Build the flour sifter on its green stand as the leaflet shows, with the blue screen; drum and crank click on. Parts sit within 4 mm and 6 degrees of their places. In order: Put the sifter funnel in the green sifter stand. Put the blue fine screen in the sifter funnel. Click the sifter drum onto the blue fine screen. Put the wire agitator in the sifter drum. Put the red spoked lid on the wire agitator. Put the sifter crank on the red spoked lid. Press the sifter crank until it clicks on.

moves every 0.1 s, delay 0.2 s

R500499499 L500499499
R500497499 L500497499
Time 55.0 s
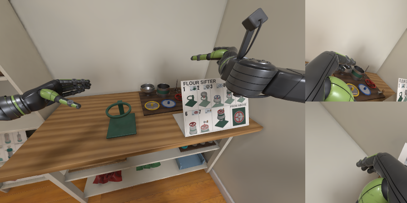C533 R551515357456508590588485544096t515488623i521606624m504606625r487607622l472604602e618526275 L438541329594527521514526404096t515512623i521394624m504394625r487393622l472396602e378592246 E487534

R500491499e500492500 L500491499e500492500
R500483499e500484500 L500483499e500484499
R500477499e500479500 L500476499e500478500
R500473499e500477499 L500473499e499476502
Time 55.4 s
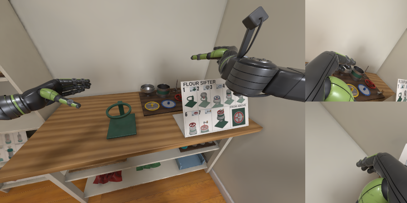C533 R551514357456508590588485544096t515488623i521606624m504606625r487607622l472604602e618526275 L438541329594527521514526404096t515512623i521394624m504394625r487393622l472396602e378591246 E487534

R500475499e500478499 L500476499e500478502
R500479498e500480500 L500480499e500481500
R500479498e500481500 L500479499e500480500
R500479499e500481500 L500480499e500480500
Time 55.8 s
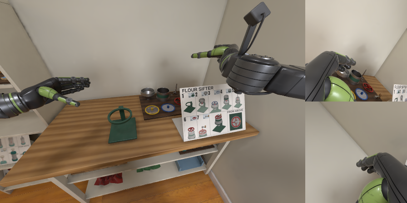C533 R551513357456509590588485544096t515488623i521606624m504606625r487607622l472604602e618525275 L438540329594527521514526404096t515512623i521394624m504394625r487393622l472396602e378591247 E487534

R501480499e500481500 L500480498e500481499
R500481499e500481500 L500480498e500481499
R500481498e500481500 L500481499e500482500
R500484498e501483500 L501485499e501484498
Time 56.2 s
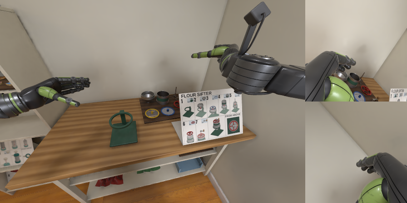C533 R551513357456509590588485544096t515488623i521606624m504606625r487607622l472604602e618525275 L438539329594527521514526404096t515512623i521394624m504394625r487393622l472396602e378591247 E487534

Re501488501 L501491499e501490497
L500497498
hold
hold
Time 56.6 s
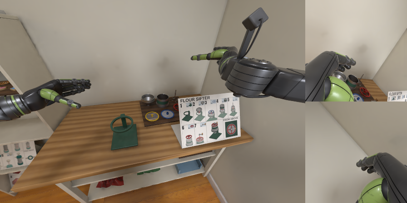C533 R551515357456509590588485545096t515488623i521606624m504606625r487607622l472604602e618526275 L438542329594527521514526404096t515512623i521394624m504394625r487393622l472396602e378592245 E487534

hold
L500498499
R500498499 L500499500500500501500
L501502500501500505500
L502506501502500511500e495490500
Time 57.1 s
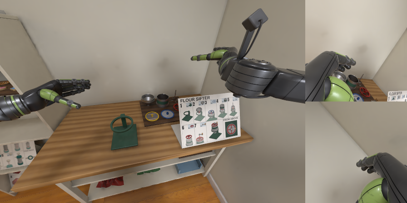C533 R551515357456509590588485544096t515488623i521606624m504606625r487607622l472604602e618526275 L438541329594527521514526404096t515512623i521394624m504394625r487393622l472396602e378592246 E487534

L501511502503500518500e491482498
L497516503504500524500e489477497
L491520503504500529500e487473494
L483524503504500533500e486469490
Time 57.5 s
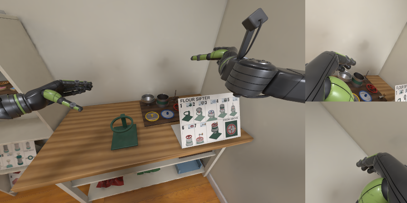C533 R551515357456509590588485544096t515488623i521606624m504606625r487607622l472604602e618526275 L438546330586545522508532405096t515512623i521394624m504394625r487393622l472396602e374585245 E487534

L473526501503500536500e487466488
L462527498502500538500e488466484
L452526495501500538500e489468478
L444523490499499537500e491470475
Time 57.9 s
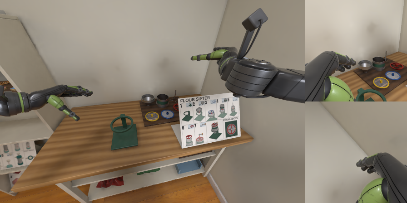C533 R551515357456509590588485544096t515488623i521606624m504606625r487607622l472604602e618526275 L427559332553581526490536407096t515512623i521394624m504394625r487393622l472396602e369571239 E487534

L439520484497499534500e493474472
L438518480495500531500e495480473
L441515477493500527500e497484474
Re500498500 L447513475493500522500e499488475
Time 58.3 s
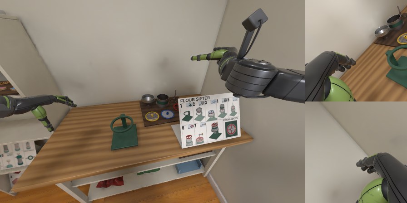C533 R551515357456509590588485544096t515488623i521606624m504606625r487607622l472604602e618526275 L400571327504597524474524406096t515512623i521394624m504394625r487393622l472396602e365559227 E487534

R501499499e500499499 L454510476493500518500e500491477
Re500503500 L464508478494500514500
L476505483496500509500
L487503489497500505500
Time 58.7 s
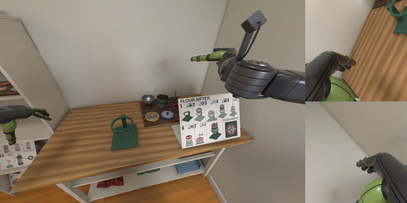C533 R551515357456509590588485544096t515488623i521606624m504606625r487607622l472604602e618526275 L376577316474596514469505405096t515512623i521394624m504394625r487393622l472396602e365556218 E487534

hold
L500499499
hold
hold
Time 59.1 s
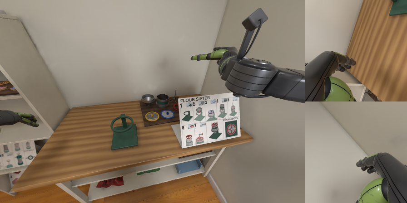C533 R551514357456509590588485544096t515488623i521606624m504606625r487607622l472604602e618526275 L370578313468594510469500405096t515512623i521394624m504394625r487393622l472396602e365556216 E487534

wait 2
L502498499
L502498498
hold
L501498499
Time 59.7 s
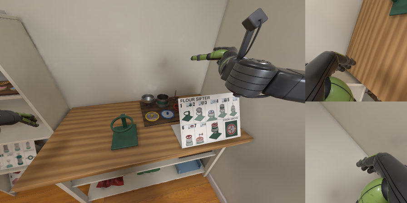C533 R551515357456509590588485544096t515488623i521606624m504606625r487607622l472604602e618526275 L371578313468594510469500405096t515512623i521394624m504394625r487393622l472396602e365556216 E487534

hold
hold
R500499499
R497501500499498502500
R492505501498495505500
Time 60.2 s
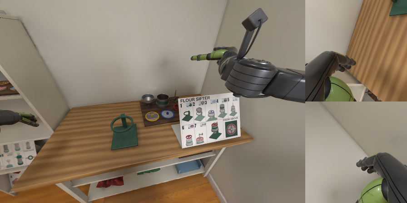C533 R551515357456509590588485544096t515488623i521606624m504606625r487607622l472604602e618526275 L371577313468594510469500405096t515512623i521394624m504394625r487393622l472396602e365556216 E487534

R486511503496492510500
R479516504494489514500
R472520505491487518500
R466524503488485523500e495499509
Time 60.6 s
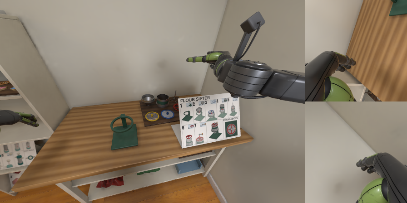C533 R544519358445507583584500555096t515488623i521606624m504606625r487607622l472604602e618527277 L371577313468594510469500405096t515512623i521394624m504394625r487393622l472396602e365556216 E487534

R461528500484483528500e495500509
R458530497480483532500e495504512
R456531493476483535500e494506514
R455531489472484538500e494506514
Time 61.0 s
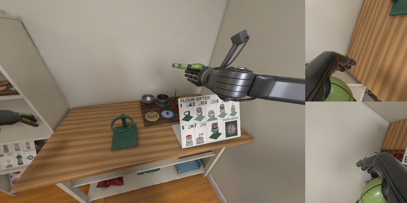C533 R526531359426497567559545567096t515488623i521606624m504606625r487607622l472604602e615527282 L371577313468594510469500405096t515512623i521394624m504394625r487393622l472396602e365556216 E487534

R455530484467485541500e494509515
R456527480462487542500e493511516
R459522477458489542500e493511515
R461518476455490542500e493512515
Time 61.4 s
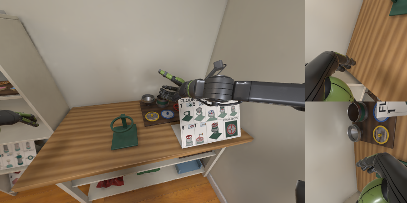C533 R506544352420478556502592539096t515488623i521606624m504606625r487607622l472604602e612531289 L371577313468594510469500405096t515512623i521394624m504394625r487393622l472396602e365555216 E487534

R465513475453491541500e493514515
R470508476451491539500e493515514
R474503479451492537500e493516514
R479498482453493534500
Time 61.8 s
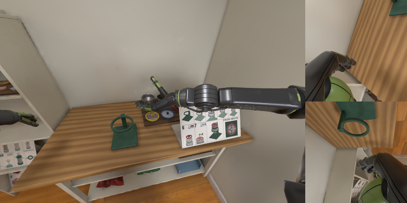C533 R490550343428473564444577470096t515488623i521606624m504606625r487607622l472604602e609537296 L371577313468594510469500405096t515512623i521394624m504394625r487393622l472396602e366555216 E487534

R484495484455492531500
R488493488459492528500
R492491491463493526500
R496492494468494522500
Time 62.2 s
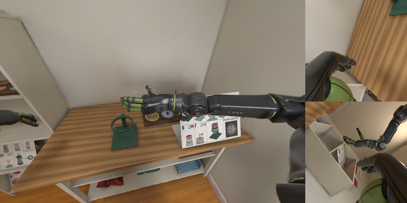C533 R483549337431487571428508431096t515488623i521606624m504606625r487607622l472604602e606543300 L371577312468594510469500405096t515512623i521394624m504394625r487393622l472396602e366555215 E487534

R498492497474495518500
R500493499480496515500
R501495499485497511500
R501497499491498507500
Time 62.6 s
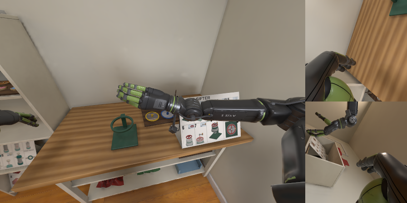C533 R481546336428496569438459433096t515488623i521606624m504606625r487607622l472604602e605548303 L371577312468594510469500405096t515512623i521394624m504394625r487393622l472396602e366555215 E487534

R501498499
hold
R502499499500500500500
hold
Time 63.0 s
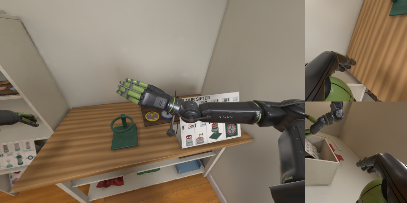C533 R481546336426497568442450435096t515488623i521606624m504606625r487607622l472604602e604549303 L371577312468594510469500405096t515512623i521394624m504394625r487393622l472396602e366555215 E487534

hold
R501499499e499509501
Re501523501
Re501527500 Le500500500
Re499525500
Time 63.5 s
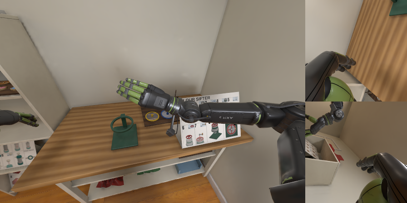C533 R481546336426497568442450435096t515488623i521606624m504606625r487607622l472604602e605554303 L371578312468594510469500405096t515512623i521394624m504394625r487393622l472396602e366555216 E487534

Re498527500 Le501499500
Re496527500
Re497525499
Re495524499
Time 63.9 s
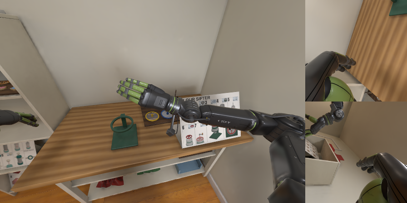C533 R481545336427497568442450435096t515488623i521606624m504606625r487607622l472604602e604565303 L371577313468594511469500405096t515512623i521394624m504394625r487393622l472396602e366555215 E487534

Re495520499
Re495514500
R501499498e496510500
Re496508500
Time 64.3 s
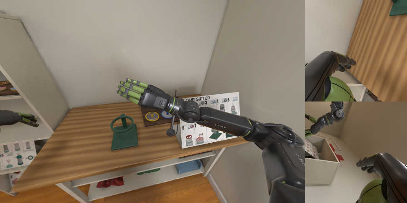C533 R481546336427497568442450436096t515488623i521606624m504606625r487607622l472604602e603574303 L371578312468594510469500405096t515512623i521394624m504394625r487393622l472396602e366555215 E487534

Re497507500
hold
hold
hold
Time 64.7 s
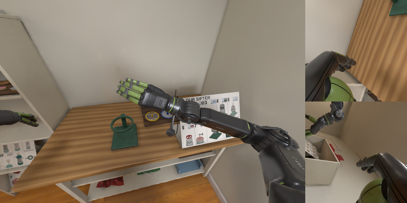C533 R481545336427497568442450436096t515488623i521606624m504606625r487607622l472604602e602577302 L371577312468594510469500405096t515512623i521394624m504394625r487393622l472396602e366555215 E487534

R499499498499499504500
R497500497498499508500
R495501496497500512500
R493500495497500515500
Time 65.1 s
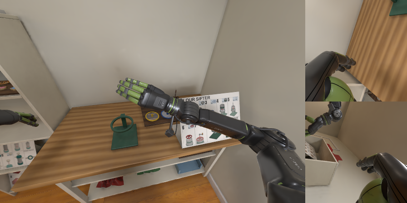C533 R480545335426494567446446436096t515488623i521606624m504606625r487607622l472604602e599582302 L371577312468594510469500405096t515512623i521394624m504394625r487393622l472396602e366555215 E487534

R493499493496500516500
R494498492496500517500
R496498490495500518500
R497497490495500518500
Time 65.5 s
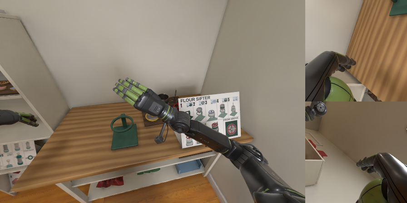C533 R477545333429481568461431439096t515488623i521606624m504606625r487607622l472604602e586604298 L371577312468594510469500405096t515512623i521394624m504394625r487393622l472396602e366555215 E487534

R497496488495500517500e463537477
R498495487495501516500e461534474
R499494487495501515500
R501494487495501514500
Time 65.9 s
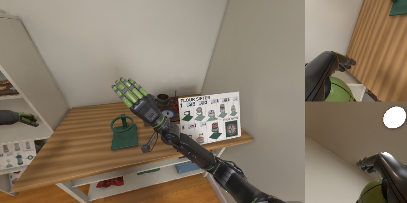C533 R475543328436469570481418446096t515488623i521606624m504606625r487607622l472604602e571620288 L371577312468594510469500405096t515512623i521394624m504394625r487393622l472396602e366555216 E487534

R502494489496501512500
R502494491497501509500
R502497494
hold
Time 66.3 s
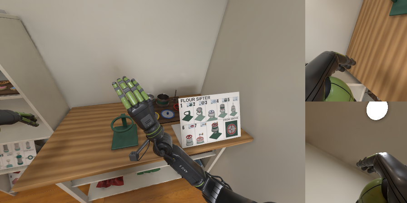C533 R476541324443462573495413451096t515488623i521606624m504606625r487607622l472604602e560627279 L371577313468594510469500405096t515512623i521394624m504394625r487393622l472396602e366555216 E487534

hold
R501499500500500501500
hold
R501498499500500500500
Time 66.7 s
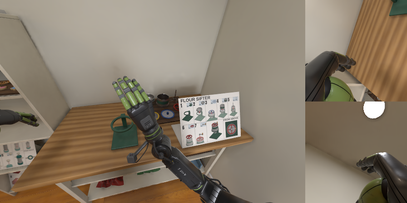C533 R476541324444462573496413452096t515488623i521606624m504606625r487607622l472604602e559628278 L371577313468594510469500405096t515512623i521394624m504394625r487393622l472396602e366555216 E487534

hold
hold
R502500499
hold
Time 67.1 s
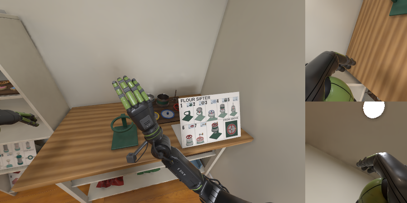C533 R476541324444462573496413452096t515488623i521606624m504606625r487607622l472604602e559628278 L371577313468594510469500405096t515512623i521394624m504394625r487393622l472396602e366555216 E487534

B502498498
B506492492
B512483483
B519473473
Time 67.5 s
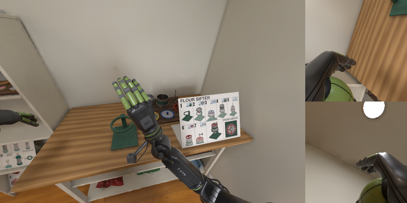C533 R476541324443462573496413451096t515488623i521606624m504606625r487607622l472604602e560628279 L371577313468594511469500405096t515512623i521394624m504394625r487393622l472396602e367555217 E487534

B524465465
B529458459
B532453454
B534449450
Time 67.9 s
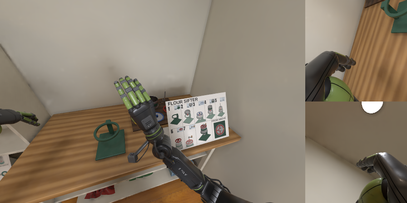C533 R477541324444462573496413452096t515488623i521606624m504606625r487607622l472604602e561628279 L372577313468594511469500405096t515512623i521394624m504394625r487393622l472396602e367555217 E487534

B536447447
B536446447
B536447448
B534449450
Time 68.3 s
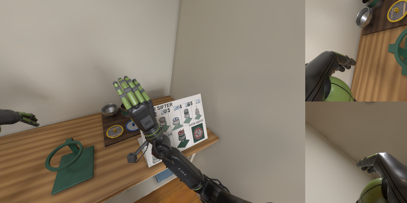C533 R476541324444462573496413452096t515488623i521606624m504606625r487607622l472604602e560628278 L371577313468594510469500405096t515512623i521394624m504394625r487393622l472396602e366555216 E487534

B531454454
B528460460
B523467467
B518474475
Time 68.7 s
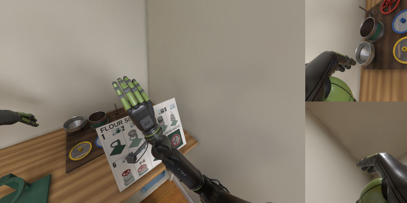C533 R475541323444462573496412452096t515488623i521606624m504606625r487607622l472604602e558628277 L371577312468594510469500405096t515512623i521394624m504394625r487393622l472396602e365555214 E487534

B512483483
R499498497 L499499497 B505493492
hold
hold
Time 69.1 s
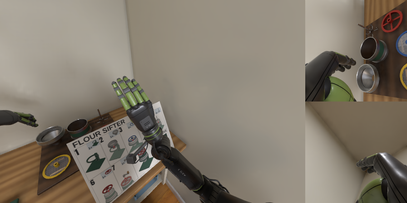C533 R475541323444462573496412452096t515488623i521606624m504606625r487607622l472604602e557628276 L371577312467594510469499405096t515512623i521394624m504394625r487393622l472396602e364555214 E487534

hold
hold
hold
hold
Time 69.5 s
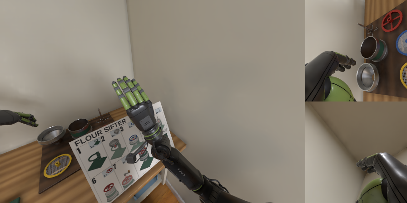C533 R476541324444462573496413452096t515488623i521606624m504606625r487607622l472604602e559628279 L371577313468594511469500405096t515512623i521394624m504394625r487393622l472396602e366555216 E487534

hold
hold
hold
hold
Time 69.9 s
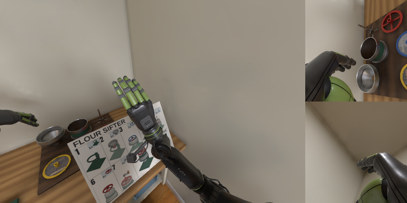C533 R476541324444462573496413452096t515488623i521606624m504606625r487607622l472604602e559628278 L371577312468594510469500405096t515512623i521394624m504394625r487393622l472396602e366555216 E487534

E512501
E536503
E568505
E600508
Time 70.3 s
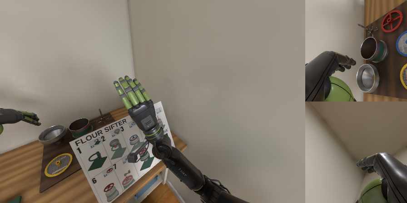C533 R481541325447462576494413452096t515488623i521606624m504606625r487607622l472604602e561628275 L376577319468594512464500407096t515512623i521394624m504394625r487393622l472396602e365555222 E490534

E625510
E641511
E646511
E639511
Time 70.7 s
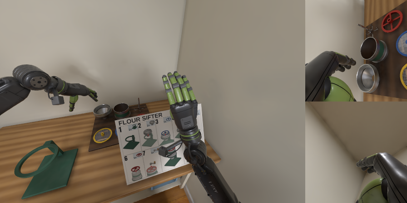C536 R529540322490462592471413461096t515488623i521606624m504606625r487607622l472604602e576627240 L433576367478594526424500435096t515512623i521394624m504394625r487393622l472396602e379554287 E519536

E621510
E593507
E558504
hold
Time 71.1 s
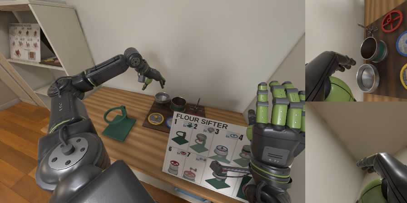C538 R574539293540462584455413482096t515488623i521606624m504606625r487607622l472604602e571626198 L516575381495594533401500484096t515512623i521394624m504394625r487393622l472396602e428553342 E550539

hold
hold
hold
hold
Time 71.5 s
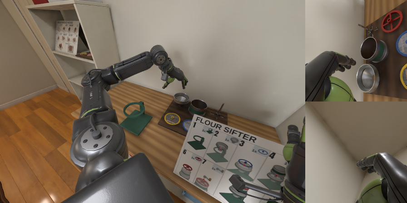C539 R580539285548462579453413486096t515488623i521606624m504606625r487607622l472604602e568626191 L531575379498594534400500495096t515512623i521394624m504394625r487393622l472396602e439553348 E556539

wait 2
Lt500502499i500497498m500499499
Lt500509496i500489495m500493497r500497498l500499499
Lt500517490i500481488m500485491r500489494l499493495
Lt498519487i500479486m500483489r500485491l499489492
Lt500516487m500483487r500484488l498481484
Lt499509492i500492492
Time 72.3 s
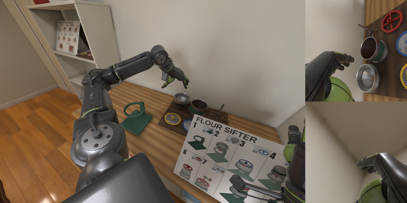C539 R580539285548462579453413486096t515488623i521606624m504606625r487607622l472604602e568626191 L531575379498594534400500495096t515527615i521379615m504381618r487384616l472392600e439553348 E556539

Lt500504496m500493494r500493494
Lr500494495l499496495
L500499499t501500499m500500499r500496497l499497496
L504507504t501500500
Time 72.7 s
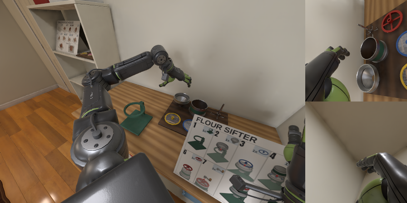C539 R580539285548462579453413486096t515488623i521606624m504606625r487607622l472604602e568626191 L531575379498594534400500495096t514536607i521371608m504370608r487372607l470378587e439553348 E556539

L510517510
L515527516
L519532520
L521535522
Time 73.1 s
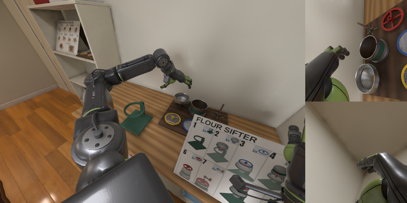C538 R580539285548462579453413486096t515488623i521606624m504606625r487607622l472604602e568626191 L536583384498594534400500494096t515536607i521371607m504370608r487370605l470378587e443554350 E556539

L521536524501499500500
L522534525
L523531526
L523522526501499499500
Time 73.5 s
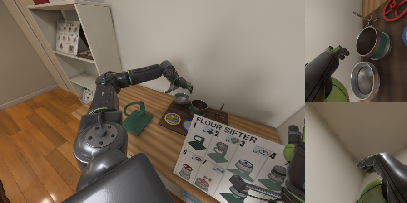C539 R580539285548462579453413486096t515488623i521606624m504606625r487607622l472604602e568626191 L545599395497594533400499493096t515536607i521371607m504370608r487370605l470378587e453559353 E556539

L523514525
L519510520
L513510514e521504502
L506506507e511500501
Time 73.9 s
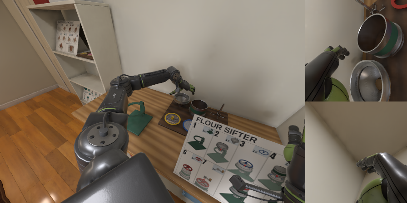C539 R580539285548462579454413486096t515488623i521606624m504606625r487607622l472604602e567626191 L555607406497594534400500492096t515536607i521371607m504370608r487370605l470378587e466563355 E556539

L502501501
hold
hold
hold
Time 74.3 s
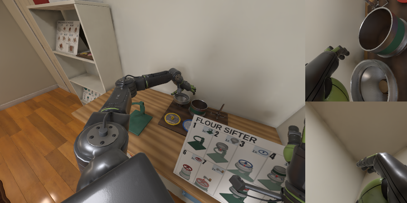C539 R580539285548462579453413486096t515488623i521606624m504606625r487607622l472604602e567626191 L557609408498594534400500492096t515536607i521371607m504370608r487370605l470378587e468563355 E556539

hold
L497504497t500495505i500505504m500504504r500505504l502505506
L495509495
L496511496i500505504m500504504r500504504l501505505
L499511497t500496503i500504504m500505504r500504504l500505505
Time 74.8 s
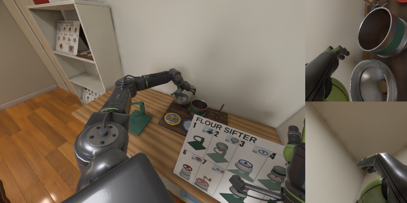C539 R580539285548462579453413486096t515488623i521606624m504606625r487607622l472604602e567626191 L556611407497594534400500492096t515534609i521373609m504372610r487372607l471381590e467564355 E556539

L500509498i500504504m500505504r500504504l500505504
L501505498i500505504m500505504r500505504l500505504
L500502498t500497502i500506505m500505504r500506504l500505503
Lt500497502i500507505m500505504r500506504l500505503
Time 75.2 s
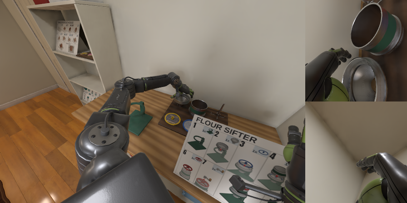C539 R580539285548462579453413486096t515488623i521606624m504606625r487607622l472604602e568626191 L555616407498594534400500492096t515529613i521378614m504378615r487378612l472388597e467565355 E556539

Lt500496502i500507504m500505503r500505504l500505503
Lt500496502i500504501m500500499r500505503l500505504
Lt500496502i500501500r500506503l500503503
Lt500496503r500506503
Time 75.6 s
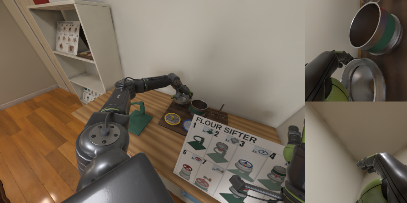C539 R580539285548462579453413486096t515488623i521606624m504606625r487607622l472604602e567626191 L555616407498594534400500492096t515525616i521385619m504383619r488384617l472394601e467565355 E556539

Lt500496503i500499500m500499500r500505503l500503502
Lt500496503m500499500r500504502l500504502
Lt500494503r500505502l500504502
Lt500494503r500505501
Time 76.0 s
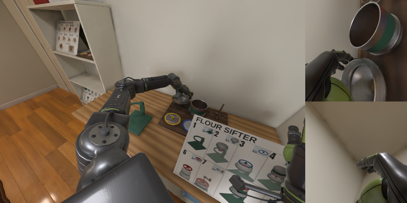C539 R580539285548462579453413486096t515488623i521606624m504606625r487607622l472604602e567626191 L555616407498594534400500492096t515520619i521384619m504381617r487390620l472398604e467565355 E556539

Lt500494503r500505501l500498499
Lt500496501i500504502m500501501r500496498l500490494
L500499499t500489502i500508503m500503501
Lt500482503i500512504m500505501
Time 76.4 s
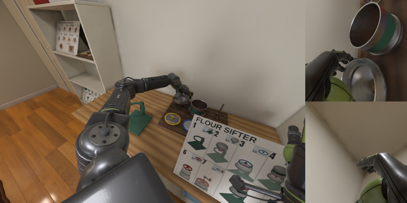C538 R580539285548462579453413486096t515488623i521606624m504606625r487607622l472604602e568626191 L555616407498594534400500492096t515516622i521384619m504381617r487394621l472400605e467565355 E556539

Lt500481503m500505501
Li499512504
L500496498t501482504
L500486499
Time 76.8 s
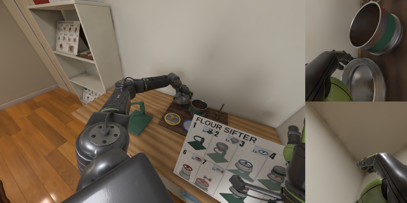C539 R580539285548462579453413486096t515488623i521606624m504606625r487607622l472604602e568626191 L555616407498594534400500492096t515513622i521385619m504383618r487389619l472392599e467565355 E556539

L498474498
L488466492500501500500
L476463487500503500500
L465466482500505500500
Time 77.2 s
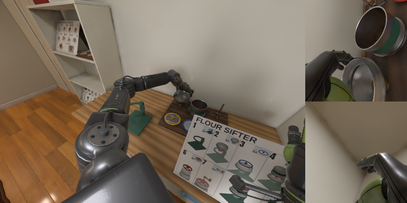C539 R580539285548462579454413486096t515488623i521606624m504606625r487607622l472604602e567626191 L553608405498594534400500493096t515512622i521385619m504384618r487389619l472391599e464563355 E556539

L459472479500507500500
L457475478500508500500
L456476477500508500500
L456477476499508501500t500483503i499514505
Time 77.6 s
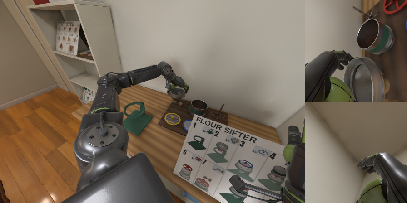C539 R580539285548462579453413486096t515488623i521606624m504606625r487607622l472604602e568626191 L537595398501594535400501503096t515512622i521385619m504384618r487389619l472391599e446557351 E556539

L456477476499508501500
L456476477500508500500
L456477477500508500500e463493475
L455479476499508500500
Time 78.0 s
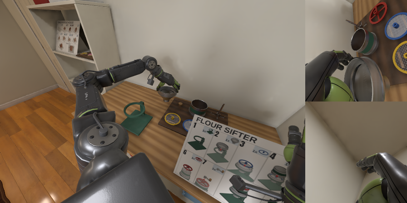C539 R580539285548462579453413486096t515488623i521606624m504606625r487607622l472604602e568626191 L518586388505594535401500515096t515512622i522385619m504385618r487389619l472391599e428552342 E556539

L454482476499508500500
L452487476499508501500
L452491475499508501500
L452496475500508500500e473505464
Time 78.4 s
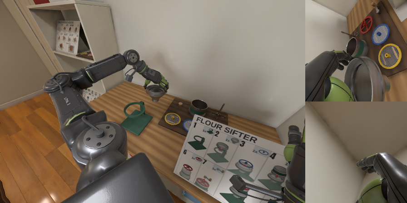C539 R580539285548462579453413486096t515488623i521606624m504606625r487607622l472604602e568626191 L498579378510594533404500527096t515512622i522385619m504385619r487389619l472391599e413550328 E556539

L452501475500508500500
L454508476499508501500
L459514479499507501500
L474524486
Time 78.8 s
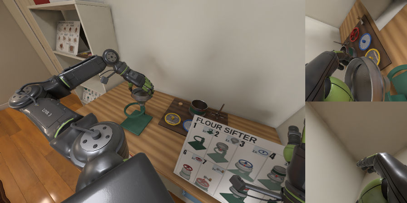C538 R580539285548462579453413486096t515488623i521606624m504606625r487607622l472604602e569626191 L478580368514594532408500538096t515512622i522385619m504385619r487389619l472391599e402553312 E556539

L489532493499502500500
L497530498
L500523500t500484503i498515505m502501500
L501512499
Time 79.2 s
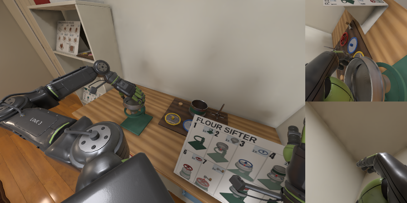C538 R580539285548462579453413486096t515488623i521606624m504606625r487607622l472604602e569626191 L470593364515594531409501542096t515512622i522385619m504385619r487389619l472391599e399556304 E556539

hold
L500499499
L500499499
L501499499501500500500
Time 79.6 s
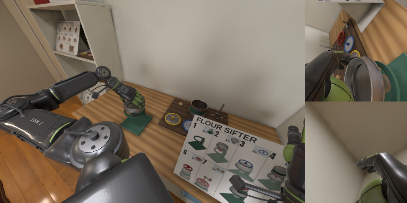C538 R580539285548462579453413486096t515488623i521606624m504606625r487607622l472604602e568626191 L470596364515594531409501542096t515512622i521385619m505385618r487389619l472391599e399556304 E556539

L500499500503500499500
L499500500506500497500
L499501500507500495500
L499500500507500495500
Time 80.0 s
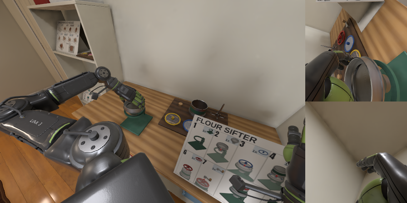C538 R580539285548462579453413486096t515488623i521606624m504606625r487607622l472604602e568626191 L470597364517592535409501542096t515512622i521385619m505385618r487389619l472391599e398557301 E556539

L499500500506500496500
L500500500505501497500
L500500500503500498500t500485503m500501501
L501499500
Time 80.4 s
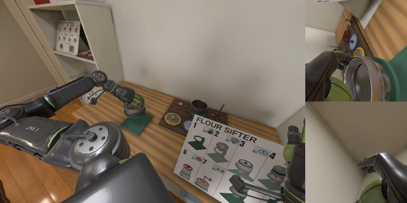C538 R580539285548462579453413486096t515488623i521606624m504606625r487607622l472604602e569626191 L470597365523587543409503542096t515512622i521385619m505386618r487389619l472391599e397561297 E556539

hold
hold
hold
hold
hold
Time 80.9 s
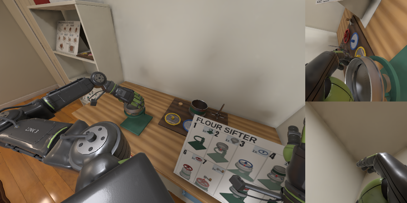C538 R580539285548462579453413486096t515488623i521606624m504606625r487607622l472604602e568626191 L470597365524587544409503542096t515512622i521385619m505386619r487389619l472391599e397561296 E556539

L502499500
hold
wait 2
L500499498501500500500
L500502498503501499500
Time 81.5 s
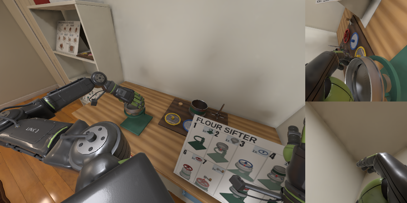C538 R580539285548462579453413486096t515488623i521606624m504606625r487607622l472604602e568626191 L470597366523587544409503542096t515512622i521385619m505386619r487389619l472391599e397561297 E556539

L500504498503500498500
L500504498t501485503i499516505m499501500
L501504499
L501504500
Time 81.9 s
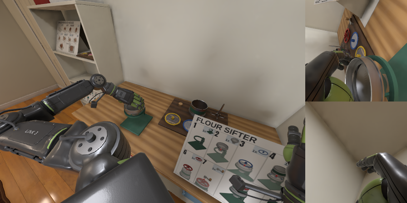C538 R580539285548462579453413486096t515488623i521606624m504606625r487607622l472604602e569626191 L470599365525585547409504542096t515512622i521385619m504386619r487389619l472391599e396563295 E556539

L501504499
L501504499
L501504499
L501505499
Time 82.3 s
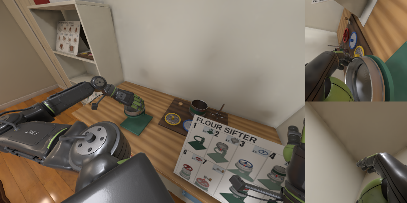C538 R580539285548462579453413486096t515488623i521606624m504606625r487607622l472604602e568626191 L470602365525585547409504542096t516512622i521386619m504386619r487389619l472391599e396564294 E556539

L501503499
L500501499
hold
hold
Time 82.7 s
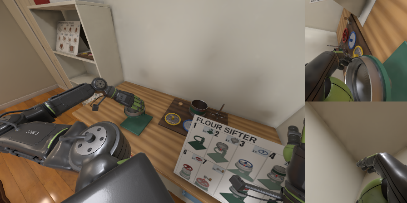C538 R580539285548462579453413486096t515488623i521606624m504606625r487607622l472604602e568626191 L470603365525585547409504542096t515512622i520386619m503386619r487389619l472391599e396564295 E556539

Lt500489502i500510504
Lt500496501i500504502
Lt500501499i500499499m500499499r500499499l500499499
Lt500504498i500498498m500497498r500496498l500497498
Lt500505498i500496497m500494496r500494496l500495496
Lt504517491i500489491m501489493r500490493l499489490
Lt501516491i501489491m501488492
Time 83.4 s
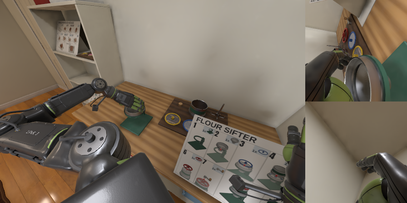C538 R580539285548462579453413486096t515488623i521606624m504606625r487607622l472604602e568626191 L470604365525585547409504542096t515515620i520382617m503383617r487385617l472388597e396564294 E556539

Lt499512492i501494495m501494497r500491493
Lt497505495i501500500m500498500
Lr500496497l499496496
Li500501501l499496496
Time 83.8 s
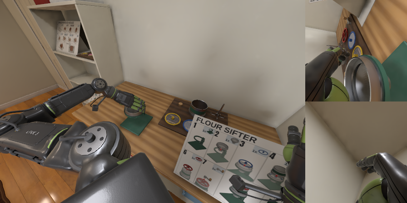C538 R580539285548462579453413486096t515488623i521606624m504606625r487607622l472604602e568626191 L470604365525585547409504542096t515531612i521373609m504373611r487375609l471382591e396564294 E556539

hold
hold
L502484499t500494506i500511509m500512509r500511509l501511510
L505468499t500488508
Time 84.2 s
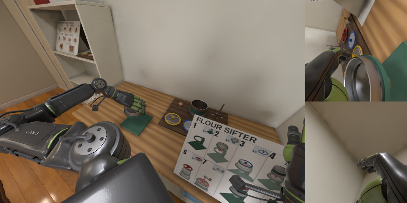C538 R580539285548462579453413486096t515488623i521606624m504606625r487607622l472604602e568626191 L470604365525585547409504542096t515532610i521374610m504374612r487374608l470378587e396564294 E556539

L513459498i500513509m500513509r500512509l501511509
L523458496499501501500t500492504i500515508m500513507r500513507l501510508
L537472495498501502500i500514507m500513505r500513505l501511507
L549491493497502503500t500497501i500513504m500512502r500513503l501510507
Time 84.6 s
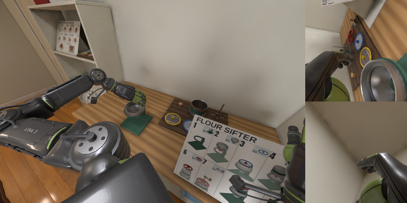C538 R580539285548462579453413486096t515488623i521606624m504606625r487607622l472604602e569626191 L475588365525585546410503542096t515521618i521388621m504388623r487387619l472391599e397559299 E556539

L553507493496503503500t500496503i500511502m500511501r500511501l500507504
L552517493495503503500t500493504i500510500m500512500r500512500
L550522492495502503500t500490504m500513500r500512500l500503502
L549524492495502503500t500486503m500512500r500512500
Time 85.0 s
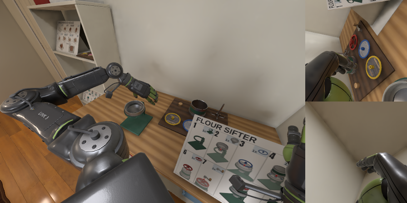C538 R580539285548462579453413486096t515488623i521606624m504606625r487607622l472604602e568626191 L496589361521589540411501546096t515516621i521406628m504404625r487403622l472401605e404553316 E556539

L547527492495503503500t500486502i500506499m500512500r500512500l500506502
L545530493496503503500t500488500i500510499m500512500r500512500l500511503
L542534493496503503500t500491499i500511500m500510500r500511500l500512502
L540536493496503503500t500490500i500511500m500505500r500505500l500511500
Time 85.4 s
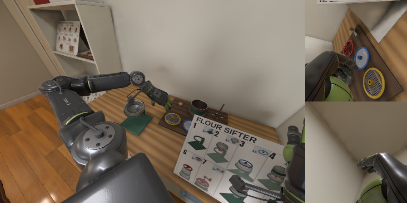C538 R580539285548462579453413486096t515488623i521606624m504606625r487607622l472604602e568626191 L517601358517593532413500549068t515500625i521414626m504419625r487419622l473410609e418552334 E556539

L542532493495502503500t500488500i500505500m500503500r500503500
L545526493495502502500t500488500i500505500l500501499
L549516492496503502500t500495500i500501500m500501500l500502500
L551508492496503502500t501497500i500505500m500502500
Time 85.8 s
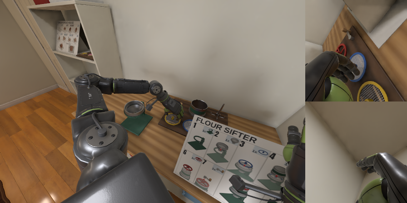C539 R580539285548462579454413486096t515488623i521606624m504606625r487607622l472604602e568626191 L535616355514596524415500552048t515487624i521423625m504425625r487425622l473421609e437556347 E556539

L549503492496502502500t500496500i500502500m500501500
L543501493497502502500t501493499i500503499m500502499e545505511
L532505494498501501500t500497500i500499500m500499500
L520509495
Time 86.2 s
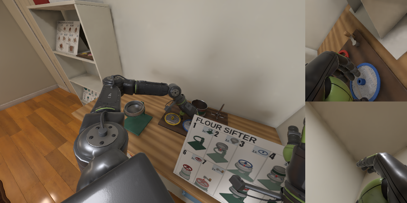C539 R580539285548462579454413486096t515488623i521606624m504606625r487607622l472604602e567626191 L556618352511598517417500555040t515482624i521427625m504427625r487425622l473423609e459560354 E556539

L509507497499500500500
hold
hold
hold
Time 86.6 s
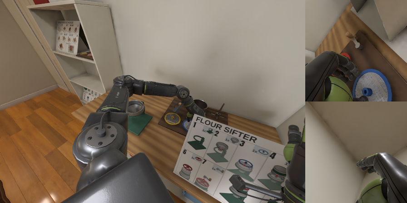C539 R580538285548462579453413486096t515488623i521606624m504606625r487607622l472604602e567626192 L562621351510598515417500556040t515481624i521426625m504426625r487425622l473423609e465562355 E556539

hold
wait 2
L499498498
hold
hold
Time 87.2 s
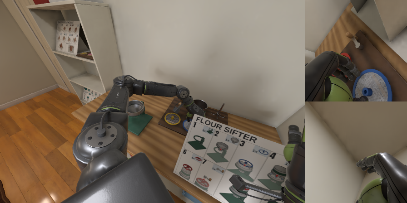C539 R580538285548462579453413486096t515488623i521606624m504606625r487607622l472604602e567626192 L562621351510598515417500556040t515481624i521426625m504426625r487425622l473423609e465562355 E556539

hold
L500505503501500500500t500495500i500505500m500505500r500505500l500505500
L499511507
L499513504t500495500i500505500m500505500r500505500
L499512500t500496500i500505500m500505500r500505500l500505500
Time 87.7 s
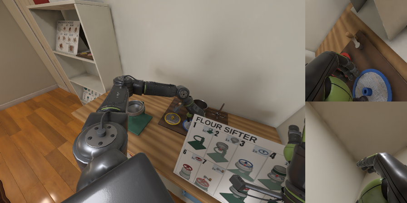C538 R580538285548462579453413486096t515488623i521606624m504606625r487607622l472604602e567626192 L562623352510598516417500556036t515479624i521428625m504428625r487427622l473425609e465562355 E556539

L500509499t500496500i500505500m500505500r500505500l500505500
L500506499t500496500i500505500m500505500r500505500l500505500
Lt500495500i500505500m500505500r500505500l500505500
Lt500495500i500505500m500505500r500505500l500505500
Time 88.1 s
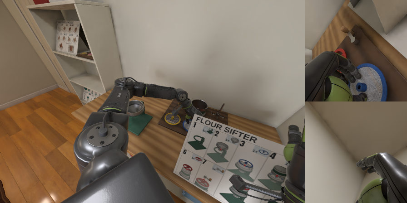C539 R580538285548462579453413486096t515488623i521606624m504606625r487607622l472604602e567626191 L562628353510598516417500556025t515474625i521434625m504434625r487433622l473431609e466564355 E556539

Lt500495500i500505500m500505500r500505500l500505500
Lt500495500i500505500m500505500r500505500l500505500
Lt499495500i500505500m500505500r500505500l500505500
Lt499500500i500506500m500501500r500505500l500505500
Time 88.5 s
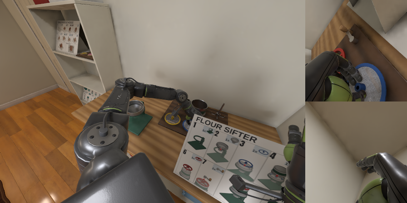C538 R580538285548462579453413486096t515488623i521606624m504606625r487607622l472604602e567626192 L562628353510598516417500556013t516468625i521440626m504440625r487439622l473437609e466564355 E556539

Li500506500r500506500l500505500
Lt500497499i500502499m500502499r500506500l500506500
Lt501488497i500503499m500504499
Lt502482495i500504498m500506498
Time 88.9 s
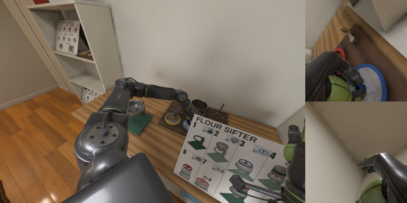C538 R580538285548462579453413486096t515488623i521606624m504606625r487607622l472604602e567626192 L562628353510598516417500556010t515469625i521446626m504441626r487446622l472443609e466564355 E556539

L499497498t502483495i500505498
L496488499t501485495i499506497m500508497r500501500l500501500
L492478500t500492497i499504498
L481472501500499499500t500494498m501505498l500501500
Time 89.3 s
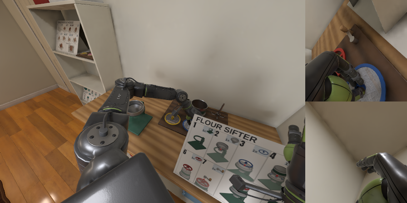C538 R580538285548462579453413486096t515488623i521606624m504606625r487607622l472604602e567626192 L561627353510598516417500556000t516459623i521448625m504442626r487449622l472447609e465564355 E556539

L469470502500497500500t500496499i500502500
L461471503500496500500
L457472504500496500500t500493498i500503499
L456472504500495500500t500491496i500504498m500505497
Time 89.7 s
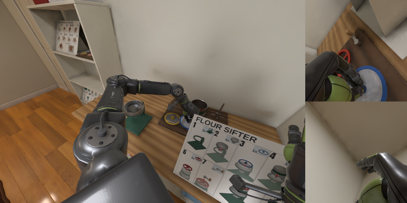C539 R580538285548462579453413486096t515488623i521606624m504606625r487607622l472604602e567626191 L551616354510598516415500553000t516460623i521448624m504442626r487450622l472448609e451559353 E556539

L457472504500495500500t501489496i500505498
L457473504500495501500t501487495m500506497
L456474504500495501500t501485494i499506497m500507497
L456474504499496501500
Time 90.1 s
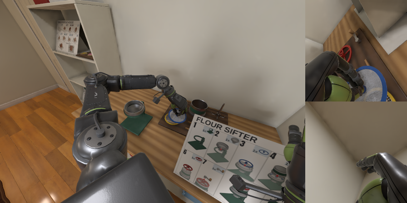C538 R580538285548462579453413486096t515488623i521606624m504606625r487607622l472604602e568626191 L532604357510598517412501547000t516459623i521449624m504442626r487450622l472448609e433554345 E556539

L455474504499496500500
L454476504500495500500e468501473
L453480505500495501500
L452485505500495501500
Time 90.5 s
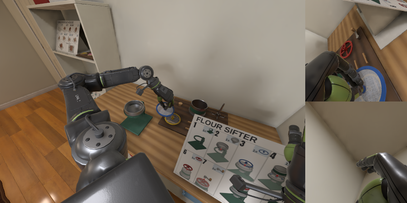C538 R580538285548462579453413486096t515488623i521606624m504606625r487607622l472604602e568626191 L512593359509598517409501541000t515458623i520449624m503441626r487450622l472448609e418553333 E556539

L451490505500495501500m501508496
L451496505499495501500
L452501505499495500500
L457504504500496500500
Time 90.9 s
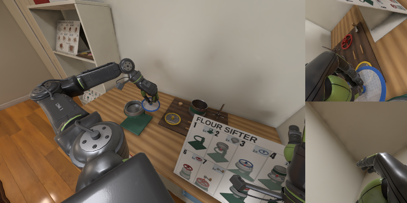C538 R580538285548462579453413486096t515488623i521606624m504606625r487607622l472604602e568626191 L491588362507598518406501533000t515458623i520449624m504441626r487450622l472448609e406553319 E556539

L464506504500497501500
L475510502500498501500
L485512501e496506490
L494508500500499501500
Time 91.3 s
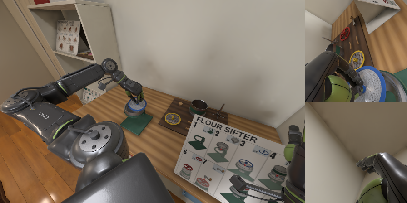C538 R580538285548462579453413486096t515488623i521606624m504606625r487607622l472604602e568626192 L473591364506598518404501528000t515458623i520449624m504441626r487450622l472448609e401554309 E556539

L499502500
hold
hold
hold
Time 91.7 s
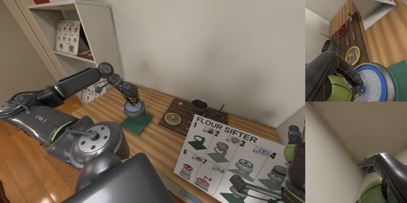C538 R580539285548462579453413486096t515488623i521606624m504606625r487607622l472604602e568626191 L470594364506598518404501527000t515458623i520449624m504441626r487450622l472448609e400556308 E556539

hold
L502499500
hold
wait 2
L500496499498500498500
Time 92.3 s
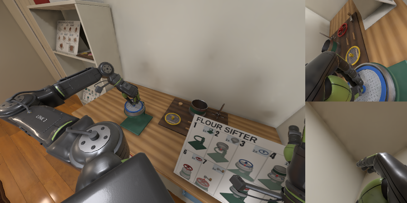C538 R580539285548462579453413486096t515488623i521606624m504606625r487607622l472604602e568626191 L471594364506598518404500527000t515458623i520449624m504441626r487450622l472448609e400556308 E556539

L500494500495500496500
L500496501494500495500
L501498501493500494500
L501499501494500495500
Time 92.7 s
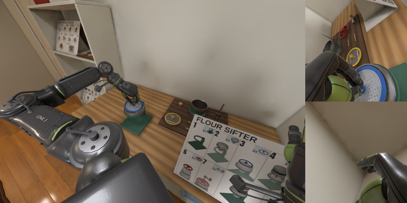C538 R580538285548462579453413486096t515488623i521606624m504606625r487607622l472604602e568626191 L471593364509599513404506527000t515458623i520449624m504441626r487450622l472448609e401556309 E556539

L500499501495500496500
hold
hold
L501499499
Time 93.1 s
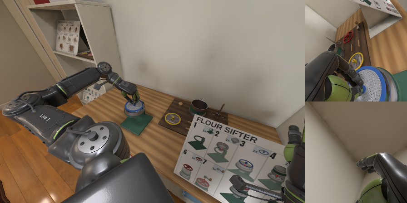C538 R580538285548462579453413486096t515488623i521606624m504606625r487607622l472604602e568626191 L471593365517598505405515526000t515458623i520449624m504441626r487450622l472448609e402557311 E556539

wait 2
L500501499
L500504499
L500504499
L500504499
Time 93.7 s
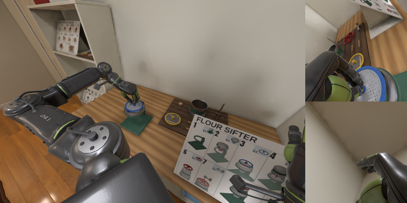C538 R580539285548462579453413486096t515488623i521606624m504606625r487607622l472604602e568626191 L471594365517599505405515526000t515458623i520449624m504441626r487450622l472448609e402557310 E556539

L501504499
L501504499
L501504499
L500504499
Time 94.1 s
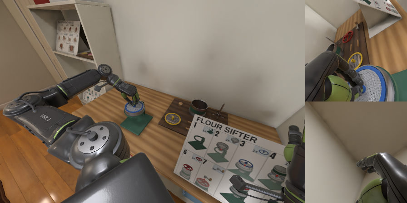C538 R580539285548462579453413486096t515488623i521606624m504606625r487607622l472604602e568626191 L471596365517599505405515526000t515458623i520449624m504441626r487450622l472448609e401558310 E556539

L500504499
L500505500
L501505500
L501504499
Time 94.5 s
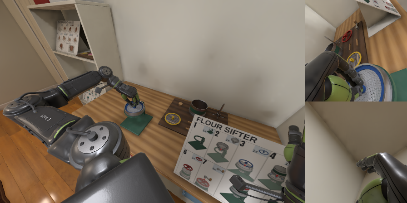C538 R580538285548462579453413486096t515488623i521606624m504606625r487607622l472604602e568626191 L471598365517598505405515526000t515458623i520449624m504441626r487450622l472448609e401558310 E556539

hold
hold
L501499500
hold
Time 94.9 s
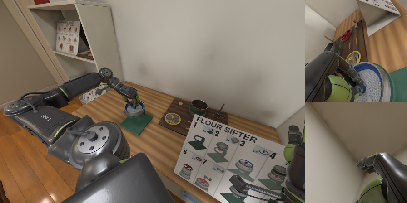C538 R580538285548462579453413486096t515488623i521606624m504606625r487607622l472604602e568626191 L471600365517598505405515526000t514458623i520449624m504441626r487450622l472448609e401558310 E556539

hold
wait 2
Lt502490496i500504499m501506497r500498500l500498500
Lt501501499i500495500m500500498r500491500l499492500
Lt501512502i500486502m500494499r500487500l499487500
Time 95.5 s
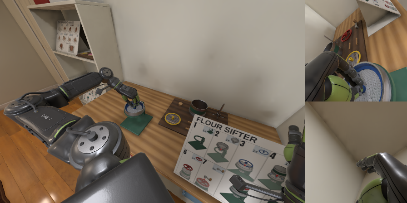C538 R580538285548462579453413486096t515488623i521606624m504606625r487607622l472604602e568626191 L471600365517598505405515526000t515458623i520449624m504441626r487450622l472448609e401558310 E556539

Lt500515502i500485501m500493499l500488500
Lt500515502m500493500r500490500l500491500
Lt500507501l501494500
Lt500502500
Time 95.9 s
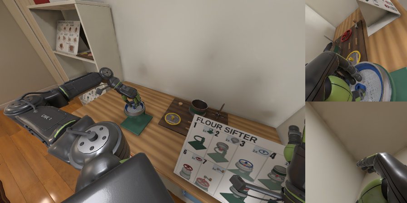C538 R580538285548462579453413486096t515488623i521606624m504606625r487607622l472604602e568626191 L471600365517599505405515526022t515471624i521434625m504434625r487437622l472434609e401558310 E556539

hold
hold
hold
L501485499t500508500i500492500m500492500r500492500l500492500
L505473499t500520500i500480500m500482500r500483500l500480500
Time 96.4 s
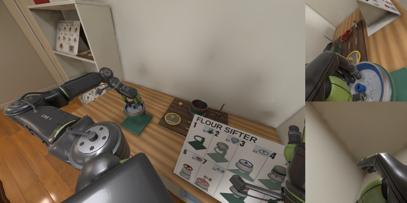C538 R580539285548462579453413486096t515488623i521606624m504606625r487607622l472604602e568626191 L471600365517598505405515526025t515473624i521433625m504433625r487433622l473431609e402558310 E556539

L521475502502500500500t500531500i500469500m500473501r501474501l500472496
L537483505504500500500t500534498i500470498m500463498r500464497l499475492
L547494507506500500500t500533492i500463487m500463491r500460489l499472483
L552503508507499499500t501529487i500476488m500470487l498475482
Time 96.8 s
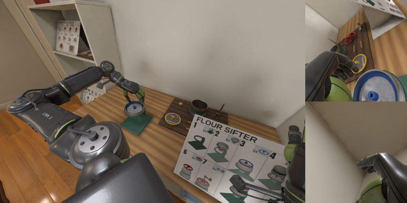C538 R580538285548462579453413486096t515488623i521606624m504606625r487607622l472604602e569626191 L479590367517598508405514526082t515502625i521403626m504405626r488406623l472403606e404556315 E556539

L553507508508499499500t500520488i500481488
L552508508508499499500t499511492i500491494m500491494r500492494
L551509508508499499500
L552509508508500499500t500501499l500498497
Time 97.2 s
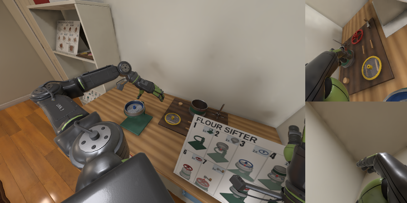C538 R580539285548462579453413486096t515488623i521606624m504606625r487607622l472604602e568626191 L502593371517597518404511526096t515531612i521377612m504376613r487377611l471381590e412554327 E556539

L552510507508500499500
L551511507507499499500
L551512508506499500500
L551514509504500501500
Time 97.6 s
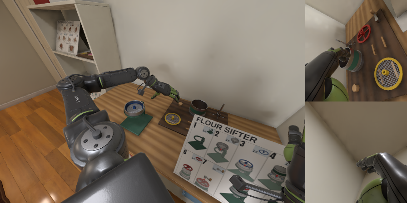C538 R580539285548462579453413486096t515488623i521606624m504606625r487607622l472604602e568626191 L524597375517594528404509527096t515532611i521375611m504374613r487374608l471381590e426554340 E556539

L550515508503500501500
L550515508502499501500
L550512509501499502500e550502519
L551508509501500502500
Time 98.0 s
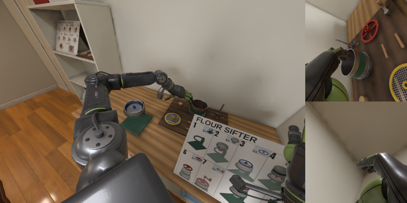C539 R580539285548462579454413486096t515488623i521606624m504606625r487607622l472604602e568626191 L546604379515594532404506526096t515532611i521375611m504374612r487374608l471381590e445556351 E556539

L551503510501500502500
L550503509501499502500
L546501508501499502500
L541501507501500502500
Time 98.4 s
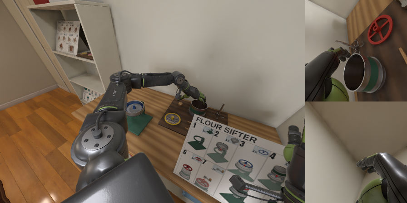C539 R580539285548462579454413486096t515488623i521606624m504606625r487607622l472604602e567626191 L569607384511594532403502526096t515532611i521375611m504374612r487373608l471381590e469557356 E556539

L530506506
L519510504
L508507501501500500500e512500498
Re501500501 L502501499
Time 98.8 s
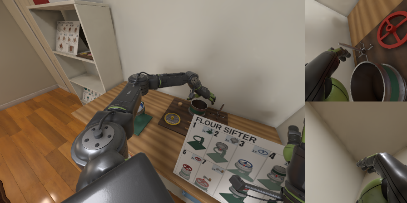C539 R580539285548462579454413486096t515488623i521606624m504606625r487607622l472604602e567626191 L582610387509594532403500526096t515532611i521375611m504374612r487373608l471381590e485559355 E556539

hold
hold
hold
hold
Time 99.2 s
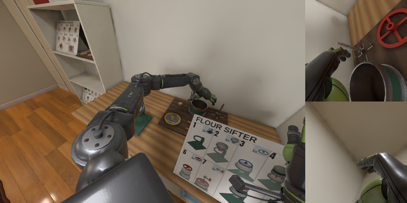C539 R579538285548462579453413486096t515488623i521606624m504606625r487607622l472604602e567626191 L583610387509594533403500526096t515532611i521375611m504374612r487373608l471381590e486559354 E556539

L499499499
L498498499
hold
hold
hold
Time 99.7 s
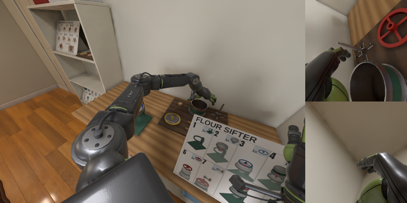C539 R580539285548462579453413486096t515488623i521606624m504606625r487607622l472604602e567626191 L583610387509594533403500526096t515532611i521375611m504374612r487373608l471381590e486559355 E556539

L499505499500499500500t500495503i500505504m500506504r500505504l501505505
L499510499
L499513499t500495503i500506504m500506504r500505504l500505505
L499511498501500500500i500506504m500505504r500505504l500505504
L499508498t500499501i500505504m500504504r500505504l500505504
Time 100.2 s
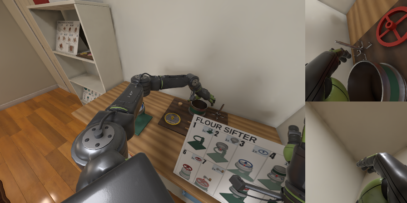C539 R580539285548462579453413486096t515488623i521606624m504606625r487607622l472604602e567626191 L583614387508594533403500525096t515528613i521379614m504379616r487378612l472385595e486561354 E556539

L500505498i500504503m500505503r500505504l500505504
L500502498t500505497i500505503m500506503r500506504l500504503
Li500506504m500506504r500506504l500507505
Lr500507503l500507504
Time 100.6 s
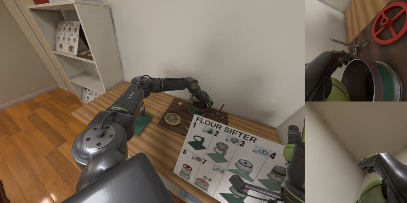C539 R580539285548462579453413486096t515488623i521606624m504606625r487607622l472604602e567626191 L583618387508594533403500525096t515526615i521384619m504384620r487383616l472391599e486562354 E556539

Li500506503m500505503r500507503
Li500502501m500506502r500506502
Lm500506502l500499500
Lm500505501r500503501
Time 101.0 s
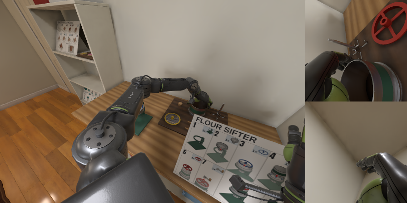C539 R580539285548462579453413486096t515488623i521606624m504606625r487607622l472604602e567626191 L583618387509594533403500525096t515531612i521390622m504391624r487392620l472399604e486562354 E556539

Lm500504500r500506500l500495497
Lt500495503i500506502m500502500r500504500l500498499
Lt500487508i500512504m500504501
Lt501477510i500517504m500507501
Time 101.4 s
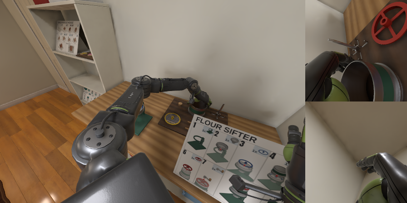C539 R580539285548462579453413486096t515488623i521606624m504606625r487607622l472604602e567626191 L583618387508594533403500525096t515531611i521390622m504396625r487398621l472396602e486562354 E556539

Lt501477509i500516503m500508501l500502501
Lt500485505i500510502m500505500l500501501
Lt498500499i500503501m500502500l500499500
Lt497507496i499499500m500500501r500499500l500498498
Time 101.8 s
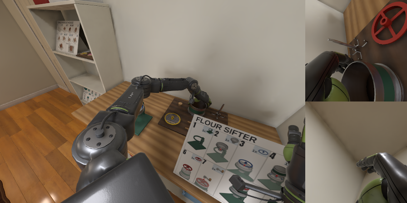C538 R580538285548462579453413486096t515488623i521606624m504606625r487607622l472604602e567626191 L582618387508594533403500525096t516519619i521396624m504396626r488398621l472396603e486562354 E556539

Lt500510494m500498500r500497500l500496497
Lt499507496i500498500m500497500r500496500l500496497
Lt501503497i500498500
Lt500498501i500498500
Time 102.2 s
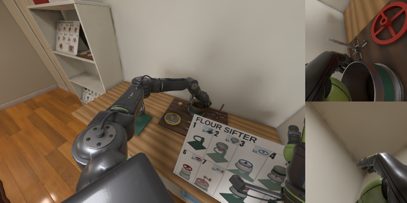C539 R580539285548462579454413486096t515488623i521606624m504606625r487607622l472604602e567626191 L583618387508594533403500525096t515526615i520394624m504395626r487397621l472394600e486562354 E556539

Lt501494504
Lt500492505
Lt501493504
Lt500493503
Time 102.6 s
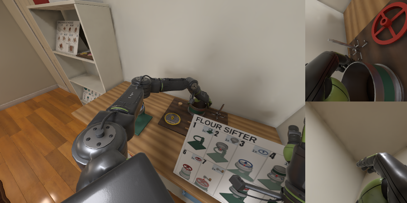C538 R580539285548462579453413486096t515488623i521606624m504606625r487607622l472604602e567626191 L583618387508594533403500525096t515526616i521391623m504394625r487394621l472392599e486562354 E556539

Lt500492502i500502500
L500499499
Lt499494501i500503501
L500497499t499495502i500503501m500498499r500499500l500498499
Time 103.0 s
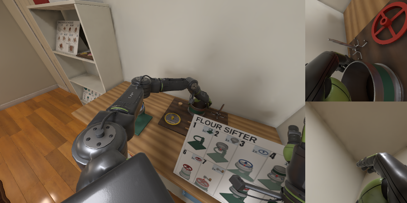C539 R580539285548462579453413486096t515488623i521606624m504606625r487607622l472604602e567626191 L583618387509594533403500525096t515519618i521389622m504394625r487394621l472392599e486562354 E556539

L500492499t500508496i500486489m500485489r500480488l500490492
L500487499t500513491i500483486l499490491
L500483498t500513489i500483485l499492493
L500483498t500507495i500493494m500491495r500494495l499494494
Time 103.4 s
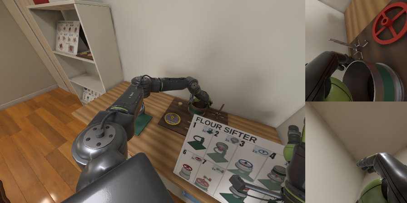C539 R580539285548462579453413486096t515488623i521606624m504606625r487607622l472604602e567626191 L583615387509594533403500525096t515525616i521380616m504383618r487380613l472384593e486561354 E556539

L499486498i500499500
L499489499i500502503m500496498
L500494499t500501500i500502502
hold
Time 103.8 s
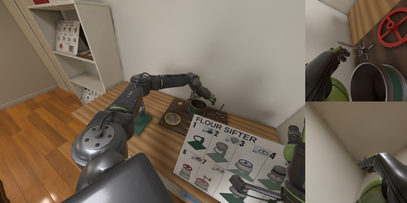C539 R580539285548462579453413486096t515488623i521606624m504606625r487607622l472604602e567626191 L582609387509594533403500525096t515531611i521373610m504374613r487374609l470378587e485559355 E556539

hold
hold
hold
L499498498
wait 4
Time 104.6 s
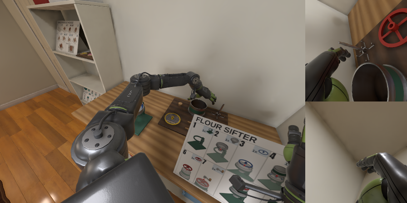C539 R580539285548462579453413486096t515488623i521606624m504606625r487607622l472604602e567626191 L582609387508594533403500525096t515532611i521374611m504374612r487374608l470378587e485559355 E556539

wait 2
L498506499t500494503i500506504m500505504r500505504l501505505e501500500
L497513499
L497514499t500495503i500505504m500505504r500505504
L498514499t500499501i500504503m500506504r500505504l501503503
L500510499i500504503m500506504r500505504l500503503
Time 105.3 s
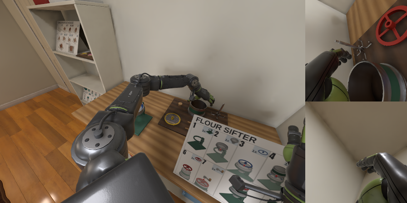C539 R580539285548462579453413486096t515488623i521606624m504606625r487607622l472604602e567626191 L582614387508594533403500525096t515527614i521380615m504379616r487378612l471383592e485560355 E556539

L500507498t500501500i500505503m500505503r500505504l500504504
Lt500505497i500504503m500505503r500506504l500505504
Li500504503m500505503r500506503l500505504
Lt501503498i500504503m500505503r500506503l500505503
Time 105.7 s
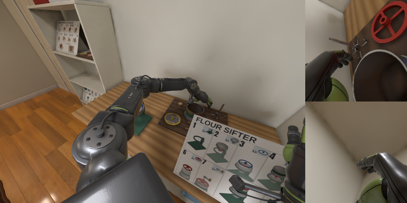C539 R580539285548462579453413486096t515488623i521606624m504606625r487607622l472604602e567626191 L582618387508594533403500525096t514528614i521385618m504385620r487384617l472387596e485562354 E556539

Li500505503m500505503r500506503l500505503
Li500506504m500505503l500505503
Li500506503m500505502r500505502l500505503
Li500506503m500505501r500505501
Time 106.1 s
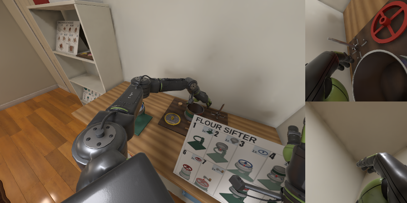C539 R580539285548462579453413486096t515488623i521606624m504606625r487607622l472604602e567626191 L582618387508594533403500525096t515531612i521390622m504391624r488392621l472394600e485562354 E556539

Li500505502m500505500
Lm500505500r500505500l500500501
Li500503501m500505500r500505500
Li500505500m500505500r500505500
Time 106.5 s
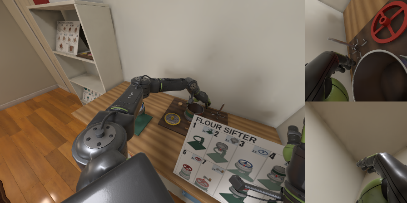C539 R580539285548462579453413486096t515488623i521606624m504606625r487607622l472604602e567626191 L582618387508594533403500525096t515531612i521396625m504398625r488397622l472397602e485562354 E556539

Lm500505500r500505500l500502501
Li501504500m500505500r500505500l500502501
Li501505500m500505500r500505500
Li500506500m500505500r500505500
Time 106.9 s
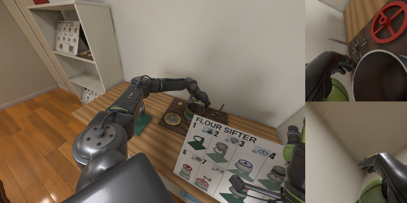C539 R580539285548462579453413486096t515488623i521606624m504606625r487607622l472604602e567626191 L582618387508594533403500525096t515531612i521402625m504404625r488404622l472398604e485562354 E556539

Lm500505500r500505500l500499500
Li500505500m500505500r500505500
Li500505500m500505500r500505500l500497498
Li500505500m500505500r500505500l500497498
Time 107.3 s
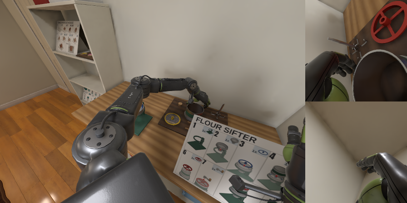C539 R580539285548462579453413486096t515488623i521606624m504606625r487607622l472604602e567626191 L582618387508594533403500525096t515531612i521408625m504410625r488410622l472398603e485562354 E556539

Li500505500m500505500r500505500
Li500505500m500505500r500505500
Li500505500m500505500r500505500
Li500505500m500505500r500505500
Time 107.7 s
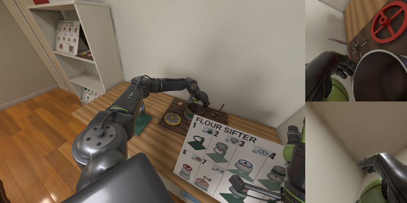C539 R580539285548462579453413486096t515488623i521606624m504606625r487607622l472604602e567626191 L582618387508594533403500525096t515531612i521415625m504416625r488416622l472397603e485562354 E556539

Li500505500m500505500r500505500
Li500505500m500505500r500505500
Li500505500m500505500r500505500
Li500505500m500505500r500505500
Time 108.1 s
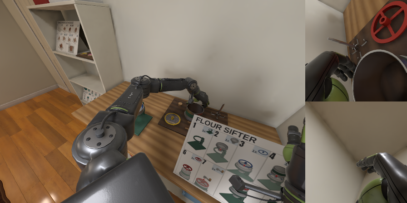C539 R580539285548462579453413486096t515488623i521606624m504606625r487607622l472604602e567626191 L582618387508594533403500525094t515531612i521421625m504422625r488422622l472397603e485562354 E556539

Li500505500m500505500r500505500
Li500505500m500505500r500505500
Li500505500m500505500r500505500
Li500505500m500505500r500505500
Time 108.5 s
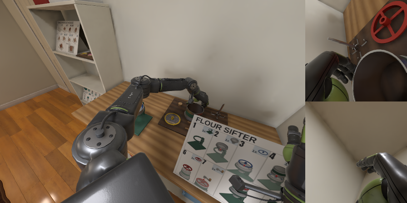C539 R580539285548462579453413486096t515488623i521606624m504606625r487607622l472604602e567626191 L582618387508594533403500525088t515531612i521427625m504428625r488428622l472397603e485562354 E556539

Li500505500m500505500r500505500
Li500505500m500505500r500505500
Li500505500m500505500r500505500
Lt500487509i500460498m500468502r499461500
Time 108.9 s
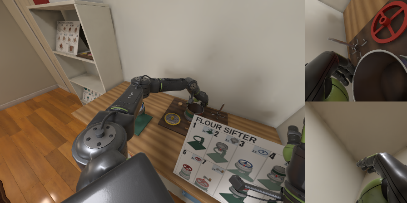C539 R580539285548462579453413486096t515488623i521606624m504606625r487607622l472604602e567626191 L582618387508594533403500525082t515531612i521433625m504434625r488434622l472396603e485562354 E556539

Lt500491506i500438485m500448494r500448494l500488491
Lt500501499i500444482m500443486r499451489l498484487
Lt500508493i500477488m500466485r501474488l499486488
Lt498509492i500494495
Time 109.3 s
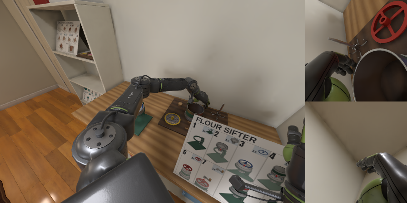C539 R580539285548462579453413486096t515488623i521606624m504606625r487607622l472604602e567626191 L582618387508594533403500525096t514524617i521380616m504389622r487389618l472388596e485562354 E556539

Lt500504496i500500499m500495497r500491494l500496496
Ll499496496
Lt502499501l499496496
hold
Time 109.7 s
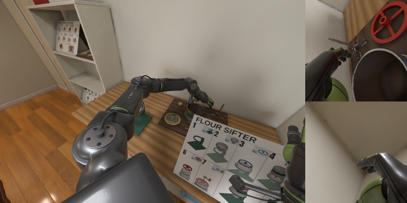C539 R580539285548462579453413486096t515488623i521606624m504606625r487607622l472604602e567626191 L582618387508594533403500525096t514533610i521375611m504374613r488375609l471381590e485562354 E556539

hold
L500496499
L500491499
L499486498
L498483497
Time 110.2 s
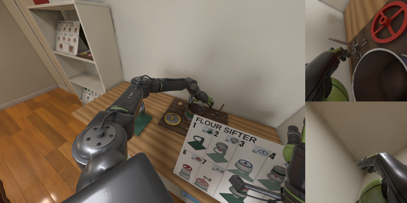C539 R580539285548462579453413486096t515488623i521606624m504606625r487607622l472604602e567626191 L582617387508594533403500525096t515532611i521375611m504374613r487373608l470378588e485562354 E556539

L496484494
L492488490499501500500
L488491487
L487494486
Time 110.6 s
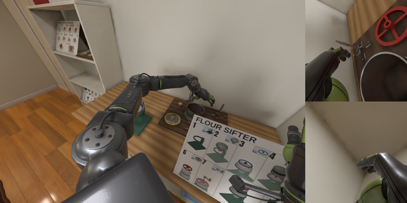C539 R580539285548462579453413486096t515488623i521606624m504606625r487607622l472604602e567626191 L580611386509594533403500525096t515532611i521375611m504374613r487373608l470378588e482559355 E556539

L488497486
L490498487499500500500e489495501
L491497489
L493497491
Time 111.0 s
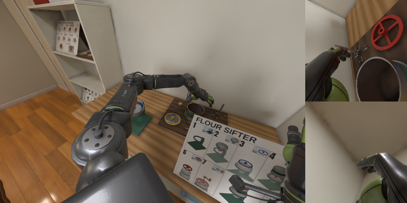C539 R580539285548462579453413486096t515488623i521606624m504606625r487607622l472604602e567626191 L575610380509594532403500526096t515532611i521375611m504374613r487373608l470378588e475557356 E556539

L494498493
hold
hold
hold
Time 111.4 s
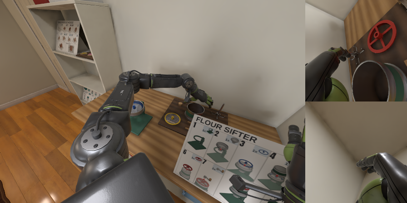C539 R580538285548462579453413486096t515488623i521606624m504606625r487607622l472604602e567626192 L572609377509594532403500526096t515532611i521375611m504374613r487373608l470378588e472556356 E556539

L501506497500500501500t500495504i500505504m500506504r500504504l501505505
L501513496
L500516497i500505504m500506504r500505504
L499514498i500505504m500505504r500506504l501504504
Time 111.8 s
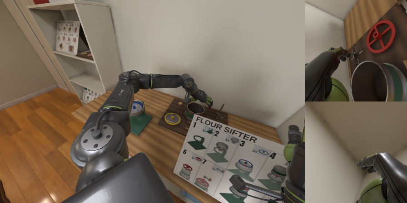C539 R580538285548462579453413486096t515488623i521606624m504606625r487607622l472604602e567626191 L573611377508595531403500526096t515530612i521377613m504376614r487375610l471381590e473557356 E556539

L499510498t500499501i500505504m500505504r500506504l500504503
L500507498t500499501i500505504m500505504r500505504l500504504
L500503499t500504497i500506504m500506503r500505503l500505504
Li500507504m500506503r500505503l500505504
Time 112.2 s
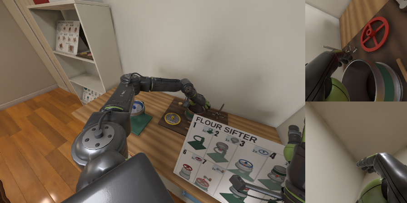C539 R580538285548462579453413486096t515488623i521606624m504606625r487607622l472604602e567626191 L573617377508595531403499526096t515527615i521383618m504383620r487382615l472386595e474559356 E556539

Li500508504m500506503r500506503
Li500505503m500505503r500505503l500504503
Li500501500m500505502r500504503l500504503
Lm500505501r500504502l500505504
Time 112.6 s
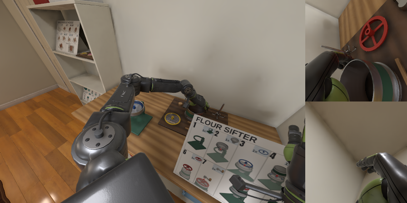C539 R580538285548462579453413486096t515488623i521606624m504606625r487607622l472604602e567626191 L573618377508595531403500526096t515531612i521390622m504390623r487388619l472392599e474560356 E556539

Lm500505501r500505502l500505503
Lm500505501r500506501
L500498498t500498501i500501500m500502500r500505500l500502501
Lt500490505i500506502m500504500r500503500
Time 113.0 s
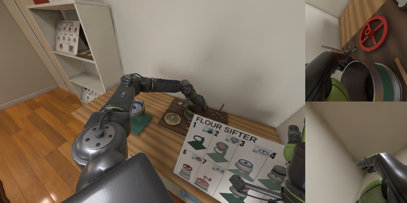C539 R580538285548462579453413486096t515488623i521606624m504606625r487607622l472604602e567626191 L573618377508595531403500526096t515531612i521390622m504395625r488394621l472397603e474560356 E556539

Lt501481509i500512504m500506501
Lt501475510i500515504m500509501
L499496498t501479508m500509501
L498487498t501475506i499518505m500517500r500506500l500504502
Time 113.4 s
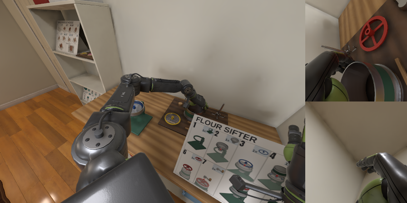C539 R580538285548462579453413486096t515488623i521606624m504606625r487607622l472604602e567626191 L573618377508595532403499526096t515521618i521396624m504397625r488398622l472399604e474560356 E556539

L494475498t500477505m500518500
L480467497t497478504i499522505m500519500
L465467495t495479504i499526506r500505501
L457468494t494479504r501505501
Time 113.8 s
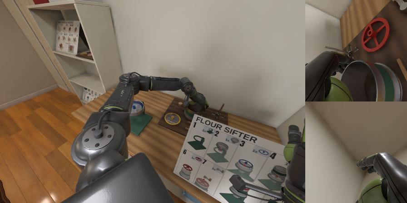C539 R580538285548462579454413486096t515488623i521606624m504606625r487607622l472604602e567626191 L570611376508595532403499526096t519517621i521392623m503397625r487400621l472402606e468557355 E556539

L453469493500499500500
L452471493t494478504i499521505m502516500r501503500
L452472494
L452472494
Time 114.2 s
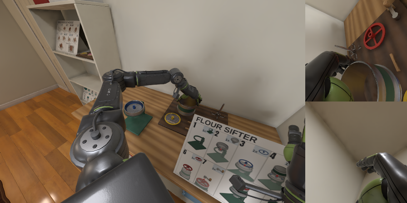C539 R580538285548462579453413486096t515488623i521606624m504606625r487607622l472604602e568626191 L551598374508594532403500525096t517520620i522394624m503398626r487402622l472403606e449554352 E556539

L452472493
L451472493
L450472494500499500500t495478504i498522505r501504501
L450474493
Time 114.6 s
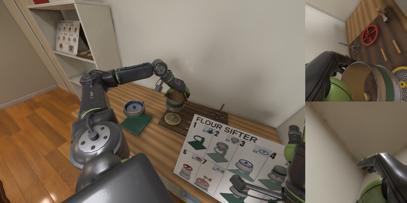C539 R580538285548462579453413486096t515488623i521606624m504606625r487607622l472604602e568626191 L530587372508594532403500525096t515520620i522393624m504398626r488402621l472403606e431553344 E556539

Re498500501 L449477493e469509475
L447482493499500501500e471512473
L446488493t502473504m500517499r500504500l500501501e473512471
L446496493499499501500t504472503i500514496m499514498r499502500l501511503e473513467
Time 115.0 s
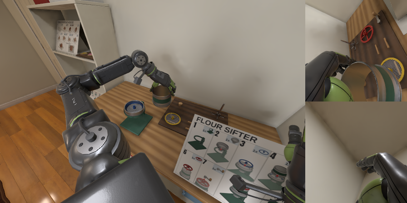C538 R580539285548462579453413486096t515488623i521606624m504606625r487607622l472604602e568626191 L508577369509594532403501525085t512507623i521408628m505408626r488404622l472403606e417557332 E556539

L448500493t503503501i501483496m499504500r499502499l501514503
L468501495t501490499i501482496m500504500r499503500l500503501
L490500498t500496499i501490498m500504501r500504500l500507501
Lt500507498i500500499m500505500r500505500l500506500
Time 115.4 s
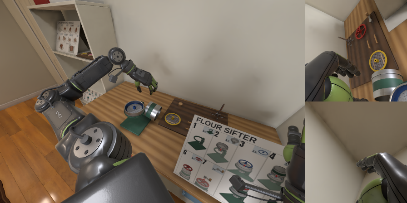C538 R580539285548462579453413486096t515488623i521606624m504606625r487607622l472604602e568626191 L486576367509595531403501524057t515489627i521415627m504420625r488407622l473414609e407563320 E556539

Lt500502499m500504500r500504500l500506500
Lt500498499i500504500m500505500r500504500l500504500
Lt500498499r500505500l500505500
Lt500496500m500504500l500506500
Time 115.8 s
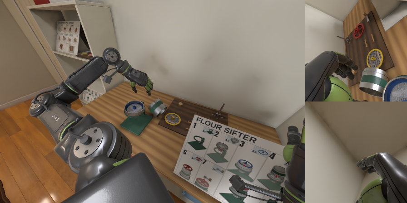C538 R580539285548462579453413486096t515488623i521606624m504606625r487607622l472604602e568626191 L485576367508595531403501524059t515490625i521409626m504425625r487412622l472419609e407562320 E556539

Lt500496500i500504500m500505500r500505500l500505500
Lt500496500i500504500r500505500l500505500
Lt500496500i500504500m500505500r500505500l500505500
Lt500496500i500504500m500505500r500505500l500505500
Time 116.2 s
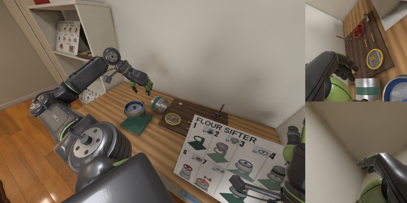C538 R580539285548462579453413486096t515488623i521606624m504606625r487607622l472604602e568626191 L485576367508595531403501524047t515484624i521414626m504431625r488418622l472425609e407562320 E556539

Lt500496500i500505500m500505500r500505500l500505500
Lt500496500i500505500m500505500r500505500l500505500
Lt500496500i500505500m500505500r500505500l500505500
Lt500496500i500505500m500505500r500506500l500505500
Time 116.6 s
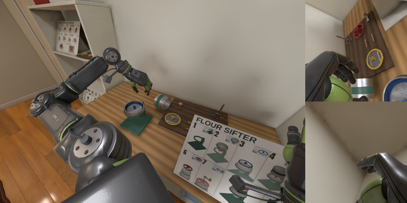C538 R580539285548462579453413486096t515488623i521606624m504606625r487607622l472604602e568626191 L485576367508595531403500524037t515480624i521420626m504437625r488424622l472431609e407562320 E556539

Lt500495500i500506500m500505500r500505500l500505500
Lt500495500i500506500m500505500r500506500l500505500
Lt500495500i500506500m500505500r500506500l500505500
Lt500495500i500506500m500505500r500506500l500505500
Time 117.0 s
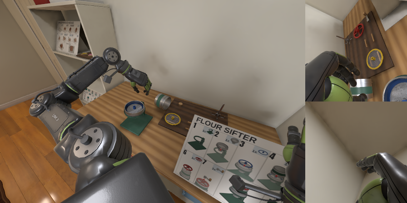C538 R580539285548462579453413486096t515488623i521606624m504606625r487607622l472604602e568626191 L485576367508595531403500524026t515475624i521426626m504443625r488431622l472438609e407562320 E556539

Lt500495500i500506500m500505500r500506500l500505500
Lt500495500i500506500r500506500l500505500
Lt500495500i500506500r500506500l500504500
Lt500495500i500506500r500506500
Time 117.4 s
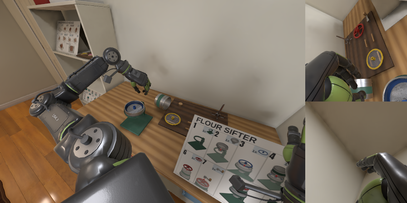C538 R580539285548462579453413486096t515488623i521606624m504606625r487607622l472604602e568626191 L485576367508595531403500524013t515469625i521434626m504449625r488438622l472444609e407562320 E556539

Lt500495500i500506500r500506500
Lt500495500i500506500r500506500
L502495502499499500500t500510500i500493500m500487500r500488500l499485500
L507486509498497499500t500523499i500479499m500475500r500473500l500473500
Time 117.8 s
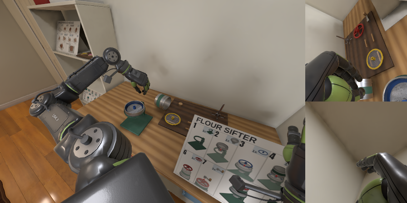C538 R580539285548462579453413486096t515488623i521606624m504606625r487607622l472604602e568626191 L485576367508595531403500524003t515464625i521441626m504450625r488445622l472447609e407562320 E556539

L511486515495494498500t500534500i500470500m500463500r500466500l500466500
L513497519491490497500t500535500i500463499m500461500r500462499l500465495
L513509521489488497500t500536495i500462493m500461496r500466495l501470489
L512516521488487496500t500532491i500464486m500459486r500465488l498468479
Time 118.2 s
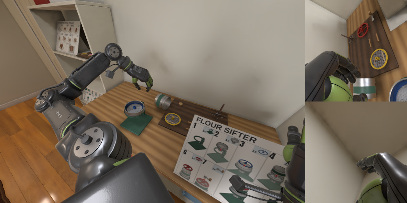C538 R580539285548462579453413486096t515488623i521606624m504606625r487607622l472604602e568626191 L488572372508596526402504517054t515488625i521418626m504420626r487418623l471416610e411559326 E556539

L511520519488486496500t499530483i500472483m500472486r500472485l499476482
L511522518489486496500t498520486i500482487
L511522518489486496500t499511490m500492493r500490493
L511523518488486496500t500504495r500496496l499496495
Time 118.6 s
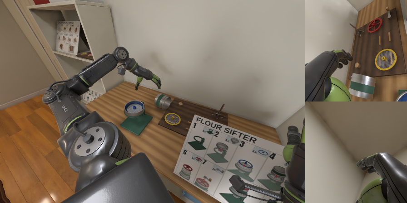C539 R580539285548462579453413486096t515488623i521606624m504606625r487607622l472604602e568626191 L494580380510599508401510495096t515529614i521376612m504376614r487376610l470381591e414557330 E556539

L510523518488486496500t501502498l499496495
L510522518489486496500r500499499
L510521518489487496500
L511520518488487496500
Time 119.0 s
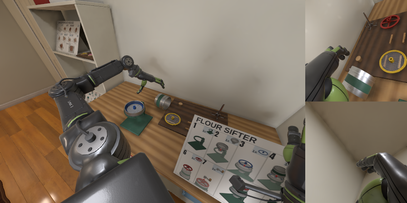C539 R580539285548462579453413486096t515488623i521606624m504606625r487607622l472604602e568626191 L499591389516598492405513472096t515536607i521370607m504370609r487370605l470378587e419556334 E556539

L512518519488486496500
L512517520489486497500
L512514522489486497500
L513509523489486496500
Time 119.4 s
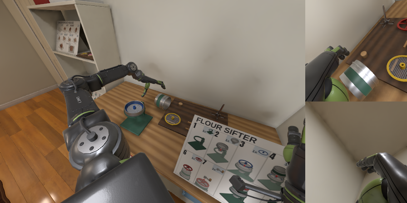C539 R580539285548462579453413486096t515488623i521606624m504606625r487607622l472604602e568626191 L504600397524594478414511451096t515536607i521370607m504370608r487370605l470377586e425555340 E556539

L513506523489487496500
L513503521490488497500
L512504518492490497500
L509508514494492498500
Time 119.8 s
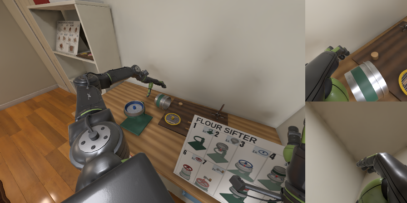C539 R580539285548462579453413486096t515488623i521606624m504606625r487607622l472604602e568626191 L510604407535588467426504433096t515536607i521370607m504370608r487370605l470377586e436555346 E556539

L504509508496495499500
L501504502
L500500499500499500500
hold
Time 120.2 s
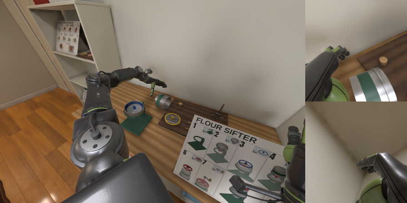C539 R580539285548462579453413486096t515488623i521606624m504606625r487607622l472604602e568626190 L514607413540584463433500426096t515536607i521370607m504370608r487370605l470377586e441556349 E556539

hold
hold
hold
L500500498
L501502498
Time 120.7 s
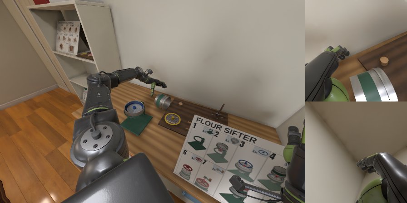C539 R580539285548462579453413486096t515488623i521606624m504606625r487607622l472604602e568626191 L514607413541584463433500426096t515536607i521370607m504370608r487370605l470377586e441556349 E556539

L501504497
L501504497
L501504498500500499500
L501504498
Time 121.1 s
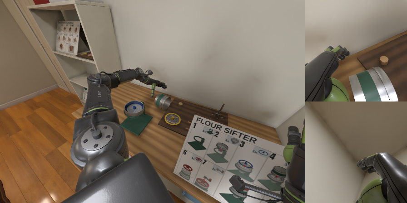C539 R580539285548462579453413486096t515488623i521606624m504606625r487607622l472604602e568626191 L514609413541584463433500425096t515536607i521370607m504370608r487370605l470377586e441556349 E556539

L501503498
L502503497
L502504497
L501504497499501500500
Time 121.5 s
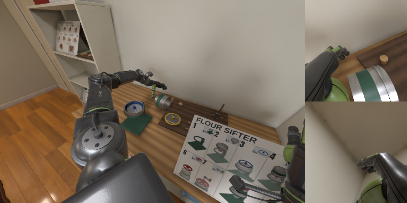C539 R580539285548462579453413486096t515488623i521606624m504606625r487607622l472604602e568626190 L515612413541583463433500426096t515536607i521370607m504370608r487370605l470377586e442557349 E556539

L501504498
L501503498
L500503497
L500504497
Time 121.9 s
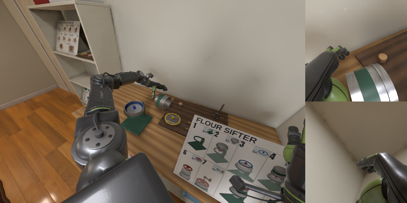C539 R580539285548462579453413486096t515488623i521606624m504606625r487607622l472604602e568626190 L516614412541583462433500426096t515536607i521370607m504370608r487370605l470377586e443557350 E556539

L501504497
L501503497
L501503497
L501504498
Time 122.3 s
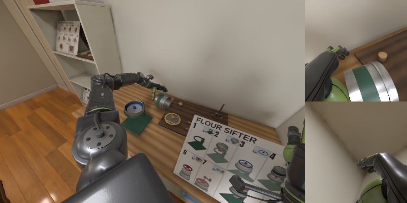C539 R580539285548462579453413486096t515488623i521606624m504606625r487607622l472604602e568626191 L516616411541583462433500426096t515536607i521370607m504370608r487370605l470377586e443558350 E556539

L501504498
L501503497
L501503497
L501503497
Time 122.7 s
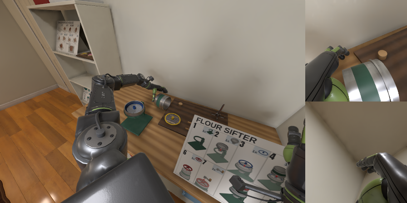C539 R580539285548462579453413486096t515488623i521606624m504606625r487607622l472604602e568626191 L517619411541583462433500426096t515536607i521370607m504370608r487370605l470377586e444558350 E556539

L501504497
L501504497
L501503498e502498500
L501503498e503498500
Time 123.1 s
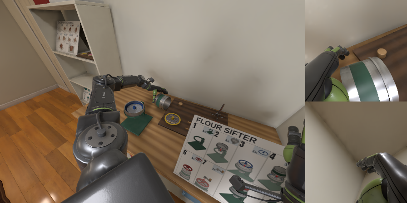C539 R580539285548462579453413486096t515488623i521606624m504606625r487607622l472604602e568626191 L517621411541583462433499426096t515536607i521370607m504370608r487370605l470377586e444559350 E556539

L501503497
L501504497
L501504498
L500503498
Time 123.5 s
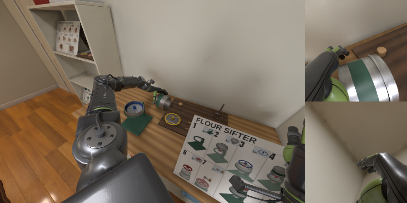C539 R580539285548462579453413486096t515488623i521606624m504606625r487607622l472604602e568626190 L518624410541583462433500426096t515536607i521370607m504370608r487370605l470377586e445559351 E556539

L500501497
hold
L500499498
hold
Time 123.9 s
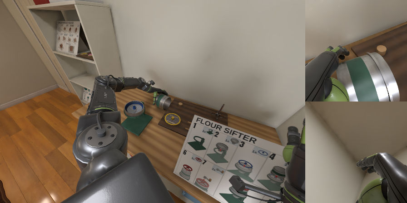C539 R580539285548462579453413486096t515488623i521606624m504606625r487607622l472604602e568626190 L518625410541583462433500426096t515536607i521370607m504370608r487370605l470377586e445559351 E556539

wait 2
Li500505504m500505504r500505504l502505506
hold
Li500505504m500505504r500505504l501505506
Li500504504m500504504r500504504l500505505
Li500504504m500504504r500504504l500505505
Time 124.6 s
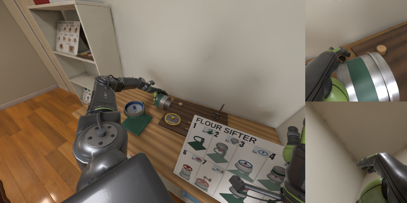C539 R580539285548462579453413486096t515488623i521606624m504606625r487607622l472604602e568626190 L518625410541583462433499426096t515536607i521375611m504375612r487374609l472383592e446559351 E556539

Li500505504m500504504r500505504
Li500506504m500505504r500506504l500505504
Li500506504m500506504r500506504l500504503
Li500505504m500506504r500505504l500504503
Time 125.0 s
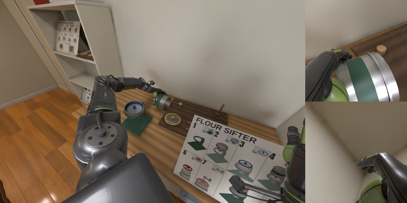C539 R580539285548462579453413486096t515488623i521606624m504606625r487607622l472604602e568626190 L518625410541583462433499426096t515536607i521381616m504380617r487380613l472388597e446559351 E556539

Li500505503m500506503r500505503l500507505
Li500506503m500505503r500505503
Li500507504m500505503r500506503l500505503
Lm500505503r500505503l501503502
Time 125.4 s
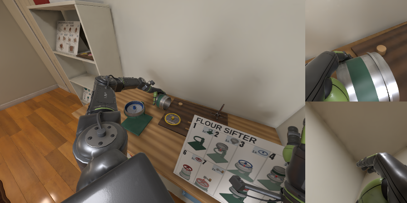C539 R580539285548462579453413486096t515488623i521606624m504606625r487607622l472604602e568626190 L518625410541583462433499426096t515536607i521387620m504387621r487386618l472396602e446559351 E556539

Li500499499m500505502r500505503
Lm500505502r500505502
Li500503501m499500500r500506501l500499499
Lt500494504i500507503m500501500r500501500l500499500
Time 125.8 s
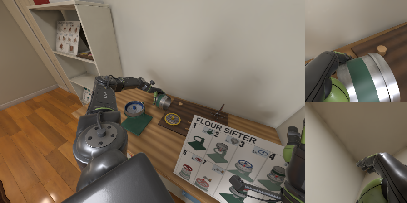C539 R580539285548462579453413486096t515488623i521606624m504606625r487607622l472604602e568626190 L518625410541583462433500426096t515537606i521389621m504391624r487392621l472399604e445559351 E556539

Lt500489508i500512505m500504500r500502501
Lt500485510i499512505m501506501r500504501l500496498
Lt500488508i499512504m500506501r500502501l500497498
Lt500491504i499514504m500506501r501504501l500498499
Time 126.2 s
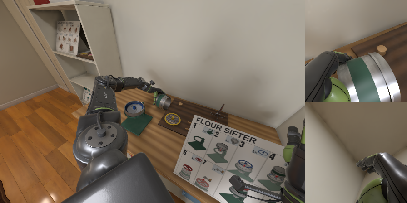C539 R580539285548462579453413486096t515488623i521606624m504606625r487607622l472604602e568626190 L518625410541583462433500426096t515532611i522390622m504392624r487393621l472397603e445559351 E556539

Lt500490504i499519505m500511501r501505501
Lt499492504i499517504m500512501
hold
Lt499497502r500505501l500501501
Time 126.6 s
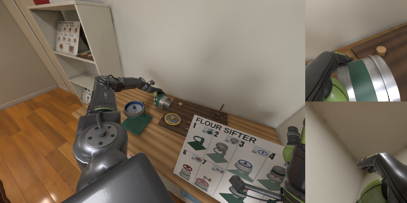C538 R580539285548462579453413486096t515488623i521606624m504606625r487607622l472604602e568626191 L518624410542583463433500426096t516520618i522395624m504396625r488396622l472395602e445559351 E556539

L499498498t498498500i498514503
L499493498
L500486499
L500479499t499498501r500505501
L500477499i500508502r500505501
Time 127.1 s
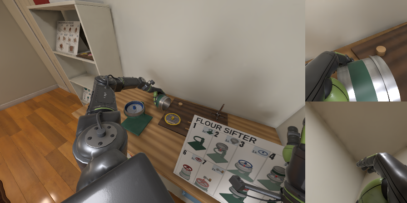C539 R580539285548462579453413486096t515488623i521606624m504606625r487607622l472604602e568626190 L518623410541583462433499426096t515520617i521398625m504398625r487397622l472396602e444558350 E556539

L500478498t501498502
L500483499t501498501m501508501
L500491499
hold
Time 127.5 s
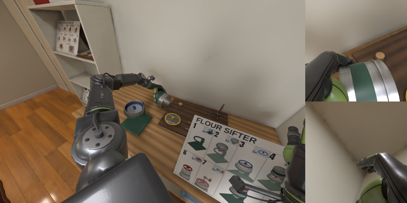C539 R580539285548462579453413486096t515488623i521606624m504606625r487607622l472604602e568626190 L518615410541583462433500426096t515522617i521400626m504399626r487398622l472396602e442557349 E556539

hold
hold
L499494497504503499500r501506501
L498491495508506499500
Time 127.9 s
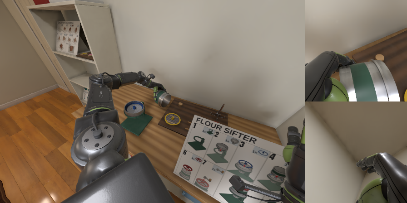C539 R580539285548462579453413486096t515488623i521606624m504606625r487607622l472604602e568626190 L518614410541583462433499426096t515522617i521401626m504399626r487398623l472396602e442557349 E556539

L497488494511508498500
L496486493513510498500
L495486493514511498500
L495486493514512498500
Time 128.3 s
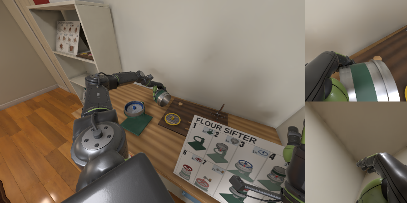C539 R580539285548462579453413486096t515488623i521606624m504606625r487607622l472604602e568626190 L517610408539587471425512435096t515522617i521401626m504400626r488399623l472396602e438556347 E556539

L496485493514512498500
L496485493514512497500
L495486492514512497500
L495487492514512498500
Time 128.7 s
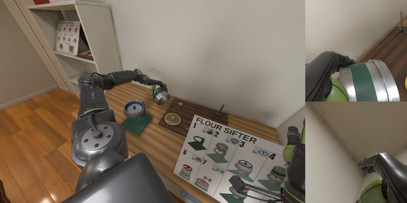C539 R580539285548462579453413486096t515488623i521606624m504606625r487607622l472604602e568626190 L515605406538591484415527454096t515522617i522401626m504400626r488399623l472396602e433555345 E556539

L495486492514512498500
L495487493513511498500
L497491495508506499500
L499496498503502499500
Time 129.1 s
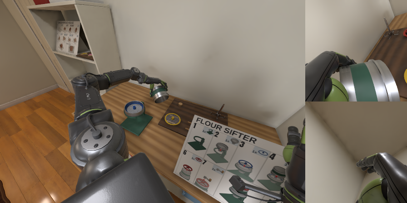C539 R580539285548462579453413486096t515488623i521606624m504606625r487607622l472604602e568626190 L513600404539592497410538477096t516522617i522401626m504400626r488399623l472396602e429555342 E556539

hold
hold
L499494496504503500500
L497490494509507499500
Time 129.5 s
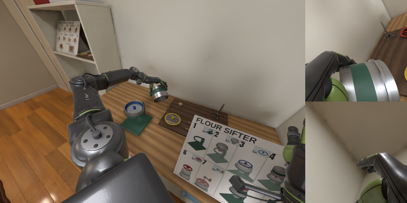C539 R580539285548462579453413486096t515488623i521606624m504606625r487607622l472604602e568626190 L512599404540592499410539480096t516522617i522401626m504400626r488399623l472396602e429555342 E556539

L495488493512510498500
L494488493513511498500
L495488493513511498500
L495488493513511498500
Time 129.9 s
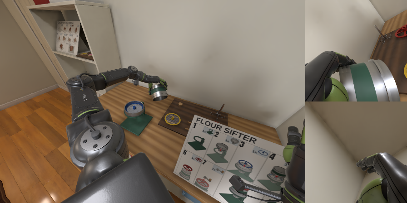C539 R580539285548462579453413486096t515488623i521606624m504606625r487607622l472604602e568626190 L511595402543590509410543499096t516522617i522401626m504400626r488399623l472396602e426555340 E556539

L494488492513511498500e495504495
L493488491513511498500e494504495
L492488491513511498500e494503494
L491488490514511498500e494501494
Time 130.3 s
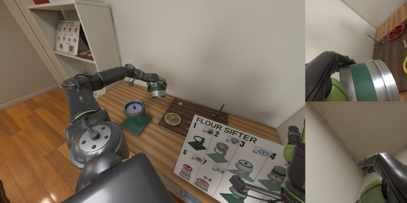C539 R580539285548462579453413486096t515488623i521606624m504606625r487607622l472604602e568626191 L508590400548586519413543522096t516522617i522401626m504400626r488399623l472396602e423555338 E556539

L490490489514511498500e492502493
L489490488513511498500e491503491
L487490486513511498500e490506490
L485490484513511498500e488504488
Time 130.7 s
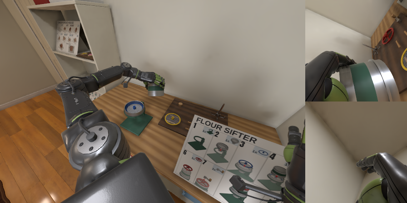C539 R580539285548462579453413486096t515488623i521606624m504606625r487607622l472604602e568626191 L504586396554579528420539545096t516522617i522401626m504400626r488399623l472396602e419557335 E556539

L480492478513511498500e484505483
L474493473513511498500
L468495468513511499500
L464496465512511499500
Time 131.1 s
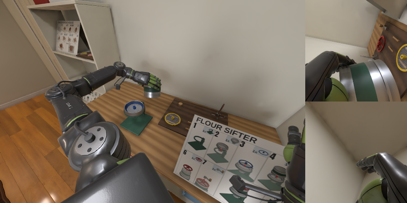C539 R580539285548462579453413486096t515488623i521606624m504606625r487607622l472604602e568626191 L496583388562570534430530565096t516522617i522401626m504400626r488399623l472396602e412559327 E556539

L464497464511510498500
L465498465511510498500
L469498468510509499500
L473499473508507499500
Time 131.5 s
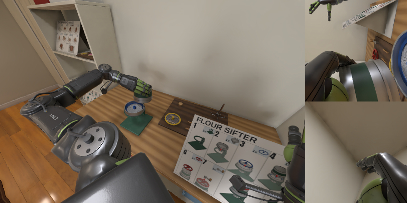C538 R580539285548462579453413486096t515488623i521606624m504606625r487607622l472604602e568626191 L481582373569562537442518579096t516522617i522401626m504400626r488399623l472396602e403564312 E556539

L481504480506505499500t497497501r500504501
L488508487504504500500
L495506494
hold
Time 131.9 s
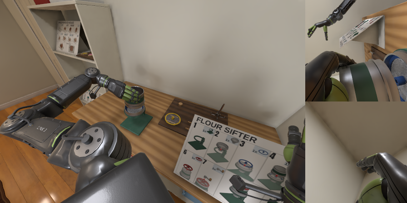C538 R580539285548462579453413486096t515488623i521606624m504606625r487607622l472604602e568626191 L471584364573557537449510585096t516522617i522401626m504400626r488399623l472396602e399567302 E556539

hold
hold
hold
hold
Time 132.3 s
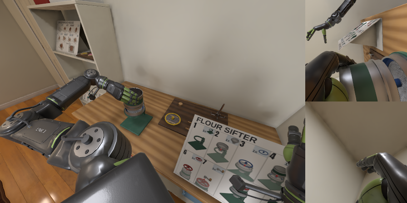C538 R580539285548462579453413486096t515488623i521606624m504606625r487607622l472604602e568626191 L471584364573557537449510586096t515522616i522401626m504400626r488399623l472396602e399567301 E556539

hold
L501499500
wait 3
L501499499501500499500
L499502499502500496500
L498504499501500496500
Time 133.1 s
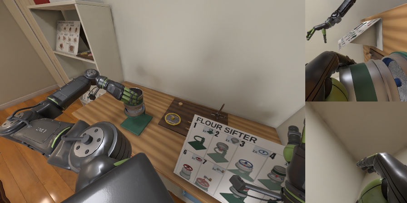C538 R580539285548462579453413486096t515488623i521606624m504606625r487607622l472604602e568626191 L471584364574557537449510586096t515522616i522401626m504400626r488399623l472396602e399568301 E556539

L499504499
L501504499
L501505499
L501504499
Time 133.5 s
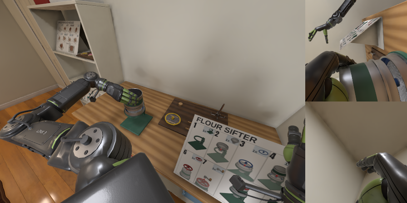C538 R580539285548462579453413486096t515488623i521606624m504606625r487607622l472604602e568626191 L471586364576553538450511586096t515522616i522401626m504400626r488399623l472396602e399570300 E556539

L501504499501500500500
L501504499
L500504499
L500504499
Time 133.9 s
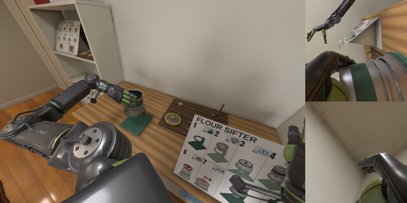C538 R580539285548462579453413486096t515488623i521606624m504606625r487607622l472604602e568626191 L471589364576553538450510586096t515522616i522401626m504400626r488399623l472396602e399571300 E556539

L501505499t500498501
L501504500
L501504499
L501503499
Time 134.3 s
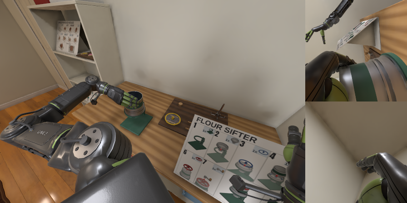C538 R580539285548462579453413486096t515488623i521606624m504606625r487607622l472604602e568626191 L471591364576553538450510586096t515522616i522401626m504400626r488399623l472396602e399571300 E556539

hold
hold
hold
Lt500491504i499513502m500510500r500505501
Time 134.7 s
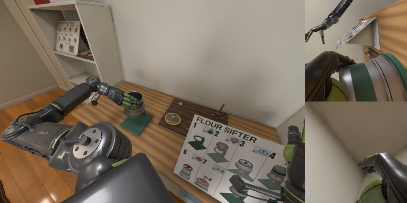C538 R580539285548462579453413486096t515488623i521606624m504606625r487607622l472604602e568626191 L471592364576553538450510586096t515522616i521401626m504400626r487399623l472396602e399572300 E556539

Lt501480507i499520502m500514500r500507501
L501502499
L501503498t501479507i500522502m501516500r501508501
L502505498t501480506m501517500r501509501
L502506498
L502508498
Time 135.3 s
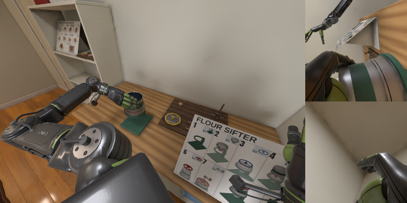C538 R580539285548462579453413486096t515488623i521606624m504606625r487607622l472604602e568626192 L471592364576553538450510586096t514522617i521402626m503400626r487398623l472396602e399572300 E556539

L502509498
L502510499t504468508m501513499r501503500
L502511499499501501500
L503512498
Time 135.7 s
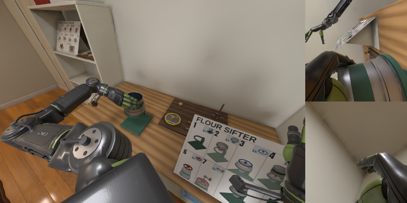C538 R580539286548462579453413486096t515488623i521606624m504606625r487607622l472604602e568626192 L470593364576552539449510585096t511520618i520401626m502399626r486398623l472396602e399572300 E556539

L504512498
L505513498t507469506i501523502
L505513498
L506514498
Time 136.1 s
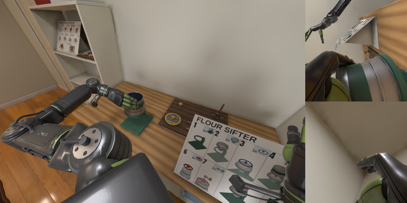C538 R580539286548462579453413486096t515488623i521606624m504606625r487607622l472604602e569626192 L470594365576552540448510585096t507517620i519400625m502397625r486395622l472396602e400573299 E556539

L506514498
L506514498
hold
L502499501500500500500
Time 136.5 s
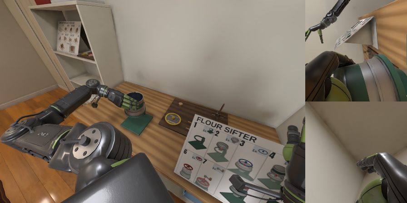C538 R580539286548462579453413486096t515488623i521606624m504606625r487607622l472604602e569626192 L470595365576551540448510585096t504516620i519399625m501396625r486395621l472396602e400573299 E556539

hold
Lt508471505
hold
Lt505472505i499526503
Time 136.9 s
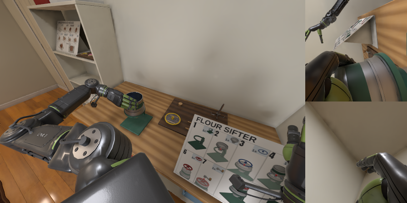C538 R580539286548462579453413486096t515488623i521606624m504606625r487607622l472604602e568626192 L469594365575551541448509585096t508515621i521398625m504395625r488394621l472396602e399573298 E556539

hold
L501499500500500500500t504472505
hold
Lt502472504
hold
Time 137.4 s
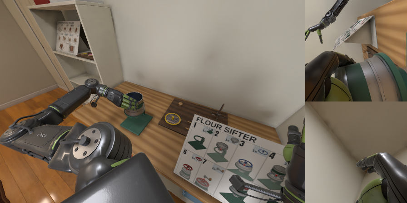C538 R580539285548462579453413486096t515488623i521606624m504606625r487607622l472604602e568626192 L469594365575551542448508585096t509515621i521398625m504395625r488394621l472396602e399573298 E556539

L501499499500500500500t500472504
hold
hold
Lt498472504r500507502
Lt498473505i500522503m501515501r500506501
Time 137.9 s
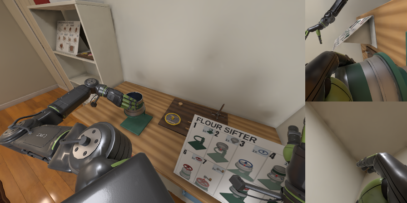C538 R580539285548462579453413486096t515488623i521606624m504606625r487607622l472604602e568626191 L469594364575551542448507585096t509516621i521398625m504395625r488394621l472396602e399573297 E556539

Lt497490503i500509502m500506501r500502501
Lt500501500i500499500m500499500r500499500l500499500
Lt501501500i500497500m500497500r500497499l500497498
Lt501502499i500495498m500495498r500495498l500495497
Lt503507496i500486492m500486492r500486491l500487490
Lt504516490i500475482m500479485r500479485l497480482
L501499500t508517487m500485489r500485489
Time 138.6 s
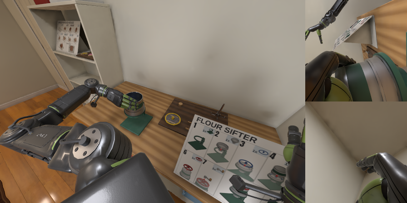C538 R580539285548462579453413486096t515488623i521606624m504606625r487607622l472604602e568626191 L469594364575551542448508585096t509519620i521395624m504392624r488390620l472394601e399573297 E556539

Lt505510492i500487489m500490492r500491493l498492492
Lt503503496i500497498
Lt500499500i500501501
Lt500499500
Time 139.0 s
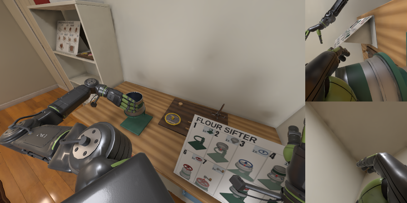C538 R580539285548462579453413486096t515488623i521606624m504606625r487607622l472604602e568626191 L469594364575551542448508585096t517536608i521371608m504373611r488373607l470376585e399573298 E556539

Lt498499500
Lt499499500
hold
L498494498498500500500
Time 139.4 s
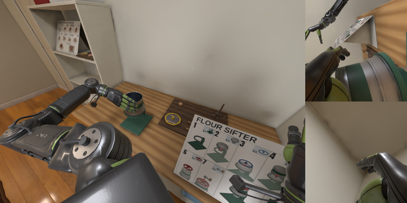C538 R580539285548462579453413486096t515488623i521606624m504606625r487607622l472604602e568626191 L469594364575551542448508585096t516535608i521372609m504372610r488372607l470376585e399573298 E556539

L496487495
L496475495498500499500e500502499
L496465496498499500500e501503502
L503465498496494501500
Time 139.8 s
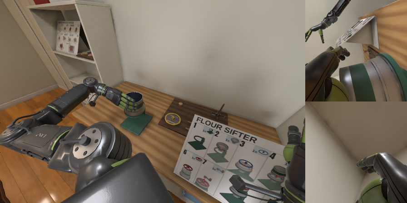C538 R580539285548462579453413486096t515488623i521606624m504606625r487607622l472604602e568626191 L468590363575552541448510585096t515534608i521372609m504372610r488372607l470376585e399573297 E556539

L511470499492489502500
L515478500490487503500
L516484500490487503500
L515488500491488502500
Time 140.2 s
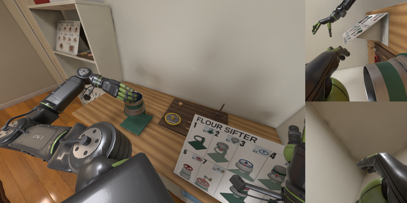C538 R580538285548462579453413486096t515488623i521606624m504606625r487607622l472604602e568626192 L469576363569557544438516577096t515534608i521372609m504372610r488372607l470376585e398568297 E556539

L513490501492490501500
L511492501493492501500
L509494500495494501500
L506496499498496501500
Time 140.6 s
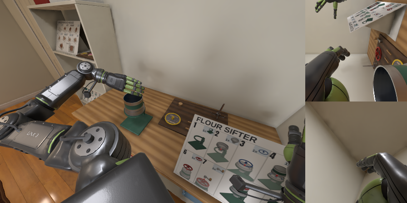C538 R580539285548462579453413486096t515488623i521606624m504606625r487607622l472604602e568626192 L475572364559566546426523563096t515534608i521372609m504372610r488372607l470376585e397563297 E556539

hold
hold
hold
Lt500499501i500502502m500501501
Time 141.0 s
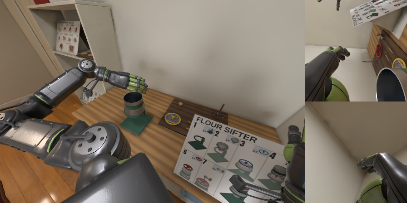C538 R580539285548462579453413486096t515488623i521606624m504606625r487607622l472604602e568626192 L476571364556569546422524558096t515534608i521372609m504372610r488372607l470376585e397562297 E556539

Lt500494506i501508508m501505505r499515506l500504505
Lt500486511i502514511m502512510r499555506l502531519
Lt500482513i503516512m502516512r501583477l507569511
Lt500483509i502515509m502517511r502569459l509578478
Lm501512506r503535455l507553456
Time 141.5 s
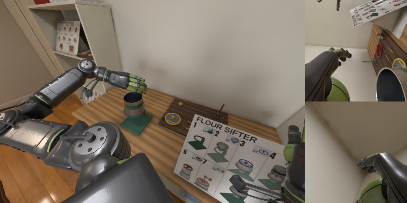C538 R580539285548462579453413486096t515488623i521606624m504606625r487607622l472604602e568626192 L476571364556568546422524558096t515526616i523382617m505379617r487406615l471393599e397562297 E556539

Lr501508479l503519464
Lr501501494l501502484
Lr500500498l500500496
Lr500499497
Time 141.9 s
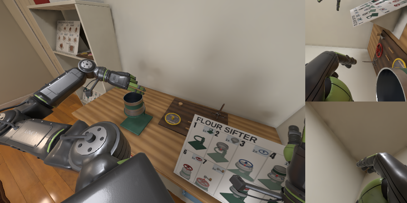C538 R580539285548462579453413486096t515488623i521606624m504606625r487607622l472604602e568626192 L476571364556568546423524558096t515512623i524394624m506393625r490460570l479461563e397562297 E556539

Lr500500498l500499499
L505499501499500500500t500486502i500509501m500509501r500500498
L518501505497499499500t500482502i500513501m500513501
L532504509495498499500t500484501i500513500m500512500
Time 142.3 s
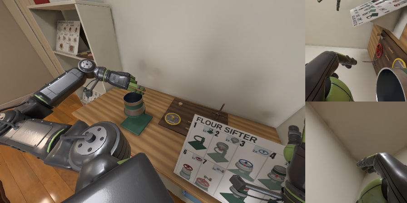C538 R580539285548462579453413486096t515488623i521606624m504606625r487607622l472604602e568626192 L477571364556569546422525558096t515510623i524396625m506395625r490460567l479461560e397562298 E556539

L544506512493498499500t500489500i500510500m500511500
L550507513492498499500t500488500i500511500m500511500e515487538
L552507514492497499500t500493500i500512500m500512500
L553507513492496499500t500494500i500511500m500512500
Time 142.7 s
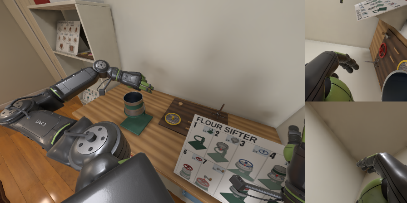C538 R580539285548462579453413486096t515488623i521606624m504606625r487607622l472604602e568626192 L494574369556572540421532553064t515491625i524413626m506411626r490460566l479461560e402558311 E556539

L554507512492495499500t500497500i500505500m500505500
L554507512493495500500i500504500m500505500
L553506511492494500500t500497500m500504500
L554506510492493500500t500500499m500501500
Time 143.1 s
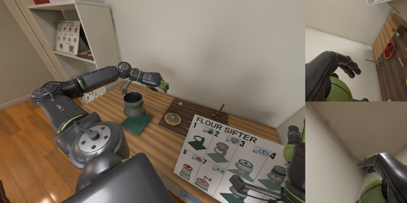C538 R580539285548462579453413486096t515488623i521606624m504606625r487607622l472604602e568626191 L517578375554577534418538544048t515485625i524423626m506421626r490460566l479461560e413554328 E556539

L554506509492492501500t500489498i499507499m500506498r500500498l500500498
L554506508492492501500t500497500i500502500m500502500r500500499l501500500
L555506507492491501500t500499500i500499500m500501500
L555506506492490502500m500498501r500500501l500500501
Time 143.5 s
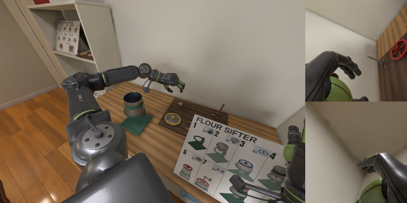C539 R580539285548462579453413486096t515488623i521606624m504606625r487607622l472604602e568626191 L541581379549582528414541529035t515478623i523428625m506427625r490460565l479461559e430554343 E556539

L554506504492489503500
L554506503491488504500
L555506501491486505500e556498516
L554506500492485505500e557494511
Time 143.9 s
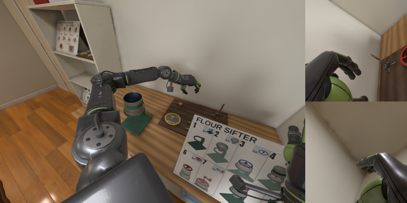C539 R580539285548462579454413486096t515488623i521606624m504606625r487607622l472604602e567626191 L564585381540589523408539510041t515481624i524425625m506425625r490460566l478461560e452556353 E556539

L551505498492485506500
L549505497492484507500
L548505497492484507500
L547506497492484507500
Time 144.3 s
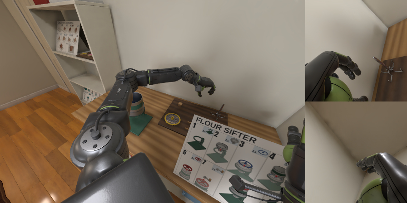C539 R580539285548462579454413486096t515488623i521606624m504606625r487607622l472604602e567626191 L587589380526595518406529484041t515481624i524425625m506425625r490460566l478461560e477555356 E556539

L547506497492484507500
L546506498492485507500
L542507498493486506500
L534509497494488505500
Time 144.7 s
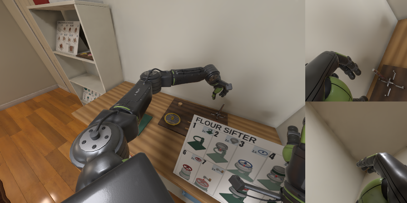C539 R580539285548462579454413486096t515488623i521606624m504606625r487607622l472604602e567626191 L607593379513599509409515460041t515481624i524425625m506425625r490460566l478461560e505553349 E556539

L522515497496492504500
L510517498499495502500
L502510499
L499502500
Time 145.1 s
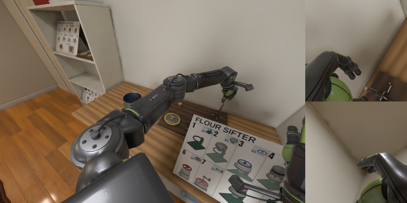C538 R579539285548462579454413486096t515488623i521606624m504606625r487607622l472604602e566626191 L618599378506600503415506448041t515481624i524425625m506425625r490460566l478461560e522555338 E556539

L498499500500500500500
hold
hold
hold
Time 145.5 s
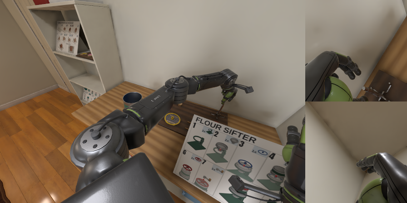C539 R579539285548462579453413486096t515488623i521606624m504606625r487607622l472604602e567626191 L618600379506600503415507448041t515481624i524425625m506425625r490460566l478461560e523556337 E556539

hold
L499498498
L498498498
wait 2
L499498498
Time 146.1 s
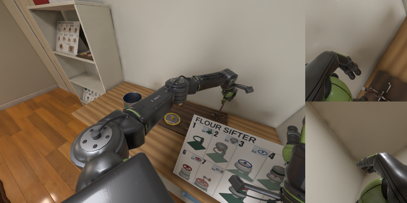C538 R579539285548462579453413486096t515488623i521606624m504606625r487607622l472604602e567626191 L618600378506600503415507448041t515481624i524425625m506425625r490460566l478461560e523556338 E556539

Lt500498501i500502500m500503500
L499503499t500495501i500505500m500505500
L498510499t500495500m500505500
L498514499t500495500i500505500m500505500
L498515499t500495500i500505500m500505500
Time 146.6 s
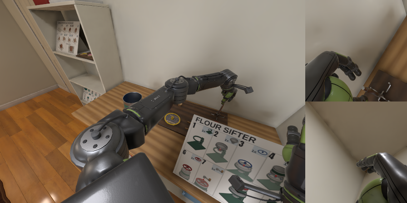C538 R579539285548462579453413486096t515488623i521606624m504606625r487607622l472604602e567626191 L618602378506600503415507448034t515478625i524428625m506429625r490460566l478461560e523557338 E556539

L499514498i500505500m500505500
L499513498t500495500i500505500m500505500
L499509498t500495500i500505500m500505500e503501498
L499505498t500495500i500505500m500505500e502500498
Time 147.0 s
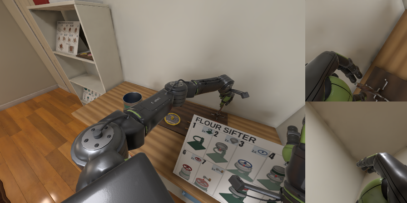C539 R579539285548462579453413486096t515488623i521606624m504606625r487607622l472604602e567626191 L618609379506600503415507448023t515473625i524434625m506435626r490460566l478461560e523560337 E556539

L499501499t499495500i500505500m500506500
Lt499495500i500505500m500506500
Lt500495500i500505500m500506500
Lt500495500i500505500m500506500
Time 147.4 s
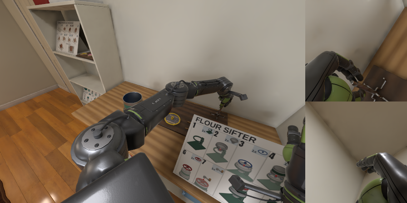C538 R579539285548462579453413486096t515488623i521606624m504606625r487607622l472604602e566626191 L618611379506600503415507448011t515467625i524440626m506442626r490460566l478461560e523560337 E556539

Lt500494500i500506500m500506500
Lt500498500i500506500m500501500
Lt500497499i500502500m500502499
Lt501492497i499503498m500504497r500500499l501500499
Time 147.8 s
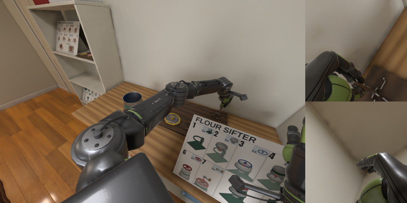C538 R579539285548462579453413486096t515488623i521606624m504606625r487607622l472604602e566626191 L618611379506600503415507448003t515463625i524445626m506446627r490460566l478461560e523560337 E556539

Lt501488496i498503498m500506497r500500497l501500497
Lt501490497
Lt501490497i498506498r500500497
Lt501491497r500500497l501500498
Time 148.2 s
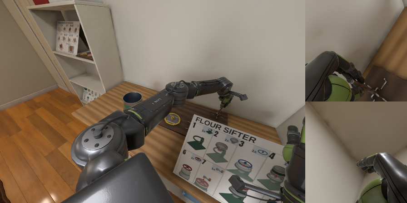C539 R579539285548462579453413486096t515488623i521606624m504606625r487607622l472604602e566626191 L618611379506600503415507448001t515462624i524444626m507448625r490460564l479461557e523560337 E556539

Ll501500498
L496490499r500500497l500500498
L491478501r500500497l500500498
L479471502
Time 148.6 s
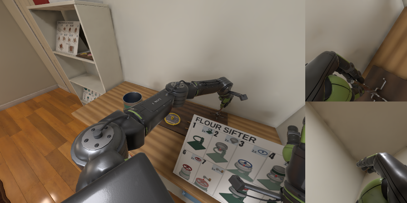C538 R579539285548462579453413486096t515488623i521606624m504606625r487607622l472604602e566626191 L617610379506600503415507448001t515462624i524445626m507448625r490460561l479460555e522559338 E556539

L464472500m499503499r500499497l500499498
L453474500t501490497m499504499l500499498
L448477500500500500500t501489496i499507497m500504498e444488523
Re501500500 L447478499t501487496i499508497m500505498r500499499l500499498e446489518
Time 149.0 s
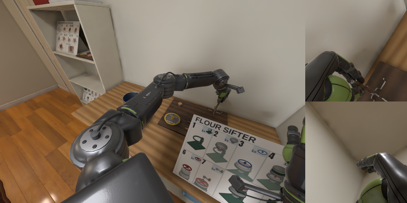C539 R579539285548462579453413486096t515488623i521606624m504606625r487607622l472604602e566626191 L604598379506600504415507448000t515461624i524444626m506448625r490459558l478460553e505554349 E556539

L447479499500501500500m500504498e446491513
L449477499i498508497r500499499l500499499
L448480498r499499499
L447478498i497507497m500504498
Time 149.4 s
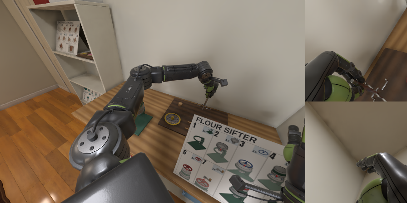C539 R580539285548462579453413486096t515488623i521606624m504606625r487607622l472604602e567626191 L581589380507600505415509449000t514459624i525445626m506450625r490458557l478459551e481549355 E556539

L447477498
L448477498
L449475497499500500500
L449475496
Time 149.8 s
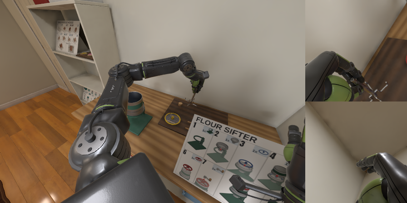C539 R580538285548462579453413486096t515488623i521606624m504606625r487607622l472604602e567626191 L558580379507600505415509449000t514459624i524443626m506451624r490458556l478458551e460548354 E556539

L450474496
L451473495500500501500
L451471493
L452470492
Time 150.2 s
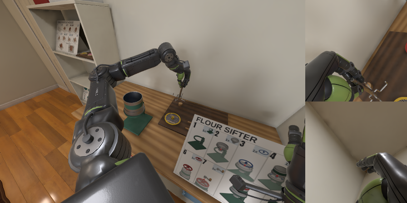C539 R580538285548462579453413486096t515488623i521606624m504606625r487607622l472604602e567626191 L537570378508600504415509448000t514459624i524443626m506451624r490458556l478458551e443550350 E556539

L453469491500500500500
L452470490
L451472490
L449477490m500501499r500499500
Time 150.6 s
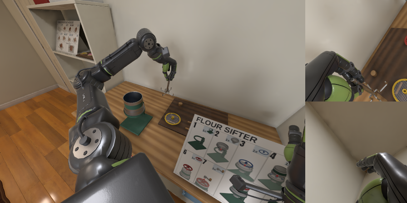C539 R580538285548462579453413486096t515488623i521606624m504606625r487607622l472604602e568626191 L516557375508600505415510448000t514459624i524443626m506452624r490458556l478458551e430552343 E556539

L447483489
L446491489e479517481
L446497489
L450502489499500500500
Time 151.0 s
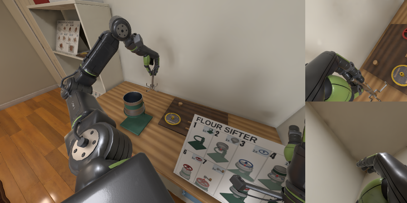C538 R580539285548462579453413486096t515488623i521606624m504606625r487607622l472604602e568626191 L493551371508600505415510449000t514458624i524443626m506451624r490457556l478458551e420558336 E556539

L455504491
L466507493
L479511494t501491497e491514486
L490510496t501494498i499507498m500500501
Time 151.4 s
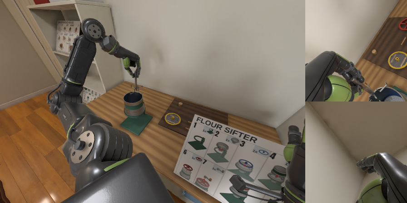C538 R580539285548462579453413486096t515488623i521606624m504606625r487607622l472604602e568626191 L474553367509599505415510448000t514458624i524443626m506451624r490457556l478458551e413566326 E556539

L497504498
hold
Lt501493498i498507498m500502499
hold
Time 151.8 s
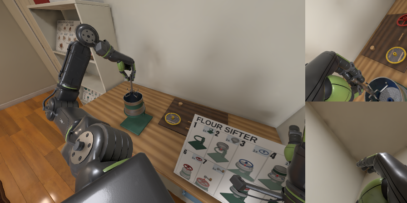C538 R580538285548462579453413486096t515488623i521606624m504606625r487607622l472604602e568626192 L471556366509600504415510449000t514459624i525443626m506451625r490457556l478458551e411568324 E556539

hold
hold
L501499500
hold
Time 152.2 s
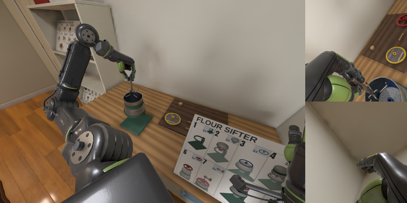C538 R580538285548462579453413486096t515488623i521606624m504606625r487607622l472604602e568626192 L471556366509600504415510449000t514459624i525444626m506451624r490457556l478458551e411568324 E556539

hold
L501499499
hold
L501499499500499500500
L500500498499495499500t501494498
L499501498498491497500m500501499r500500501l501500501
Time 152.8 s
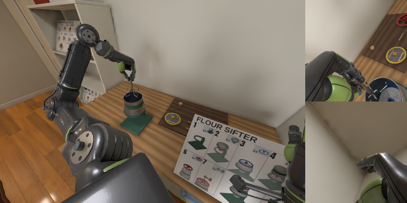C538 R580538285548462579453413486096t515488623i521606624m504606625r487607622l472604602e568626192 L471556367509600504415510448000t514459624i525444626m506451624r490457556l478458551e411568324 E556539

L498502498497488496500t501495498i498506498
L498504499497487496500l501501502
L499511499497489497500r500501501
L500518498498492498500r500501501
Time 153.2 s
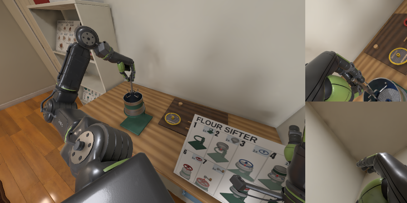C538 R580538285548462579453413486096t515488623i521606624m504606625r487607622l472604602e568626192 L471557367512599502424511436000t514459624i525444626m506451624r490457557l479458552e409569321 E556539

L500524498499496499500r500501501l500500501e494514483
L500526499t501495499r500500501e496515485
L500524500
L500520499
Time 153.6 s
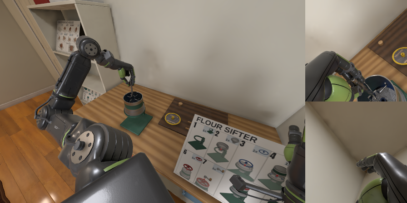C538 R580539285548462579453413486096t515488623i521606624m504606625r487607622l472604602e568626191 L471567366515599500431511429000t514459624i525444626m506451624r490458558l478459553e406575314 E556539

L500515499
L501511498
L501505499
hold
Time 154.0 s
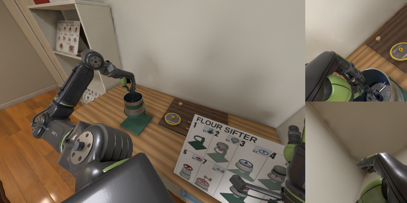C538 R580539285548462579453413486096t515488623i521606624m504606625r487607622l472604602e568626192 L471575366515599500431511429000t514460624i525444626m506451624r490458559l478459553e405578309 E556539

L500499499
hold
L501499499
L501501500498501500500
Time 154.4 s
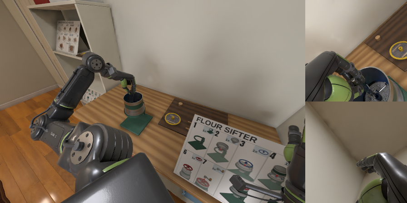C538 R580539285548462579453413486096t515488623i521606624m504606625r487607622l472604602e568626192 L471576366515599500431511429000t514460624i525444626m506451624r490458559l478459553e405578309 E556539

L501503500497502499500
L501504500
L501504500
L501503499
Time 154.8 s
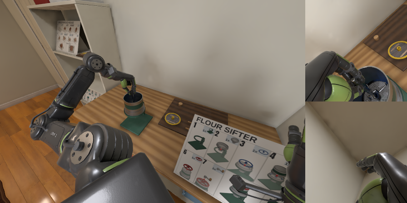C538 R580539285548462579453413486096t515488623i521606624m504606625r487607622l472604602e568626192 L471578367516599497430510430000t514460624i525444626m506451624r490458559l478459553e405578309 E556539

L501503499
L501504499
L501504499
L500503499e502504499
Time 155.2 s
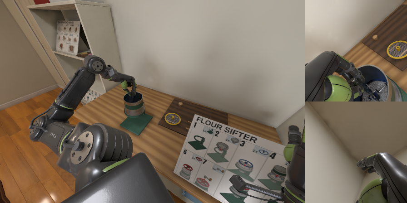C538 R580539285548462579453413486096t515488623i521606624m504606625r487607622l472604602e568626192 L471580367516599497430510430000t514460624i525444626m506451624r490458559l478459553e404579308 E556539

L500502499
L501501499
hold
Lt501494498
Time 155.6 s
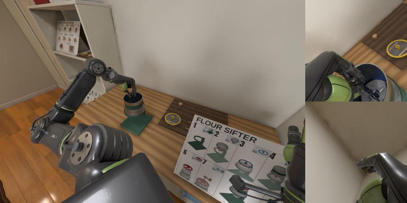C538 R580539285548462579453413486096t515488623i521606624m504606625r487607622l472604602e568626191 L471582367516599498430510430000t514459624i525444626m506451624r490458559l478459553e405581307 E556539

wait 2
Lt501500499i499502499m500495501r500501502l500500501
Lt501508500i500495499m500488502r500501505l501502503
Lt501512500i500492499m500484501r500500504l500501503
Li499492499m500485502r500500503
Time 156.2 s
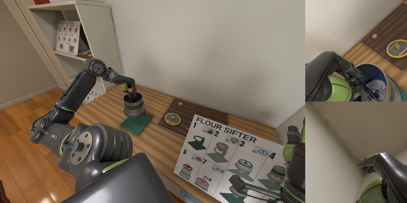C538 R580539285548462579453413486096t515488623i521606624m504606625r487607622l472604602e568626191 L471582367516599498430510430000t515460624i525442626m506449624r490459561l478460555e405581307 E556539

Lm501488501r500500502l500500502
Li498498499m501492501
Li499500500m500499500r500500502
Li500501500m500502500r500501501l500500502
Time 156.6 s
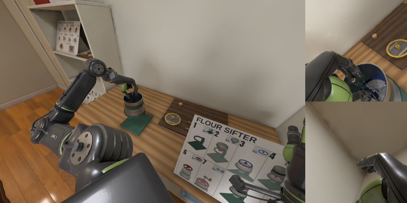C538 R580539285548462579453413486096t515488623i521606624m504606625r487607622l472604602e568626191 L471582367516599497430510430023t515471624i524434625m507432625r490459564l478461558e405581307 E556539

Lm500504500r500501501
Ll501500501
Lm500501500
hold
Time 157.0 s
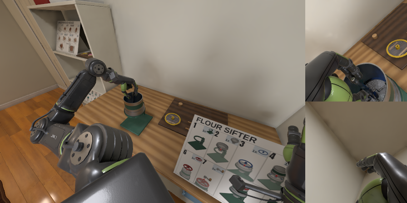C538 R580539285548462579453413486096t515488623i521606624m504606625r487607622l472604602e568626191 L471582367516599497430510430021t515471624i524435625m507435625r490460566l478461559e405581307 E556539

hold
hold
L501484499t500512500i500488500m500488500
L503469500t500513500i500487500m500487500
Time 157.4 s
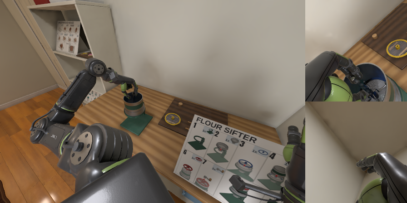C538 R580539285548462579453413486096t515488623i521606624m504606625r487607622l472604602e568626191 L471582367516599497430510430021t515471624i524435625m506435625r490460566l479461559e405581307 E556539

L513463505501502501500e509481530
L526466511502503501500i500496500e515478537
L539482514505507501500e515481532
L548500515508511501500e512485523
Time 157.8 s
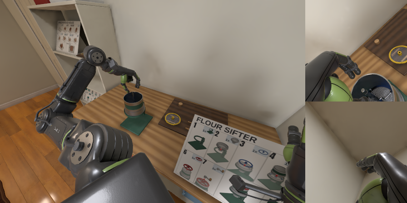C538 R580539285548462579453413486096t515488623i521606624m504606625r487607622l472604602e568626191 L476568369515599499428510431046t515484624i524422625m506422625r490460566l479461559e409573319 E556539

L551512513509513501500e513488520
L551517512510513501500
L550519512511513501500
L549519512511514501500
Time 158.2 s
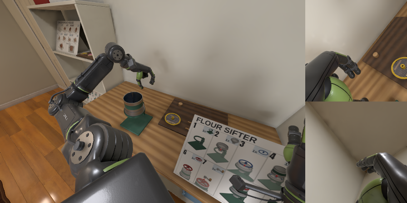C538 R580539285548462579453413486096t515488623i521606624m504606625r487607622l472604602e568626191 L497571376514599508417516447047t515485624i524422625m506422625r490460566l479461559e414566329 E556539

L550520511510514501500
L550521509510514501500
L550522506509514501500
L549523504508514501500
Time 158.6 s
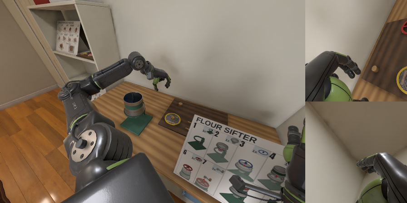C538 R580539285548462579453413486096t515488623i521606624m504606625r487607622l472604602e568626191 L519580382514597520407520468047t515485624i524422625m506422625r490460566l479461559e423559338 E556539

L548524500507514501500
L547526496507514501500
L546527490505514502500
L544528485503514503500e540491516
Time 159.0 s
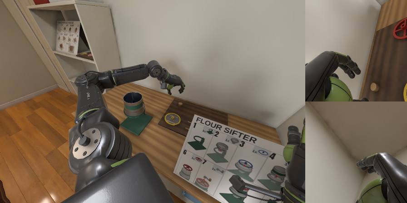C539 R580539285548462579454413486096t515488623i521606624m504606625r487607622l472604602e568626191 L541590383517595527403520490047t515485624i524422625m506422625r490460566l479461559e437553347 E556539

L542529480502514503500e540492514
L540528477501513503500e539494511
L539527474500513503500
L540525473499513504500
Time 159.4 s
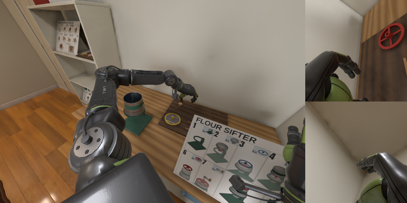C539 R580539285548462579453413486096t515488623i521606624m504606625r487607622l472604602e567626191 L560603375517595526402515511047t515485624i524422625m506422625r490460566l479461559e455549354 E556539

L542522473499513504500
L544519473500513504500
L545515474500512503500
L545513475499512503500e552510494
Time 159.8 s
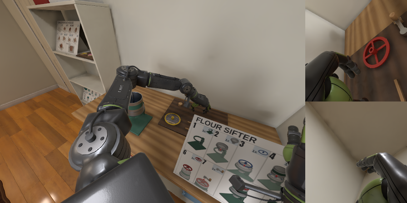C539 R580539285548462579453413486096t515488623i521606624m504606625r487607622l472604602e567626191 L578613364515596521405508530047t515485624i524422625m506422625r490460566l479461559e476551356 E556539

L541511476499511503500e550509489
L537509478500510503500
L526512482501507502500
L515513486500504501500
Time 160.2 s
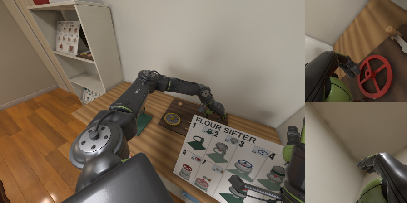C539 R580539285548462579454413486096t515488623i521606624m504606625r487607622l472604602e567626191 L596619354513597518411504546047t515485624i524422625m506422625r490460566l479461559e497555352 E556539

L506509492500502500500
hold
hold
hold
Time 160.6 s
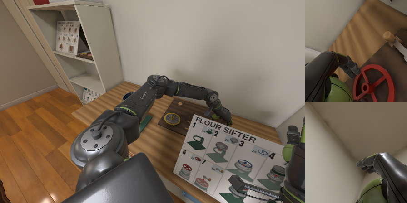C538 R579539285548462579453413486096t515488623i521606624m504606625r487607622l472604602e567626191 L601623351513598517413503550047t515485624i524422625m506422625r490460566l479461559e503558350 E556539

hold
hold
L500504500t500495500i500504500m500505500
L500509501
L499511500t500495500i500504500m500505500
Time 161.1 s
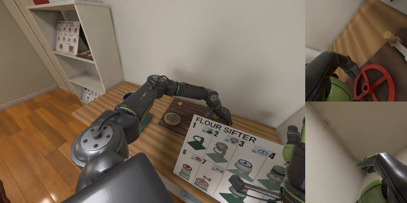C538 R579539285548462579453413486096t515488623i521606624m504606625r487607622l472604602e567626191 L601624351514598517413503550046t515484624i524423625m506423625r490460566l479461559e503559350 E556539

L499510499t500496500i500504500m500505500
L499508499t500497500i500504500m500505500
L499505498t500497500i500504500m500505500
L500501498t499497500i500504500m500505500
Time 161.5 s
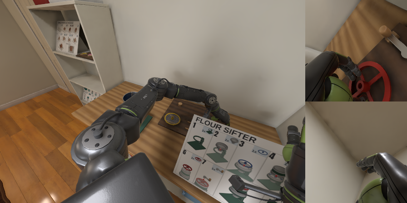C538 R579539285548462579453413486096t515488623i521606624m504606625r487607622l472604602e567626191 L601629351513598517413503550034t516478624i524429625m506430625r490460566l479461559e503562349 E556539

Lt499496500i500504500m500505500
L500499499i500504500m500505500
Lt500496500i500504500m500505500
Lt500496500i500504500m500505500
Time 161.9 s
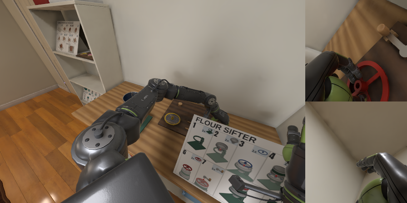C538 R579539285548462579453413486096t515488623i521606624m504606625r487607622l472604602e567626191 L601630351514598517413503550025t515475624i524433625m506436625r490460566l479461559e504562349 E556539

Lt500496500i500504500m500505500
Lt500496500i500504500m500505500
Lt500501500i500504500m500501500
Li500504500
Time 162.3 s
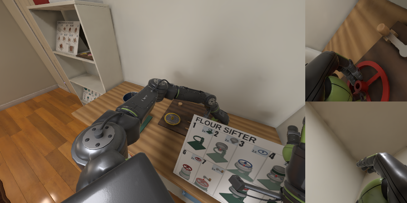C538 R579539285548462579453413486096t515488623i521606624m504606625r487607622l472604602e567626191 L601630351514598517413503550017t515472624i524438625m507440626r490460566l479461559e504562349 E556539

Li500505500
Lt500497500i499500500m500502499
Lt501490498i499502499m500505498r500500499
L499499498t502483496i499504498m499507497r500500497l500500497
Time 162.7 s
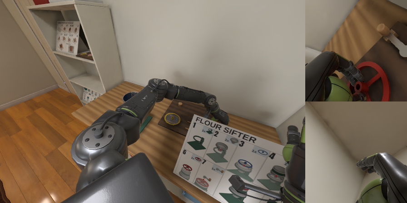C538 R579539285548462579453413486096t515488623i521606624m504606625r487607622l472604602e567626191 L601630351514598517413503550017t515473625i524441626m506441626r490460566l479461559e504562349 E556539

Lt502481494i499508497m499509496
L499498499t501488497i499506498m499506498r500500497
L499498499r500500497l501499498
Ll501499498
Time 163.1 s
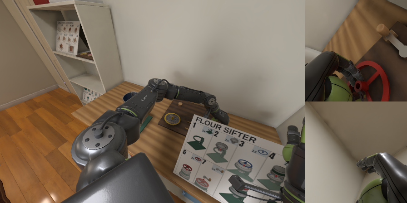C538 R579539285548462579453413486096t515488623i521606624m504606625r487607622l472604602e567626191 L601630351513598517413503550013t515470624i524440625m506442625r490460563l479461557e503562349 E556539

Lm500506497r500500497l501499498
L498492499r500500497l500500498
L495482501
L486474504t500489497r500499497l500500498e486485507
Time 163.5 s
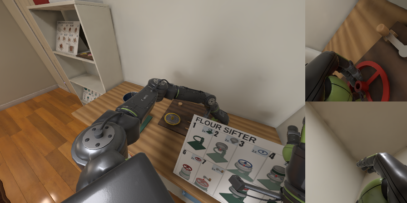C539 R579539285548462579453413486096t515488623i521606624m504606625r487607622l472604602e567626191 L600629351514598517413503550014t515470624i523440625m506442625r490460560l479460554e503562349 E556539

Re501500500 L472472507500501500500e472481510
L461472509t500488497l500499498
L457472509500501500500r499499499
L455475509500501500500t500486496i499507497m500506497
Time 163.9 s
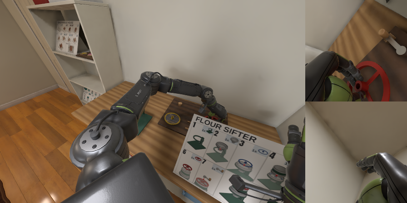C538 R579539285548462579453413486096t515488623i521606624m504606625r487607622l472604602e567626191 L590617355514597517414504550014t515470624i523440625m506442625r490459557l479459552e491554354 E556539

L454475509500501500500t500484495i499508497m500507497r500498499
L454475509t500483495i499508497
L454475509500502501500
L454475509
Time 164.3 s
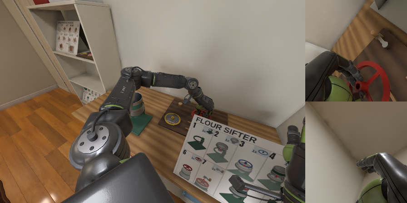C539 R580539285548462579453413486096t515488623i521606624m504606625r487607622l472604602e567626191 L570607359515597518414504551013t515470624i524441625m506442625r490458556l478459551e470551356 E556539

L455474509
L455473508500501501500
L455471507500502500500
L456470506
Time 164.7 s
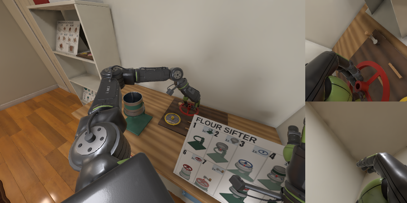C539 R580539285548462579453413486096t515488623i521606624m504606625r487607622l472604602e567626191 L550596363515597517415504553013t514470624i524441625m506442625r490457556l478459551e452551353 E556539

L457469504499501501500
L457468503499501501500
L458466503500502501500
L459464501
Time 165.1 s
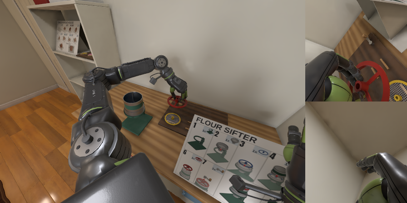C539 R580539285548462579453413486096t515488623i521606624m504606625r487607622l472604602e568626191 L531583365516597517417504555013t514470624i524441625m507442625r490457556l478459551e437552347 E556539

L461464500
L460466499499501501500
L456469499499502501500
L453475500e485509489
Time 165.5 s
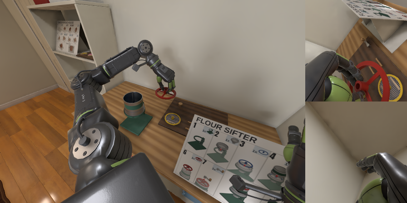C538 R580539285548462579453413486096t515488623i521606624m504606625r487607622l472604602e568626191 L513569366516597516418504557013t514470624i524441625m507442625r490457556l478459551e429554343 E556539

L450482500500501500500e486512488
L449490500t502484495m499508496e485514487
L449497500499502501500
L452503500
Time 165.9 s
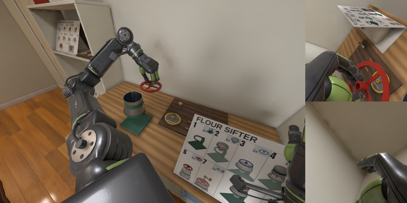C539 R580538285548462579453413486096t515488623i521606624m504606625r487607622l472604602e568626191 L492561366517597516419505558013t514470624i524441625m506442625r490457556l478459551e422559337 E556539

L458506500
L469510499
L482515498500501501500t501486496i499507498m500506497e487501486
L492514498t501488497i499506499m500505498l500499500e489498488
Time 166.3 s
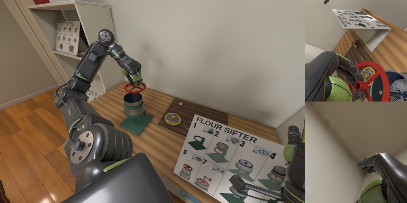C538 R580539285548462579453413486096t515488623i521606624m504606625r487607622l472604602e568626191 L474565367517597515420505559013t515470624i524441625m506443625r490457556l478459551e416564331 E556539

Lt501489497
Li499506498
L501499499
hold
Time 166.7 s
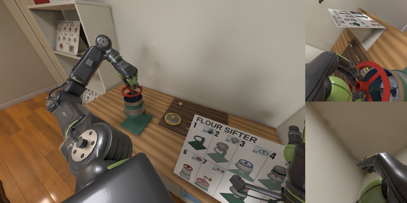C538 R580539285548462579453413486096t515488623i521606624m504606625r487607622l472604602e568626191 L472569367517597515420504560014t515470624i524441626m506442625r490457556l478458551e413564328 E556539

L500499499
L500499499
L500501500498499500500
L501503500497498500500
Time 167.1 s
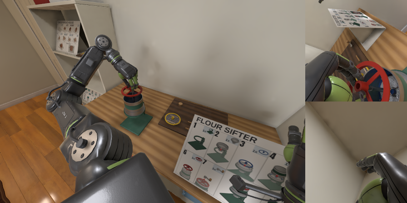C538 R580539285548462579453413486096t515488623i521606624m504606625r487607622l472604602e568626191 L472569367516597515420504560014t515470624i524441625m506442625r490457556l478458551e413564328 E556539

L501504500498498500500
L501504499
L500504498
L500504498
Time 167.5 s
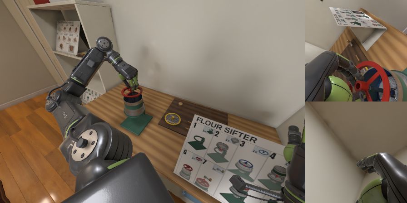C538 R580539285548462579453413486096t515488623i521606624m504606625r487607622l472604602e568626191 L472571367516598512419506558014t515470624i524441625m506442625r490457556l478458551e413564327 E556539

L501503499
L501503499
L500504499
L500504499
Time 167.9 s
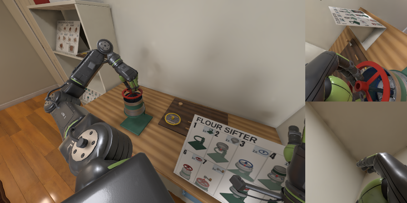C538 R580539285548462579453413486096t515488623i521606624m504606625r487607622l472604602e568626191 L472573367516598512419506558014t515470624i524441625m506442625r490457556l478458551e412564326 E556539

L500504499
L500504499
L500504499
L501504499
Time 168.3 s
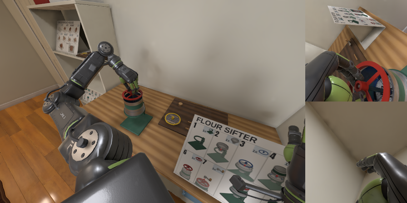C538 R580539285548462579453413486096t515488623i521606624m504606625r487607622l472604602e568626191 L472576367516598512419506558014t515470624i524441625m506442625r490457556l478458551e411565325 E556539

L501504499
L500504499
L500504498
L500504498
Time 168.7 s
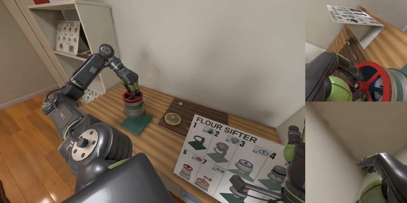C538 R580539285548462579453413486096t515488623i521606624m504606625r487607622l472604602e568626191 L472578367516598512419506558014t515470624i524441625m506442625r490457556l478458551e411565324 E556539

L500504499
L501503499
L501502499
Lt500488497i498507498
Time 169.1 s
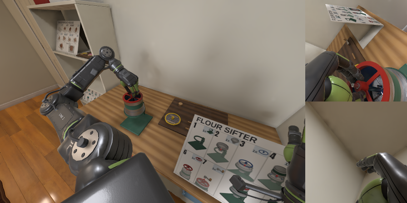C538 R580539285548462579453413486096t515488623i521606624m504606625r487607622l472604602e568626191 L472580367516598512419506558014t515470624i524441625m506442625r490457556l478458551e410565324 E556539

Lt500486496i498507497m500506497
Lt501484495i498508497m500507497
L501499499
hold
Lt501484495
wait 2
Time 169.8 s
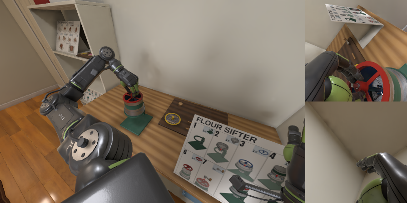C538 R580539285548462579453413486096t515488623i521606624m504606625r487607622l472604602e568626191 L472580367516598513419506558013t514470624i523441625m507442625r490457556l478458551e410565324 E556539

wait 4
Lt500493498i500504499m500503499
Lt500501500i500499500m500499500
Lt500502500i500498500m500498500
Lt500504500i500495500m500496500
L500499499t500507500i500491500m500489500r500501502l500501502
Lt501506500r500501504l500501503
Lt501501500r500503505l501502506
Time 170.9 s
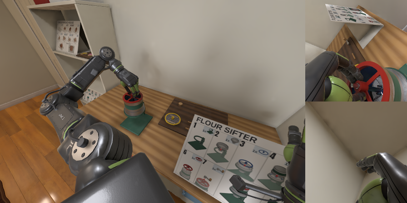C538 R580539285548462579453413486096t515488623i521606624m504606625r487607622l472604602e568626191 L472580367516598512419506558023t514475624i523436625m507438625r490457556l478458551e410565323 E556539

Lm500498500r500501506l500501503
Ll501502504
Lr499500504l501501503
Ll501501503
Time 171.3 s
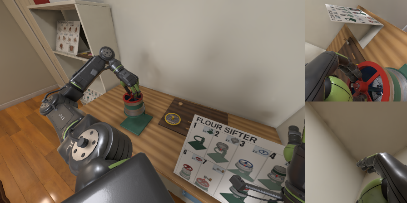C538 R580539285548462579453413486096t515488623i521606624m504606625r487607622l472604602e568626191 L472580367516598512419506558030t515476624i523431625m507430625r490459563l478460556e410565323 E556539

Lr500500502
Lt500502500i500498500m500498500r500500501l500500501
L501490499t500509500i500491500m500491500
L501477499
L512473504
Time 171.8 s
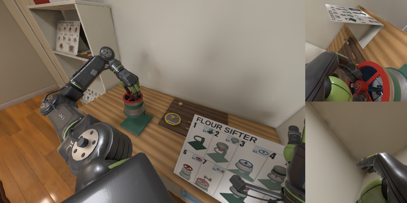C538 R580539285548462579453413486096t515488623i521606624m504606625r487607622l472604602e568626191 L472580367516598512419506558032t515476624i523430625m507430625r490460566l479461559e410565324 E556539

L528477510501501500500
L541488513503502500500
L548501514504502500500
L551510512504502500500
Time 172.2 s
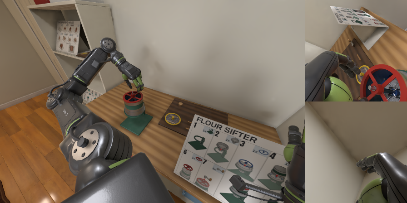C538 R580539285548462579453413486096t515488623i521606624m504606625r487607622l472604602e568626191 L480570370517598513419506559048t515484624i523422625m507422625r490460566l479461559e418560333 E556539

L550513511504502499500
L550514510505502498500
L550514510505502498500
L550514510504502499500
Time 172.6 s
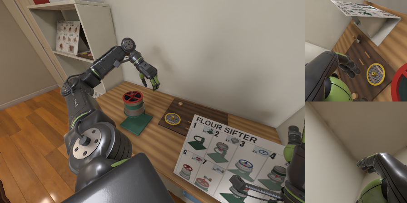C539 R580539285548462579453413486096t515488623i521606624m504606625r487607622l472604602e568626191 L502574376517597518421502562048t515485624i523422625m507422625r490460566l479461559e427555341 E556539

L550515509504502499500
L550516507504502499500
L549516504504502499500e533492513
L549517500503502500500
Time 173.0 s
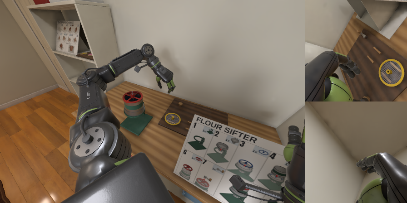C539 R580539285548462579454413486096t515488623i521606624m504606625r487607622l472604602e568626191 L524581381518596523423500564048t515485624i523422625m507422625r490460566l479461559e441551349 E556539

L549518496502502500500
L548521490500503500500
L546521484499503501500
L541521477498503501500
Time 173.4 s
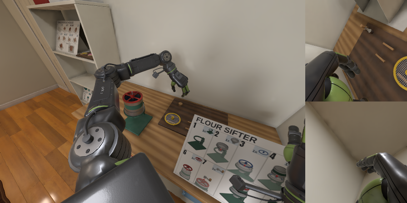C539 R580539285548462579453413486096t515488623i521606624m504606625r487607622l472604602e567626191 L546589381519595525425497566048t515485624i523422625m507422625r490460566l479461559e458549354 E556539

L536522470497503502500
L532522465496503502500e530502502
L530521462494502502500
L530519460494502503500
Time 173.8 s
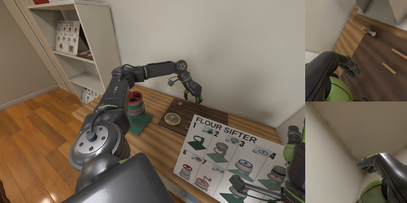C539 R580539285548462579453413486096t515488623i521606624m504606625r487607622l472604602e567626191 L563599370516597520429498570048t515485624i523422625m507422625r490460566l479461559e472551356 E556539

L531518460494503503500
L532514460494503503500
L532511460494503503500e537505494
L533508460494503503500e539503491
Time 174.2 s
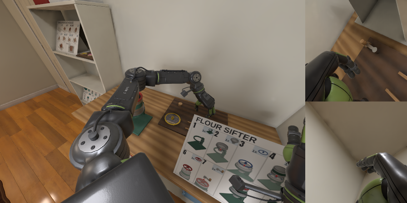C539 R580539285548462579453413486096t515488623i521606624m504606625r487607622l472604602e567626191 L577608353512599510431501573048t515485624i523422625m507422625r490460566l479461559e486554355 E556539

L534507460494502503500e541505488
L532506462494502503500e539507486
L529504465495502502500e536507485
Re500502502 L522507471496502501500e528508487
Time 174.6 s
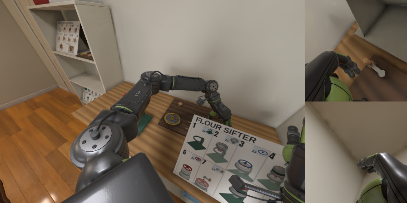C538 R580539285548462579453413486096t515488623i521606624m504606625r487607622l472604602e567626191 L591613336507600500434504575048t515485624i523422625m507422625r490460566l479461559e503556350 E556539

L514511478498501501500
L506510487
L501502495
hold
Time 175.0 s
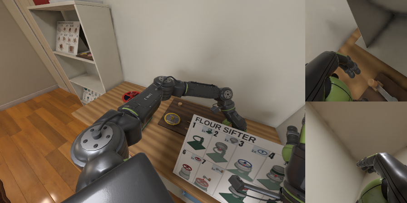C538 R579539285548462579454413486096t515488623i521606624m504606625r487607622l472604602e566626192 L600616324504600495436506576048t515485624i523422625m507422625r490460566l479461559e511558345 E556539

hold
L499501499t500498500i500501500m500501500
L498507497499501499500t500494500i500505500m500505500
L496513496
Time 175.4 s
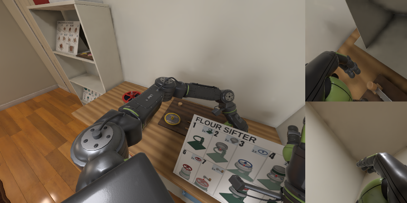C538 R579539285548462579453413486096t515488623i521606624m504606625r487607622l472604602e567626192 L600617324504600495436506576048t515485624i523422625m507422625r490460566l479461559e512559345 E556539

L495516495i500505500m500505500
L496515494t500496500i500504500m500505500
L497511495i500504500m500505500
L498507496t500497500i500504500m500505500
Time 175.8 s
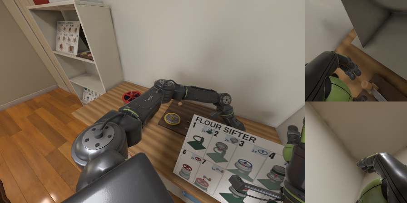C538 R579539285548462579453413486096t515488623i521606624m504606625r487607622l472604602e567626191 L599623323505600494436508577037t515479624i523427625m507427625r490460566l479461559e510563346 E556539

Lt500496500i500504500m500505500
L499500498i500504500m500505500
Lt500496500i500504500m500505500
Lt500496500i500504500m500505500
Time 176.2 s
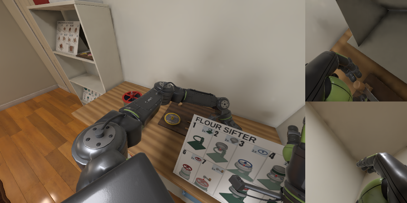C538 R579539285548462579453413486096t515488623i521606624m504606625r487607622l472604602e567626192 L598626322505600494436507577027t515475624i523432625m507433625r490460566l479461559e510564346 E556539

Lt500496500i500504500m500505500
Lt500496500i500504500m500505500
Lt500496500i500505500m500505500
Lt500496500i500505500m500505500
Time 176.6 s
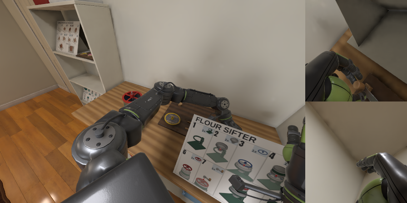C538 R579539285548462579453413486096t515488623i521606624m504606625r487607622l472604602e567626192 L598626321505600494436507577018t515471624i523437625m507439625r490460566l479461559e510564346 E556539

Lt499500500i500505500m500500499
Li500505500
Li500505500
Lt501491498i500502499m499506499
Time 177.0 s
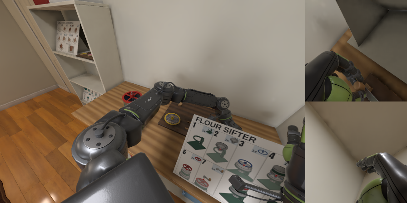C538 R579539285548462579453413486096t515488623i521606624m504606625r487607622l472604602e567626192 L598626322505600494436507577013t515470625i524442626m507441626r490460566l479461559e510564346 E556539

Lt502485496i499504498m499509498r500500497l500500497
Lt502483495i499504497m499509497l501500497
Li499506498r500500497
Lr500500497l501499497
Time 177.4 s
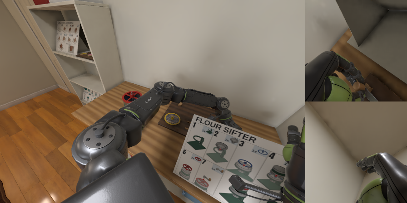C538 R579539285548462579453413486096t515488623i521606624m504606625r487607622l472604602e567626192 L598626322505600494436507577010t515468624i524444625m506442626r490460564l479461558e510564346 E556539

L500497499
L500493499i498505498r500500497
L500489499r500499497l500500498
L499487499
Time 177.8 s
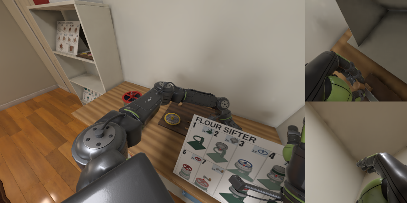C538 R579539285548462579453413486096t515488623i521606624m504606625r487607622l472604602e567626192 L598626322505600494436507577009t515467624i524444625m506442626r490460561l479460555e510564346 E556539

L499489499e502492500
Re501499500 Lr500499498l500499498
hold
hold
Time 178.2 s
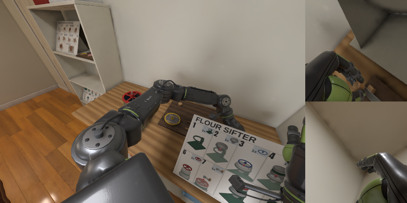C538 R579539285548462579453413486096t515488623i521606624m504606625r487607622l472604602e567626191 L598622322505600494436508577009t516467624i523444625m506442626r490459558l479460553e510562346 E556539

L499498499t500486496r500499499l500499499
L497493503t500488496i499505498m500507497
L494484510t500489497i499504498r499499499
L486476517t500490498m500506498
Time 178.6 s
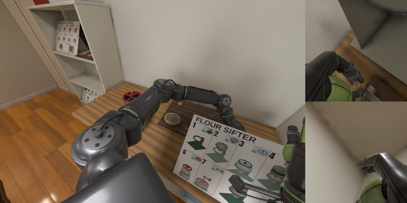C538 R579539285548462579453413486096t515488623i521606624m504606625r487607622l472604602e566626191 L598621322505600494436507577009t516467624i523444625m506442626r490458557l478459551e509561346 E556539

L475474523500499500500t499491498i499503499
L468475527m500505498e470487513
L464476528e466487512
L462477528e465489509
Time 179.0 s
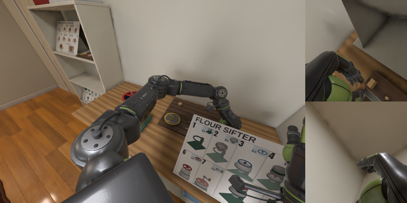C538 R579539285548462579454413486096t515488623i521606624m504606625r487607622l472604602e567626191 L590612331505600494436508576010t515468625i523443625m506442626r489457556l478458551e499556351 E556539

L462478528500499501500t500490497m500506498
L462477527t500489497i500504499
L462476527m500507497
L461475526
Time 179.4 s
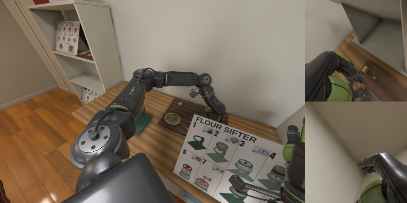C539 R579538285548462579453413486096t515488623i521606624m504606625r487607622l472604602e567626192 L574602343505600494435508576010t515468625i523443625m506442626r489457556l478458551e483552355 E556539

L461474523500499500500e470492501
L460473521e469491499
L460472518500499501500e472492498
L459471515
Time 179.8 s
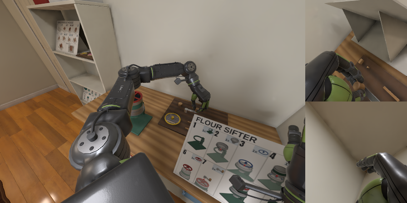C539 R580539285548462579453413486096t515488623i521606624m504606625r487607622l472604602e567626191 L557591355506600494434508575010t515468625i524444625m506442626r489457556l478458551e468549355 E556539

L459468511
L460467506500499501500
L461465501
L459466498500499500500
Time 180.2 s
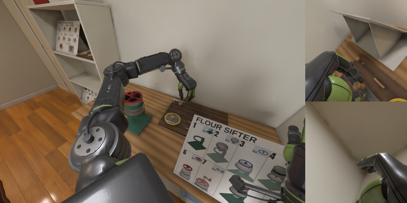C539 R580539285548462579453413486096t515488623i521606624m504606625r487607622l472604602e567626191 L539579361506600494434508574010t515468625i524444625m506442626r489457556l478458551e456547353 E556539

L457469497
L455473497
L452479498499499501500
L450485499
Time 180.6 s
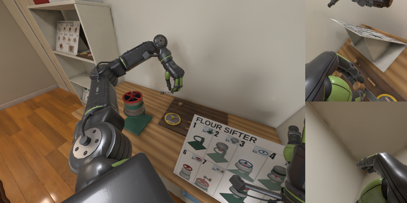C539 R580539285548462579453413486096t515488623i521606624m504606625r487607622l472604602e567626191 L520565361507600494433509574010t515468625i524444625m506442626r489457556l478458551e443548350 E556539

L450491501
L453496501
L458498501500499501500
L466500499
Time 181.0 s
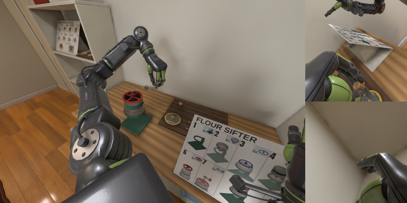C539 R580539285548462579453413486096t515488623i521606624m504606625r487607622l472604602e568626191 L498560362506600494432509573010t515468625i524444625m506442626r489457556l478458551e432552344 E556539

L475504497
L484504496
L494501498500500500500
L499500499
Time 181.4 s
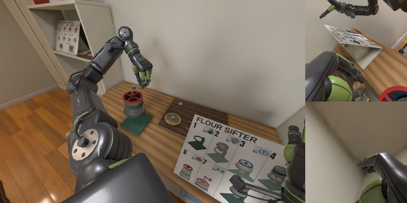C538 R580539285548462579453413486096t515488623i521606624m504606625r487607622l472604602e568626191 L485562362506600494431509572010t515468625i524444625m506442626r489457556l478458551e426555340 E556539

hold
hold
hold
hold
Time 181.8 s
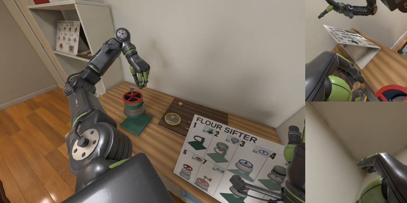C539 R580539285548462579453413486096t515488623i521606624m504606625r487607622l472604602e568626191 L484562362506600494431509572010t515468625i524444625m506442626r489457556l478458551e425555340 E556539

hold
Re499500502 Le498495499
hold
Re499500502 Le497494498
hold
L500499498e498494497
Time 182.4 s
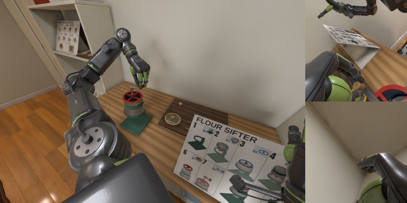C539 R580539285548462579453413486096t515488623i521606624m504606625r487607622l472604602e568626191 L484562362506600494431509572010t515468625i524444625m506442626r489457556l478458551e424553339 E556539

Re501498498 Le497492497
hold
Re500502502 Le497493497
Le496490495
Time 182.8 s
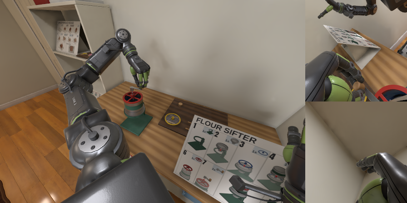C538 R580539285548462579453413486096t515488623i521606624m504606625r487607622l472604602e568626191 L484563362506600494431509572010t515468625i524444625m506442626r489457556l478458551e423552338 E556539

Le497489496
Le497489496
L500499498e497488496
Le497486495
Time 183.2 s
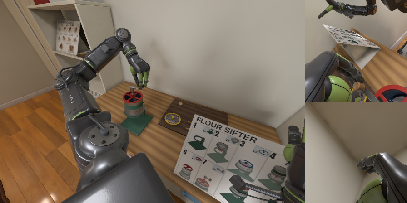C539 R580539285548462579453413486096t515488623i521606624m504606625r487607622l472604602e568626191 L484562362506600494431508572010t515468625i524444625m506442626r489457556l478458551e422546336 E556539

Le498486496
L500499499
hold
hold
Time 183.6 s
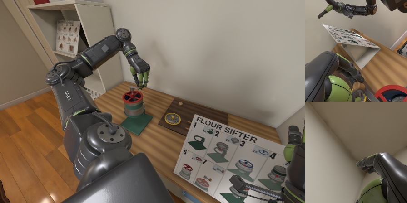C538 R580539285548462579453413486096t515488623i521606624m504606625r487607622l472604602e568626191 L484562362506600494431508572010t515468625i524444625m506442626r489457556l478458551e421542335 E556539

hold
L499501497500504499500
L498502495501507499500
L498503494502508500500
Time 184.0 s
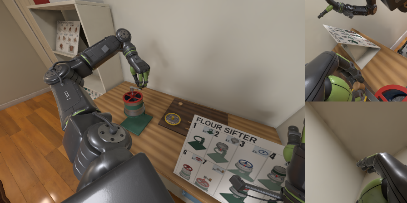C538 R580539285548462579453413486096t515488623i521606624m504606625r487607622l472604602e568626191 L484563361507600494433509574010t515468625i524444625m506442626r489457556l478458551e421542335 E556539

L498503495502507500500
L499501497501504499500
L500499498
hold
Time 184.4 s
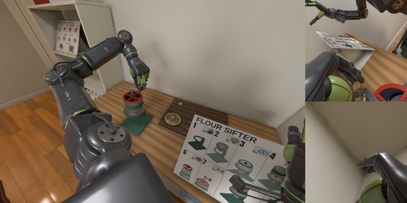C538 R580539285548462579453413486096t515488623i521606624m504606625r487607622l472604602e568626191 L483564360507600496441508580010t515468625i524444625m506442626r489457556l478458551e420542335 E556539

hold
L500500498
L500502498501501501500
L500503498
L501503498
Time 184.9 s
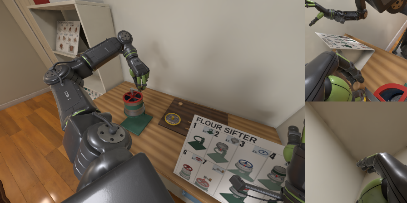C538 R580539285548462579453413486096t515488623i521606624m504606625r487607622l472604602e568626191 L483565360507600496441507580010t515468625i524444625m506442626r489457556l478458551e420542334 E556539

L500503499
L500503499
L500503499
L500503498
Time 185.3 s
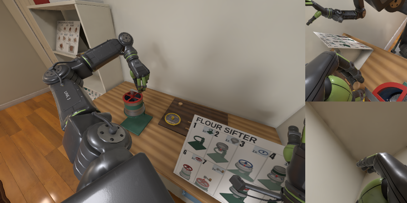C538 R580539285548462579453413486096t515488623i521606624m504606625r487607622l472604602e568626191 L483567360506600496441507581010t515468625i524444625m506442626r489457556l478458551e420542334 E556539

L500502498
hold
L500499499
hold
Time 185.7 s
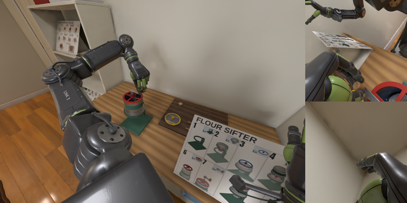C538 R580539285548462579453413486096t515488623i521606624m504606625r487607622l472604602e568626191 L483568360506600496441507581010t515468625i524444625m506441626r489457556l478458551e420542334 E556539

hold
Lt500494498i499502499m500503498
Lt500501500i500501500m500501500
Lt500502500i500498500m500498500
Lt500504500i500496500m500496500
Lt500508500i501488500m500489500r500501502l500501501
Li500489500m500490499r500501504l501503503
Lt500503500i500493500m500494500l500501504
Lt500499500m500499500r500501507l501501503
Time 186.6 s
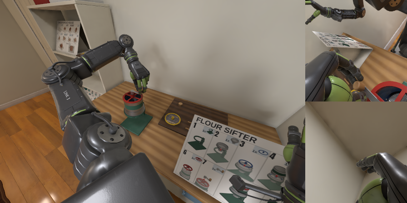C538 R580539285548462579453413486096t515488623i521606624m504606625r487607622l472604602e568626191 L483568360506600496441507581027t515475625i524434625m506432626r490458558l478459552e420542334 E556539

Lm500501500r500501505l500499504
Lr500501505l501501504
Ll501501504
hold
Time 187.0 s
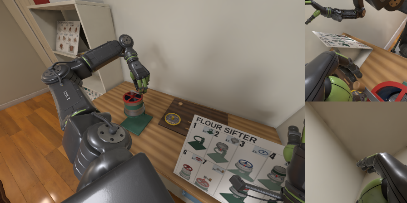C538 R580539285548462579453413486096t515488623i521606624m504606625r487607622l472604602e568626191 L483568360506600496441507581028t515475625i524432625m506431626r490459564l478460557e420542334 E556539

L500495499
L500488499
L498484500500497499500
L494485502499492497500
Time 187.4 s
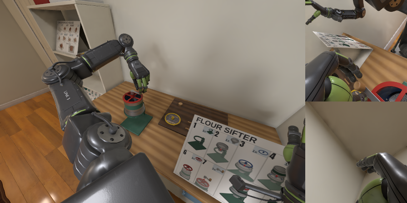C538 R580539285548462579453413486096t515488623i521606624m504606625r487607622l472604602e568626191 L483566360506600496441507581028t515475625i524432625m506432625r490460566l479461559e420542334 E556539

L490489504498488495500
L487495505497485494500
L486499506497484493500
L486501507498484493500
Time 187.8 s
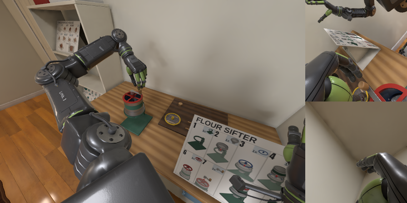C538 R580539285548462579453413486096t515488623i521606624m504606625r487607622l472604602e568626191 L480562362514599495429514569028t515475625i524432625m506432625r490460566l479461559e416539329 E556539

L487501507498484493500
L487500506497484493500
L488501506497484493500e487505482
L490502505498486494500e489512487
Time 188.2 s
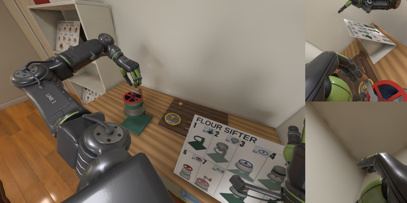C538 R580539285548462579453413486096t515488623i521606624m504606625r487607622l472604602e568626191 L474563366526596495417525549028t515475625i524432625m506432625r490460566l479461559e409538320 E556539

L492505503499490496500e491513490
L495509502499494498500e494510493
L498509500500497499500e497507497
L500504499500499500500
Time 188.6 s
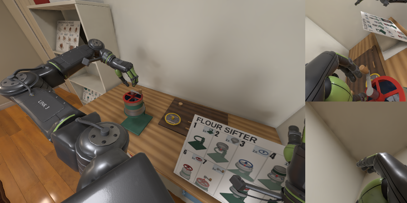C538 R580539285548462579453413486096t515488623i521606624m504606625r487607622l472604602e568626191 L471565368533594497412532534028t515475625i524432625m506432625r490460566l479461559e405542316 E556539

L501500499
hold
hold
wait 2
L501499500
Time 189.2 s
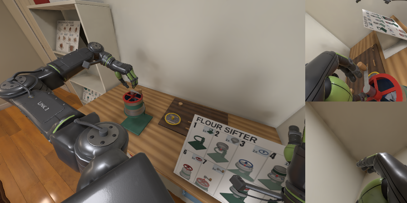C538 R580539285548462579453413486096t515488623i521606624m504606625r487607622l472604602e568626191 L470567368534594497411532533028t515475625i524432625m506432625r490460566l479461559e405543315 E556539

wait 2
L501498499
hold
Li500499500
Lt515493500i501489501m500495501r500500501
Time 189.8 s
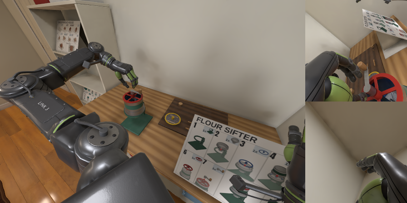C538 R580539285548462579453413486096t515488623i521606624m504606625r487607622l472604602e568626191 L471566368534594497411532533028t515475625i524432625m506432625r490460566l479461559e405543315 E556539

Lt539475492i502464498m500474504r500500517l500501504
L501499499t550456476i502444486m500442497r497474548l497493529
Lt537443461i502439473m498430482r493422547l488458544
Lt504441455i500463479m498442472r493402518l477424526
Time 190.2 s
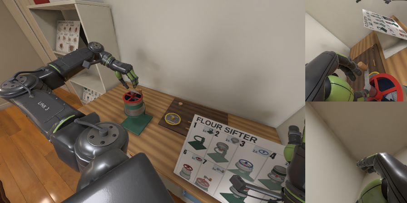C538 R580539285548462579453413486096t515488623i521606624m504606625r487607622l472604602e568626191 L471566368533594497411532533034t541462623i526410626m506417629r490461575l479462562e405543315 E556539

Lt488460469i500483487r496423489l482427501
Lt490483487i500494494m499492493r499466482l493462490
Lt496500502i497507506m499509508r500490492l500488492
Lt499514510i491536523m499543522r500517510l501505504
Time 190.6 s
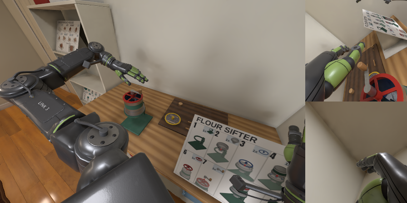C538 R580539285548462579453413486096t515488623i521606624m504606625r487607622l472604602e568626191 L471566368533594497411532533028t560398575i526362602m505349604r483364606l459388595e405543316 E556539

Lt490528513i491571527m500588506r504570513l507537511
Lt478540508i494578516m502593468r507596481l516571493
Lt467545496i499559502m503563450r507577455l516566468
Lt474533495r504534452l507540459
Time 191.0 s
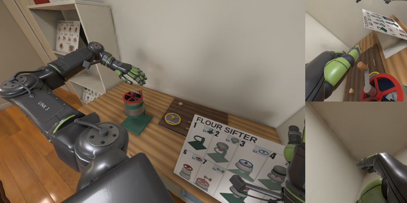C538 R580539285548462579453413486096t515488623i521606624m504606625r487607622l472604602e568626191 L471566368533594497411532533000t552415587i517408628m503415623r485404619l463407603e405543315 E556539

Li500509498l504510471
Lt493504497i500503499m500501496r500500492l504500489
L501500499t497502498r500500497l501499496
L501504498
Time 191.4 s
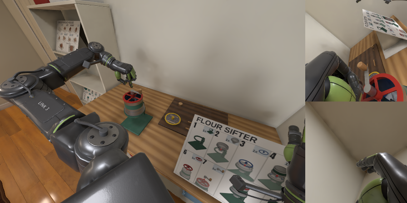C538 R580539285548462579453413486096t515488623i521606624m504606625r487607622l472604602e568626191 L471566368534594497411532533000t524455583i517450625m506456576r490460568l476462562e405543315 E556539

L501509498t499502499e499509501
L501509499t499500498e499511501
L501508499e499509500
L501507499
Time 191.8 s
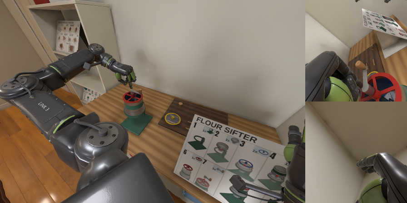C538 R580539285548462579453413486096t515488623i521606624m504606625r487607622l472604602e568626191 L471569368534594497411533533000t522456582i517452625m506457575r490460567l477461560e405546315 E556539

L500507499
L500510499
L500513500
L501515501
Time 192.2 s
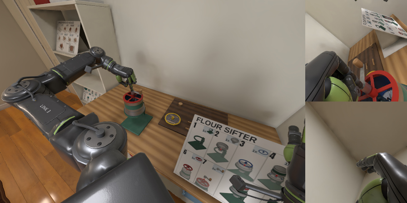C538 R580539285548462579453413486096t515488623i521606624m504606625r487607622l472604602e568626192 L471571368535594498412533533000t521456580i517451625m506457575r490460566l477461560e404547316 E556539

L501516501
Li501503499
hold
L502510501i501504499
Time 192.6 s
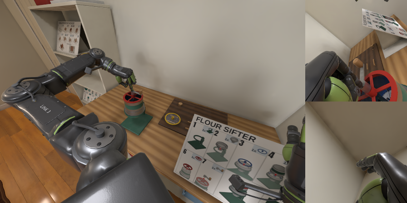C538 R580539286548462579453413486096t515488623i521606624m504606625r487607622l472604602e568626193 L471572369536593498412535533000t521456580i517450625m506457575r490460566l477461560e404548316 E556539

L502503501
L502495501i501505498
L502488500
L502488498i500501500
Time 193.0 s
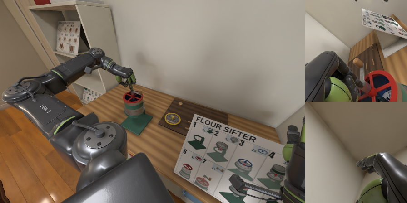C538 R580539286548462579453413486096t515488623i521606624m504606625r487607622l472604602e568626192 L471571368534594497412533533000t521456580i517452625m506457575r490460566l477461560e405547316 E556539

L501493497
hold
Li499498501
hold
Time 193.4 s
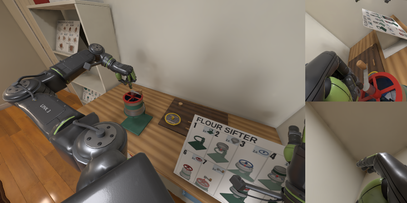C538 R580539285548462579453413486096t515488623i521606624m504606625r487607622l472604602e568626191 L471568368534594497411532533000t521456580i518455624m506457575r490460566l477461560e405547316 E556539

hold
L500486498
L497474495
L486473486
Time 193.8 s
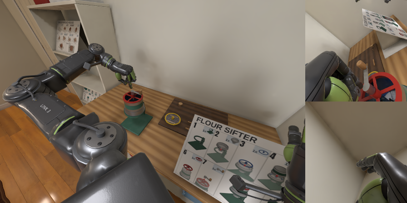C538 R580539285548462579453413486096t515488623i521606624m504606625r487607622l472604602e568626191 L471567368533594497411532533000t521456580i517453624m506457575r490460566l477461560e405546316 E556539

L475478477
L469485471
L467491469e486500467
L469495472e489500471
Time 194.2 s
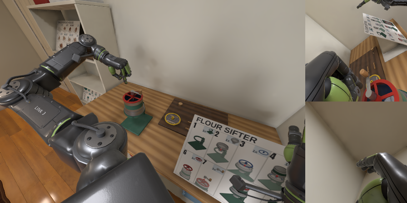C538 R580539285548462579453413486096t515488623i521606624m504606625r487607622l472604602e568626191 L463557361533594498411532533000t521456580i517453624m506457575r490460566l477461560e401546308 E556539

L474496476499500500500
L480497481e495508485
Re499500501 L485497486e497513492
L492498492e499510499
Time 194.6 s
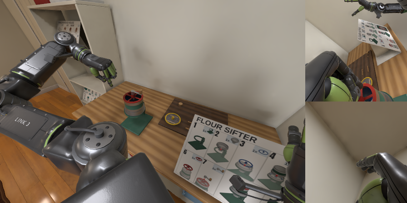C538 R580539285548462579453413486096t515488623i521606624m504606625r487607622l472604602e568626192 L450555350534594498411533533000t521456580i517453624m506457575r490460566l477461560e397547297 E556539

Re500498499
hold
hold
hold
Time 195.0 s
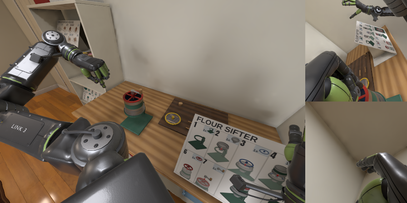C538 R580538285548462579453413486096t515488623i521606624m504606625r487607622l472604602e568626191 L446555347534594497412533533000t521456580i517453624m506457575r490460566l477461560e397549296 E556539

hold
Lt500500502i499496501
Lt499501515i498481504m500499511r500501504l501501501
Lt497517537i498462504m499490531r499499524l501503514
Lt495545542i503449501m498462547r498473550l499490538
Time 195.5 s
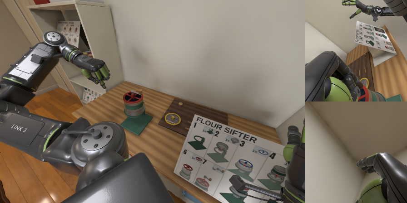C538 R580539285548462579453413486096t515488623i521606624m504606625r487607622l472604602e568626191 L447555347534594497412533533000t521456581i517453624m506457575r490460567l477461560e397549296 E556539

Lt495554528i505456497m498441539r498445551l494457546
Lt497540509i503476496m499447520r498436530l493435528
Lt499520498i502487496r500462508l496445506
Li501493498m500489499r500482498l500475495
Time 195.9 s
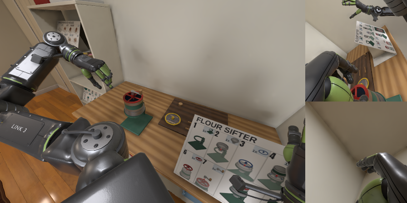C538 R580539285548462579453413486096t515488623i521606624m504606625r487607622l472604602e568626191 L447555347534594497412533533077t516501625i520403627m504413625r488426622l475440606e397549296 E556539

Lr500492498l501493497
Ll500496498
Ll500497499
Lr500499500l500497499
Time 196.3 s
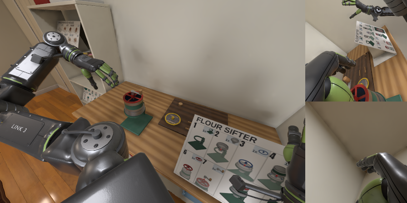C538 R580539285548462579453413486096t515488623i521606624m504606625r487607622l472604602e568626191 L447555347534594497412533533096t515512623i521396625m504394625r488395622l473399604e397549296 E556539

hold
hold
hold
hold
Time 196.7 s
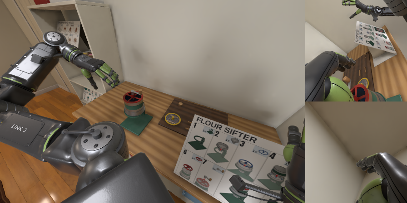C538 R580539285548462579453413486096t515488623i521606624m504606625r487607622l472604602e568626191 L447555347534594497412533533096t515512623i521395624m504394625r488393621l473397603e397549296 E556539

hold
hold
hold
hold
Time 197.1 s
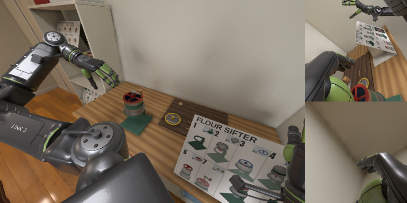C538 R580539285548462579453413486096t515488623i521606624m504606625r487607622l472604602e568626191 L447555347534594497412533533096t515512623i521395624m504394625r488393621l473397603e397549296 E556539

done
